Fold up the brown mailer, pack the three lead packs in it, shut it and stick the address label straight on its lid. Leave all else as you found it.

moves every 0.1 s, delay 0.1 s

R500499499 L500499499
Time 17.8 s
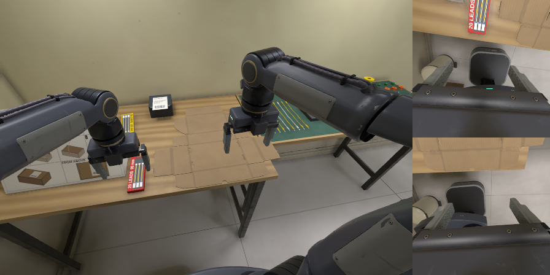C544 R529600343500600500597500523110e568538276 L442615333500600500597500522110e422539260

B502496499
B506486497
B511472495
B516459493
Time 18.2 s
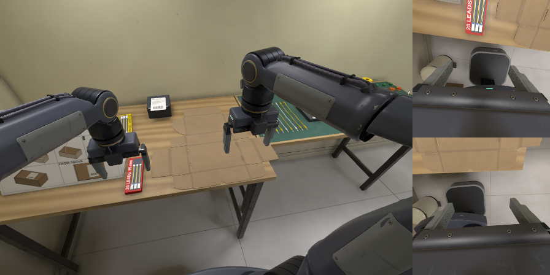C544 R529600343501600500597500522110e568538276 L443615334500600500597500522110e421539260

B520450491
B522446490
B522445490
B520450491
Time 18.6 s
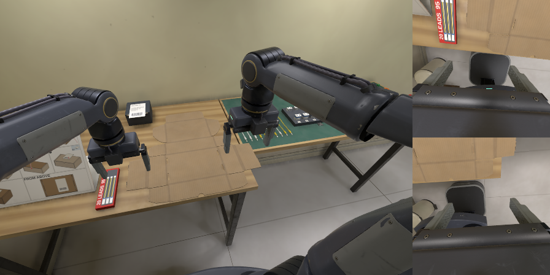C544 R529600343500600500597500522110e565538274 L442615333500600500597500522110e419539258

B516459493
B512470495
B507482497
hold
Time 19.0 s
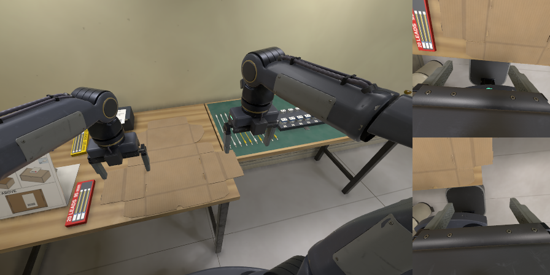C544 R529600343500600500597500523110e567538274 L442615333500600500597500522110e420538259

hold
hold
L501500500
hold
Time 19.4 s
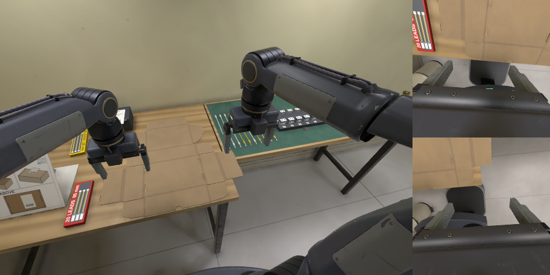C544 R529600343500600500597500523110e569538276 L442615333500600500597500522110e422538260

hold
hold
R500500499 L500500499
R500504499e500505501 L500505499e500505501
R500512499e500513501 L500512499e500513500
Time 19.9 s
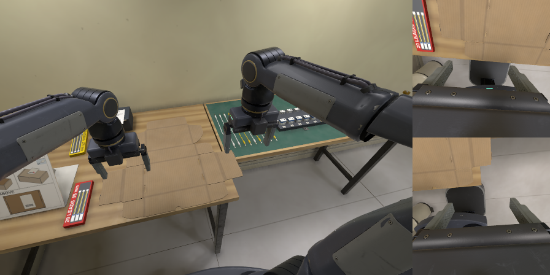C544 R529600343500600500597500523110e568538276 L442615333500600500597500522110e422539260

R500517499e500518500 L500516499e500518500
R500515499e499517500 L500514499e500517500
R500508499e500510500 L500508499e500510500
hold
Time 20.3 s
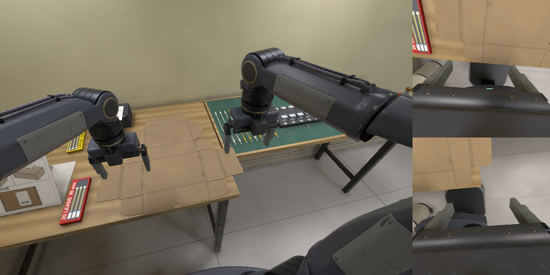C544 R529600343500600500597500522110e568538276 L442615333500600500597500522110e422539260

hold
L500500499
hold
R500500499500500500460 L500500500500500500460
R496507512500500500460 L501505512500500500460
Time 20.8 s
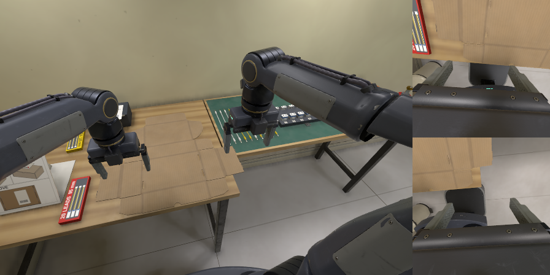C544 R529600343500600500597500522110e568538276 L442615333500600500597500522110e422539260

R490517530500500500460 L503513530500500500460
R486524543 L504519543
R486525545500500500460 L504520546500500500460
R486524543501500500460 L504519545501500500460
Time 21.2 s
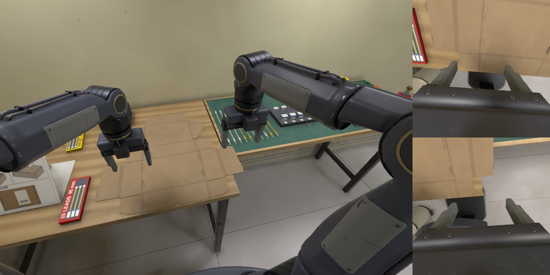C544 R526606354500600499597500522087e564539287 L443620344500600499597500522084e424542271

R486524542501500500460 L504518543501500500460
R486524542501500500460 L503519542501500500460
R486525543501500500460 L503521543501500500460
R487527541501500500460 L504524541
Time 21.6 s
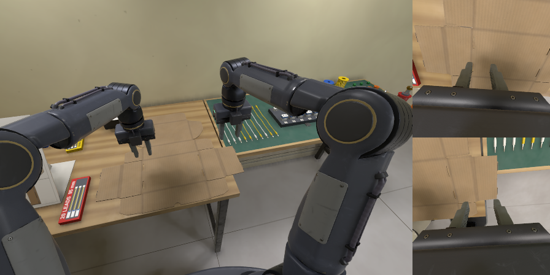C544 R520617373500600499597500522040e555545305 L445629363500600499597500522027e429551289

R487530539 L504528537
R488535535 L503535532
R490540529 L502539526
R493543523 L501528515
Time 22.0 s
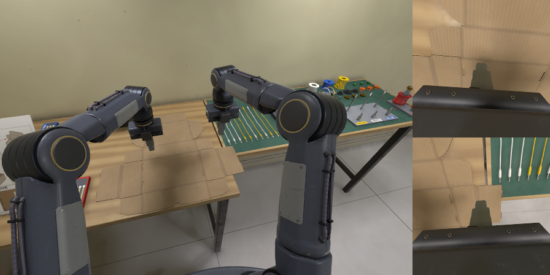C544 R515630390500600499597500522000e547556320 L447641380500600499597500522000e434564304

R494545519 L501511505
R496534512
R498514504 L500499499
hold
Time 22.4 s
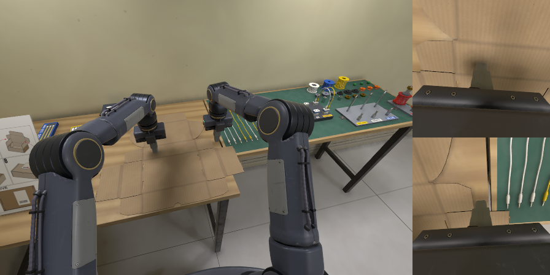C544 R512648398500600499597500522000e542567329 L447649384500600500597500522000e435570309

hold
hold
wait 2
R500498498 L500498498
hold
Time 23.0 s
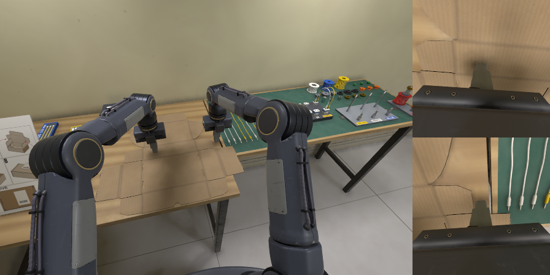C544 R512649399500600500597500522000e542567330 L447649384500600500597500522000e435570309

hold
hold
R498508499 L499509499
R496516498 L499518499
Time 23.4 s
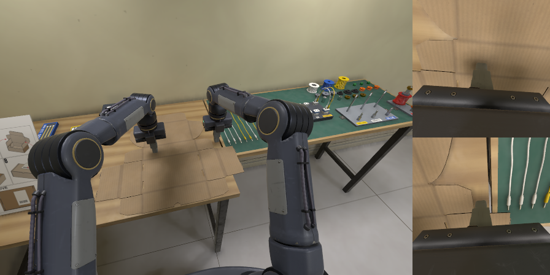C544 R512649398500600500597500522000e542567330 L447649384500600500597500522000e435570309

R493514498 L499515499
R491504497
R491498498
R493492498
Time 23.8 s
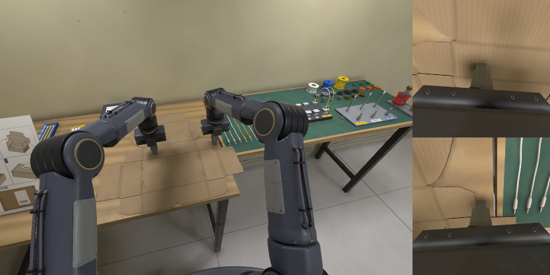C544 R509653398501600500597499522000e541568331 L447652384500600501597500522000e434571310

R491482498
R487474496
R480473495
R473474493
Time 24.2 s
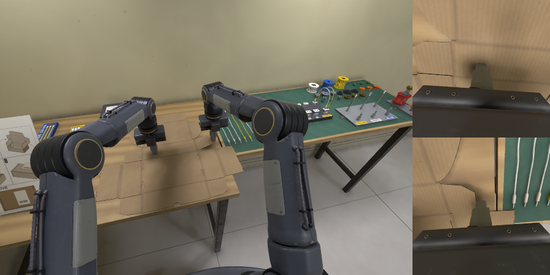C544 R507645398502600500598498522000e539567330 L447652384500600500597500522000e434571310

R466483491
R460493489
R457505489
R462509490
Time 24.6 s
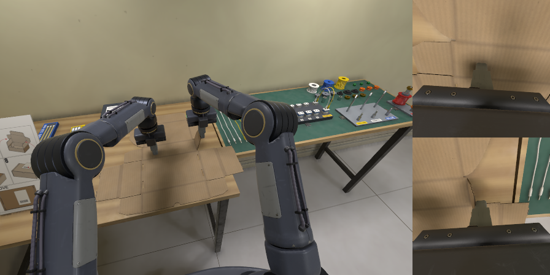C544 R494639395501600500597499522000e533565328 L447652384500600500597500522000e435571310

R470517492
R479524494 L499504498
R489527497 L490493496
R497524499 L477480493
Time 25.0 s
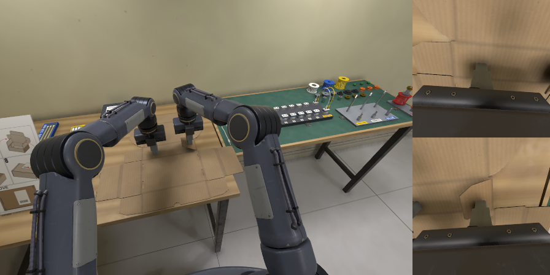C544 R483647392501600500597500522000e526569329 L447652384500600500597500522000e434571309

R501513499 L464478490
L458488489
L453498489
L453501488
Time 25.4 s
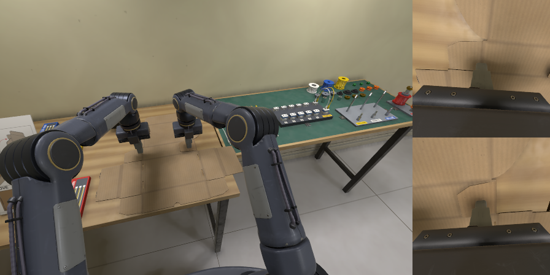C544 R482651392500600500597500522000e526570330 L431645380500600500597500522000e427567305

L454505488
L458511489
L477515494
L494517498
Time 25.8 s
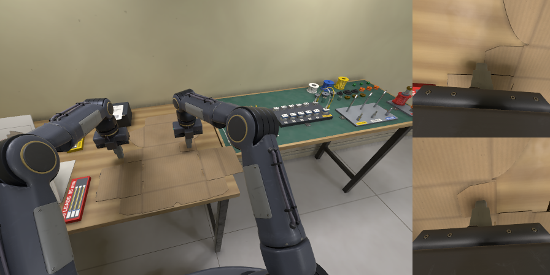C544 R482651392500600500597500522000e526570330 L413649376500600500597500522000e418566302

L507512501
L510504502
L510498502
L508492501
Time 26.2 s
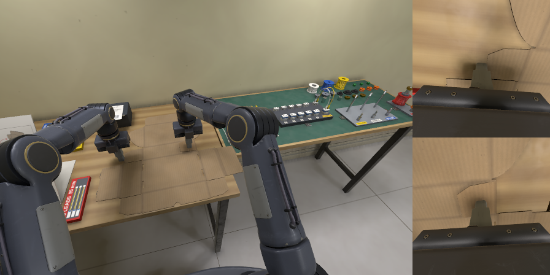C544 R482651393500600500597500522000e526570331 L414653377500600500597500522000e418568303

L510482501
L514474503
L521472504
L528475506
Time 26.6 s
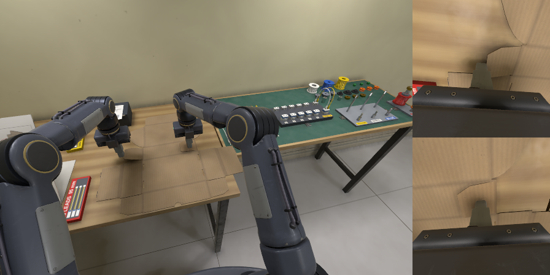C544 R483651393500600500598500522000e526570330 L416645377499600500597501523000e420566302

L535484507
L541493509
L544505510
L540509509
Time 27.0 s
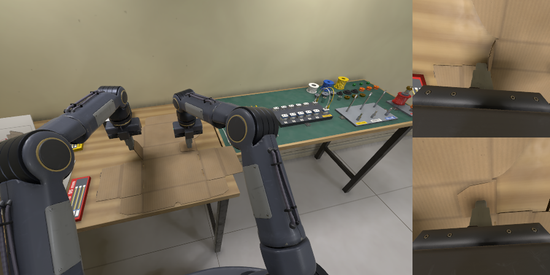C544 R482651393500600500598500522000e525571330 L429639380500600500597500522000e425564303

L532518506
R501503498 L522525504
R502487499 L510527502
R505469499 L503520500
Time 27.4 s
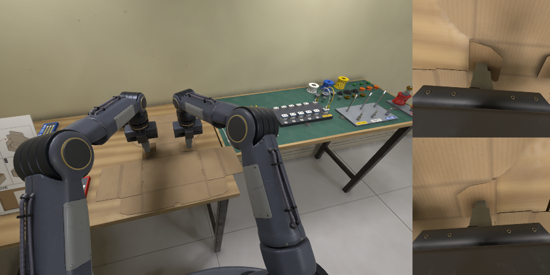C544 R482650392500600500597500522000e526570330 L441648382500600500597500522000e431568307

R517463503 L499492499
R530471506 L495470497
R534485507 L483464495
R531495502 L471471492
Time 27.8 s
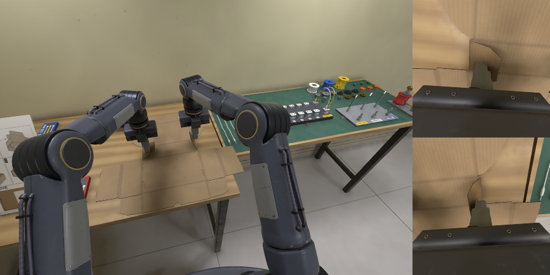C544 R491638394500600500597500522000e530566328 L440643382500600500597500522000e432567306

R527502484 L466484491
R525505465 L473495489
R524506454 L492503474
R524507452 L511506459e492474472
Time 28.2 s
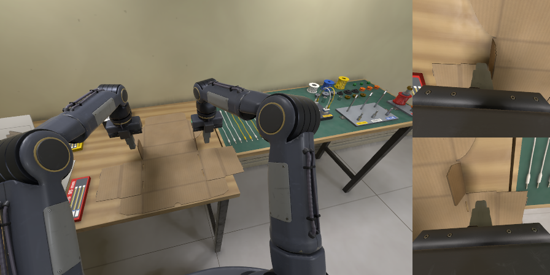C544 R502639385500600500597500522000e539558322 L428638378500600500597500522000e426563301

R524508452 L524508452
R524510455 L529509454
R526512455 L532511456
R527512456 L533511458
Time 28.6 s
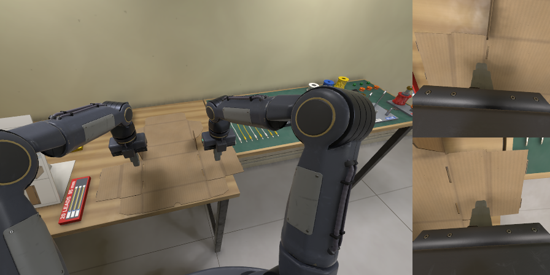C544 R512643366500600500597500522000e550548310 L438642359500600501597500522000e424552289

R527513456 L534511458
R524512460 L534511459
R515508474 L535511458
R505502490 L532510462
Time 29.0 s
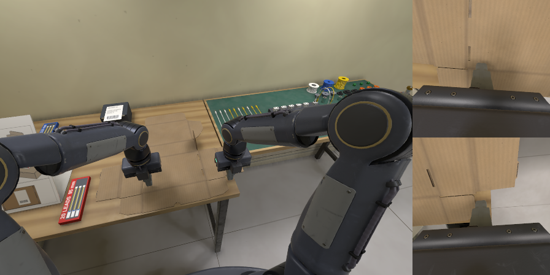C544 R523648348500600500597500522000e558542298 L452647341500600500597500522000e427545281

L519507476
L506502491
hold
hold
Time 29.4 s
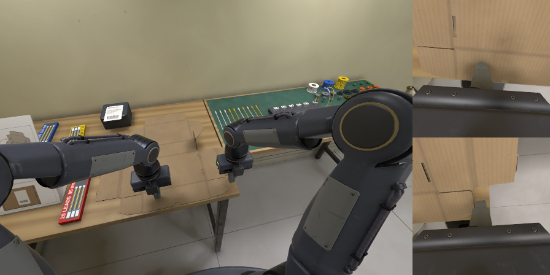C544 R523649348500600500597500522000e558542297 L459649333500600500597500522000e430543277

R499508500 L501508500
R497515500e498506513 L501516501
R494513499 L500513501
R492505497 L499506500500500500500
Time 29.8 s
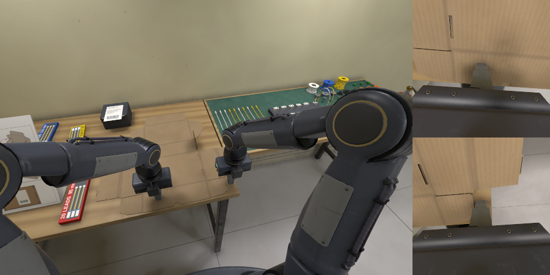C544 R522653348500600500597500522000e558543300 L459652333500600500598500522000e430544279

R491498498
R492492498
R492483498 L500507500
R488475497
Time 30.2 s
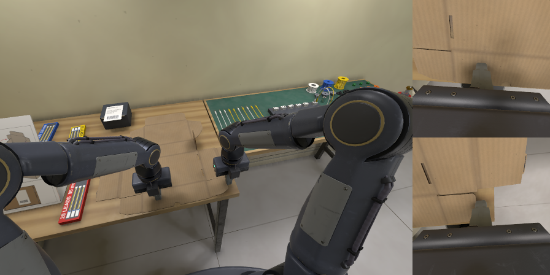C544 R521651348501600500597499522000e557543300 L458652333500600500597500522000e430544280

R481473495
R473475493
R466483492
R460493490
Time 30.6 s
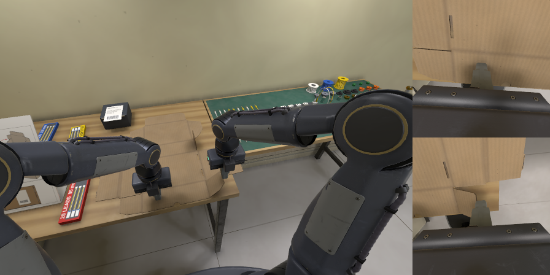C544 R514640347502600500598498522000e557541296 L458652334499600500597501522000e430544280

R457505490
R461509491
R470517492
R479524494 L498504500
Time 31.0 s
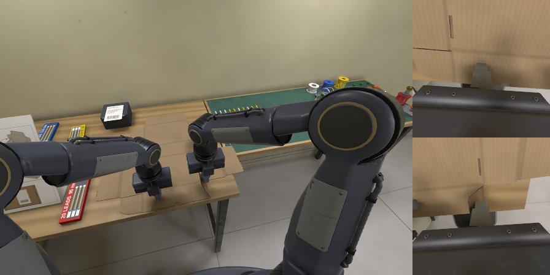C544 R498642343501600500597499522000e550542300 L459652333500600500598500522000e431544280

R489527497 L488492498
R497523499 L476480495
R500513499 L464479490
R501507499 L458489488
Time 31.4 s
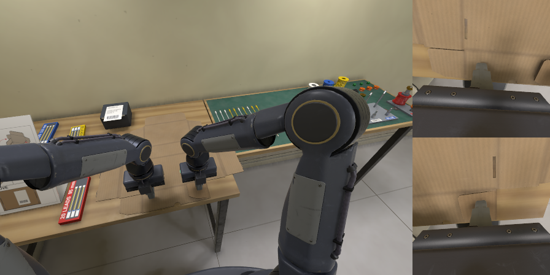C544 R494651342500600500597500522000e544544305 L452647332500600500598500522000e428543275

L454497489
L454501489
L455506489
L459511490
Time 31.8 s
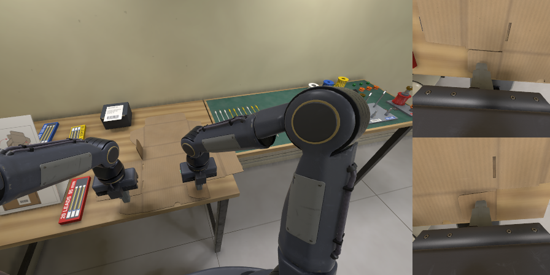C544 R494651342500600500597500522000e544544305 L432646328500600500598500522000e420541267

L476515494
L494517498
L506512501
L510504502
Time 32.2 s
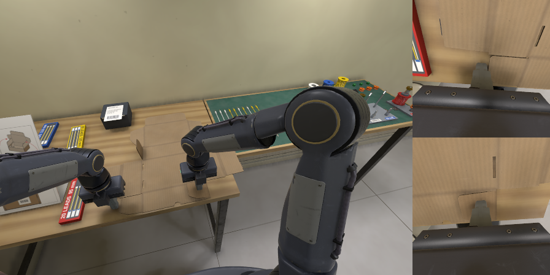C544 R494651342500600500597500522000e544544305 L424653326500600500598500522000e417542267

L509498502
L507492501
L509482501
L513475502
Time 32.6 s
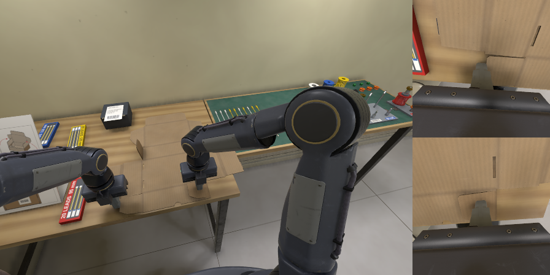C544 R494651342500600500597500522000e544544305 L426651326499600500597501523000e418542267

L520473504
L527476506
L535483508
L540494509
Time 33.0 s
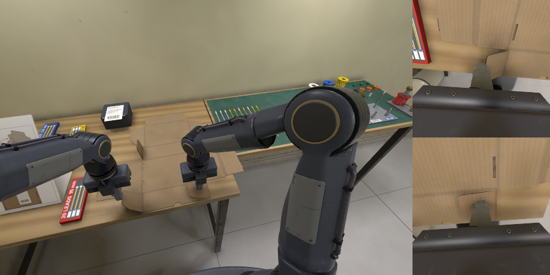C544 R494651342500600501597499522000e544544306 L432639328498600499597502523000e420540263

L541505509
L539509509
L531517507
R502504499 L521524505
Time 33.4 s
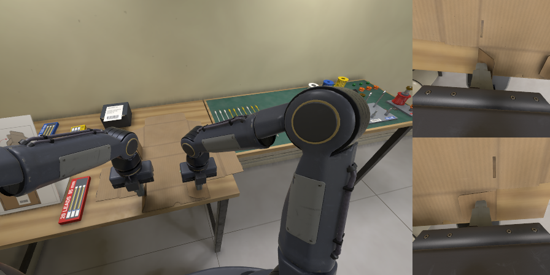C544 R494651342500600500597500522000e544544305 L449642331500600500598501522000e424541269

R502488499 L511526501
R506470500 L503520499
R517463503 L499494498
R530471506 L495470498
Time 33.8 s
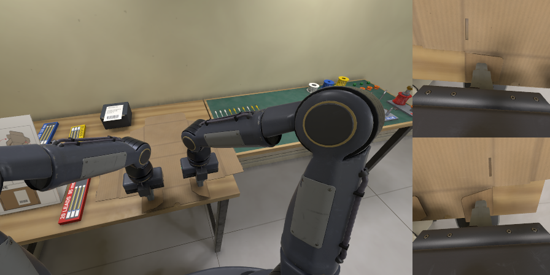C544 R496643342500600500597500522000e546543302 L453650332500600500598500522000e428543276

R534484507 L483464496
R530494506500498500540 L471472493
R521497503500489500540 L467486491
R516494500500480500540 L470494495500502500540
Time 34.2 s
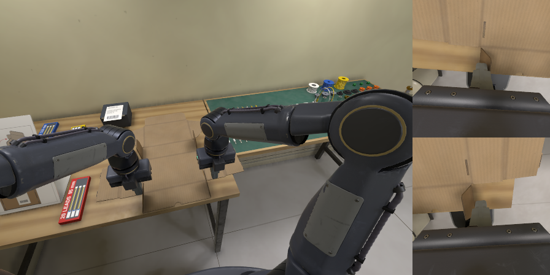C544 R508637345500600500597500525000e555541296 L444638330500600500598500522000e423540267

R512493498500475500540 L480496510502511499540
R510492497500473500540 L489493526504521497540
R509493497500473500540 L500493533505525497539
R508492496500474500540 L507494532506526497500
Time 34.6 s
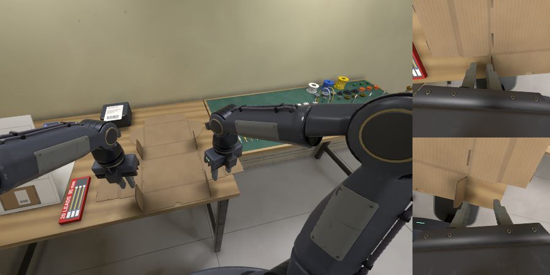C544 R513634344500600500581500559054e560540292 L437635337503600503600496502026e420541266

R508492495500474500533 L517496529506526497500
R505492494500473500500 L524498526506526496500
R496494494500474500500 L529500521506526496500
R487497495500474500500 L531501519506526496500
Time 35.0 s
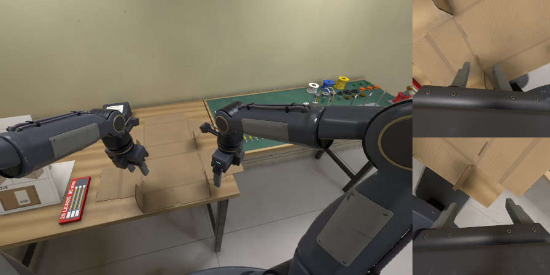C544 R516631342500600500552501585094e563540289 L445634349511599509593493464044e419544274

R482504498501474500500 L532503518506526497500
R481512501501474500500 L533506516506526497500
R484518501500474500500 L533509514506526496500
R487520500500474500500 L532511512506526496500
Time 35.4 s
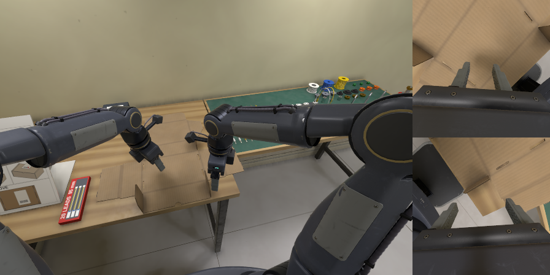C544 R508634342500600500516500599094e561541293 L459636356520597511571493430044e420548282

R489519499500474500500 L530515509506525496500
R490518498500475500500 L530517508506526496500
R494512498500484500500 L530520507506526496500
L528519506506524497500
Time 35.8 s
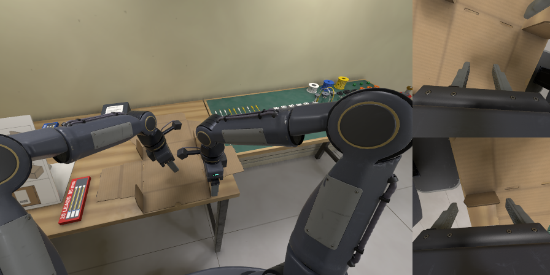C544 R504642342500600500479501598094e558543300 L472643361529595509539497408044e420555291

R500499499 L517512503504515498500
hold
L500499499
hold
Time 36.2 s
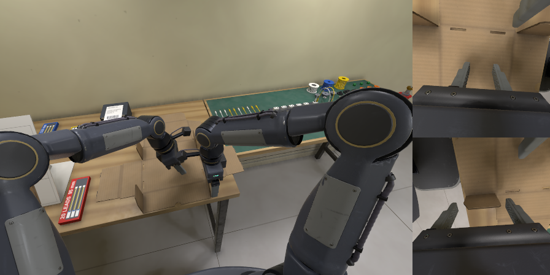C544 R504643342500600500477500597094e557544301 L478648362533594507522500402044e420561297

R499500500 L500501499
R495500502 L500512499
R491499504501500500500 L500522499500499500500
R492498507 L500517499
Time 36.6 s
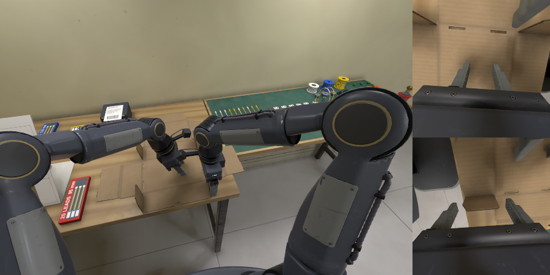C544 R502643343500600500478500597094e557544302 L478651362533594508522500402044e420561298

R495496511 L500511499
R497493513
R497488512
R496485516
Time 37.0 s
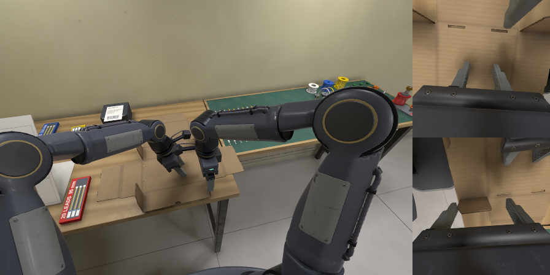C544 R500640347500600499478501597095e555545305 L478651363534594508523500403044e420562299

R495485520
R494486525
R494489527
R493494529
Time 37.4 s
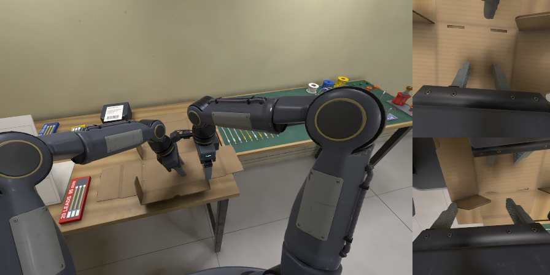C544 R498634355500600499477501597095e553546308 L478651363534594508523500403044e420562299

R493499530
R494504528
R495508525 L500508498
R496510519 L500489494
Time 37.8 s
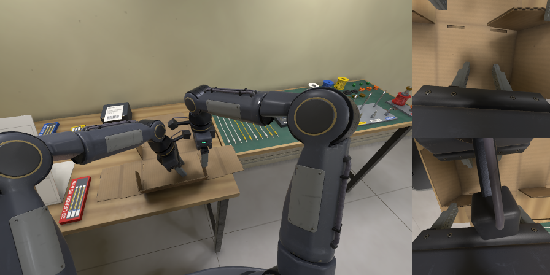C544 R496633366500600498478502597094e549550314 L478651363534594508523500403044e420562299

R498511513 L500466489
R500508505 L502448486
L502446482
R501506499 L503464471
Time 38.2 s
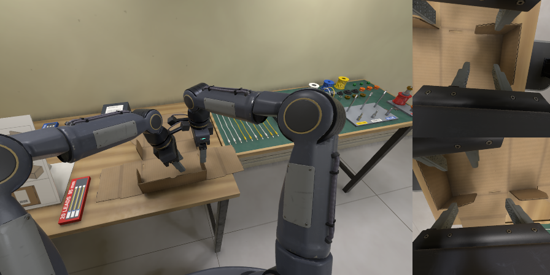C544 R495634371500600499478501597093e547553317 L478636358533594508523500403044e419556292

L505484463
L504515470
L502537485
L500530495
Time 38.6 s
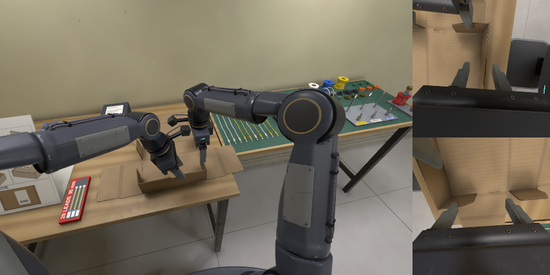C544 R495634371500600499478501597093e547553318 L479635346533594508523500403044e418549282

L500510498
hold
L500499500500500500460
L500499500500500500460
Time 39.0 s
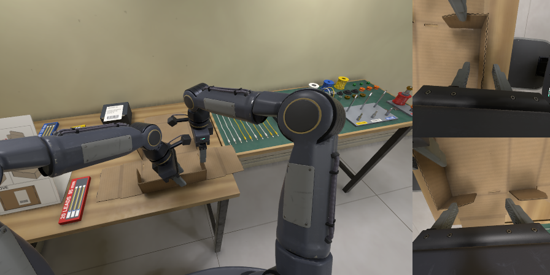C544 R495634371500600499478501597093e547553317 L479640345533594508523500403044e418551284

L500500499500500500460
L501500499500500500462
hold
L500499500
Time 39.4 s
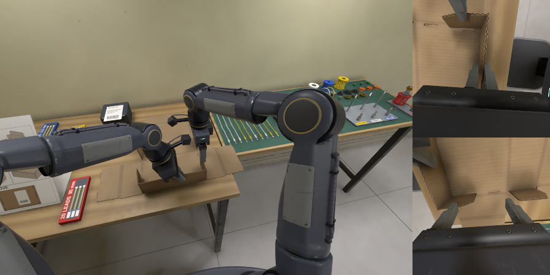C544 R495635371500600499478501597093e547553317 L479641345533594508523500403005e418551284

hold
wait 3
R501501500 L500500499
R499489509 L500504499
R496477520 L500508499
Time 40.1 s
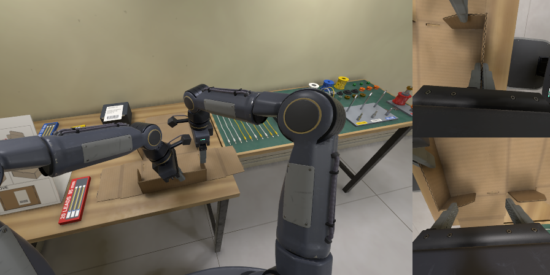C544 R495635371500600499478501597094e547553317 L479641345533594508523500403003e418551284

R492480533 L500509499
R489492543
R489506544
R490516541
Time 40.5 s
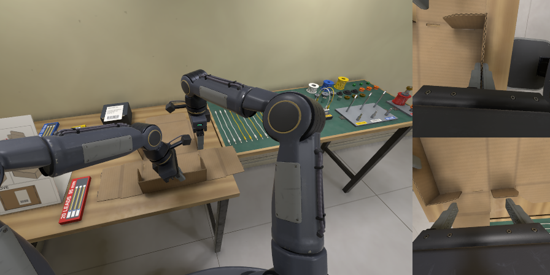C544 R492628384500600500478500597094e541559324 L479641346533594508523501403003e418551285

R494530526
R497538512
R500527503
hold
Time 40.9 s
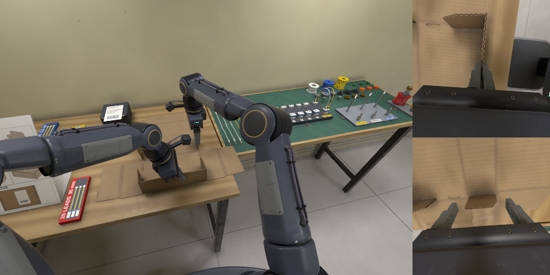C544 R489640396500600500478500597094e534571332 L479641345534594508523500403003e418551284

hold
R500499499
hold
R501500496
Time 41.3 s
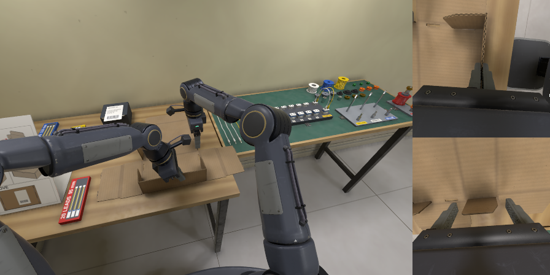C544 R489642396500600500478500597094e534572333 L479641345534594508523500403003e418551284

R503500492
R504498489
R503496488
R503492487
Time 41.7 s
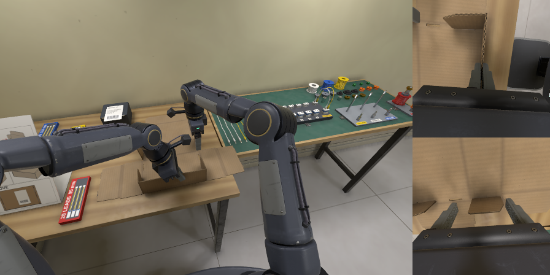C544 R490642393500600501478499597094e536569331 L479641345534594508523500403003e418551284

R503488486
R504485483
R505485479
R506488474
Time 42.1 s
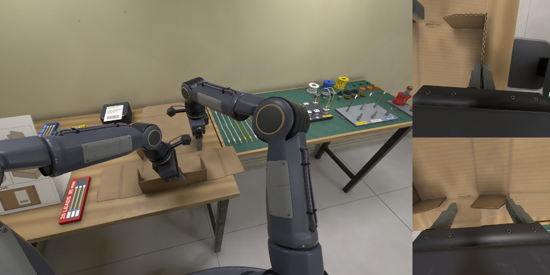C544 R491637388499600502478498597095e539563327 L480641345534594508523500403003e418551284

R506492471
R507496469497499499500
R507500469
R507505470
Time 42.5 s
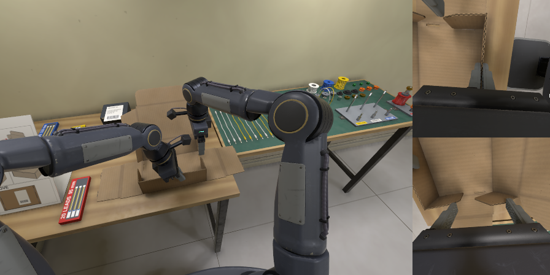C544 R493632377499600502477497597095e544556321 L479641345534594508523500403003e418551285

R506508474e511494492
R505510481
R503510489 L500508499
R502511495 L500505499
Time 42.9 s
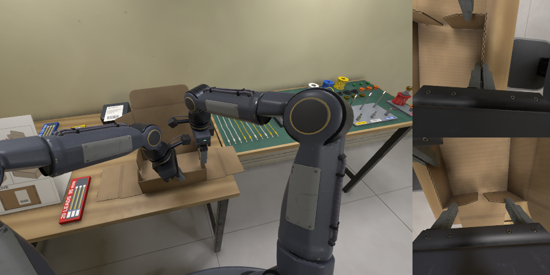C544 R495634369499600502477498597093e549552316 L479641346534594508523501403003e417551285

R501512498 L500502499499500500514
R501512499 L500501499
hold
hold
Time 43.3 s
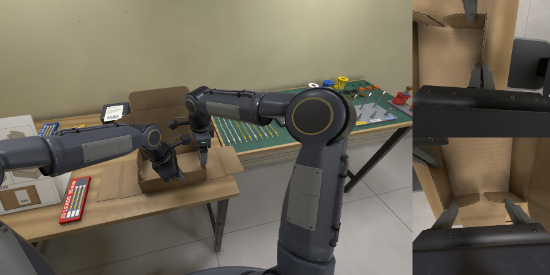C544 R495634368499600503477497597093e549551315 L479641346534594508523500403009e417551285

hold
hold
L499496500
L493478499
L483461497500498501483
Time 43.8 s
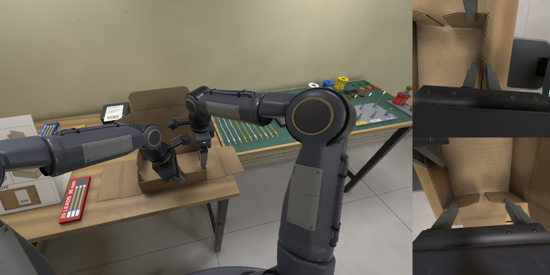C544 R495634368499600503477497597093e549551315 L479640345534594508523500403017e417551285

L468468496499489504500
L456483496497479506500
L451493496496474507500
L449494497497473508500
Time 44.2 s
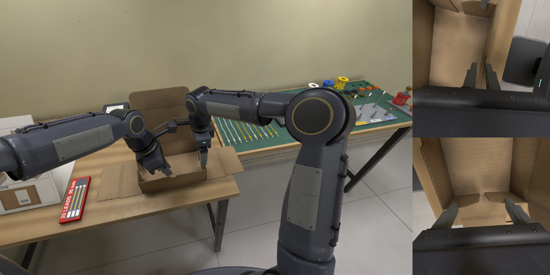C544 R495634368499600503477497597093e549551315 L467628344528595511538500407010e415546274

L449495497497473508500
L449496498497474508500
L450499500496474508500
L450502502497473508500
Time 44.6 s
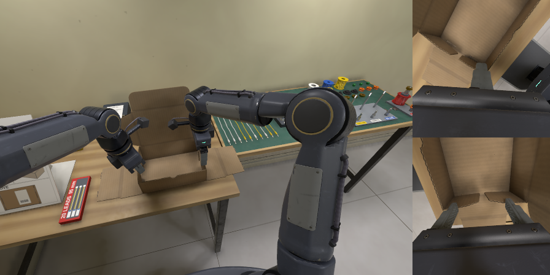C544 R495634368499600503477497597093e549551315 L445626343512598515571502429000e415542265

L452507503497474508500
L452509505497474508500
L452512505496474508500
L454515505497473508500e497508517
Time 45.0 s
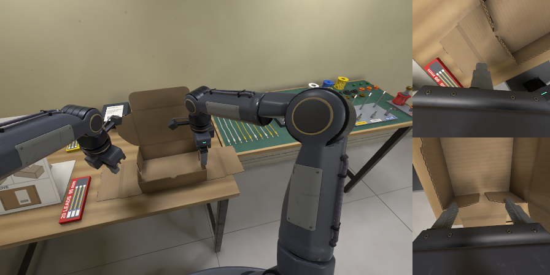C544 R495634368499600503477497597093e549551315 L424628345495599511592509462000e415542266

L459522503497474508500
L462530502497473508500
L469535501497474508500
L475536499497476508500
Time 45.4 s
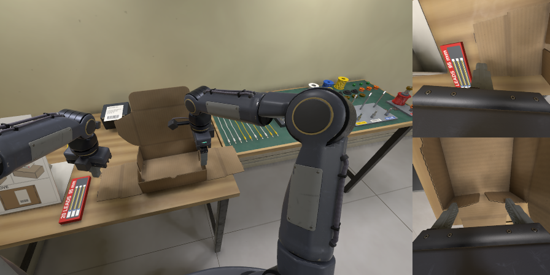C544 R495634368499600503477497597093e549551315 L405638346481598502598519500000e414546275

L486523499498485505500
L496508500500494502500
hold
hold
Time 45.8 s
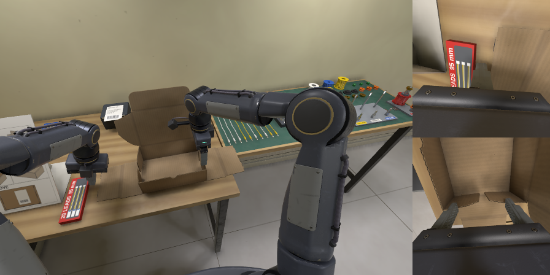C544 R495634368499600503477497597093e549551315 L398648346475597494594526522000e415551283

hold
hold
L501500500
L501500501
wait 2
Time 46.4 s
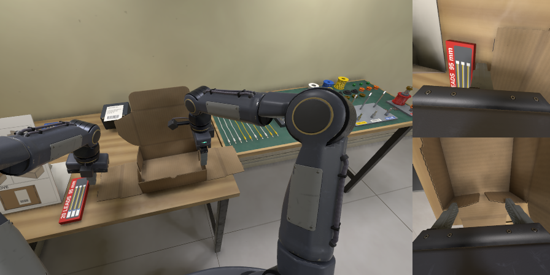C544 R495634368499600503477497597093e549551315 L398648346475597494594526522000e415551283

hold
L502509499
L504517499
L507514501
L509504502
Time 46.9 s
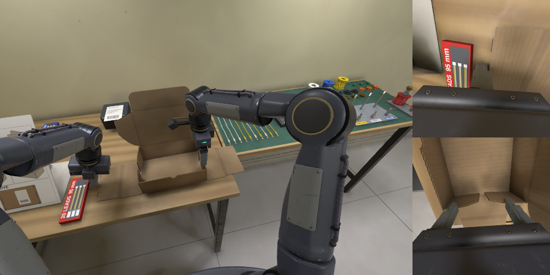C544 R495634368499600503477497597093e549551315 L399651346475597494594526522000e416551285

L509497503500500499500
L507490502500500497500
L508481502503500488500
L511476503506500479500
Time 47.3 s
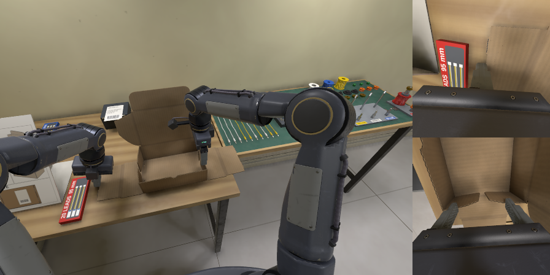C544 R495634368499600502477498597093e549551315 L401650346475597493594525522000e416551285

L517474505507500476500
L524475507506500478500
L530482508504501484500
L533492508503501489500
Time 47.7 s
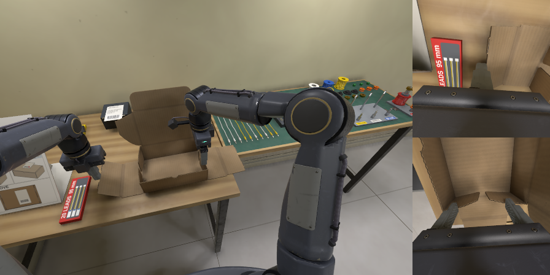C544 R495634369500600502477498597093e549552316 L406640348505600501597495524000e410550276

L532504508503500489500
L523510505503500489500
L514518503502500492500
L509520501501500496500
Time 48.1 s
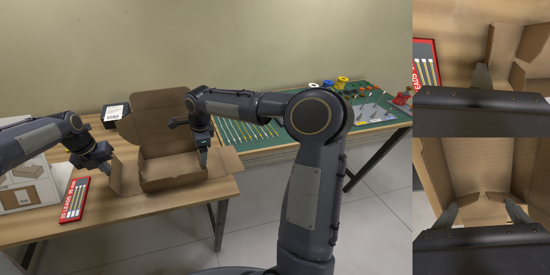C544 R495634368499600501477498597093e549552316 L417640350520598505595479523000e408551277

L509505502501500497500
L514485503501500497500
L520474505500500500500
L525474506499500505500
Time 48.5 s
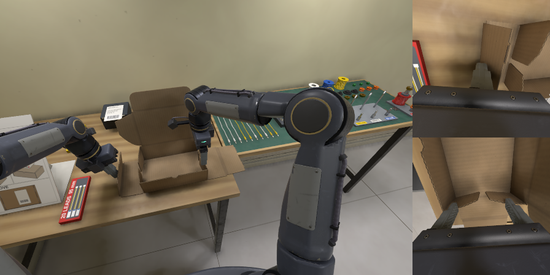C544 R495634368500600501477498597093e549552316 L421642351526596506594474523000e407551277

L531477507498500509500
L536481509497500512500
L541489510496501514500
R503512500498501499482 L543494511497501515540
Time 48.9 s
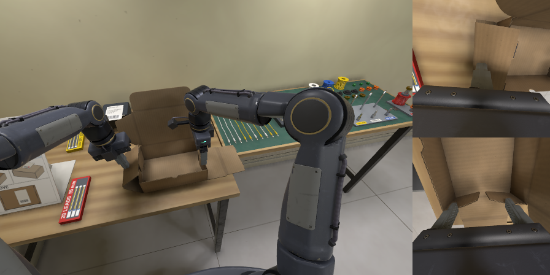C544 R495634368499600501477498597093e549552316 L433633354515599503596485523000e416548279

L530497507498500510540
L511499502500499504540
L501500500500500501540
L501500500500500500540
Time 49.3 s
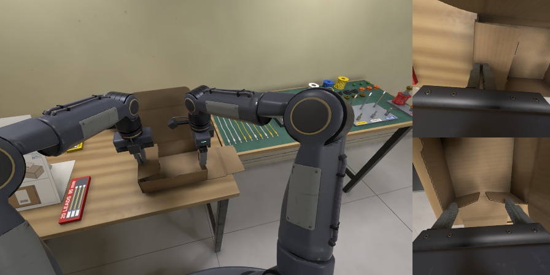C544 R495634368499600501478499597086e549552316 L444631357500600500597500523013e425548285

L501500500500500500540
L500500499500500500530
hold
hold
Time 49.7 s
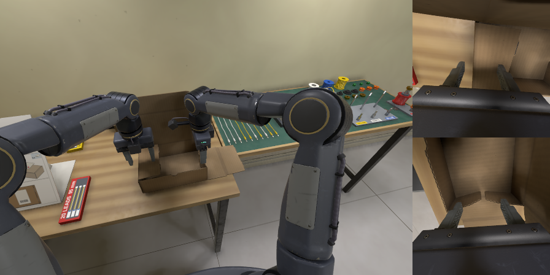C544 R495635368500600500478500597074e549552316 L444631357500600500597500523070e425548285

hold
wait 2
L501500500
L501502501501500500485
L500511505508500502500
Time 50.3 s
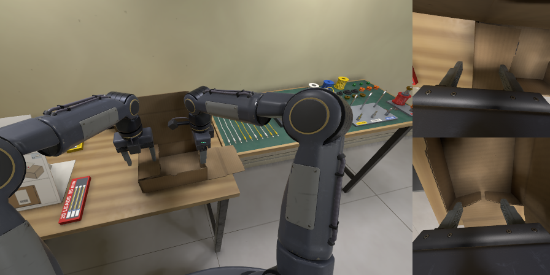C544 R495635368500600500478500597074e549552316 L444631357500600500597500523072e425548285

L499521509515500504465
L497524511520501506500
L495520511522500507468
L493515510521501510500
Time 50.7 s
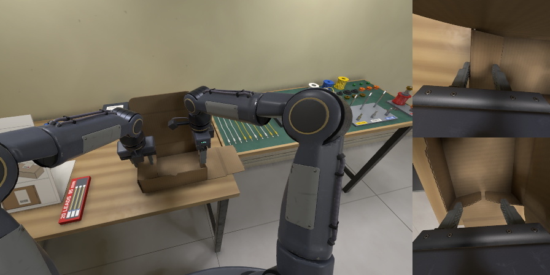C544 R495635368500600500478500597074e549552316 L443640361494597522597501523036e426547282

L493512511519502514490
L489511513517502517500e532497504
R501508499 L486513514515502517494
R501508499500499500500 L489510510509501512500
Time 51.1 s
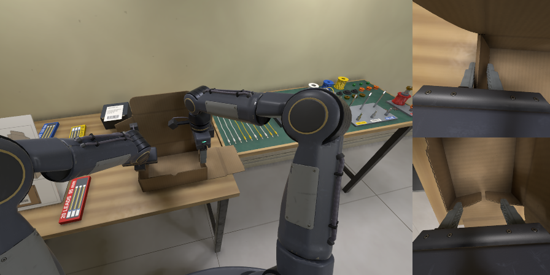C544 R495635369500600500478500598074e548552317 L439644366478585548597513521021e434543280

R501508499 L493507505503499506503
L494506504503499508500
L493507505505500512506
L494509504505500513500
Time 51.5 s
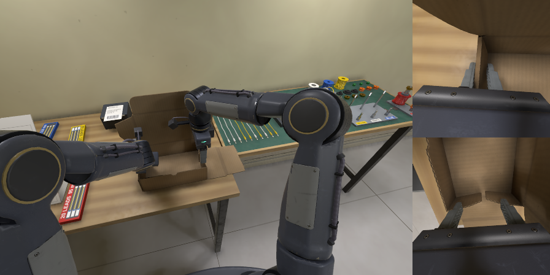C544 R495635369500600500478500597074e549552317 L438646367470578555595522521022e443544282

L495511503503500511500
L497513503502500507500
L497516502
L496516502
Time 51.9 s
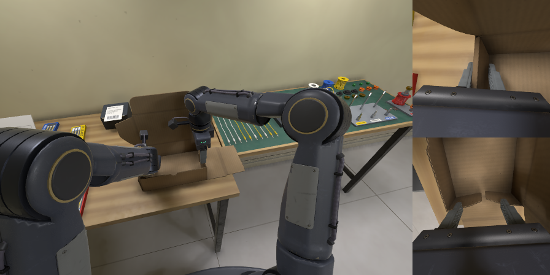C544 R495635369500600500478500598074e548553317 L437646368464574558593531518028e451545284

hold
hold
hold
R503496500 L498506501499501501500
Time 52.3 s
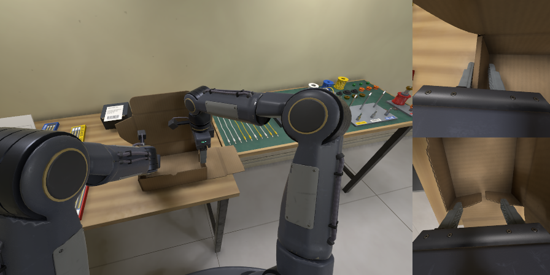C544 R495635369500600500478500597074e548553317 L437647368465575557594527522027e449545284

R507485501500501500460 L499499499496499495500
R515482502501511500460 L502493493493499489500
R525487502500521500460 L506489488490495482492
R530492503500525500500 L506490485484496481500
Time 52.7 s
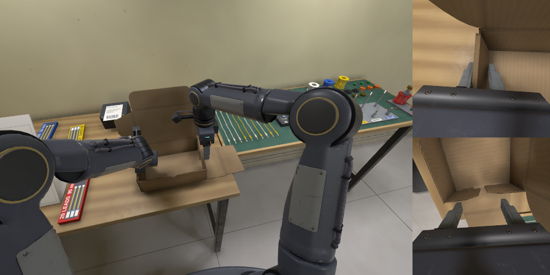C544 R500630369500600500488500599075e550551313 L438645365476585546596515522027e439544281

R531496505500526500460 L505493488482498483490
R531500507500527500460 L503495493487500488500
R529503508500526500460 L502497497495501495490
R529505508500526499472 L501499498499500499491
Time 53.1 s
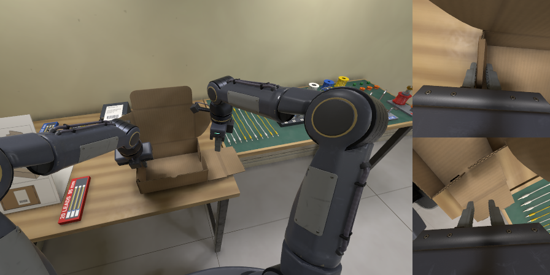C544 R513629371500600500527500596020e555548309 L440643361494596527597500523013e425546280

R529507508500526499500 L500500498500500500494
R527510509500526500500
R526513509500526500500
R524515508500526500500
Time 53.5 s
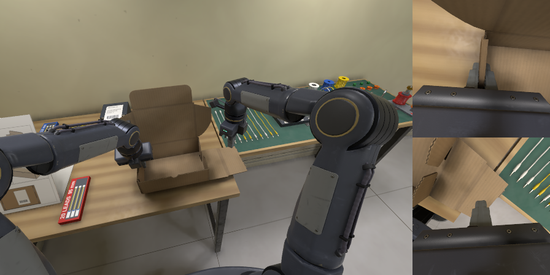C544 R525632375500600500562500579000e558548308 L440643361494596527597500523009e425546280

R522517507501526500500 L500500499500500500497
R519520505501526500500 L500503499
R517523504500526500500 L500505499
R514524503500526500500 L500504499
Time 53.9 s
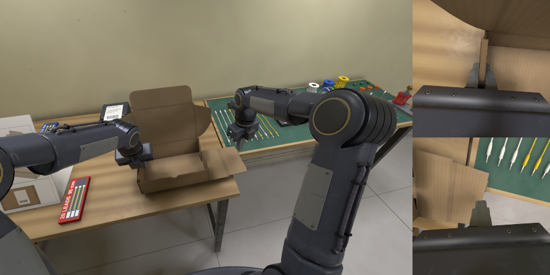C544 R534641378500600500587500549000e558549310 L440644361493596527597500523009e425546281

R512523503500524500500
R507514501500515500500
hold
hold
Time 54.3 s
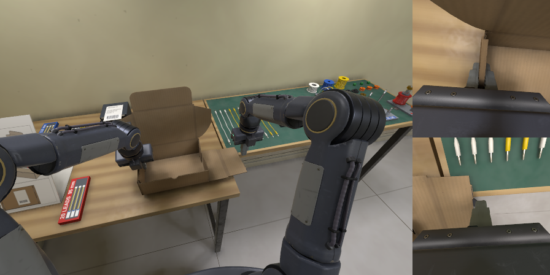C544 R539649379500600500597500523000e558552313 L440645360493596527597500523009e425546281

R500499499
hold
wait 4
R501500493
R502501487501500499500
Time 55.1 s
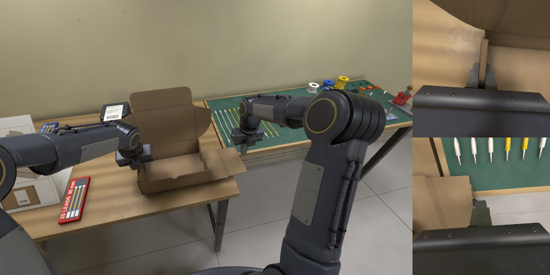C544 R539648379500600500597500523000e558552313 L440645360493596527597500523009e425546281

R501507489
R497513495
R494512497 L499500499
R491504497
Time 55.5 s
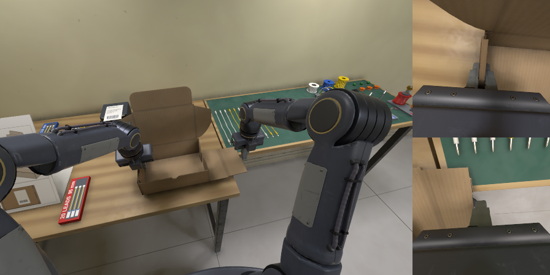C544 R539652376501600500597499523000e558551312 L440645361493596527597500523009e425546281

R493494498
R496487498500500501500
R494480498499500505500
R490475497498500508500
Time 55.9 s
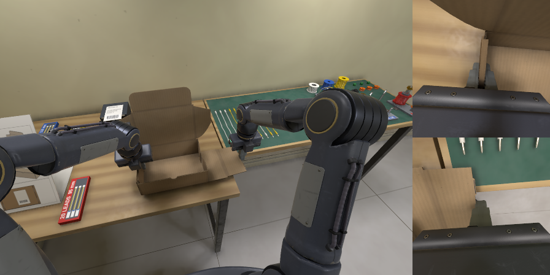C544 R537651375501600500597499523000e557550312 L439645360493596527597501523009e425546281

R483473495497500512500
R477475493496499515500
R472484492497499514500
R471493492497500511500
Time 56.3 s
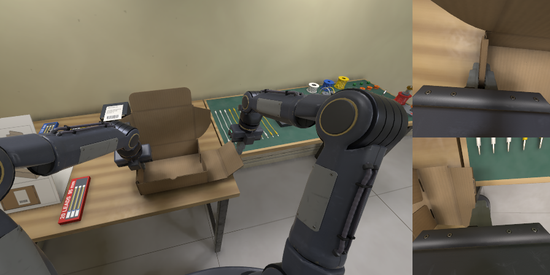C544 R531640374485599497596515522000e561549308 L439645360493596527597501522009e425546281

R473502492498500508500
R478508493498499506500
R486517495499499504500
R491520497
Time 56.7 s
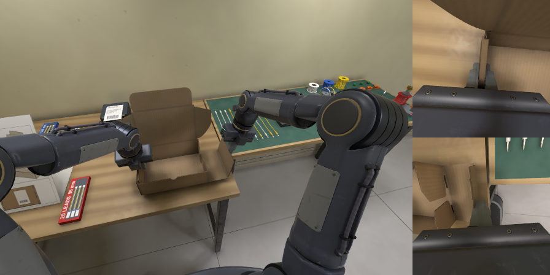C544 R521640372474596494594527522000e561549309 L439645360493596527597501522009e425546281

R491507497 L503499500500500498504
R487485496500500500500
R480475494501500497500 L503498499
R475474493502500493500
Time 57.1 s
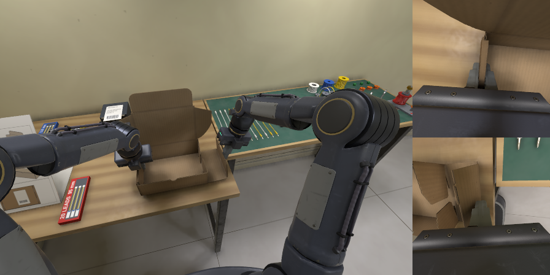C544 R517642371472596493593528522000e560550310 L439645360493596527597501522009e425546281

R470477492503500489500
R465482491504500487500
R459489489504500486500
R457494488504500486540
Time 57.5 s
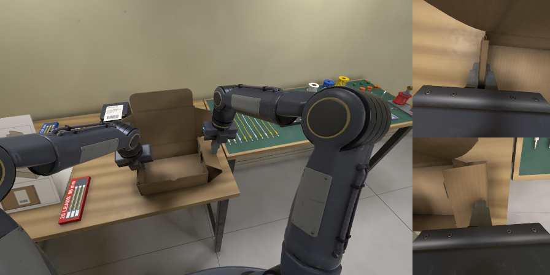C544 R505633368487599497596514523000e551546307 L439645360493596527597501522009e425546281

R472498492502500490540
R489499496501500496540
R499500499500500500540
R501500499500500500540 L501498499500499499500
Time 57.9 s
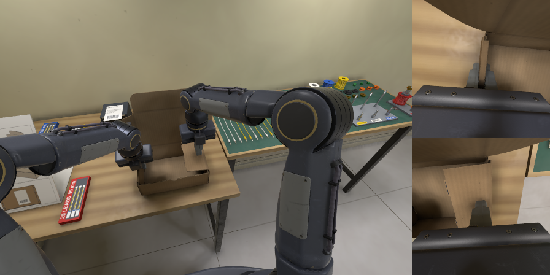C544 R493631365501600500597499523000e541546308 L440645360493596527598501522009e426546281

R500500499500500500540
R500500499500500500540
R500500499500500500533
hold
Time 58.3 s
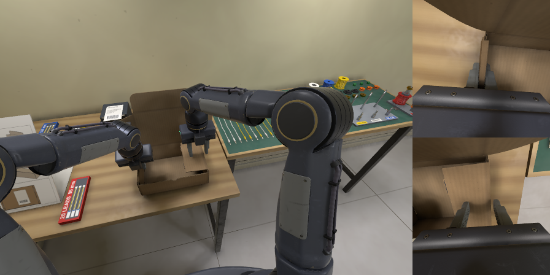C544 R494631365501600500597499523053e541546308 L440645360493596527597501523009e425546281

hold
R500501500502500501486
R501511504508500502500
R502521508515500503465 L501499499
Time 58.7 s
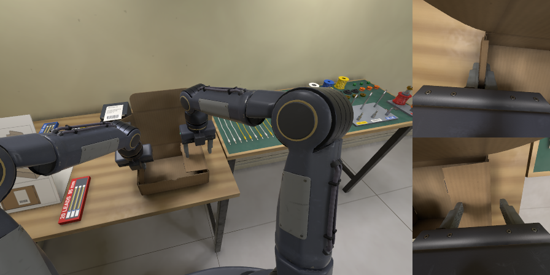C544 R493632365500600501597500523072e541546308 L440645360493596527597501523009e425546281

R502523510520500504500
R501520511522500505460
R502515512523500501473
R503511513523499496490
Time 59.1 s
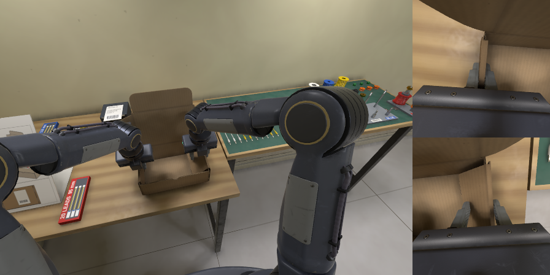C544 R494641369495596527597499523037e542544304 L440645361492596527597501524009e426546281

R504510516523498493494
R507511518522498492490e456501489
R505506513514498494493e469502494
Re486501498
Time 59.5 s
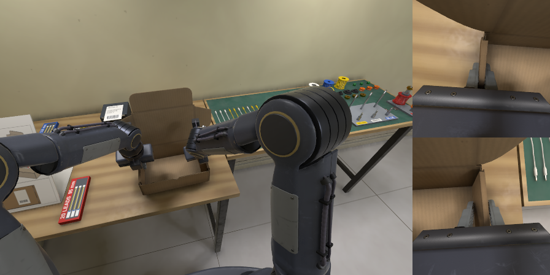C544 R496645376501583556596484523027e529542298 L440645361492596527597501524009e426546281

hold
R502500501501501498503
R501502503505500495500
R501504505510500492503
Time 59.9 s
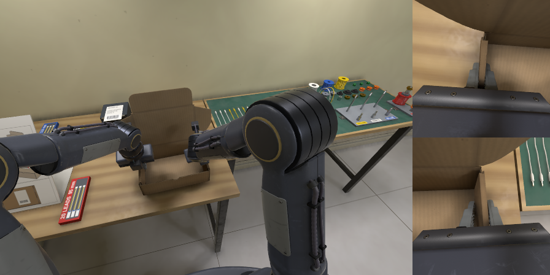C544 R496646377501580560595481524024e526542297 L440645361493596527597501523009e426546281

R501506504510499492500
R501510503508499493500
R501514502
R501516502504502498500
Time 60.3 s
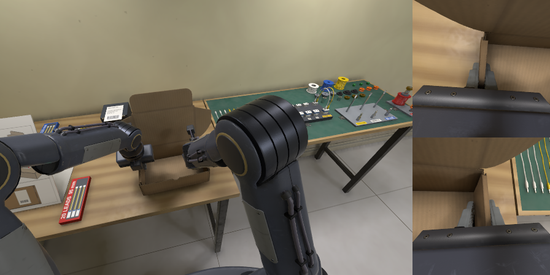C544 R496647379507574567592469524028e516544294 L440646361492596527597501524009e426547282

R501516502
R500500500500500500500 L500500500500500500500
hold
L500498499
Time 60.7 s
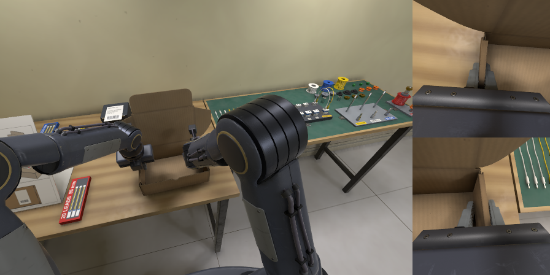C544 R497647378506577564595477519028e520543296 L440646361493596527597501524009e426547283

hold
hold
R500498503503501501497
R500496503503500502493
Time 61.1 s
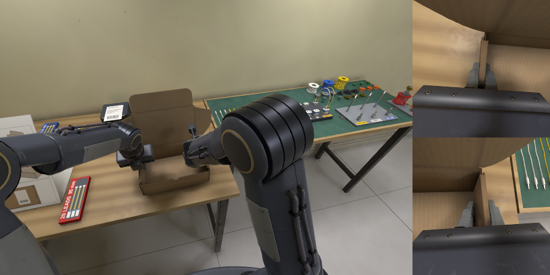C544 R497646378506576565594474521027e518543295 L440646361492596527597501524009e426547282

R501496503
R501497502502500501492
L500499498
R502499501
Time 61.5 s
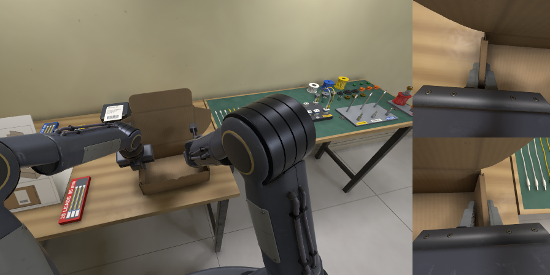C544 R496646378503575566595477522023e519543294 L440646361492596528597501524009e426546282

R502502502503501496500
R502506503505501494505
R502509504506502493500
R502512504507502493500
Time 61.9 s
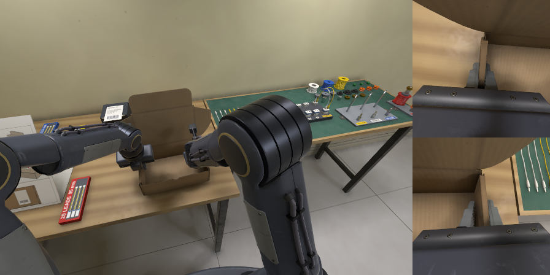C544 R496646379504574567594474523023e517543293 L440646361492596527597501525009e426547282

R502515504
R503518503
R501517503505499493500
R501500500500500500500 L501500500500500500500
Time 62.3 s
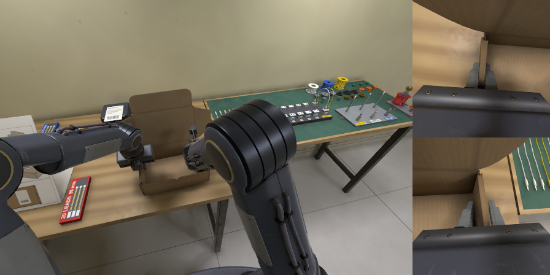C544 R496647380505573568595476519028e513544293 L440646361492596527597501525009e426547283

hold
L500498500
hold
hold
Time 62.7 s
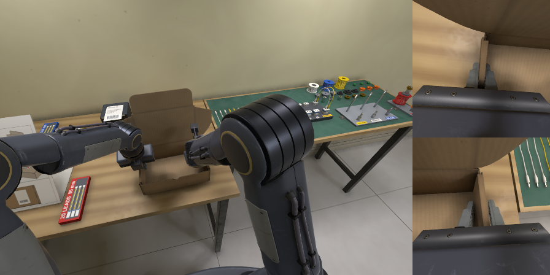C544 R497646378505576565595477520027e518543294 L440646361493596527597501524009e426547283

R498500507502499500510 L499499499500500500515
R497499508498498501500
R498497500489500505500
R499492488481502509506 L500498498
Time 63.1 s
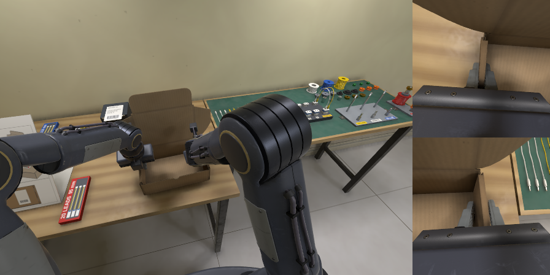C544 R496646380503576565595477522027e519543295 L440646361492596526597501525014e426547283

R502480481480502508500 L502485492497500499500
R503470480482501505500 L504469486493500498500
R504464481483500503500 L505460483491500497500
R505464481483500502500 L502461482491500497540
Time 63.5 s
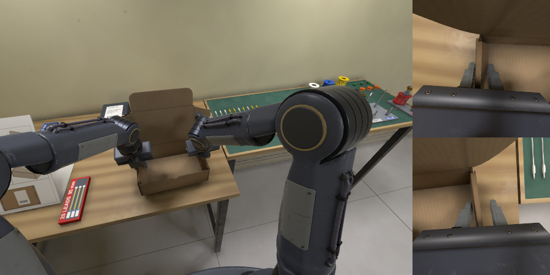C544 R497640373497591542597493523033e541542300 L440640358494597522597501525024e425545279

R514467475486500501500 L487468478493500498540
R524472469491500500500 L468476473495501499540
R536480468493501499500 L457485470496501499540
R545489472493501498500 L454493470496500499540
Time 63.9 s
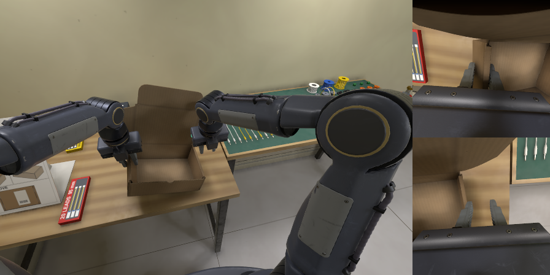C544 R503626363495597524597499524033e552539293 L435626349497599512597500524027e421542269

R551494474493501498500 L451499470496500499536
R550495475494501498500 L452503472496501499500
R552495475494501498500 L450505471496501499500
R552495475493500498500 L452505471496500500500
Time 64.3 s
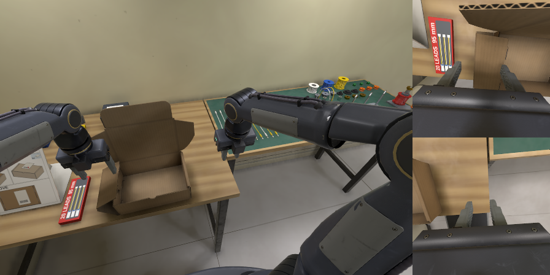C544 R523622352498599515597499523033e564538281 L414625337499600506597500523077e415541259

R551496475493500498500 L452505471496500500500
R548496476494501498500 L454505473496501500500
R532497484496501499500 L469504482
R512498494 L489501493499500500500
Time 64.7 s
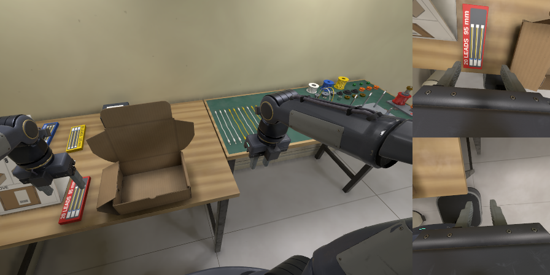C544 R544620342500600506597499522033e571538269 L393627325500600500597500522077e412541254

R502500499499500499500
hold
hold
hold
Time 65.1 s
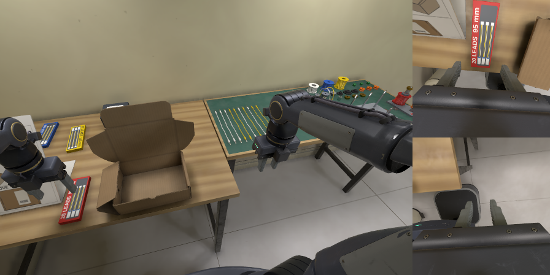C544 R547620340500600504598499522033e572538267 L391628324500600499597500522077e411541254

hold
R501500500 L501499500
hold
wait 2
R478500503501500501503
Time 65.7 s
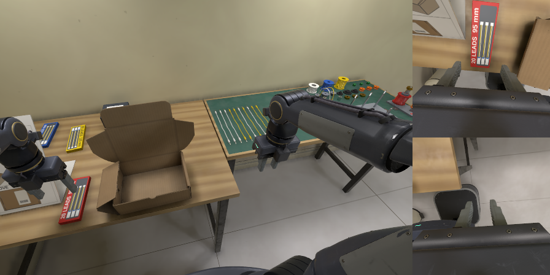C544 R547620340501600504598499522033e572538268 L391627324500600499597501522077e412541254

R455500507502499501500
R445500508502499501500 L500500499
R446500508502500501500
R446500508503500501500
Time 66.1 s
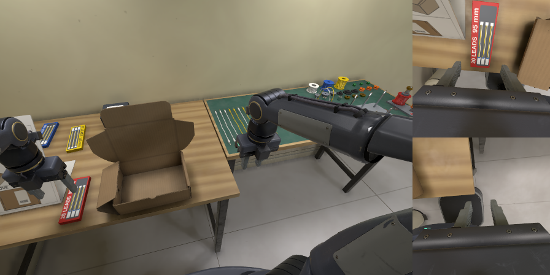C544 R532621343500600506597499523036e568538274 L391628324500600499597501522077e412541254

R446500508503499501500
R445501507502499501500
R446501508502499502500
R447502508503499502500
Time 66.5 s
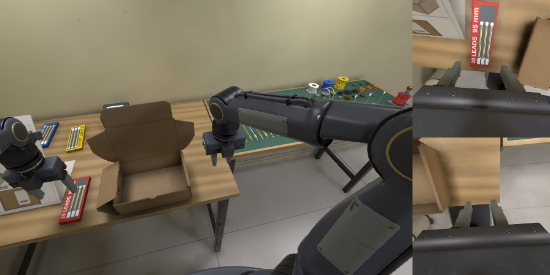C544 R509621347499600509597499523036e559538286 L391627324500600499597501522077e412541254

R447506508
R452517508503500501500
R461527508503500501488
R478532507505500502500
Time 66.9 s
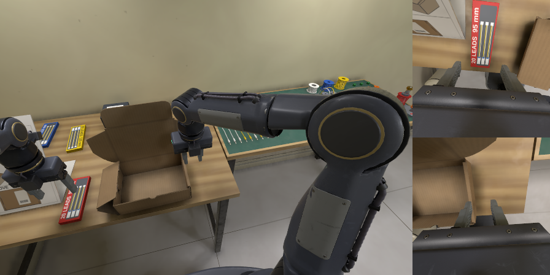C544 R487625351498599512597499524036e545540296 L391628324500600499597501522077e412541254

R492534506508500503500
R499534506510499503500
R500531506509499503473
R500520503
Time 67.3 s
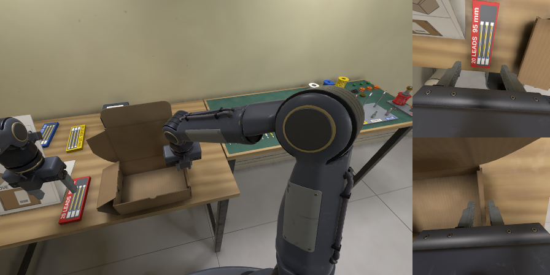C544 R481639354495597522597500524024e538542301 L391627324500600499597500522077e412541254

R501506500502500501500
hold
R502503499500500500497
R502503499500500500497
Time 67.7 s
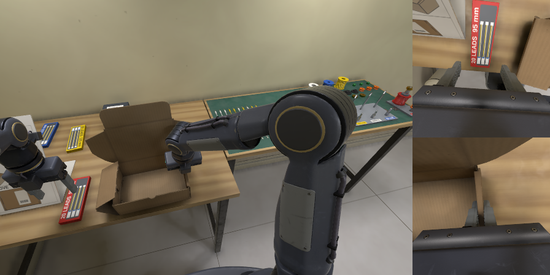C544 R480643355493596527597500525009e536542301 L391628324500600499597500522077e412541254

R503503500500500500497 L503499502501500498472
R509504507500501500497 L514497512503500490500
R516504516 L527494523505500482500
R520504521 L532494528505500478500
R521504521500501499500 L533494530506500477500
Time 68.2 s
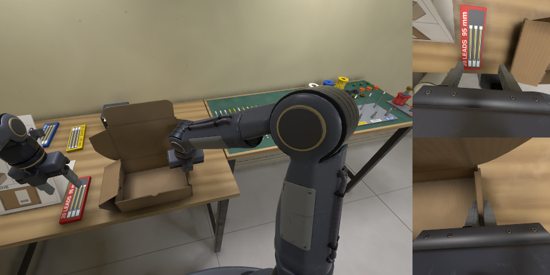C544 R483643359492596527597501524009e538543302 L397627329514599503597486522061e411542257

R521505521 L533495529506500477500
R521505520 L533496528506500477500
R522505520500502499500 L533499526506500477500
R521505519 L533502525506500477500
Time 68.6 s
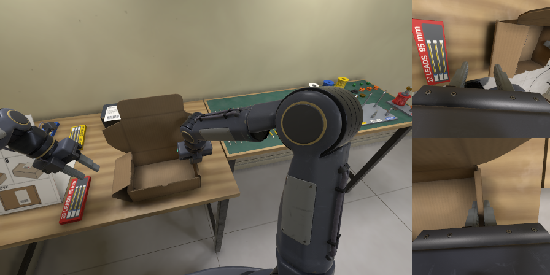C544 R490643367493596527597501524009e541544305 L411625342546588510586453520049e406547265

R515505512 L533507521506500477500
L531511517505500478500
L519508509503500487500
L507502503502500495500
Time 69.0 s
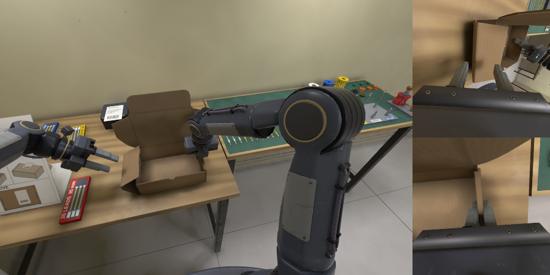C544 R494643372493596528597501522009e543545306 L424628351573567516565426515049e400554273

hold
hold
L506506500
L512513502499500501500
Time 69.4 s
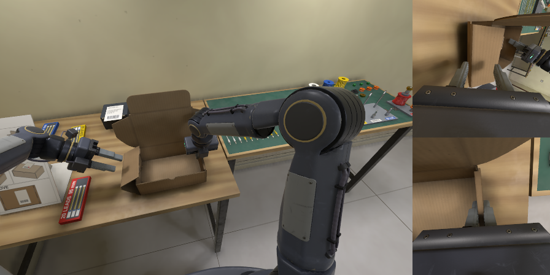C544 R494643372493596528597501522009e543545306 L426628352576563517562422514049e399555274

L514516502
L514514502499500503500
L515506502497500513500
L517498503495500522500
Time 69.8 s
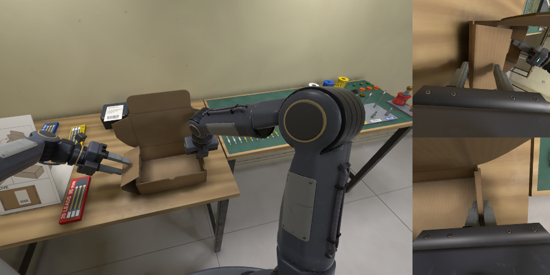C544 R494643372493596528597501522009e543545306 L431635353574565517563424514049e399557277

L517495504495500525500
L516497503495500525500
L515499503494500525500
L515500503493500526500
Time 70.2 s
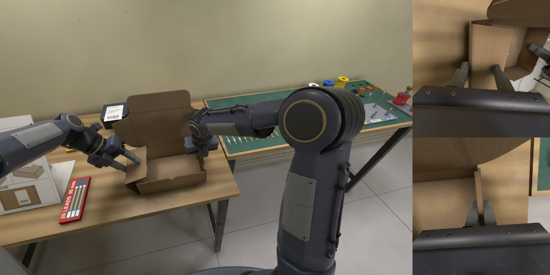C544 R494643372493596528597501522009e543545307 L437634354549587511585450519050e411549277

L514502503494500526500
L512504503496500525497
L505507504503499522500
L497511506511499518500
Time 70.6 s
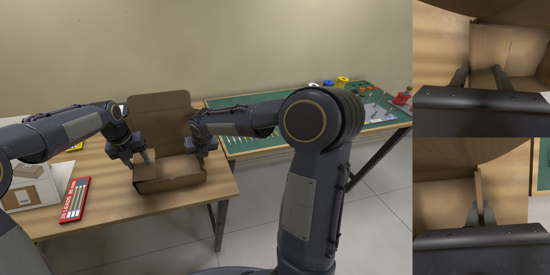C544 R494643372493596528597501522009e543545306 L443635355513599504597487522050e426546282

L494514508518499512487
L495515510521500508475
L495514510521501510500
R503505500499500500500 L494512510519501513494
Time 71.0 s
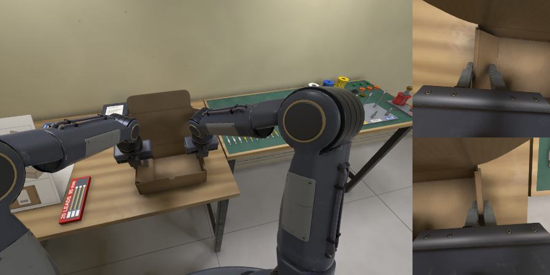C544 R494643372494596528598500522009e543545307 L440640359492596526597502522026e432543278

L489511512517502516497
R502505499 L487511513514502516495
L490506509509502511500
L495501503504500506500
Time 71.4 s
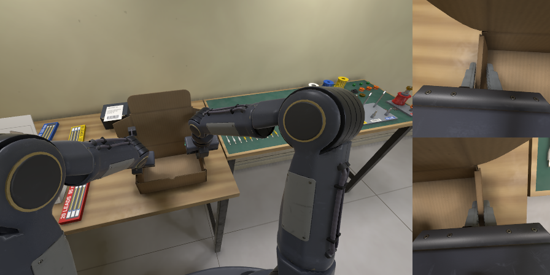C544 R494643372493596528598500522009e542545307 L437646364475583550596516521021e448542279

L495502502503500507500
L495505503505501511505
L495509503505501512500
L495511502503500511500
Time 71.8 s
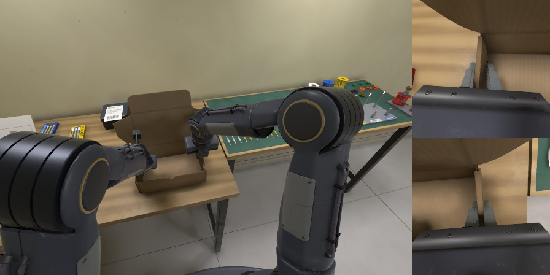C544 R494643373493596528598500522009e542545307 L436646366469577556595524520022e461544280

L495514501
L496515501502498504500
L496517501
L497518501502498502495
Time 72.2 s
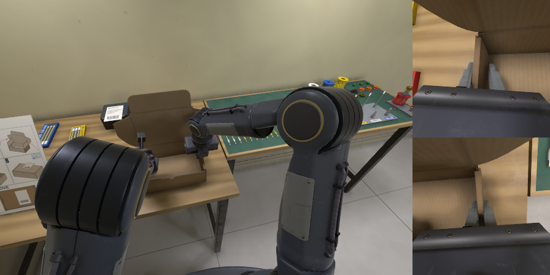C544 R494643373493596528598500522009e542545307 L435647366464573558593531519027e470547281

hold
hold
L496517501502498503500
hold
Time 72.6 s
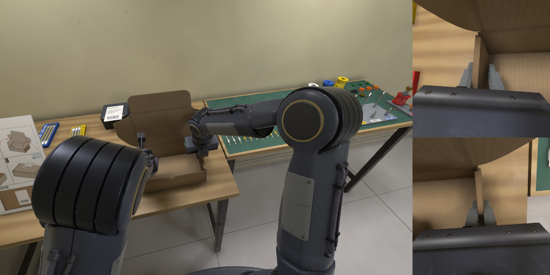C544 R494643373493596528598500522009e542545308 L435647366464573558593531519026e469547281

hold
L499509502499498496511
L502499501496497490500
L504494496492497484500
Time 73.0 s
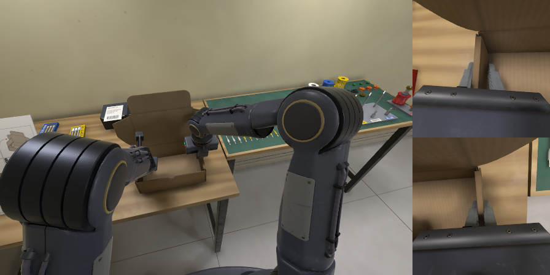C544 R494643372493596528598500522009e542545307 L436647366468578555595525519024e463545281

L508488488487497482510
L507477483486498484500
L506466482486499488500
L504463482486499490500
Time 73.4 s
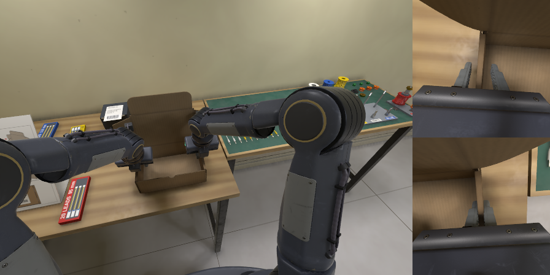C544 R495643372493596528598500522009e543545306 L438641360486592538598507520034e436542277

L500465482487499491540
L485470477489500494540
L469476471492500497540
L459485468493499498540
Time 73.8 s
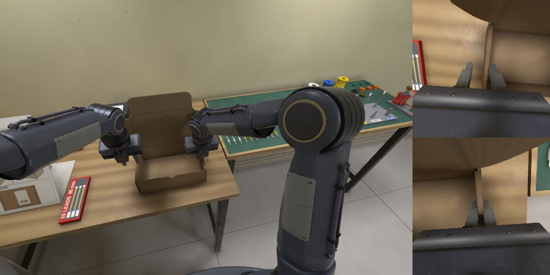C544 R494643372493596528598500522009e542545306 L434627352495598521598501520040e427540269

L457493468494499498530
L455499470494500498500
L453503470493500499500
L454505470493499499500
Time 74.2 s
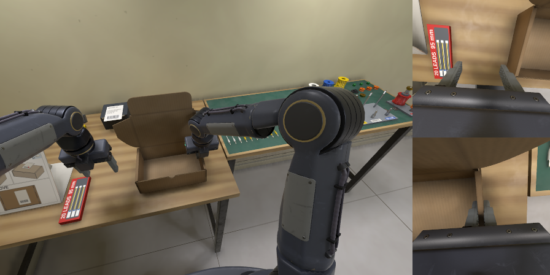C544 R495643372494596528598500522009e543545307 L415625339498599512598500521073e420539259

L454505470493499499500
L455505471493499499500
L457505472494500499500
L473503482496500500500
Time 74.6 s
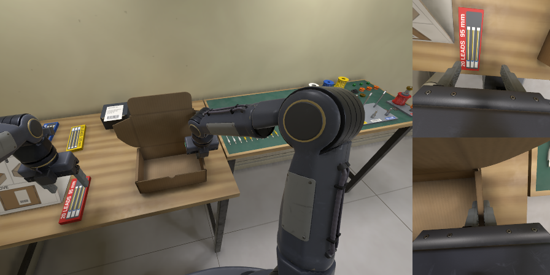C544 R495643372494596528598500522009e543545307 L396627327500600502598500522077e416540256

L490501493
hold
hold
hold
hold
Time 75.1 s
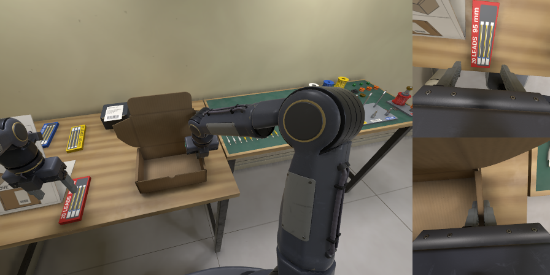C544 R495643372494596528598500522009e543545307 L391628324499600500598501522077e415540255

R502505499499499500513
hold
hold
hold
R501498502506500498500
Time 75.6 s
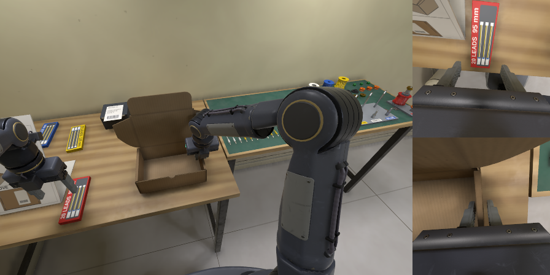C544 R495645372494596527598500522022e543546307 L391628324499600500598501522077e415540255

R500498508516501496500 L501499499
R498499512523500494494
R499503515524498492500
R500503512518498493500
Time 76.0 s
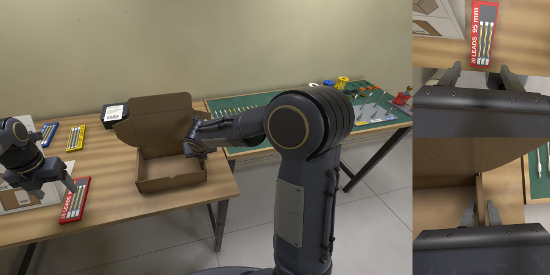C544 R495645376500587549597488521022e536543303 L391628324499600500598501522077e415540255

R500501506510499497500
R501501502506499497500
R502504503508499494503
R501506503509499491505
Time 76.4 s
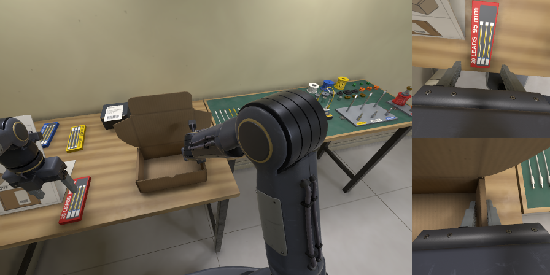C544 R494646379504579562596479521020e524543298 L391628324499600500598501522077e415540255

R501510503508499491500
R501513502506499493500
R501516501
R500516501
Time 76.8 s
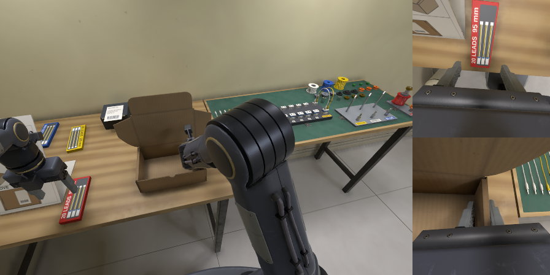C544 R495647381509572569593469521026e513545295 L391628324499600500598501522077e415540256

R500517501
R500517501502501499496
hold
R500499502502496496500
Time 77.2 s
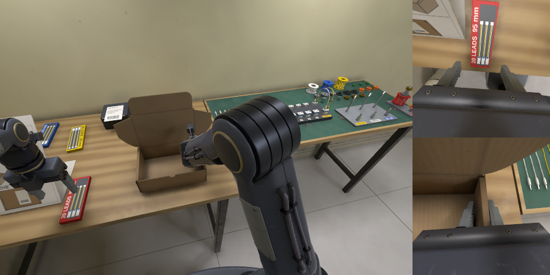C544 R495647380508575566595475517025e516545297 L391628324499600500598501522077e414540256

R500499502502496495496
R501499504506497495490
R500501500
R501501500503501497505
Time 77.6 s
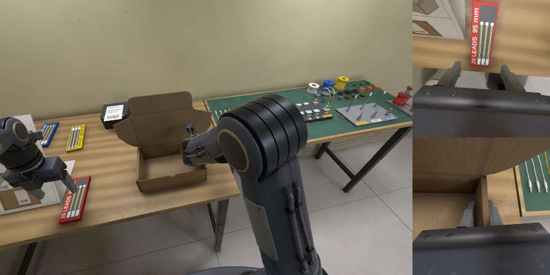C544 R495647380506575565594474521023e518544296 L391628324499600500598501522077e415540255

R501501501502501498515 L501506499
R501499502500502499500 L501520499
R501498498494504503500 L500531499
R500496489485505508500 L500534500
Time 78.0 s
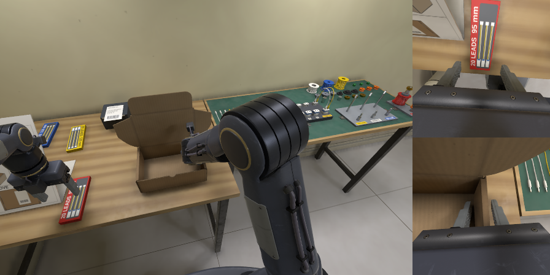C544 R495647380507577564595475520038e518544297 L391633324499600500598501522077e414540257

R500488482480504509495 L501533500501500500500
R501475480480502507500 L502532499
R503467481482501504500 L501527499
R504464482483501503500 L500517499
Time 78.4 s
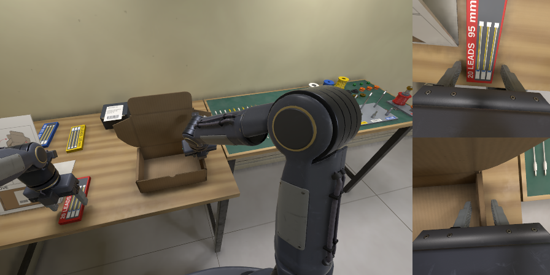C544 R495640373500591541598491520038e536542301 L391648324500600500598500522077e413543263

R509465479485500502500 L500510499500500500478
R520468471489500501500
R533474468492500499500 L501500499
R544484470493500498500
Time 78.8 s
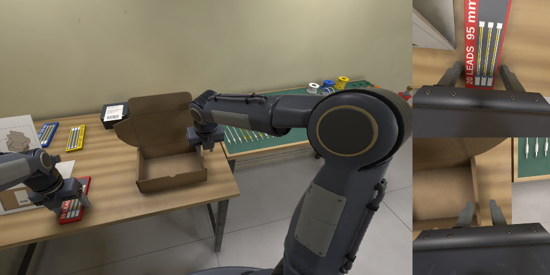C544 R501626363498597523598497521033e548540296 L391652324500600500598500522069e412544266

R551491473493500498500
R554493474493500499500 L501500500500500500493
R554494475493500499500
R554494475493500498500
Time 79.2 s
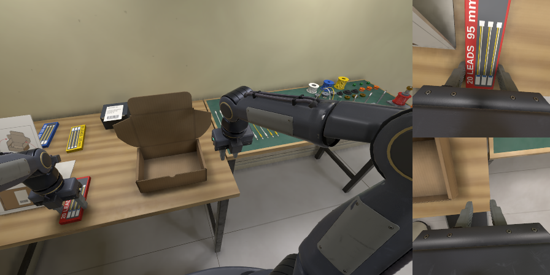C544 R522621352500599514598497521033e561538284 L391652324500600500598500522058e412544266

R554494475493499498500 L500492499
R554494475493500498500 L500476499
R543495480495500498500 L507465502501505500500
R522497489 L522466508500515500500
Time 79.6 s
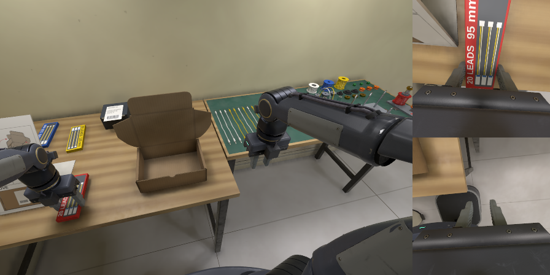C544 R544619341502600504598497522033e571538271 L391645324500600500598500521058e412543264

R506499497499500499500 L533471513500523500500
L537474515500526500500
L538475515500526500500
L540475516500527500500
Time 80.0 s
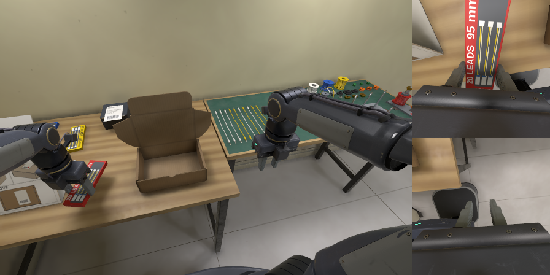C544 R547619340503600502597497522033e572538268 L405633330500600500599500488058e415541259

L540479516500526500500
L541483518500527500500
L542487519500527500500
L542492520500526499500
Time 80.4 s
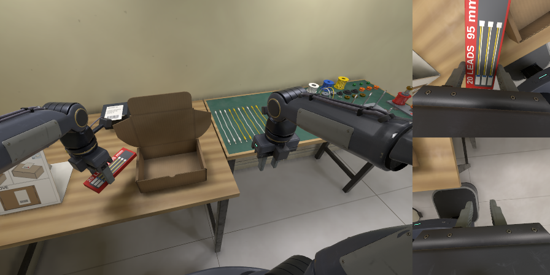C544 R547619340503600502597497522033e572538268 L422625337499600500587500450058e418540262

L542496522500526499500
L541500523500526500500
L540503524501526500500
L541505526501527500500
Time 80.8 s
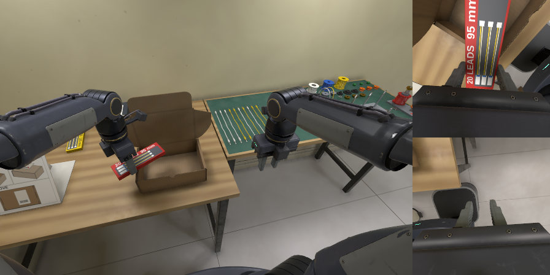C544 R547619340503600502597497522033e572538268 L440623347500600499561500421058e422543272

L540507527501526500500
L538508527500526500500
L530507522500521499500
L515503511501511499500
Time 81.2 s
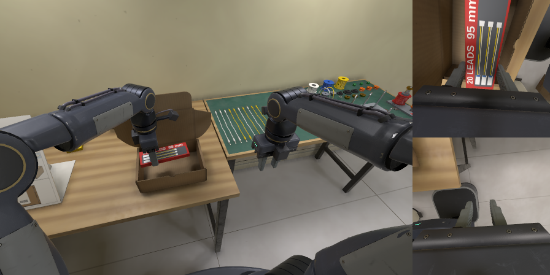C544 R547619340503600502597497522033e572538268 L457627358499600499526500403058e428549286

hold
L499499499
hold
hold
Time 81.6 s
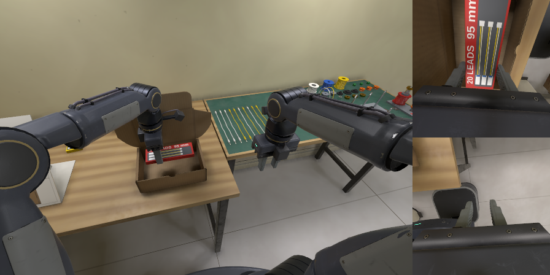C544 R547619340503600502597497522033e572538268 L459627360500600500520500402058e430550289

hold
L498499499
hold
hold
hold
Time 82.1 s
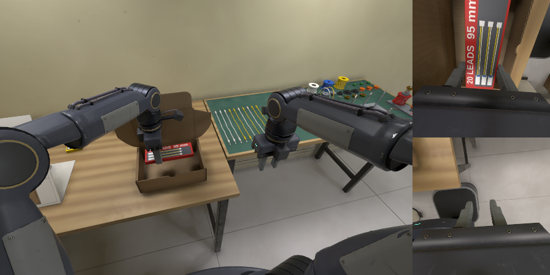C544 R547619340503600502597497522033e572538268 L459627360500600500521500402058e430550289

L500519499
L500539499
L499548499
L499545499
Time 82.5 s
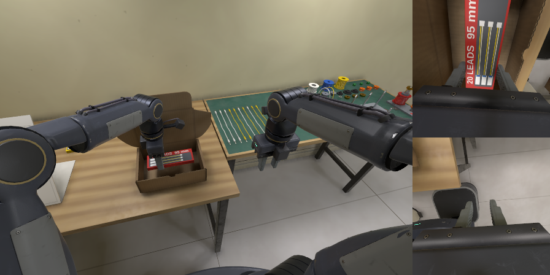C544 R547619340503600502597497522033e572538268 L459638360500600500521500402058e430552291

L500532499
L500518499500500500500
L500507499
L499504498500500500512
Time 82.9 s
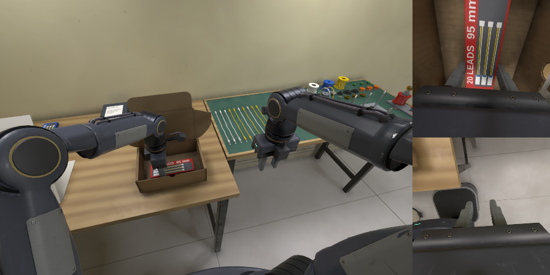C544 R547619340503600502597497522033e572538268 L459650360500600500521500402058e430556296

hold
hold
hold
hold
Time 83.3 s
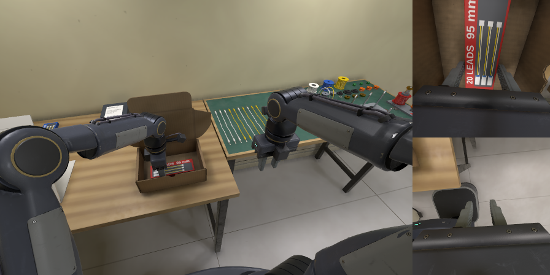C544 R547619340503600502597497522033e572538268 L459651360500600500521500402070e430556296

hold
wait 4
L501499499
hold
L500499499
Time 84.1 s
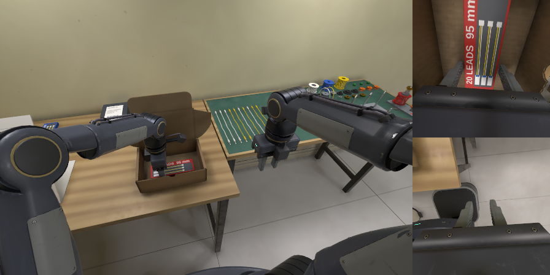C544 R547619340503600502597497522033e572538268 L459651360500600500521500402070e430556296

hold
hold
L500482499
L500464499
L502449497
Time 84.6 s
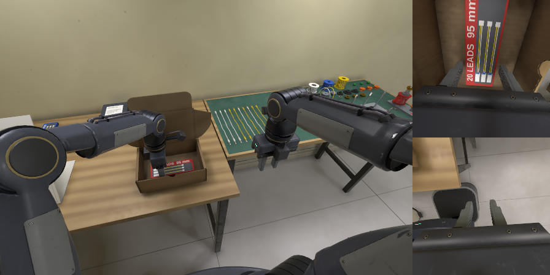C544 R547619340503600502597497522033e572538267 L459646360500600500521500402070e430555295

L503442495
L507438491
L509442489
L507464492
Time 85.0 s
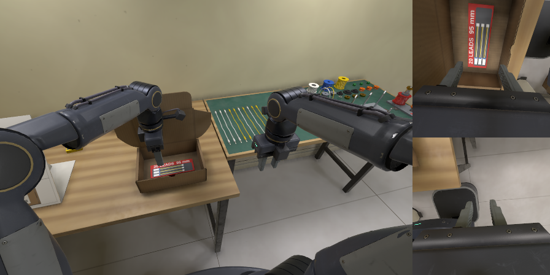C544 R547619340503600502597497522033e572538268 L461622357500600501521500402070e430549287

hold
L500499499
hold
hold
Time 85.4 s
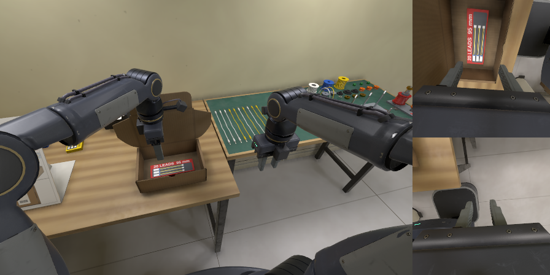C544 R547619340503600502597497522033e572538268 L462616356500600500521500402070e431547285

R500496499e500496501 L500497499e502496501
R500491499e500491501 L500492499e502491501
R500485499e500485501 L500485499e501485501
R500480499e500481500 L499480499e500481501
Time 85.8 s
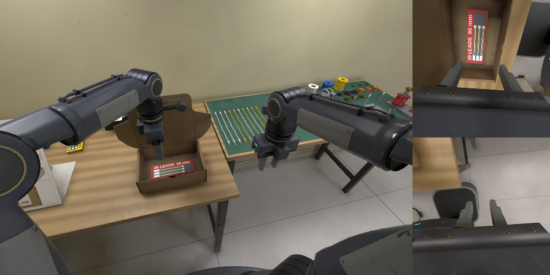C544 R547619340503600502597497522033e572539268 L462616356500600500521500402070e431548285

R499475499e500478500 L499475499e500479500
R499474499e500479499 L499474499e500479500
R500475499e500479499 L499475499e501479500
R500477499e500479500 L500477499e501479501
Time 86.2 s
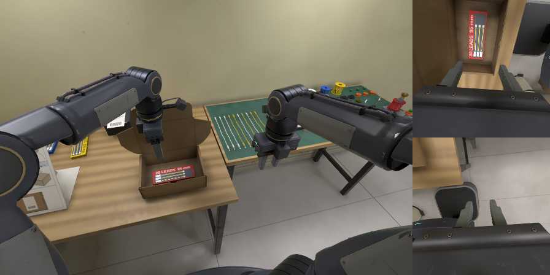C544 R547617340503600502597497522033e572539267 L462614356500600500521500402070e431548285

R500480499e499479501 L500480499e500480501
R499480499e499479501 L500480499e500480501
R500479499e499479501 L500479499e500480501
R499478499e500479500 L500478499e500480501
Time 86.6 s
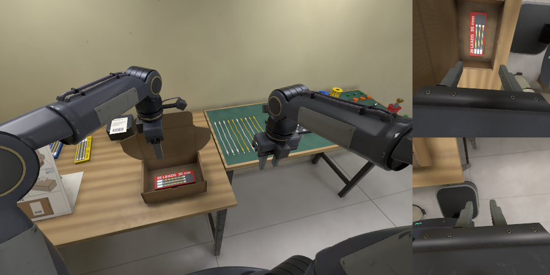C544 R547617340503600502598497522033e572539267 L462614356500600500521500402070e431548285

R500479499e500479501 L499479499e500479501
R500480499e500479501 L499481499e500480501
R499478499e500479501 L500479499e500479501
R499477498e500478500 L500477499e500479501
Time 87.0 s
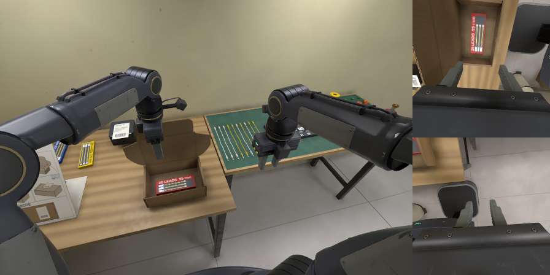C544 R547617340503600502597497522033e572539267 L462615356500600500521500402070e431548285

R500479498e499479500 L500478499e500479501
R500478499e499478501 L499478499e500479500
R500478499e499479501 L499479499e500479500
R499481499e499479501 L500481498e500480501
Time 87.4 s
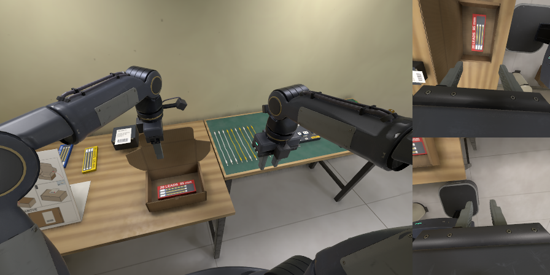C544 R547617340503600502597497522033e572539267 L462615356500600500521500402070e431548285

R500486499e499480502 L500486498e500481502
R500493499e499488502 L500493499e500489502
L499498499
hold
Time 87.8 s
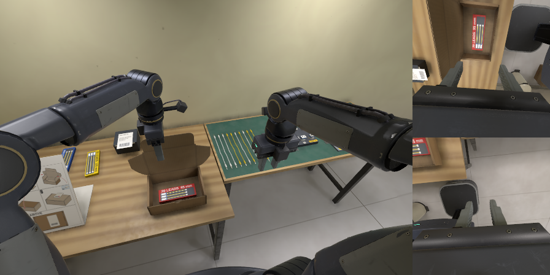C544 R547619340503600502597497522033e571538268 L462617356500600500521500402070e431547285

hold
hold
hold
B501503497
B505512491
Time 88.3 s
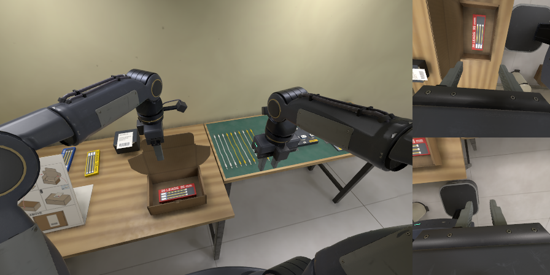C544 R547619340503600502597497522033e571538268 L462616356500600500521500402070e431547285

B511525483
B516537475
B520546467
B523553462
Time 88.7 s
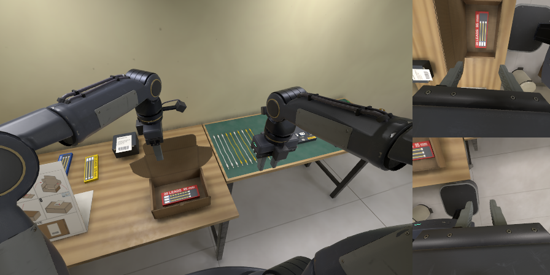C544 R546619340503600502597497522033e573538268 L461616356500600500521500402070e432547284

B525557459
B526557459
B525556460
B524554462
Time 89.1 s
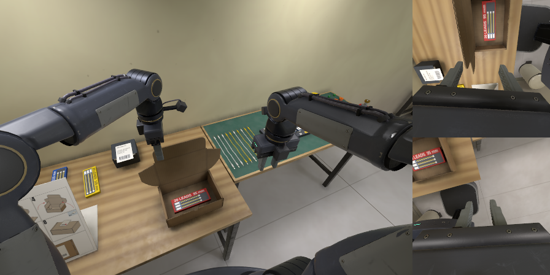C544 R547619340503600502597497522033e574538269 L462616356500600500521500402070e434547284

B520546468
B516537474
B511525482
B506513491
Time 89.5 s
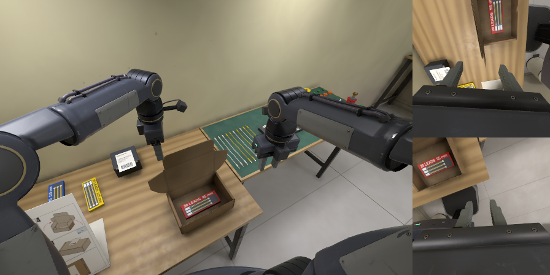C544 R548619340503600502597496522033e574538268 L463616356500600500521500402070e433547284

hold
hold
hold
R499499499
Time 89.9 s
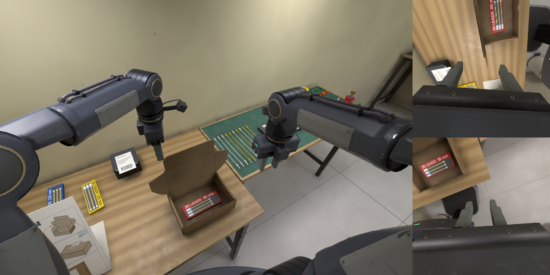C544 R547619340503600502597497522033e571538267 L462616356500600500521500402070e431547285

hold
hold
hold
L481511499500488500507
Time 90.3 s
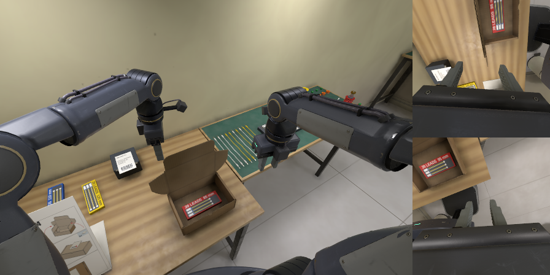C544 R547619340503600502597497522033e572538267 L462616356500600500521500402070e431547285

L461524500500476500500
L451530500500470500500
L453528500500470500500
L455527499500471500500
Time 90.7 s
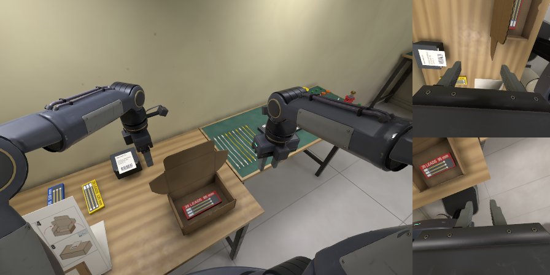C544 R547619340503600502597497522033e572538268 L447626357500600500552500415077e427547284

L454528499500470500500
L453529500501470500500
L454529500501471500500
L454528500500471500500
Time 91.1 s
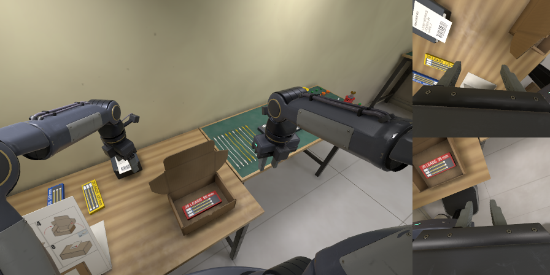C544 R547619340503600502597497522033e572538267 L427639357500600500584500445077e422549285

L454528500500471500500
L453529500500471500500
L453529500500471501500
L455527500500471501500
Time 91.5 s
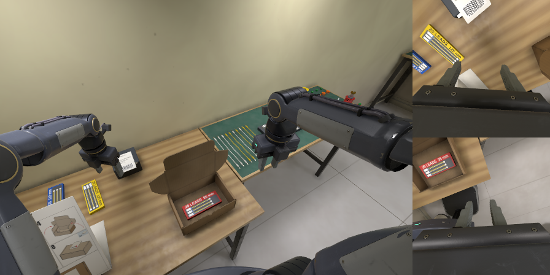C544 R547619340503600502597497522033e572538267 L407651358500600500599499486077e417554289

L455528500500471500500
L455528500501471500500
L455528500501471500500
L455528500500471500500
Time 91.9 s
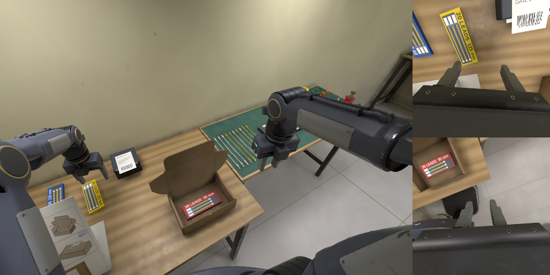C544 R547619340503600502597497522033e572538267 L388664358500600500596500529077e411563295

L457526500500473500500
L473516500500483501500
L491505499501494501500
hold
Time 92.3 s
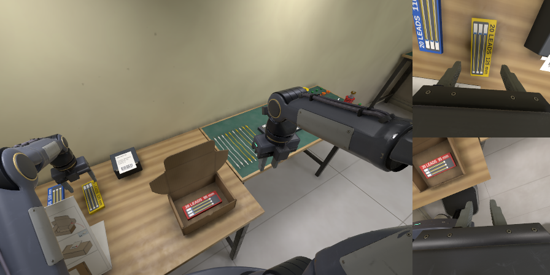C544 R547619339503600502597497522033e572538267 L374673359500600500582500558077e405573300

L501498499
hold
hold
L501514500
L501528501
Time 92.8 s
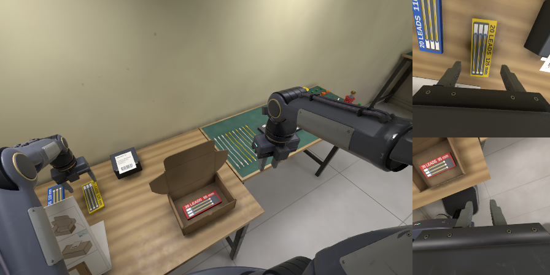C544 R547619339503600502597497522033e572538267 L373673359500600500582500558077e405573300

L501536500
L500534500500501500500
L500532500
L500529500
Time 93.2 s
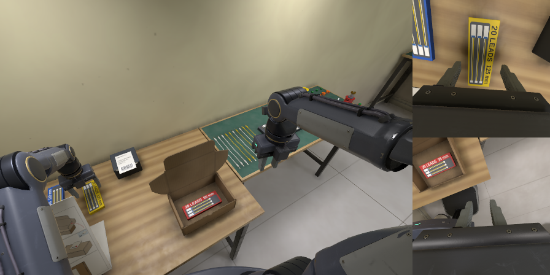C544 R547619339503600502597497522033e572538267 L374686359500600500582500557077e403581304

L500522499
L500512499500500500478
hold
L501501499
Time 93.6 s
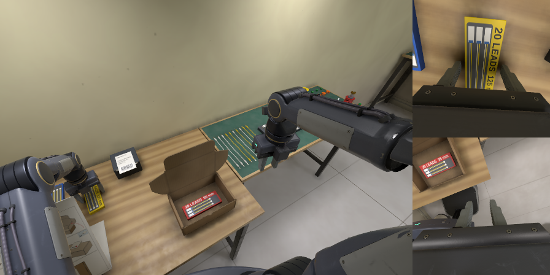C544 R547619339503600502597497522033e572538267 L373696359500600500582500557077e402587306

hold
hold
hold
L500496499500500500494
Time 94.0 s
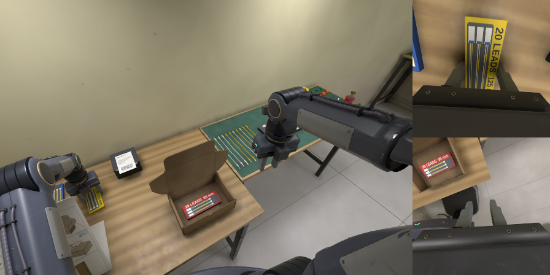C544 R547619339503600502597497522033e572538267 L374697359500600500582500557059e402588306

L500482499
L503466500500501500500
L518456499500507500500
L535455498500514500500
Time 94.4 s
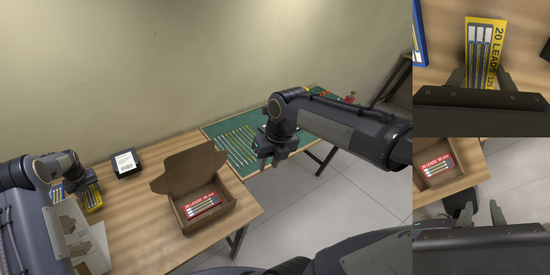C544 R547619339503600502597497522033e572538267 L374690360500600500583500556058e403583305

L544455497500517500500
L544455496500517500500
L543457494500517500500
L545457492500518500500
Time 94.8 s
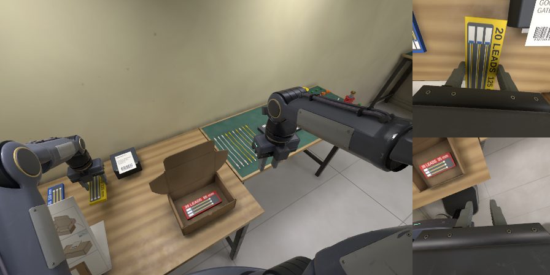C544 R547619339503600502597497522033e572538267 L390671358500600500593500537058e411566298

L544459488499517500500
L545460486499517499500
L546461482500518499500
L545463477500518500500
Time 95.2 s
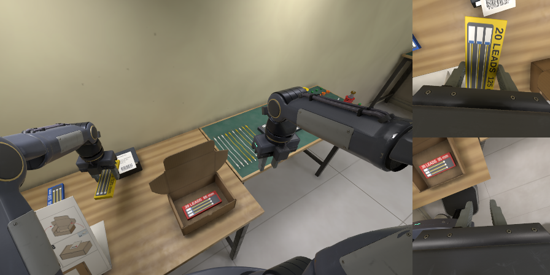C544 R547619340503600502597497522033e572538267 L409653354500600500599500512058e419553288

L545467472500517500500
L544471468500517500500
L546476465499518500500
L548481465499518500500
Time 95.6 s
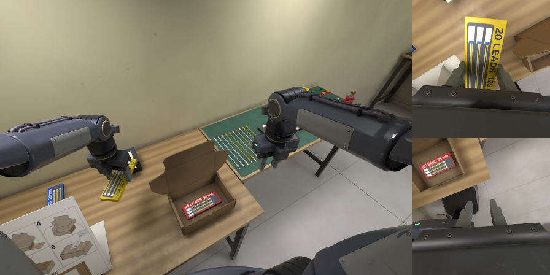C544 R547619340503600502597497522033e572538268 L428639343500600501599500486058e423543274

L551488469499517499500
L554495473500517499500
L556505479500517500500
L556514486500517500500
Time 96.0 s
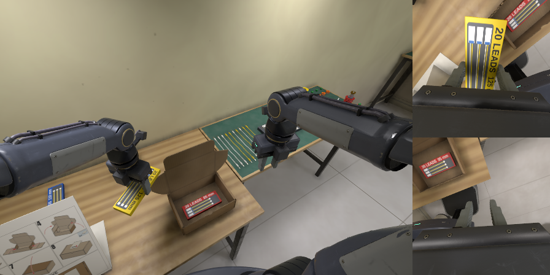C544 R547619340503600502597497522033e572538268 L450634330500600500592500460058e426539264

L555524496499518499500
L549531507500517499500
L544536516500517499500
L539539522500517499500
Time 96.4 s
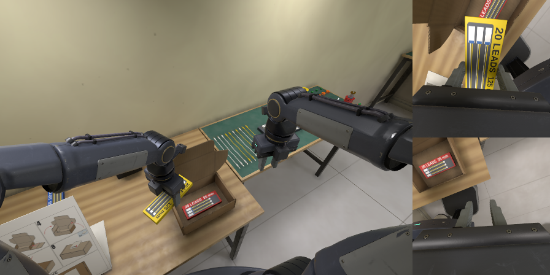C544 R547619340503600502597497522033e571538268 L473643328500600499578500438058e435541275

L535541527501517499500
L532543531501518500500
L529543533501518500500
L525540531501516499500
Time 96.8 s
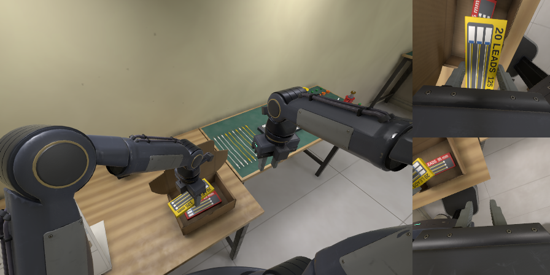C544 R547619340503600503597497522033e571538268 L488661338500600499560500420058e447553294

L515525520501510499500
L504509508
hold
hold
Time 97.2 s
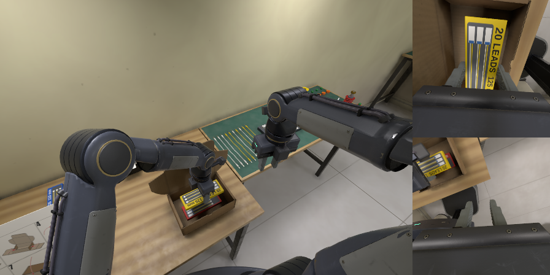C544 R547619339503600502597497522033e571538267 L496672347500600500546500411058e453563304

hold
hold
hold
L498499499
hold
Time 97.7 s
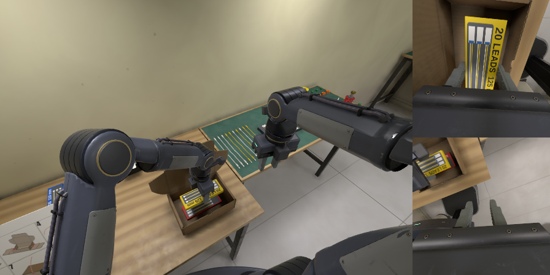C544 R547619340503600502597497522033e571538267 L496672347500600500547500412058e453563304

hold
hold
L499510499
L499524499
L499537499
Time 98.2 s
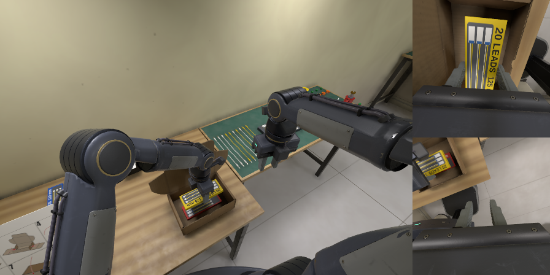C544 R547619340503600502597497522033e571538268 L495674347500600500547500412058e454564305

L500542499
L500532499
L499517499
L499507499
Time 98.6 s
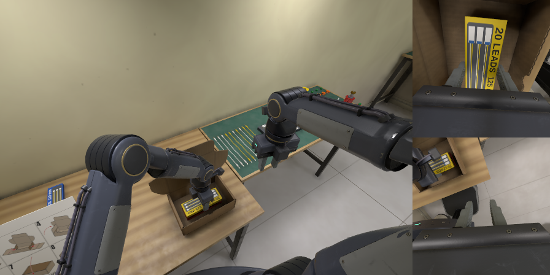C544 R547619340503600502597497522033e571538267 L495689347500600499547500412058e457573310

L500503499500500500512
hold
hold
L499499499
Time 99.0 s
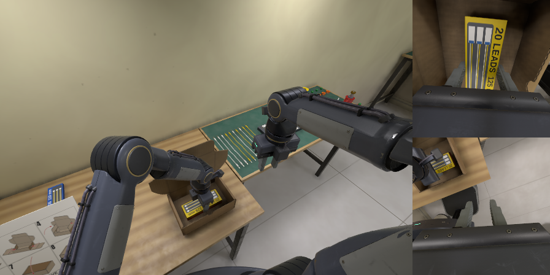C544 R547619340503600502597497522033e571538267 L495692347500600500547500412058e458574311

hold
hold
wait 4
L500500498
hold
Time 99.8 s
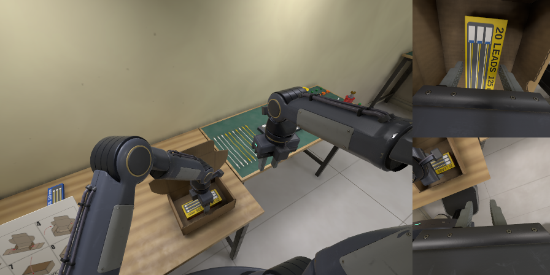C544 R547619340503600502597497522033e571538267 L495692347500600500547500412070e458574311

hold
hold
L499482499
L500465498
L501457497
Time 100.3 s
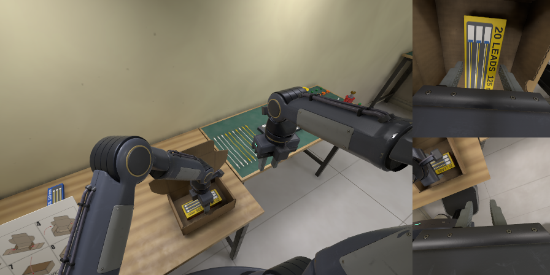C544 R547619339503600502597497522033e571538267 L495690347500600499547500412070e457573310

L499460492500499500507
L484468480500494500500
L466475468500487500500
L454480464500484500500
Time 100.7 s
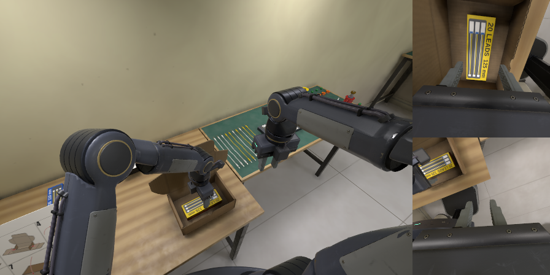C544 R547619339503600502597497522033e571538267 L493673343500600500550500413070e452561302

L451480467500483500500
L448481474499483500500
L445482480499483500500
L442483488500484500500
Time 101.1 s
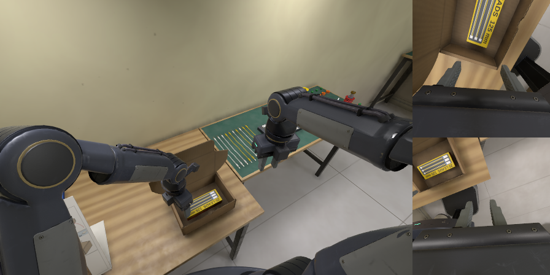C544 R547619340503600502597497522033e571538268 L473665330500600500569500428077e439548289

L442485496500484500500
L440487503499483501500
L440489508499483501500
L441490511500484500500
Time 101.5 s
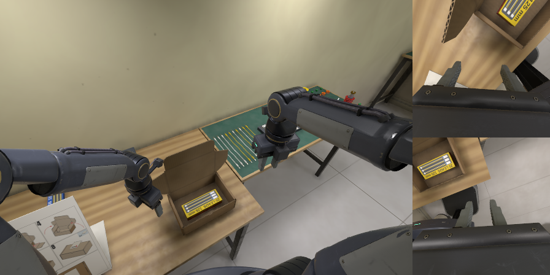C544 R547619340503600502597497522033e572538268 L448659328500600500585500447077e427544278

L442492511500484500500
L440494512500483501500
L440496513500483501500
L439498513500484501500
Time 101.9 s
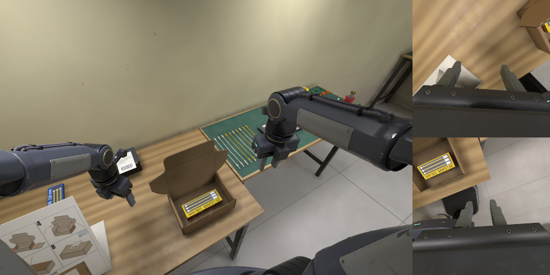C544 R547619340503600502597497522033e572538268 L423655334501600500595499469077e419545275

L441500512500484500500
L441503512501483500500
L441506511501483501500
L442509509500484501500
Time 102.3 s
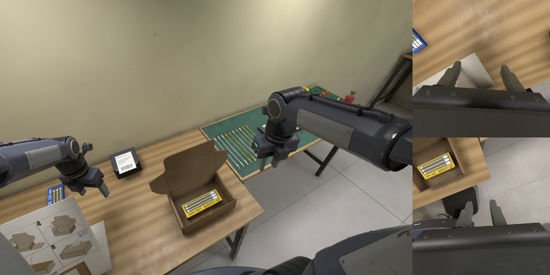C544 R547619340503600502597497522033e572538268 L398655340501600500600499494077e411550278

L442512507500484500500
L443515506500484500500
L442517506500484501500
L442519505500483501500
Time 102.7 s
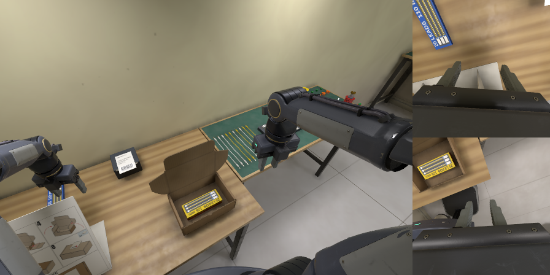C544 R547619340503600502597497522033e572538267 L373660343501600499598499518077e403559285

L445519504501484501500
L444521504501483501500
L447520503501484500500
L467513501500490500500
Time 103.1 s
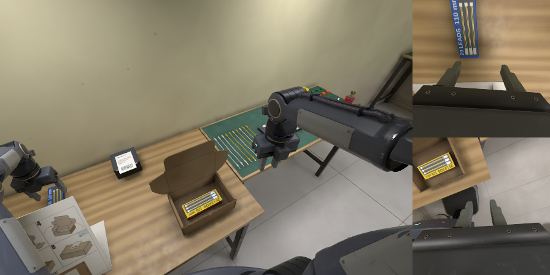C544 R547619340503600503597497522033e572538267 L348669346500600499591500541077e393576292

L489503500
hold
hold
hold
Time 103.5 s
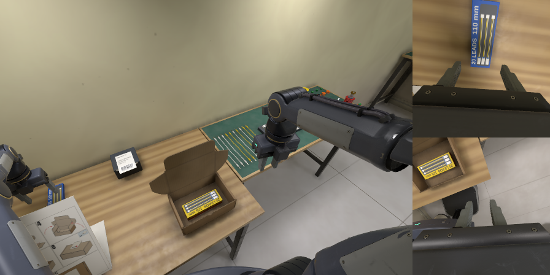C544 R547619339503600502597497522033e572538267 L340673346501600499587500549077e389584294

hold
L502499500
hold
hold
hold
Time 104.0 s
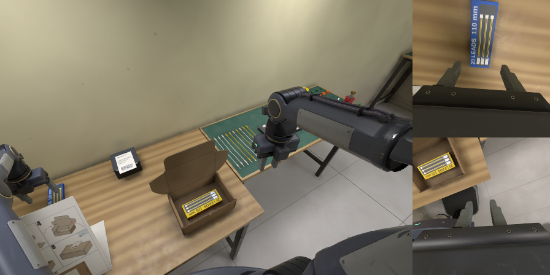C544 R547619340503600502597497522033e572538267 L340673347500600499587500549077e389584294

L500513499501500501500
L500528499
L500536499
L499533500
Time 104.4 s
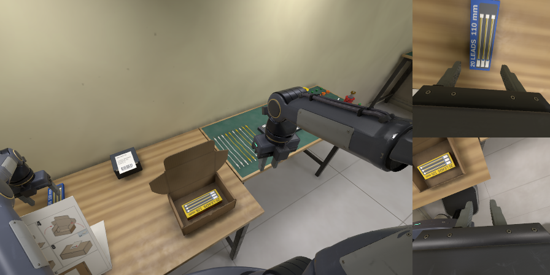C544 R547619340503600502597497522033e572538267 L340679347500600500587500549077e389586295

L500533500
L501529500
L501521500
L500512499501499500478
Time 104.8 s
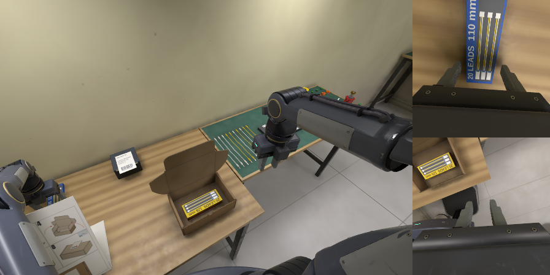C544 R547619340503600502597497522033e572538267 L340693347500600500587500549077e387595297

L500504499
L501501499500500500500
hold
hold
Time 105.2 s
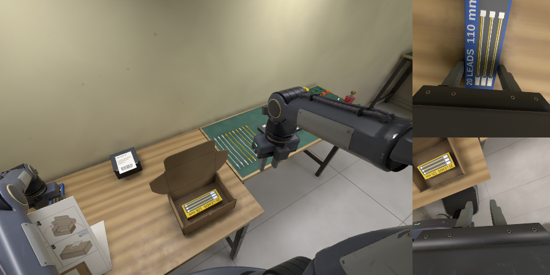C544 R547619339503600502597497522033e572538267 L340696347500600501587500550060e386598297

L501499499500500500494
L501496499
L501482499
L503465499500501500500
L514453498500506500500
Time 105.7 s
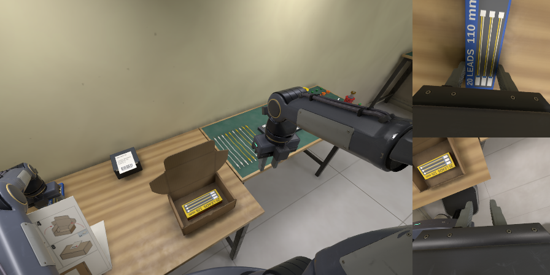C544 R547619339503600502597497522033e572538267 L340694347500600500587500550058e387596297

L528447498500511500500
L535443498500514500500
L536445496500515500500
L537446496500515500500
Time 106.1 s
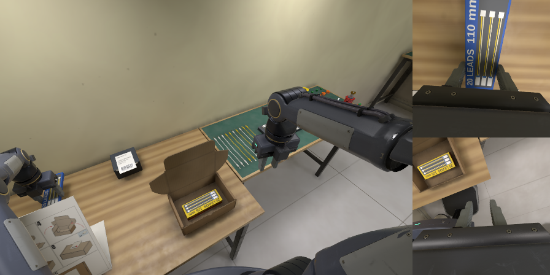C544 R547619339503600502597497522033e572538267 L349672346500600501593500537058e393576292

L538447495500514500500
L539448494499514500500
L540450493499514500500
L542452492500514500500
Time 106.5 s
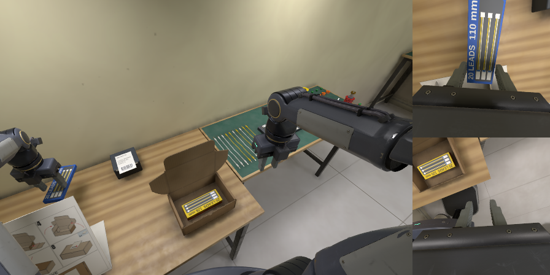C544 R547619340503600502597497522033e572538268 L365650344499600501599501517053e402558283

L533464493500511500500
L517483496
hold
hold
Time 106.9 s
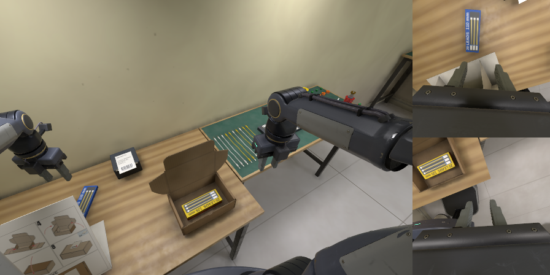C544 R547619340503600502597497522033e572538268 L378635342499600501600501501053e408549274

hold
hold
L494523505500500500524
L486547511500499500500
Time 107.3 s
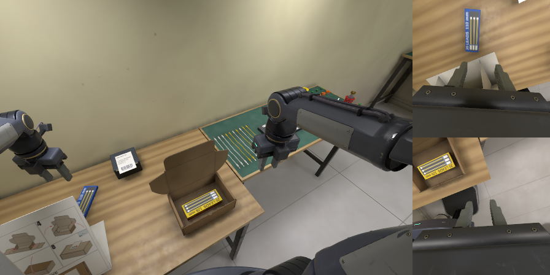C544 R547619340503600502597497522033e572538268 L378636342499600501600501502053e408549274

L482559513
L482558513500499500500
L484555512
L485553512500499500500
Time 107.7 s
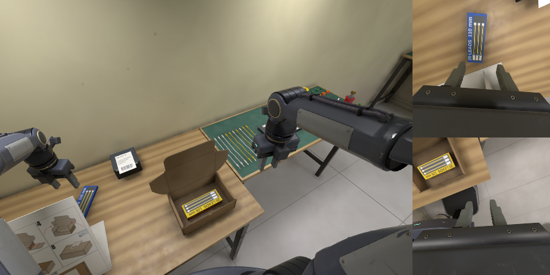C544 R547619340503600502597497522033e572538267 L371658347500600500600500503067e403561286

L491532508
hold
L500498499
hold
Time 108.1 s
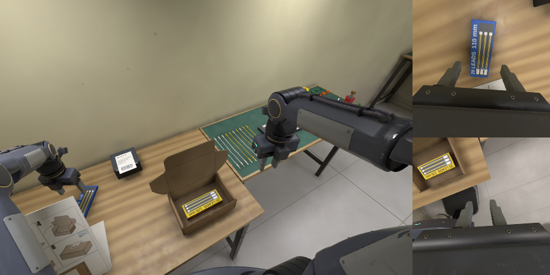C544 R547619339503600502597497522033e572538267 L367673351500600500600500504077e399571293

hold
hold
hold
L500499499
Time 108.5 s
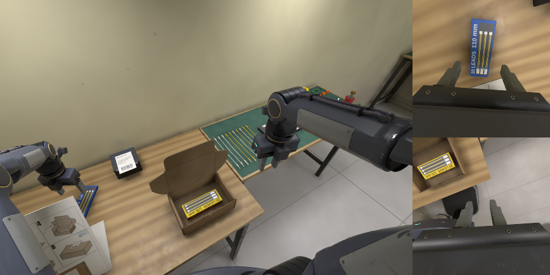C544 R547619340503600502597497522033e572538267 L367673351500600500600500504077e399571293

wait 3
L500514500
L500528500
L501536499
L501534500501500500500
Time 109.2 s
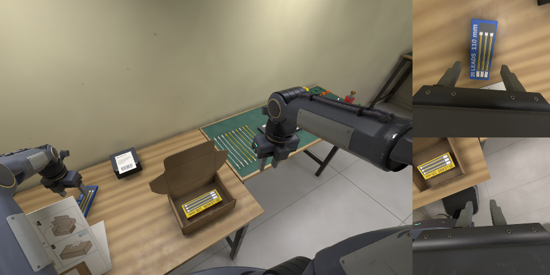C544 R547619340503600502597497522033e572538267 L367679351500600500600500504077e398574295

L501533500
L500529499
L501521499
L501512500500500500478
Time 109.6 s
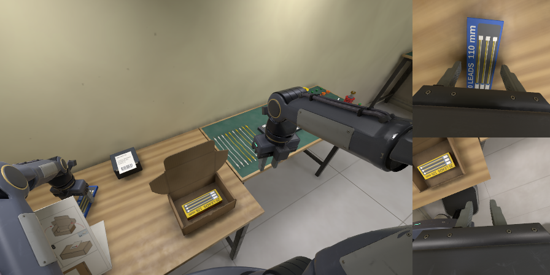C544 R547619339503600502597497522033e572538267 L367693351500600500600500504077e396583299

L500505499
L500501499
hold
hold
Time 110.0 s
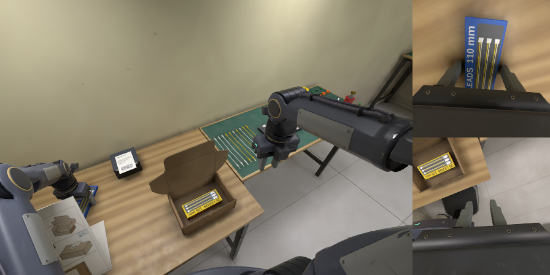C544 R547619339503600502597497522033e572538267 L367697351500600500600500504077e395585300

hold
L500499499500500500493
hold
L500496499
L501482499
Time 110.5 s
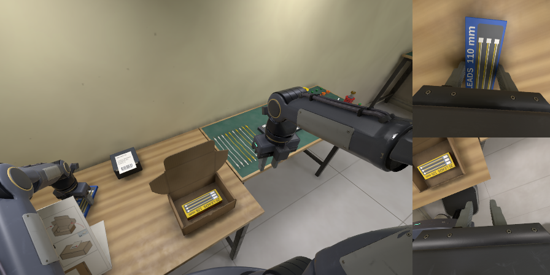C544 R547619339503600502597497522033e572538267 L367696351500600500600500504058e395585300

L502465500500501500500
L509450502500505500500
L518443505500508500500
L523438506500510500500
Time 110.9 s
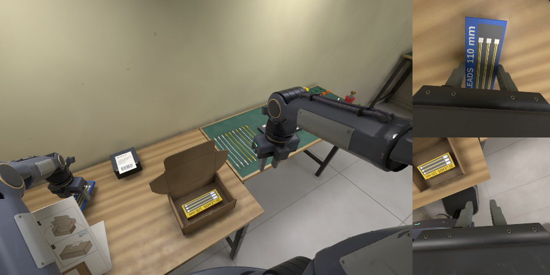C544 R547619339503600502597497522033e572538267 L369684351500600500600500501058e397577296

L524438505500511500500
L525440503500511500500
L526442502500510500500
L529443500500511499500
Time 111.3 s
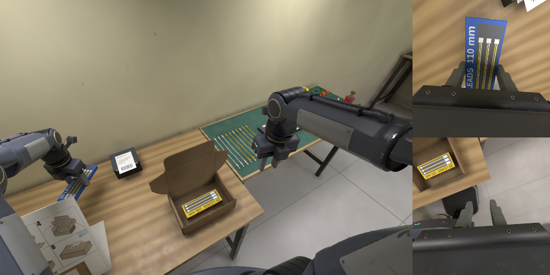C544 R547619340503600502597497522033e572538267 L378658354500600501599500485058e404562289

L532444498500511499500
L537447493500511500500
L542454489499510500500
L548464482499510500500
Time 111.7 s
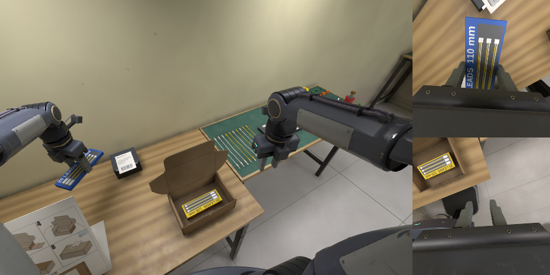C544 R547619340503600502597497522033e572538267 L392634353500600501595500469058e411551280

L552476477500511500500
L556488473500511500500
L558498471500511500500
L558507472500510499500
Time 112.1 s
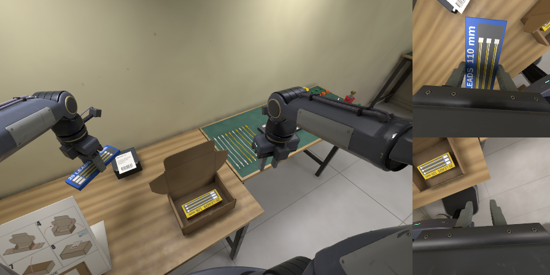C544 R547619340503600502597497522033e572538268 L414623344500600501589501455058e417543268

L556513474500510499500
L557519475499511500500
L554523477500511500500
L554528481500510499500
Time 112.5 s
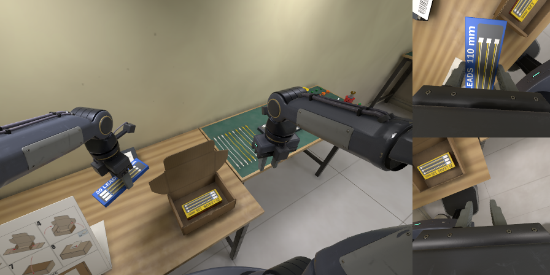C544 R547619340503600502597497522033e572538268 L438628333500600500581501441058e420540262

L554531487500510499500
L553534496500511500500
L552536504500511500500
L549537512500511499500
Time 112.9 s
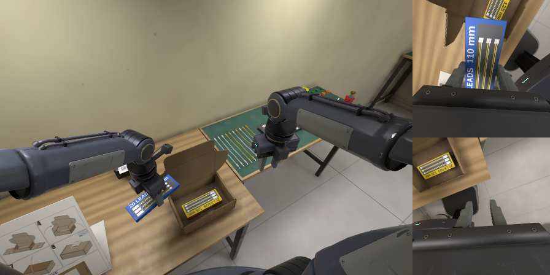C544 R547619340503600502597497522033e572538268 L461642327500600500571501429058e427541271

L546537519500511499500
L544537526501510499500
L541536531501510500500
L540537534501511500500
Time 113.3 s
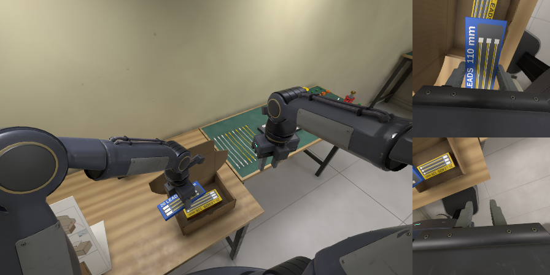C544 R547619340503600502597497522033e571538268 L481658335500600500559500419058e440550290

L534533533501510500500
L520521522501506499500
L506506508
hold
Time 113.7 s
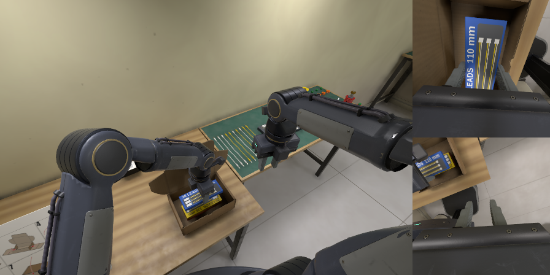C544 R547619339503600502597497522033e571538267 L495672347500600500547500412058e452563304

L498498500500500500500
hold
hold
hold
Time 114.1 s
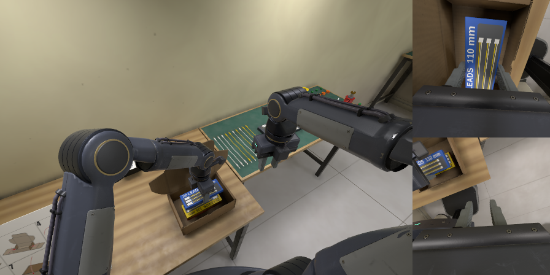C544 R547619340503600502597497522033e571538267 L496672347500600500547500412058e452564305

hold
hold
L498498499
hold
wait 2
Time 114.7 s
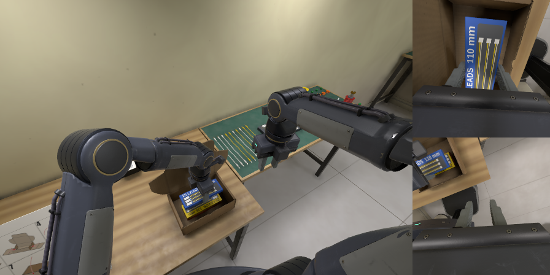C544 R547619340503600502597497522033e571538267 L495672347500600500547500412058e452563304

L500504498
L500511498
L499526499
L499538500
L499533499
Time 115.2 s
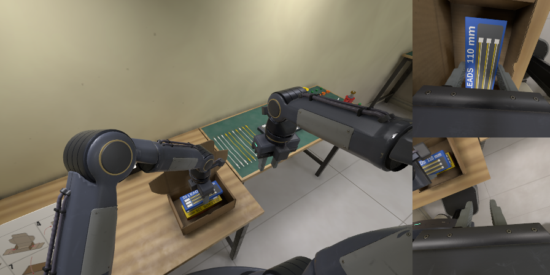C544 R547619340503600502597497522033e571538268 L495677347500600500547500412058e453566307

L500518499
L499506499
L499503499501500500512
hold
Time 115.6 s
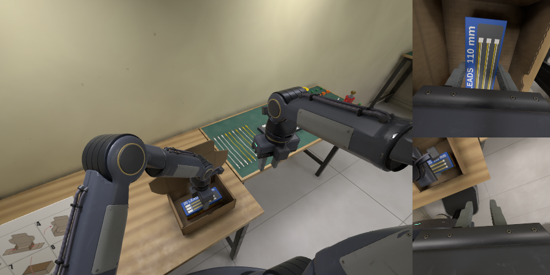C544 R547619340503600502597497522033e571538267 L495687347500600500547500412058e456572310

L500500499
hold
hold
hold
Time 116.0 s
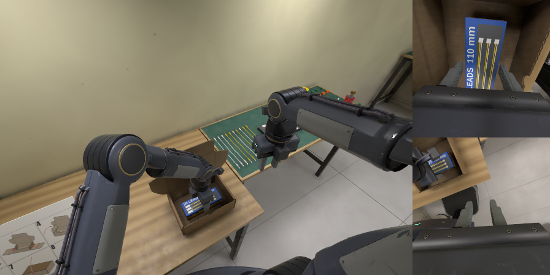C544 R547619340503600502597497522033e571538267 L495688347500600501547500412070e456572310

L499482499
L500466498
L501465496
L502472493499498500500
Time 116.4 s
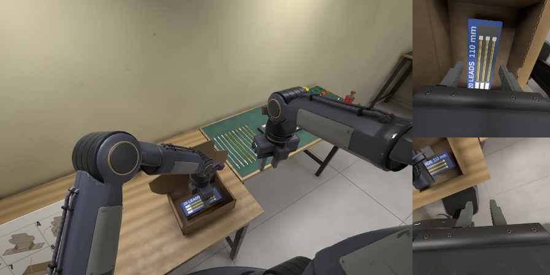C544 R547619340503600502597497522033e571538267 L495679347500600501547501412070e454568307

L502467494499489500500
L501458496500478500500
L501453496500472500500
L501453495500472500500
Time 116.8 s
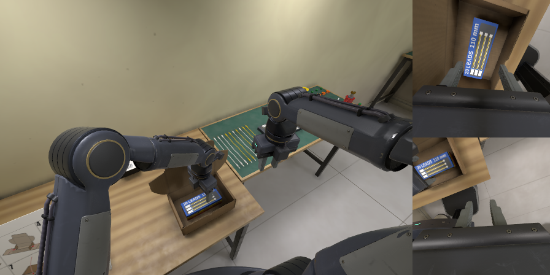C544 R547619340503600502597497522033e571538267 L496664345500600500565500424070e453559301

L501453496500472500500
L501453496500472500500
L501453496500472500500
L500454496500472500500
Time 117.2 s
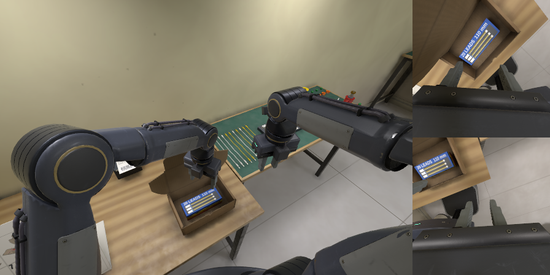C544 R547619340503600502597497522033e571538268 L497643344500600501591500458070e453550290

L501454496500472500500
L501455496500474500500
L500471496500484500500
L499489498500494500500
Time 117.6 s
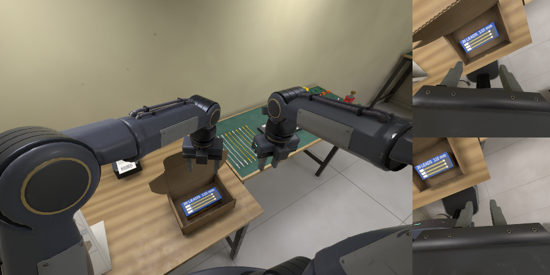C544 R547619340503600502597497522033e571538268 L498625343500600501600500494070e453545282

hold
hold
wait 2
L499500498
L499501498
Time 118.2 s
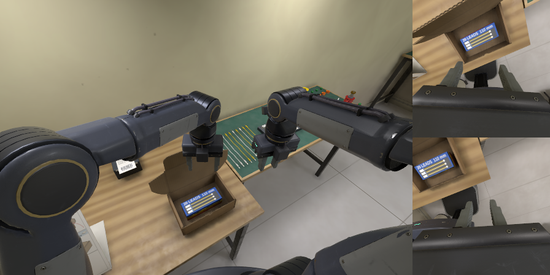C544 R547619340503600502597497522033e571538268 L498624343500600501600500497070e453544281

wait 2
L500499499
hold
B499497502
B494488510
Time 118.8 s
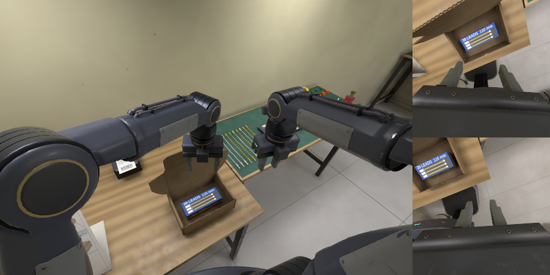C544 R547619340503600502597497522033e571538268 L498624343500600501600500496070e453544281

B488475520
B483464529
B480454537
B477447542
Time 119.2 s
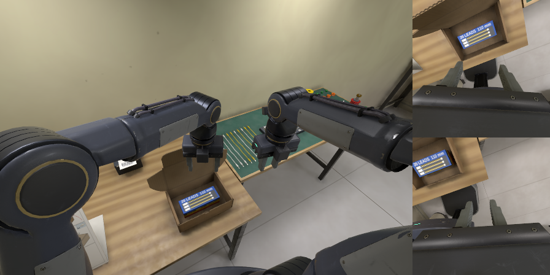C544 R547619339503600503597496522033e572538267 L498624342500600501600500496070e454544281

B475444545
B476445544
B478449541
B480456536
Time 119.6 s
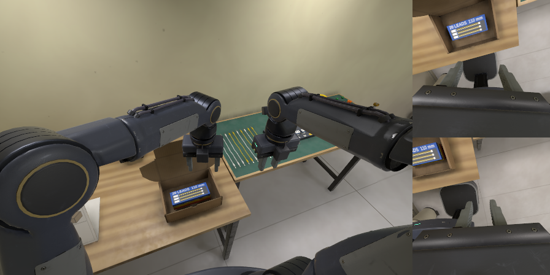C544 R547619340503600503597497522033e571538268 L498624343500600501600500496070e453544282

B484466529
B489476520
B495489508
hold
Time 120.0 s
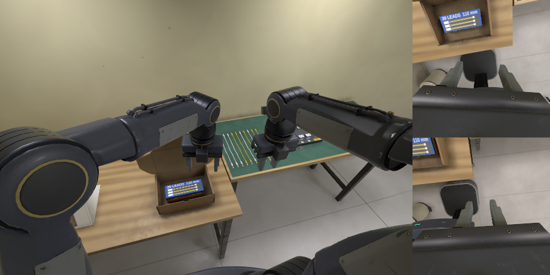C544 R546619340503600502597497522033e570538268 L497624343500600501600500496070e452544282

hold
hold
hold
hold
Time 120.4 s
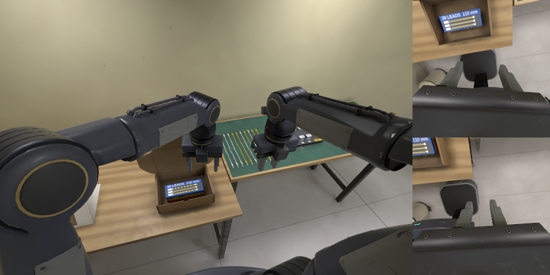C544 R547619340503600502597497522033e572538268 L498624343500600501600500497070e453544281

hold
hold
hold
R499502499 L499502499
R500507499e500508500 L500507499e500508500
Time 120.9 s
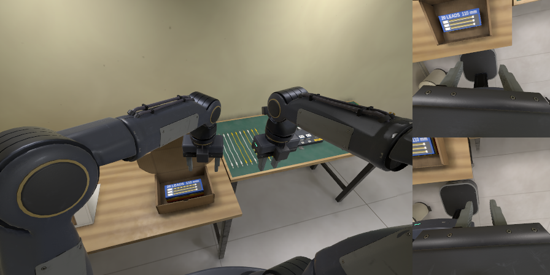C544 R547619340503600502597497522033e571538268 L498624343500600501600500496070e453544281

R500513499e500516500 L499514499e500516500
R499518498e500521500 L499519498e500521500
R499524498e500521501 L499523498e500522501
R499525499e499521502 L500525499e501522501
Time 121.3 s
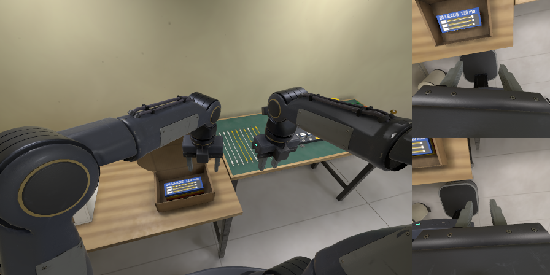C544 R547619340503600502597497522033e571538268 L498625343500600501600500496070e453544281

R499523499e499521502 L500524499e501522501
R500521499e500521501 L499521499e500521500
R499520498e500521500 L499520499e499521500
R499520498e500521500 L499521499e500521501
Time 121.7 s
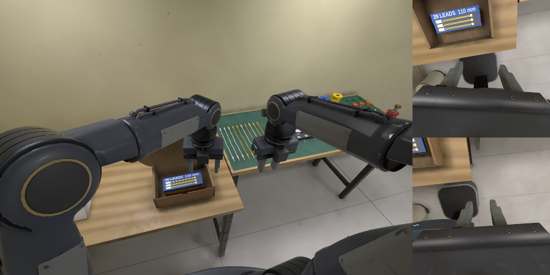C544 R547621340503600502598497522033e571538268 L498626343500600501600500496070e453544282

R499519499e500521500 L499519499e500521500
R499519499e500521501 L499519499e500521500
R499520499e500521501 L500519499e500521500
R500519499e500520500 L500519499e500521500
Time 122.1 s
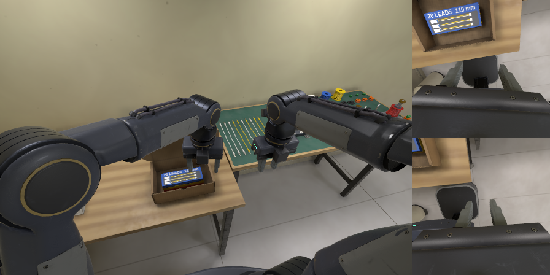C544 R547621340503600502597497522033e571538268 L498626343500600501600500496070e453544282

R500520499e500521500 L499521498e500521500
R500520499e500521500 L499521498e500521500
R499519499e500520500 L499518499e500520500
R499518499e500520500 L500518499e500520500
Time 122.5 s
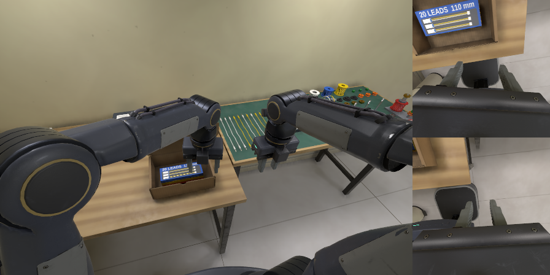C544 R547621340503600502597497522033e571538268 L498626343500600501600500496070e453544282

R499518499e500521500 L500518499e500521500
R499514499e500521498 L499514499e499521499
R499508498e500514498 L499508499e499514499
hold
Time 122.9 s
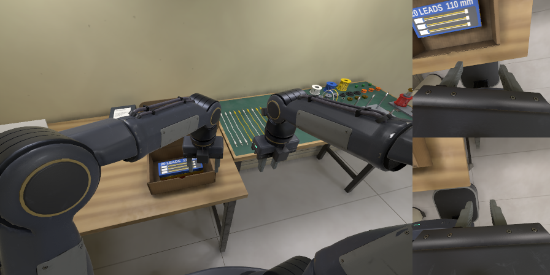C544 R547619340503600502597497522033e571538268 L498625343500600501600500496070e453544281

hold
hold
hold
hold
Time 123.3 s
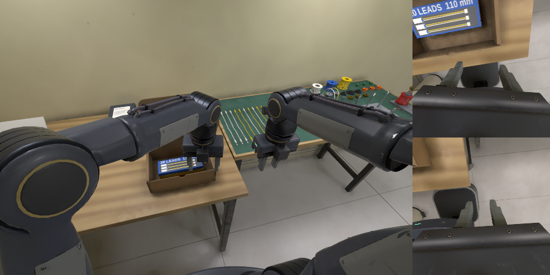C544 R547619340503600502597497522033e571538267 L498624343500600501600500496070e453544281

R493497512501489501500 L491482510504498500463
R486495526501478503500 L483464521508495501500
R482495532501474504500 L478455527510494501500
R483495531501474504500 L479456526510495501500
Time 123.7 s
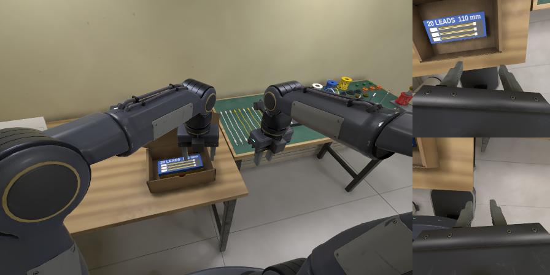C544 R543618347499600503591499541033e570538272 L493615349499600508600501501068e452543280

R483494530501474504500e487502528 L479455526510495501500
R483494530501474504500 L479456525510494501500
R482494530502474503500 L480458525510494501500
R483495530502474503500 L479458527510494501500
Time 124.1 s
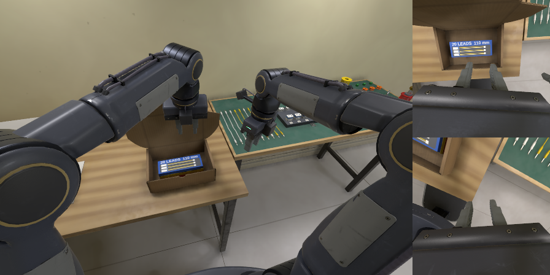C544 R537615360492600502569503572033e565539284 L485596360497597522600501509033e450542278

R483495530501474504500 L478462531510495501500
R483495530501474504500 L477467535510495501500
R483494531502474504500 L476476540510494501500
R483494531502473504500 L477485541509495502500
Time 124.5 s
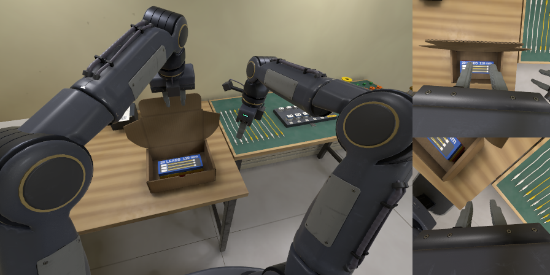C544 R530613374486599500536505593033e561543298 L476581374494593535598500517033e451544282

R483494531501473504500 L486493527506497501500
R483495529501474503500 L495497508
R483494529502474503500
R484494528502476504500
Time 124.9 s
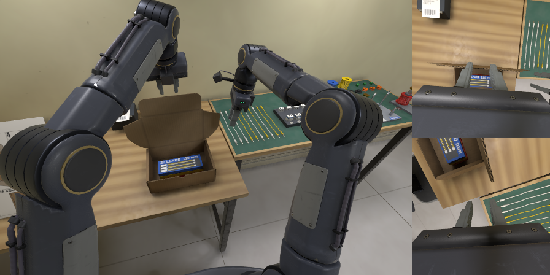C544 R523611387482598495497505600033e556551313 L471578384491591541598500521033e453549289

R490497518501484503500
R496499506
hold
hold
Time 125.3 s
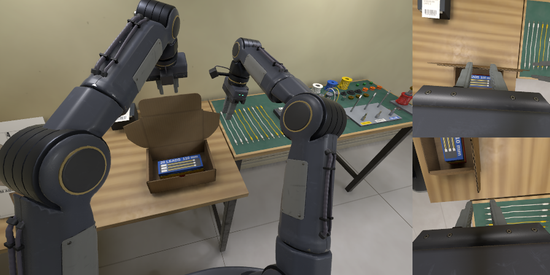C544 R519610393480598492478503598033e552559322 L471578384491591541598500521033e453549288

hold
hold
R499499499
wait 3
L499509500
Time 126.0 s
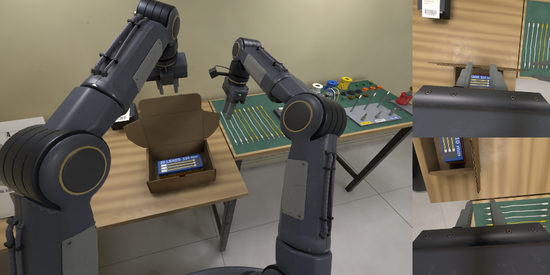C544 R519610394480598493479503598033e552559322 L471578384491591541598500521033e453549288

L500516500
L500514497
L501508490
L503511483
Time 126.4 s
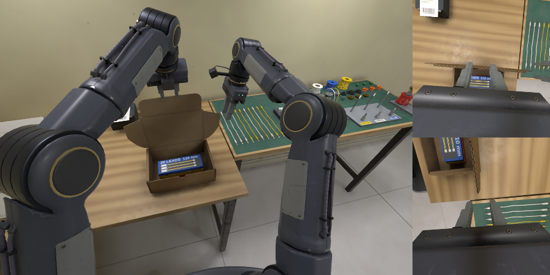C544 R519610394480598493479503598033e552559323 L471582383491590542598500521033e451548287

R499500499 L504514478
L504519477
L504524479
L503528482
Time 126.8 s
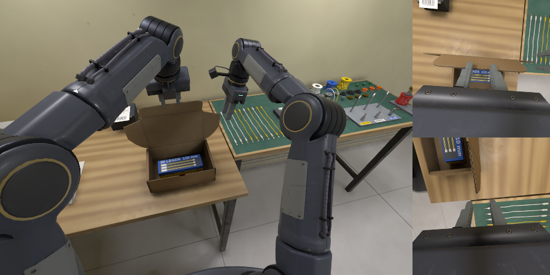C544 R519610394480598493479503598033e551559323 L473585375491590543598500521033e449542279

L503527484
L503528486
L501530491
L500531498
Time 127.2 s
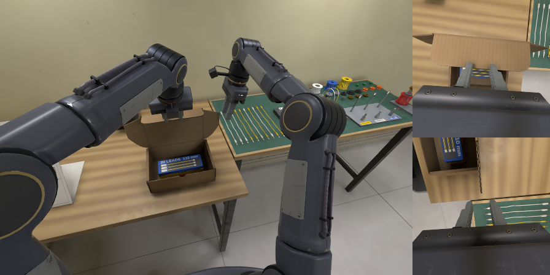C544 R519610394480598493479503598033e552559323 L474596369491590542598500521033e447540274

L498529503
L497526508
L497518509
L501494495
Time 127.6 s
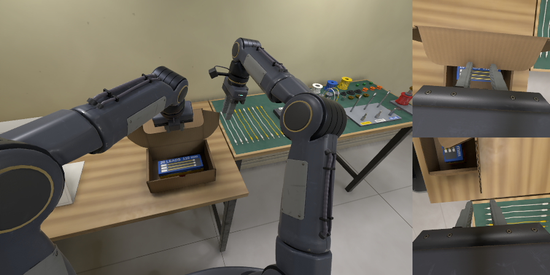C544 R519610394480598493479503598033e552559323 L474607371491591541598500521033e447541275

L503468479500502500500
L495458476499511501500
L483462482497521502500
L471472489496525502500
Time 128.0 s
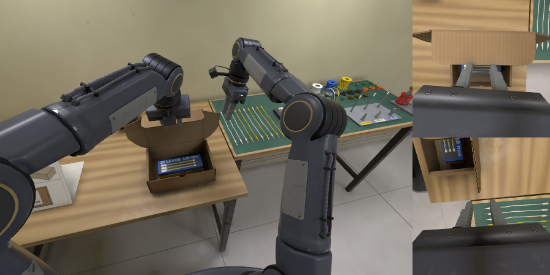C544 R519610394480598493479503598033e551559323 L472596365494591541599501511033e443538270

L464480490496526501500
L460490491496526501500
L459498492496527502500
L458503493496527502500
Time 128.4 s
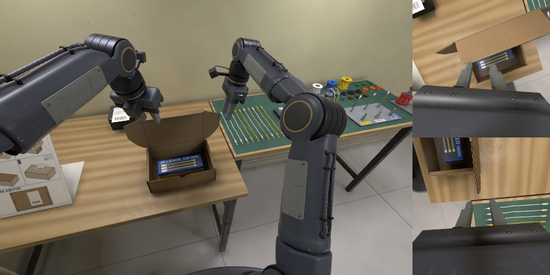C544 R519610394480598493479503598033e552559323 L457589361507593535596503472033e431538265

L458506495496526502500
L458510497496527502500
L460514500496527502500
L462518503496527502500
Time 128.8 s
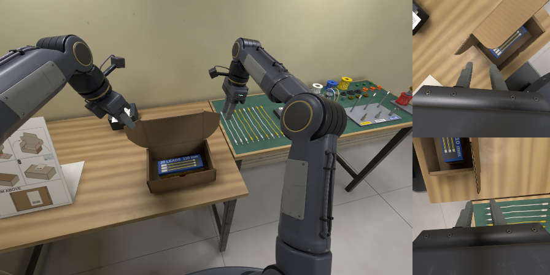C544 R519610394480598493479503598033e552559322 L440592360517595525578502438033e423540266

L464521507496527502500
L468524511496526502500
L472527515496527503500
L486526522497526503500
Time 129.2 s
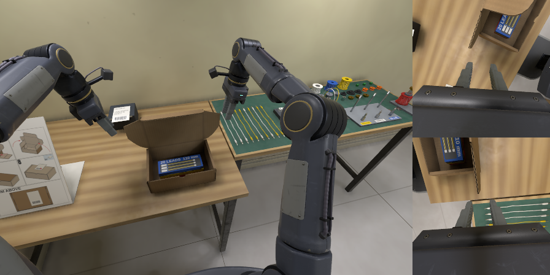C544 R519610394480598493479503598033e552559322 L425602364521597511548499412033e418547277

L498524527497525502500
L503515518498516501500
hold
L500498499
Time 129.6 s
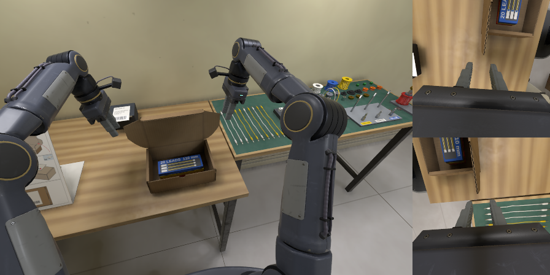C544 R519610393480598492479503598033e552559322 L423610372521598501521496402033e417558293

hold
hold
hold
hold
L501499499
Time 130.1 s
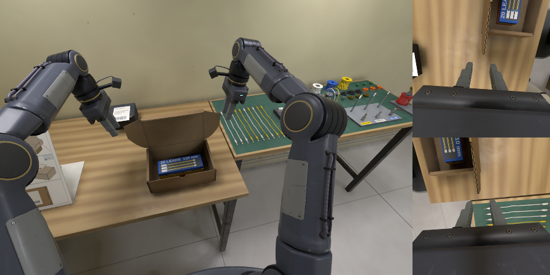C544 R519610393480598493479503598033e552559322 L423610372521598501521497402033e418558293

hold
L501499499
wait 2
R494500497 L508501499501500500500
R487502494501500500500 L515502500
R484502493 L518502501501500500500
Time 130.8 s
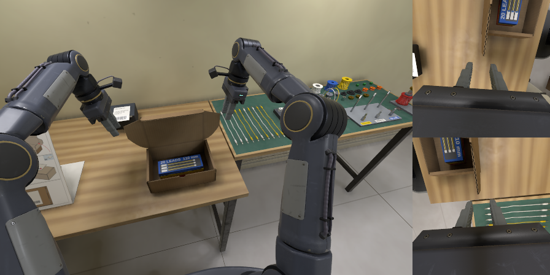C544 R518610393480598493479503598033e552559322 L425610372521598502521497402033e418558293

R485502495501500500467 L516502502501500500467
R490501497 L510502501
L504500500
hold
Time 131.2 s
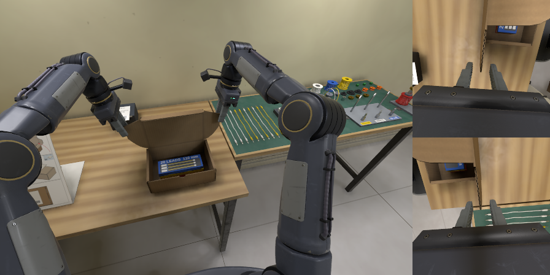C544 R512611392480598494479502598033e550557321 L431611373521598503521498402026e420557293

hold
hold
R500500497500502500500 L501500497500498500500
R501499491500515499500 L503500491500486500500
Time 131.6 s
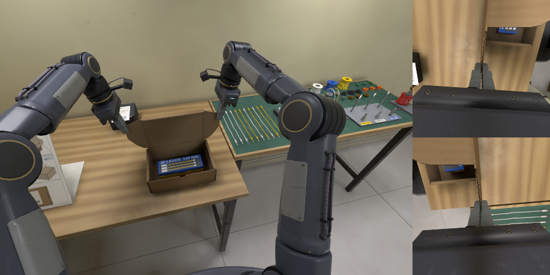C544 R512611391480598494479502598002e550557321 L431611374521598503521498402002e420557293

R501499484500529499500 L506499485500472501500
R499499478500538499500 L511499481499461501500
R495499476500544499500 L515499480499456501500
R491499475501547499500 L519500481500453501500
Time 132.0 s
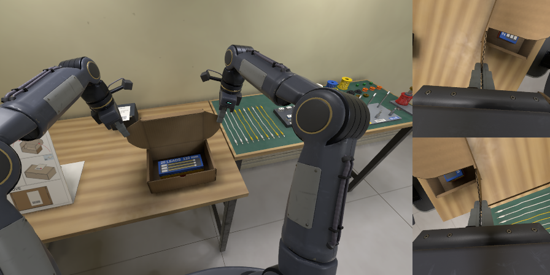C544 R513611386480598502515501599002e553550312 L433611369518598510554499416002e421550284

R487500476502546500500 L521500483502453501500
R484500478502547500500 L524501487502452500500
R481501480502547501500 L525501490502452500500
R480502483503545502500 L525502494504454500500
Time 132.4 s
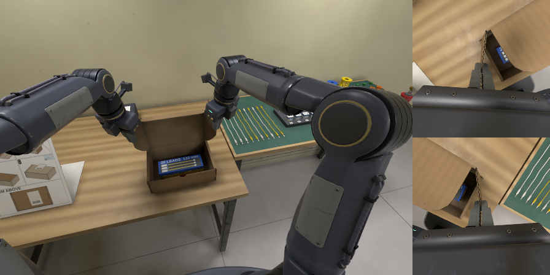C544 R508612377486598516575499566002e552542299 L441611362506598521596500471002e427542273

R481504484506541503500 L524504494507459500500
R489507484512527505500 L517508491513474500500
R498511484517511505500 L509511486518489502500
R503514483521503505500 L504514483521497504500
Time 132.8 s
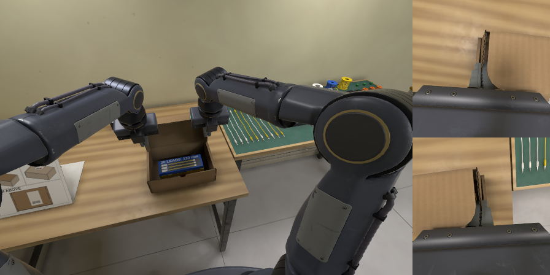C544 R501614370495594532599500516002e549538290 L450613359492594532597500526002e436538267

R504516485521501505500 L503516484521499505500e506492471
R503516487520500504500 L503516486520500505500
R503514489517500503500 L502515490517500504500
R501512491514500503500e492497489 L502513492514500503500e527497489
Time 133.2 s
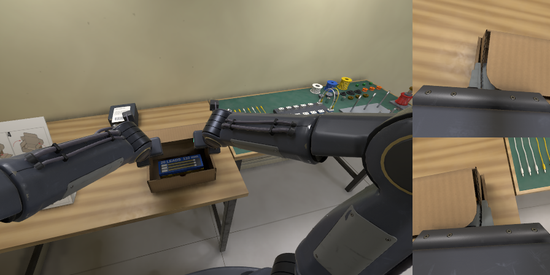C544 R502620365489579560599503515002e556536280 L452620353485579559596497527002e438534255

R500507494 L502507494e522499493
Le510500497
L500499500500500500500
hold
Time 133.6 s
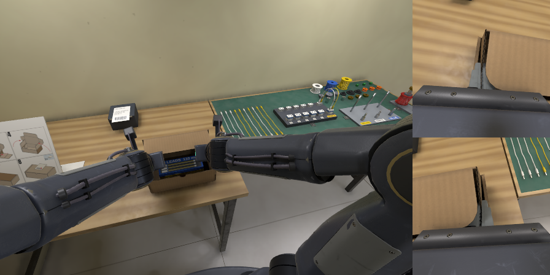C544 R502624362486571569599504516002e554535277 L452623351483571569596496527002e445534251

hold
R500499500500500500512
hold
hold
hold
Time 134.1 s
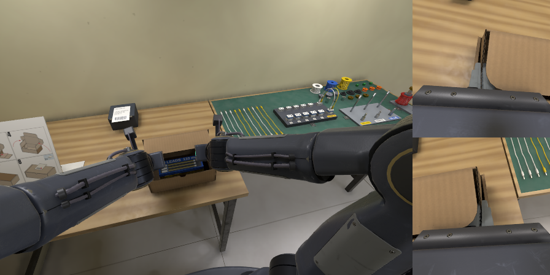C544 R502623362486571569599504516002e554535277 L452623351483571569596497527002e445534251

hold
hold
R501497496
R504488488
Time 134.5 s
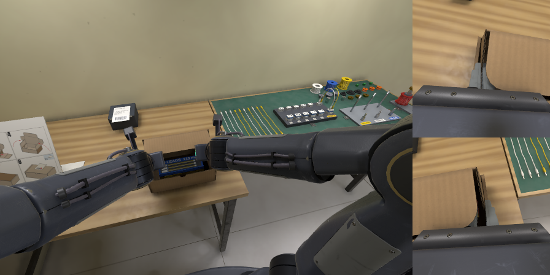C544 R503623362487571569599504516014e554535277 L452623351483571568596497527002e445534251

R509481485499500499500
R517482495493498497500 L500500499
R522485507488496495500
R524487512486496495500
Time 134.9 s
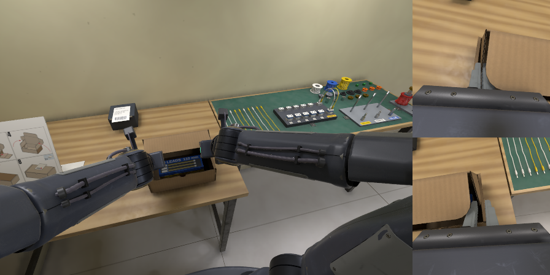C544 R508617360487576564599502517014e563536273 L452623351484571569596496527002e445534252

R519488515486492493486
R505491521489481491500
R492495528492471489500
R486497531493467489500
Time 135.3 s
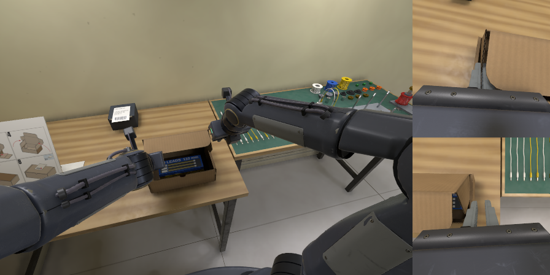C544 R513613368486587546593496536014e561536276 L452623351484571569596496527002e445534251

R483498531493465488500
R478500526493465488500e476512544
R472503519493465489500e476515543
R469506509493465489500
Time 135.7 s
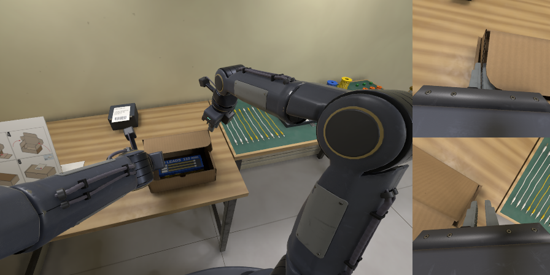C544 R505613380483595528563489577014e550539293 L452623351484571569596496527002e445534251

R465509501493465488500
R465510495494466488500
R465511492493466489500
R466511491493466489500
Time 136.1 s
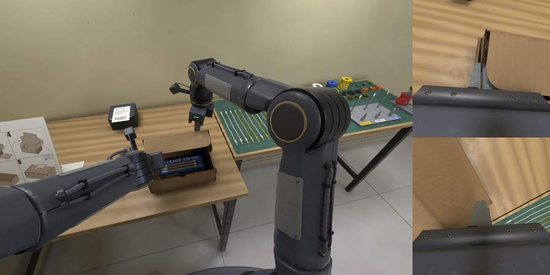C544 R491617380490599509515492599000e538546308 L452623351484571569596496527002e445534251

R469512492494468489500 L500500500500500500512
R483512495497482494500
R494512498 L500498497
R501507499500500500500 L501489489
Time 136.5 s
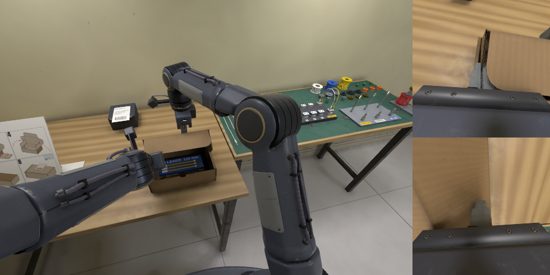C544 R480622378501600500478500598000e527554316 L452623351484571569596497526002e445534251

R501503498 L499481481499500500500
R501504497 L488478480494501499500
R501505495 L477481483488503499500
R502507493 L471481485485504498500
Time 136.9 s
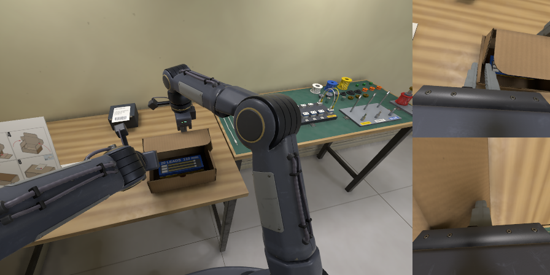C544 R480623378500600500478500598000e527554316 L449616344485575564597498526014e434534244

R502508493 L479482484485504498514
R502507493 L505486479488502499500
R502507494 L529491476491501499500
R502505495 L542494478493500499500
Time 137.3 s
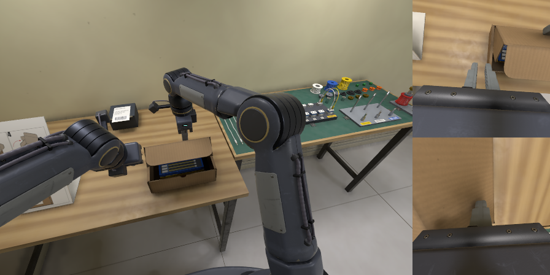C544 R481625376501600500478500598000e528553315 L446610336489586549598500522014e423536239

L545496484493500499500
L546501495493500499500
L546507506493500498500
L543511515493500498500
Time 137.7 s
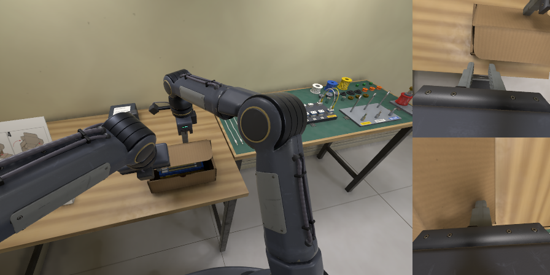C544 R481626375500600500478500598000e528553315 L464609332491591540598500522028e430534242

L537511517494500498500
L523507511
hold
L500499499
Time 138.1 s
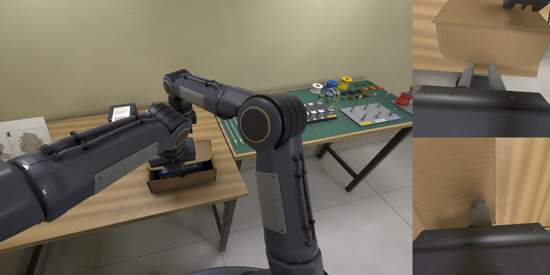C544 R481626375500600500478500598000e528552314 L477613337492594533598500522028e444534253

hold
L500501500
R501503498 L499509502500501500500
L498518505
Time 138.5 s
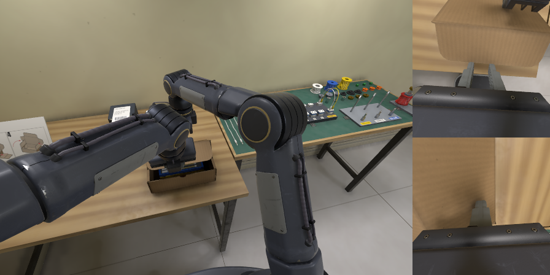C544 R481626375500600500478500598000e528552314 L477614337493594534598500522028e444534253

R502504498 L497523510
R502504497 L497522513
R502504497 L497518514
R502505497 L497515514
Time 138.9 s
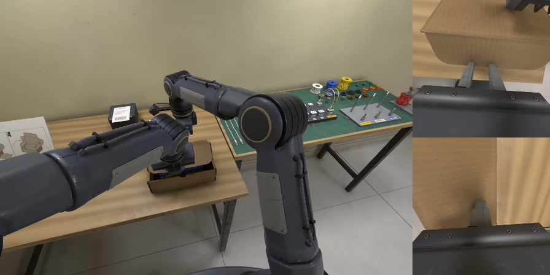C544 R481626375500600500478500598000e528552314 L476623342493594533598500521028e447535258

R502506496 L497512512
R502507496 L498510510
R502507496 L499508504e508502505
R502507496 L500508499e506501501
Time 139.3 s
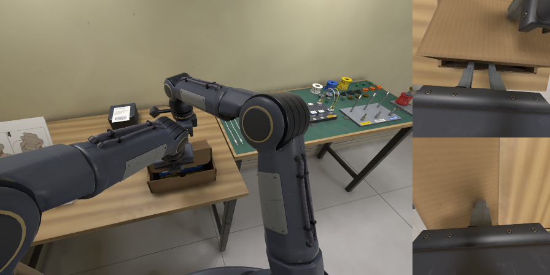C544 R481628374500600500478500598000e529552314 L475628347493594533598500521028e450536264

R502508496 L501508494
R502510496 L502507491
R502511496 L503502489
R502511496 L500496485
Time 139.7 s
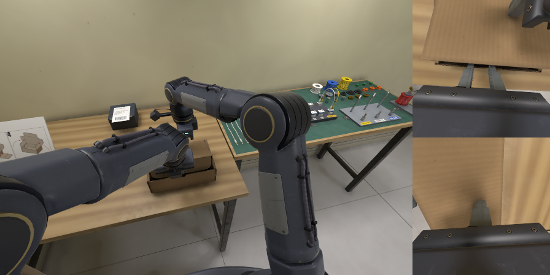C544 R482630372500600500478500598000e529552314 L475632344493594533598500521028e452536263

R502512497 L489482476
R502512498 L480474471
R501511498 L485481480
R501510499 L495493492
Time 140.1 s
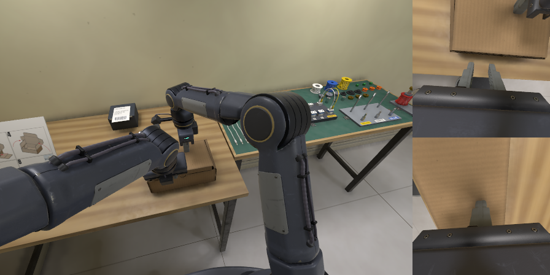C544 R482634372500600500478500598000e529552314 L470624335493594534598499521028e444534254

hold
hold
R501499499500500501513 L497500502500501501516
R500485500499500506500 L485499516500508506500
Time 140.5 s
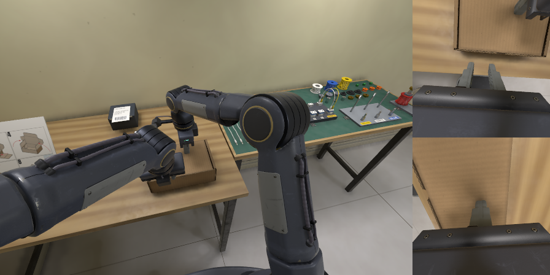C544 R482636371500600500478500598000e529552314 L470624334493594534598500521028e442534252

R500470502497501512500 L472498530499515511500
R510467510497501515500 L466497537499519513500
R520473518497500516500 L464497539500520512500
R526480522496500515500 L465498538500519512500
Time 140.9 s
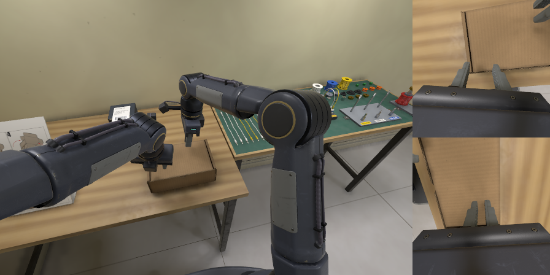C544 R485625374483598496479500598013e537550314 L458623348486593535599515499044e443535259

R526484521496500514500 L465498537501519512500
R517491513498500509500 L465498537501520512500
L465497537502520512500
R500499499 L464497538503521512500
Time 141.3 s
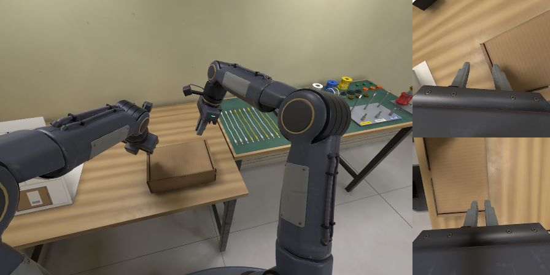C544 R493620381467594492478500598013e547553316 L443622364481590540590532471044e440538268

L464497538503521512500
L463497539504521513500
L464498538505521514500
L465497538506521514500
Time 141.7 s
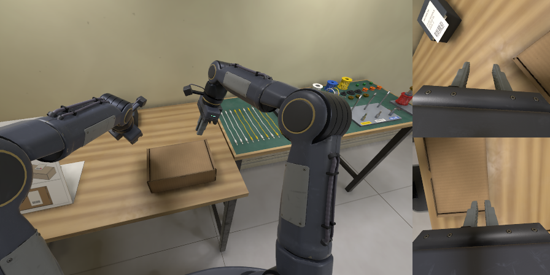C544 R493620381467594493478500598013e547553316 L428622381479584550570548448044e435542278

L465497538507520515500
L466499538508520515500
L467501540509521516500
L473508542511520516500
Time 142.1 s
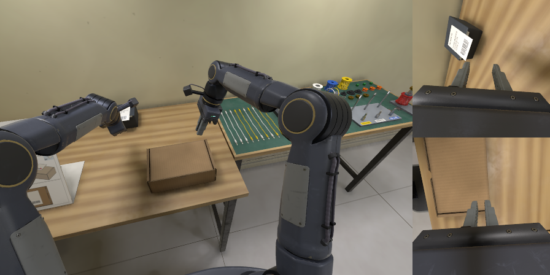C544 R493620381467594493478500598013e547553316 L413621398480574564540566437044e428549286

L482513540511518515500
L491510524507512510500
L497503509
L502498500
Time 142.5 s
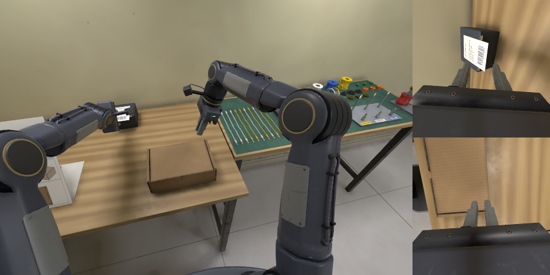C544 R493620381467594493478500598013e548553316 L406626411483562576514578439044e421558294

hold
hold
hold
L497509511501499500500
L494518521
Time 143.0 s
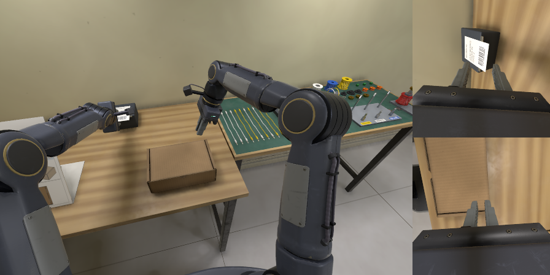C544 R493620381467594492478500598013e547553316 L406625412483562577514579440044e421558294

L493520522
L495513516
L498506508
L500501502
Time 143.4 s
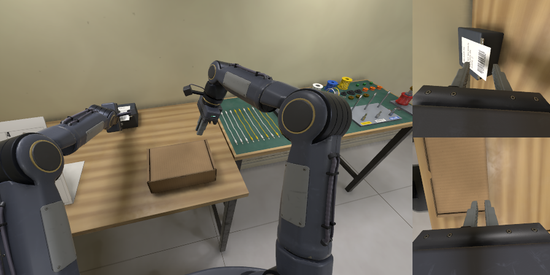C544 R493620381467594493478500598013e548553316 L403633420482562577514579440044e420567302

hold
L500500499500500500460
L500500499500500500460
L501499499500500500460
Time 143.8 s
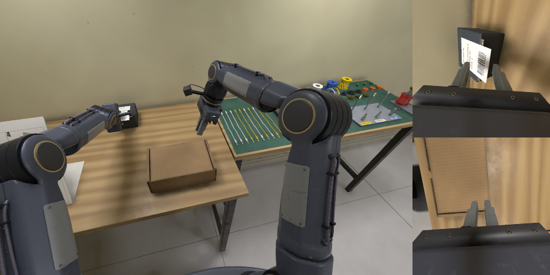C544 R493620381467594493478500598013e547552316 L403634421482561577514579440043e420568303

L501498499501500500464
hold
L500499499500500500500
hold
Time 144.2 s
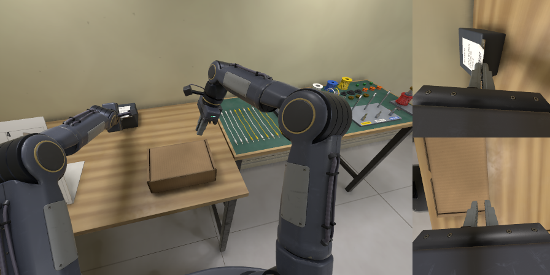C544 R493620381467594493478500598013e547553316 L403633421482560578514580441002e420567303

L500498499
L500496500
L500492500
L500487501
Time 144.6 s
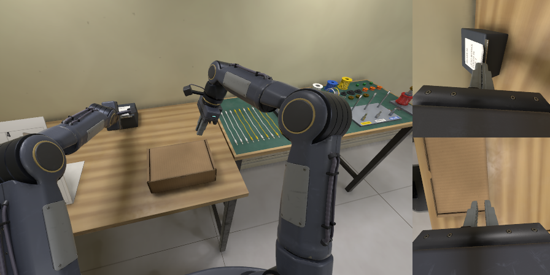C544 R493620381467594492478500598013e547553316 L403631422482561577514579441000e420568303

L499482502
L499481502
L500478501
L501474499
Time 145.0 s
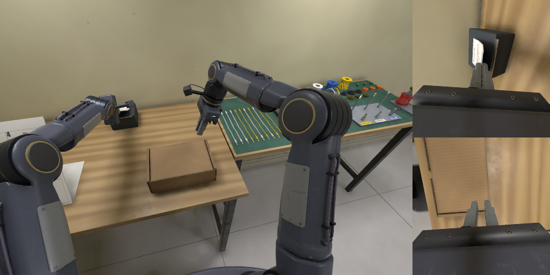C544 R493620381467594493478500598013e548552316 L403624423482561577514579440000e419567302

L501470495
L505467490
L521472481499500500500
L536480472498500500500
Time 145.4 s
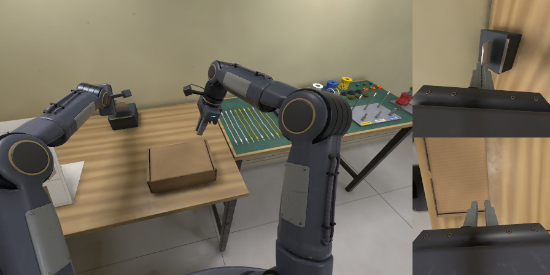C544 R493620381467594492478500598013e548552316 L404612420482561577514579440000e419563298

L545484467498500499500
L546486466497500499500
L546489466
L546492466497500500500
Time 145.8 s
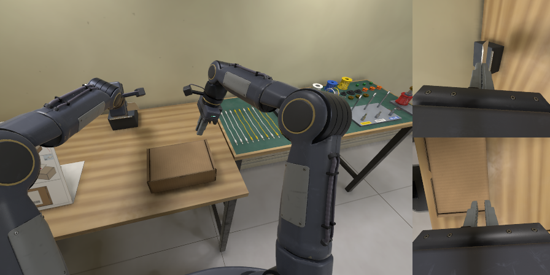C544 R493620381467594492478500598013e547553316 L423605407483564575515577438000e427550288

L546495466497500499500
L547496466497500499500
L547497467497501499500
L547499466497501500500
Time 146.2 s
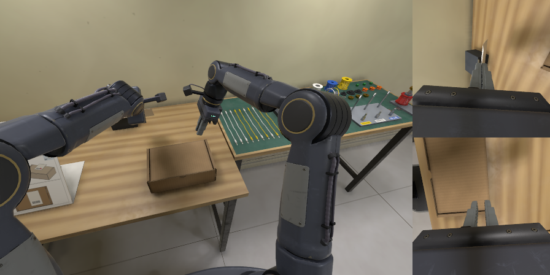C544 R493620381467594492478500598013e547553316 L443603392484567573515574435000e435542277

L546501466497500500500
L546503466497500499500
L546505467497500499500
L547508466497500499500
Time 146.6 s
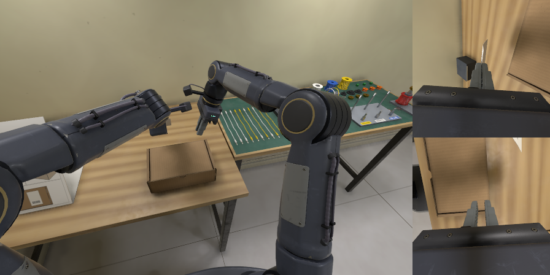C544 R493620381467594492478500598013e547553316 L462604378484570570516572432000e441538269

L547511466497500499500e521496490
L543511468
L527507479498500500500
L509502492
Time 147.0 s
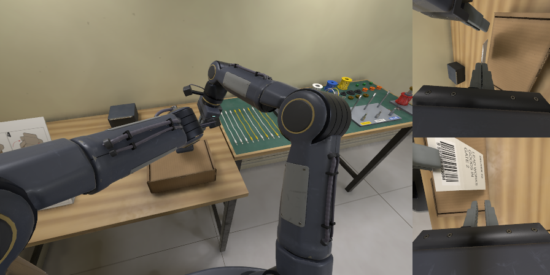C544 R493620381467594492478500598013e547553316 L481609365485572568516569430000e449537265

hold
hold
hold
hold
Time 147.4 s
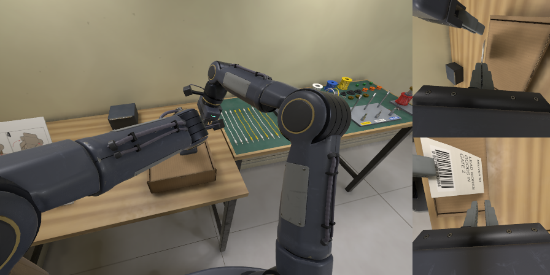C544 R493620381467594492478500598013e547553316 L481609364485573567516569429000e450537264

L499499499
hold
L499499499
hold
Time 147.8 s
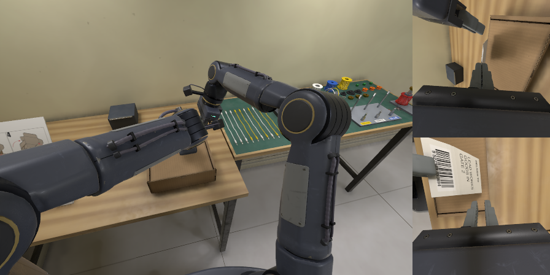C544 R493620381467594492478500598013e547553316 L481609364485573567516569429000e450537264

hold
L498507500500501500500
L497514501
L498516498
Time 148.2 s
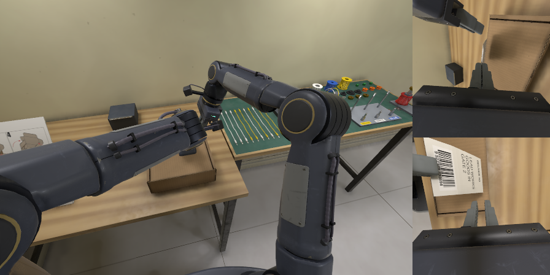C544 R493620381467594493478500598013e547553316 L481611364485573567515568429000e450537265

R497500498 L501513495
R483504494 L502510492
R468508491 L502509490
R459511489 L502513487
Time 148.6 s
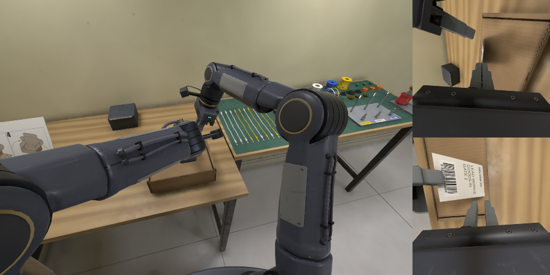C544 R488622380467594492478500598013e546553317 L481616362485573567515568429000e451537265

R462512488500500501500 L502517485
R477520488 L503520486
R494526490 L503520489
R502525494 L502514493
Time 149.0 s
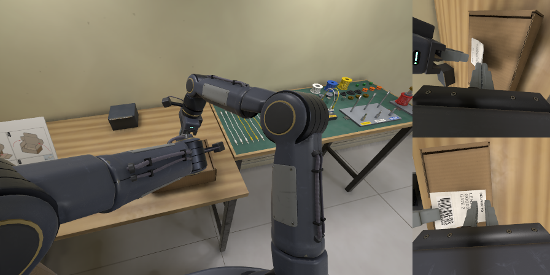C544 R476629376466594492478500598013e540554318 L482624357485573567516569429000e454537264

R501518497 L500505497500500500522
R500508499
R500502499
hold
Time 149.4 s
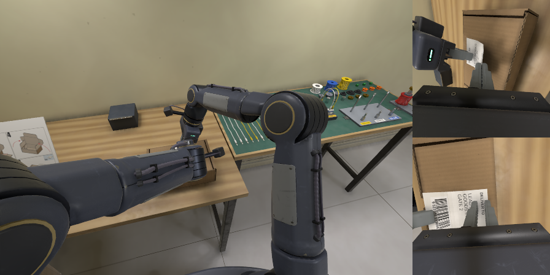C544 R476635375466594493478500598013e540555319 L482627356485573567515569429000e456537264

hold
hold
L501498497
L502489489
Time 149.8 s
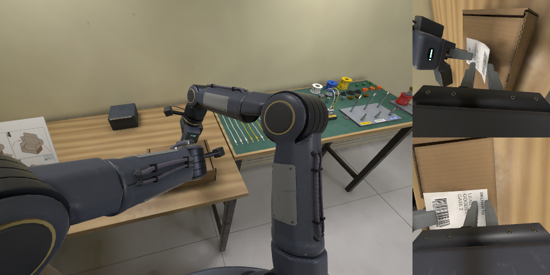C544 R477635375466594493478500598013e540555319 L482627356485573567516568429022e456537264

L502478480
L494469471
R500501499 L482466468
R500495497 L466474474
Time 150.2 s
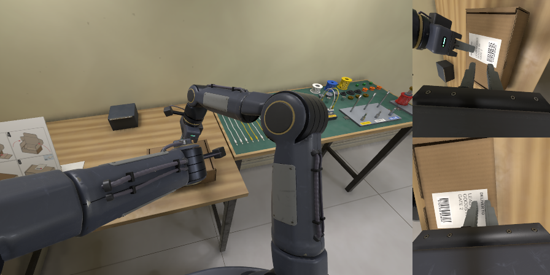C544 R476635375466594493478500598013e540555319 L481617347486573567516569429022e449535257

R501489492 L454483482500500500540
R504490482 L451491487500500500540
R506496474e507485482 L453494488500500500540
R505506481 L455496489500499500540
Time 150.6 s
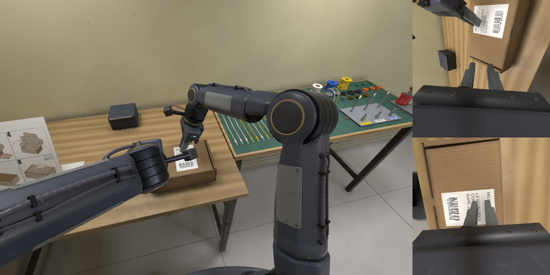C544 R478632370466594492478500598013e542553316 L463610340486573567515569429030e431534244

R502512492 L454496489500499500528
R500510499 L454496489
R500502499 L458495490
R501495496 L473497493
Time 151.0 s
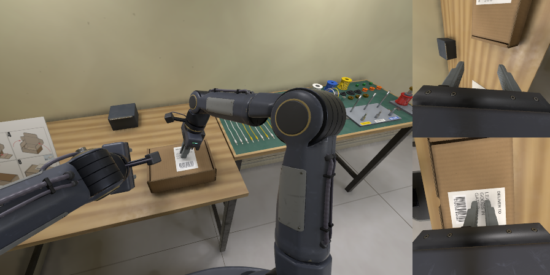C544 R478635367466594493478500598013e543550314 L443609336486573567516569429065e417538234

R502489490
R506489477 L500499499500500501500
R508496466
R506506475
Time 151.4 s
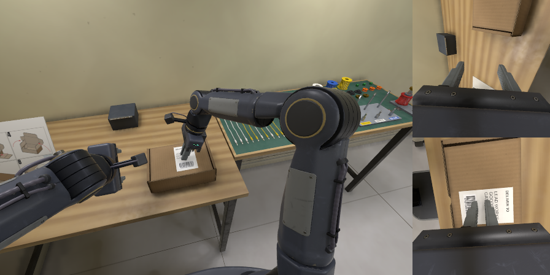C544 R480632360466594492478500598013e545548310 L438608335486573567516569429065e413540230

R503513489
R501511499 L501500500
hold
hold
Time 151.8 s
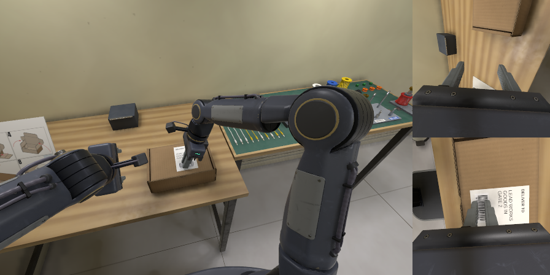C544 R481636356466594492478500598013e547546308 L439608335485573567516569429065e413540230

hold
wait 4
R505483499500500500540
R512465499500500500540
R526463499501500500540 L501499499
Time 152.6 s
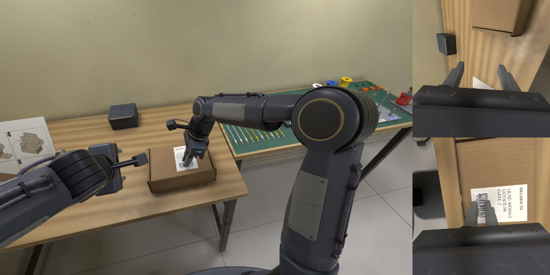C544 R482631356466594492478500598013e548545306 L439608335485573567516569429065e414539230

R540472499500500500540
R547482499500500500540
R549485500500500500535
R548487499
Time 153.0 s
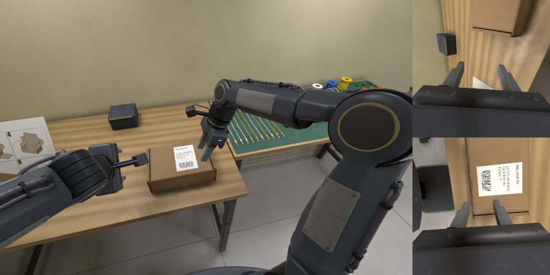C544 R499620356466594493479499598052e557542297 L439608335485573567516569429065e413539230

R550486499
R549487499
R546488499
R528492499
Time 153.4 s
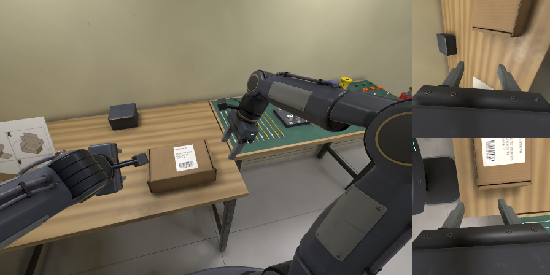C544 R520615355466594493479500598066e565540289 L439608335485573567516569429065e413539230

hold
hold
hold
hold
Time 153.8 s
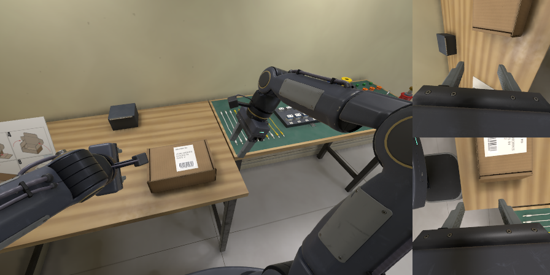C544 R524614355466594493478500598066e566540287 L439608335485573567516569429065e414539230

hold
hold
hold
hold
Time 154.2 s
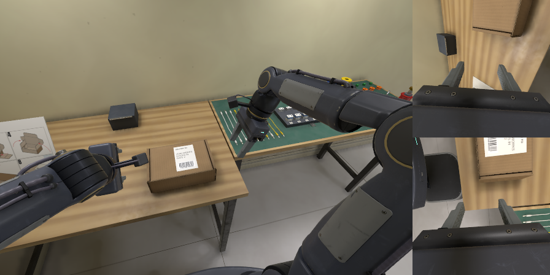C544 R524614355466594493478500598066e566540287 L439608335485573567516569429065e414539230

hold
hold
hold
hold
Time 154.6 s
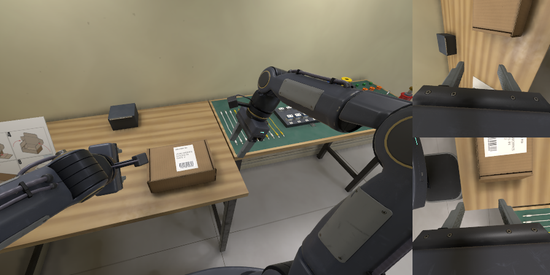C544 R524614355466594493478500598066e566540287 L439608335485573567516569429065e414539230

done
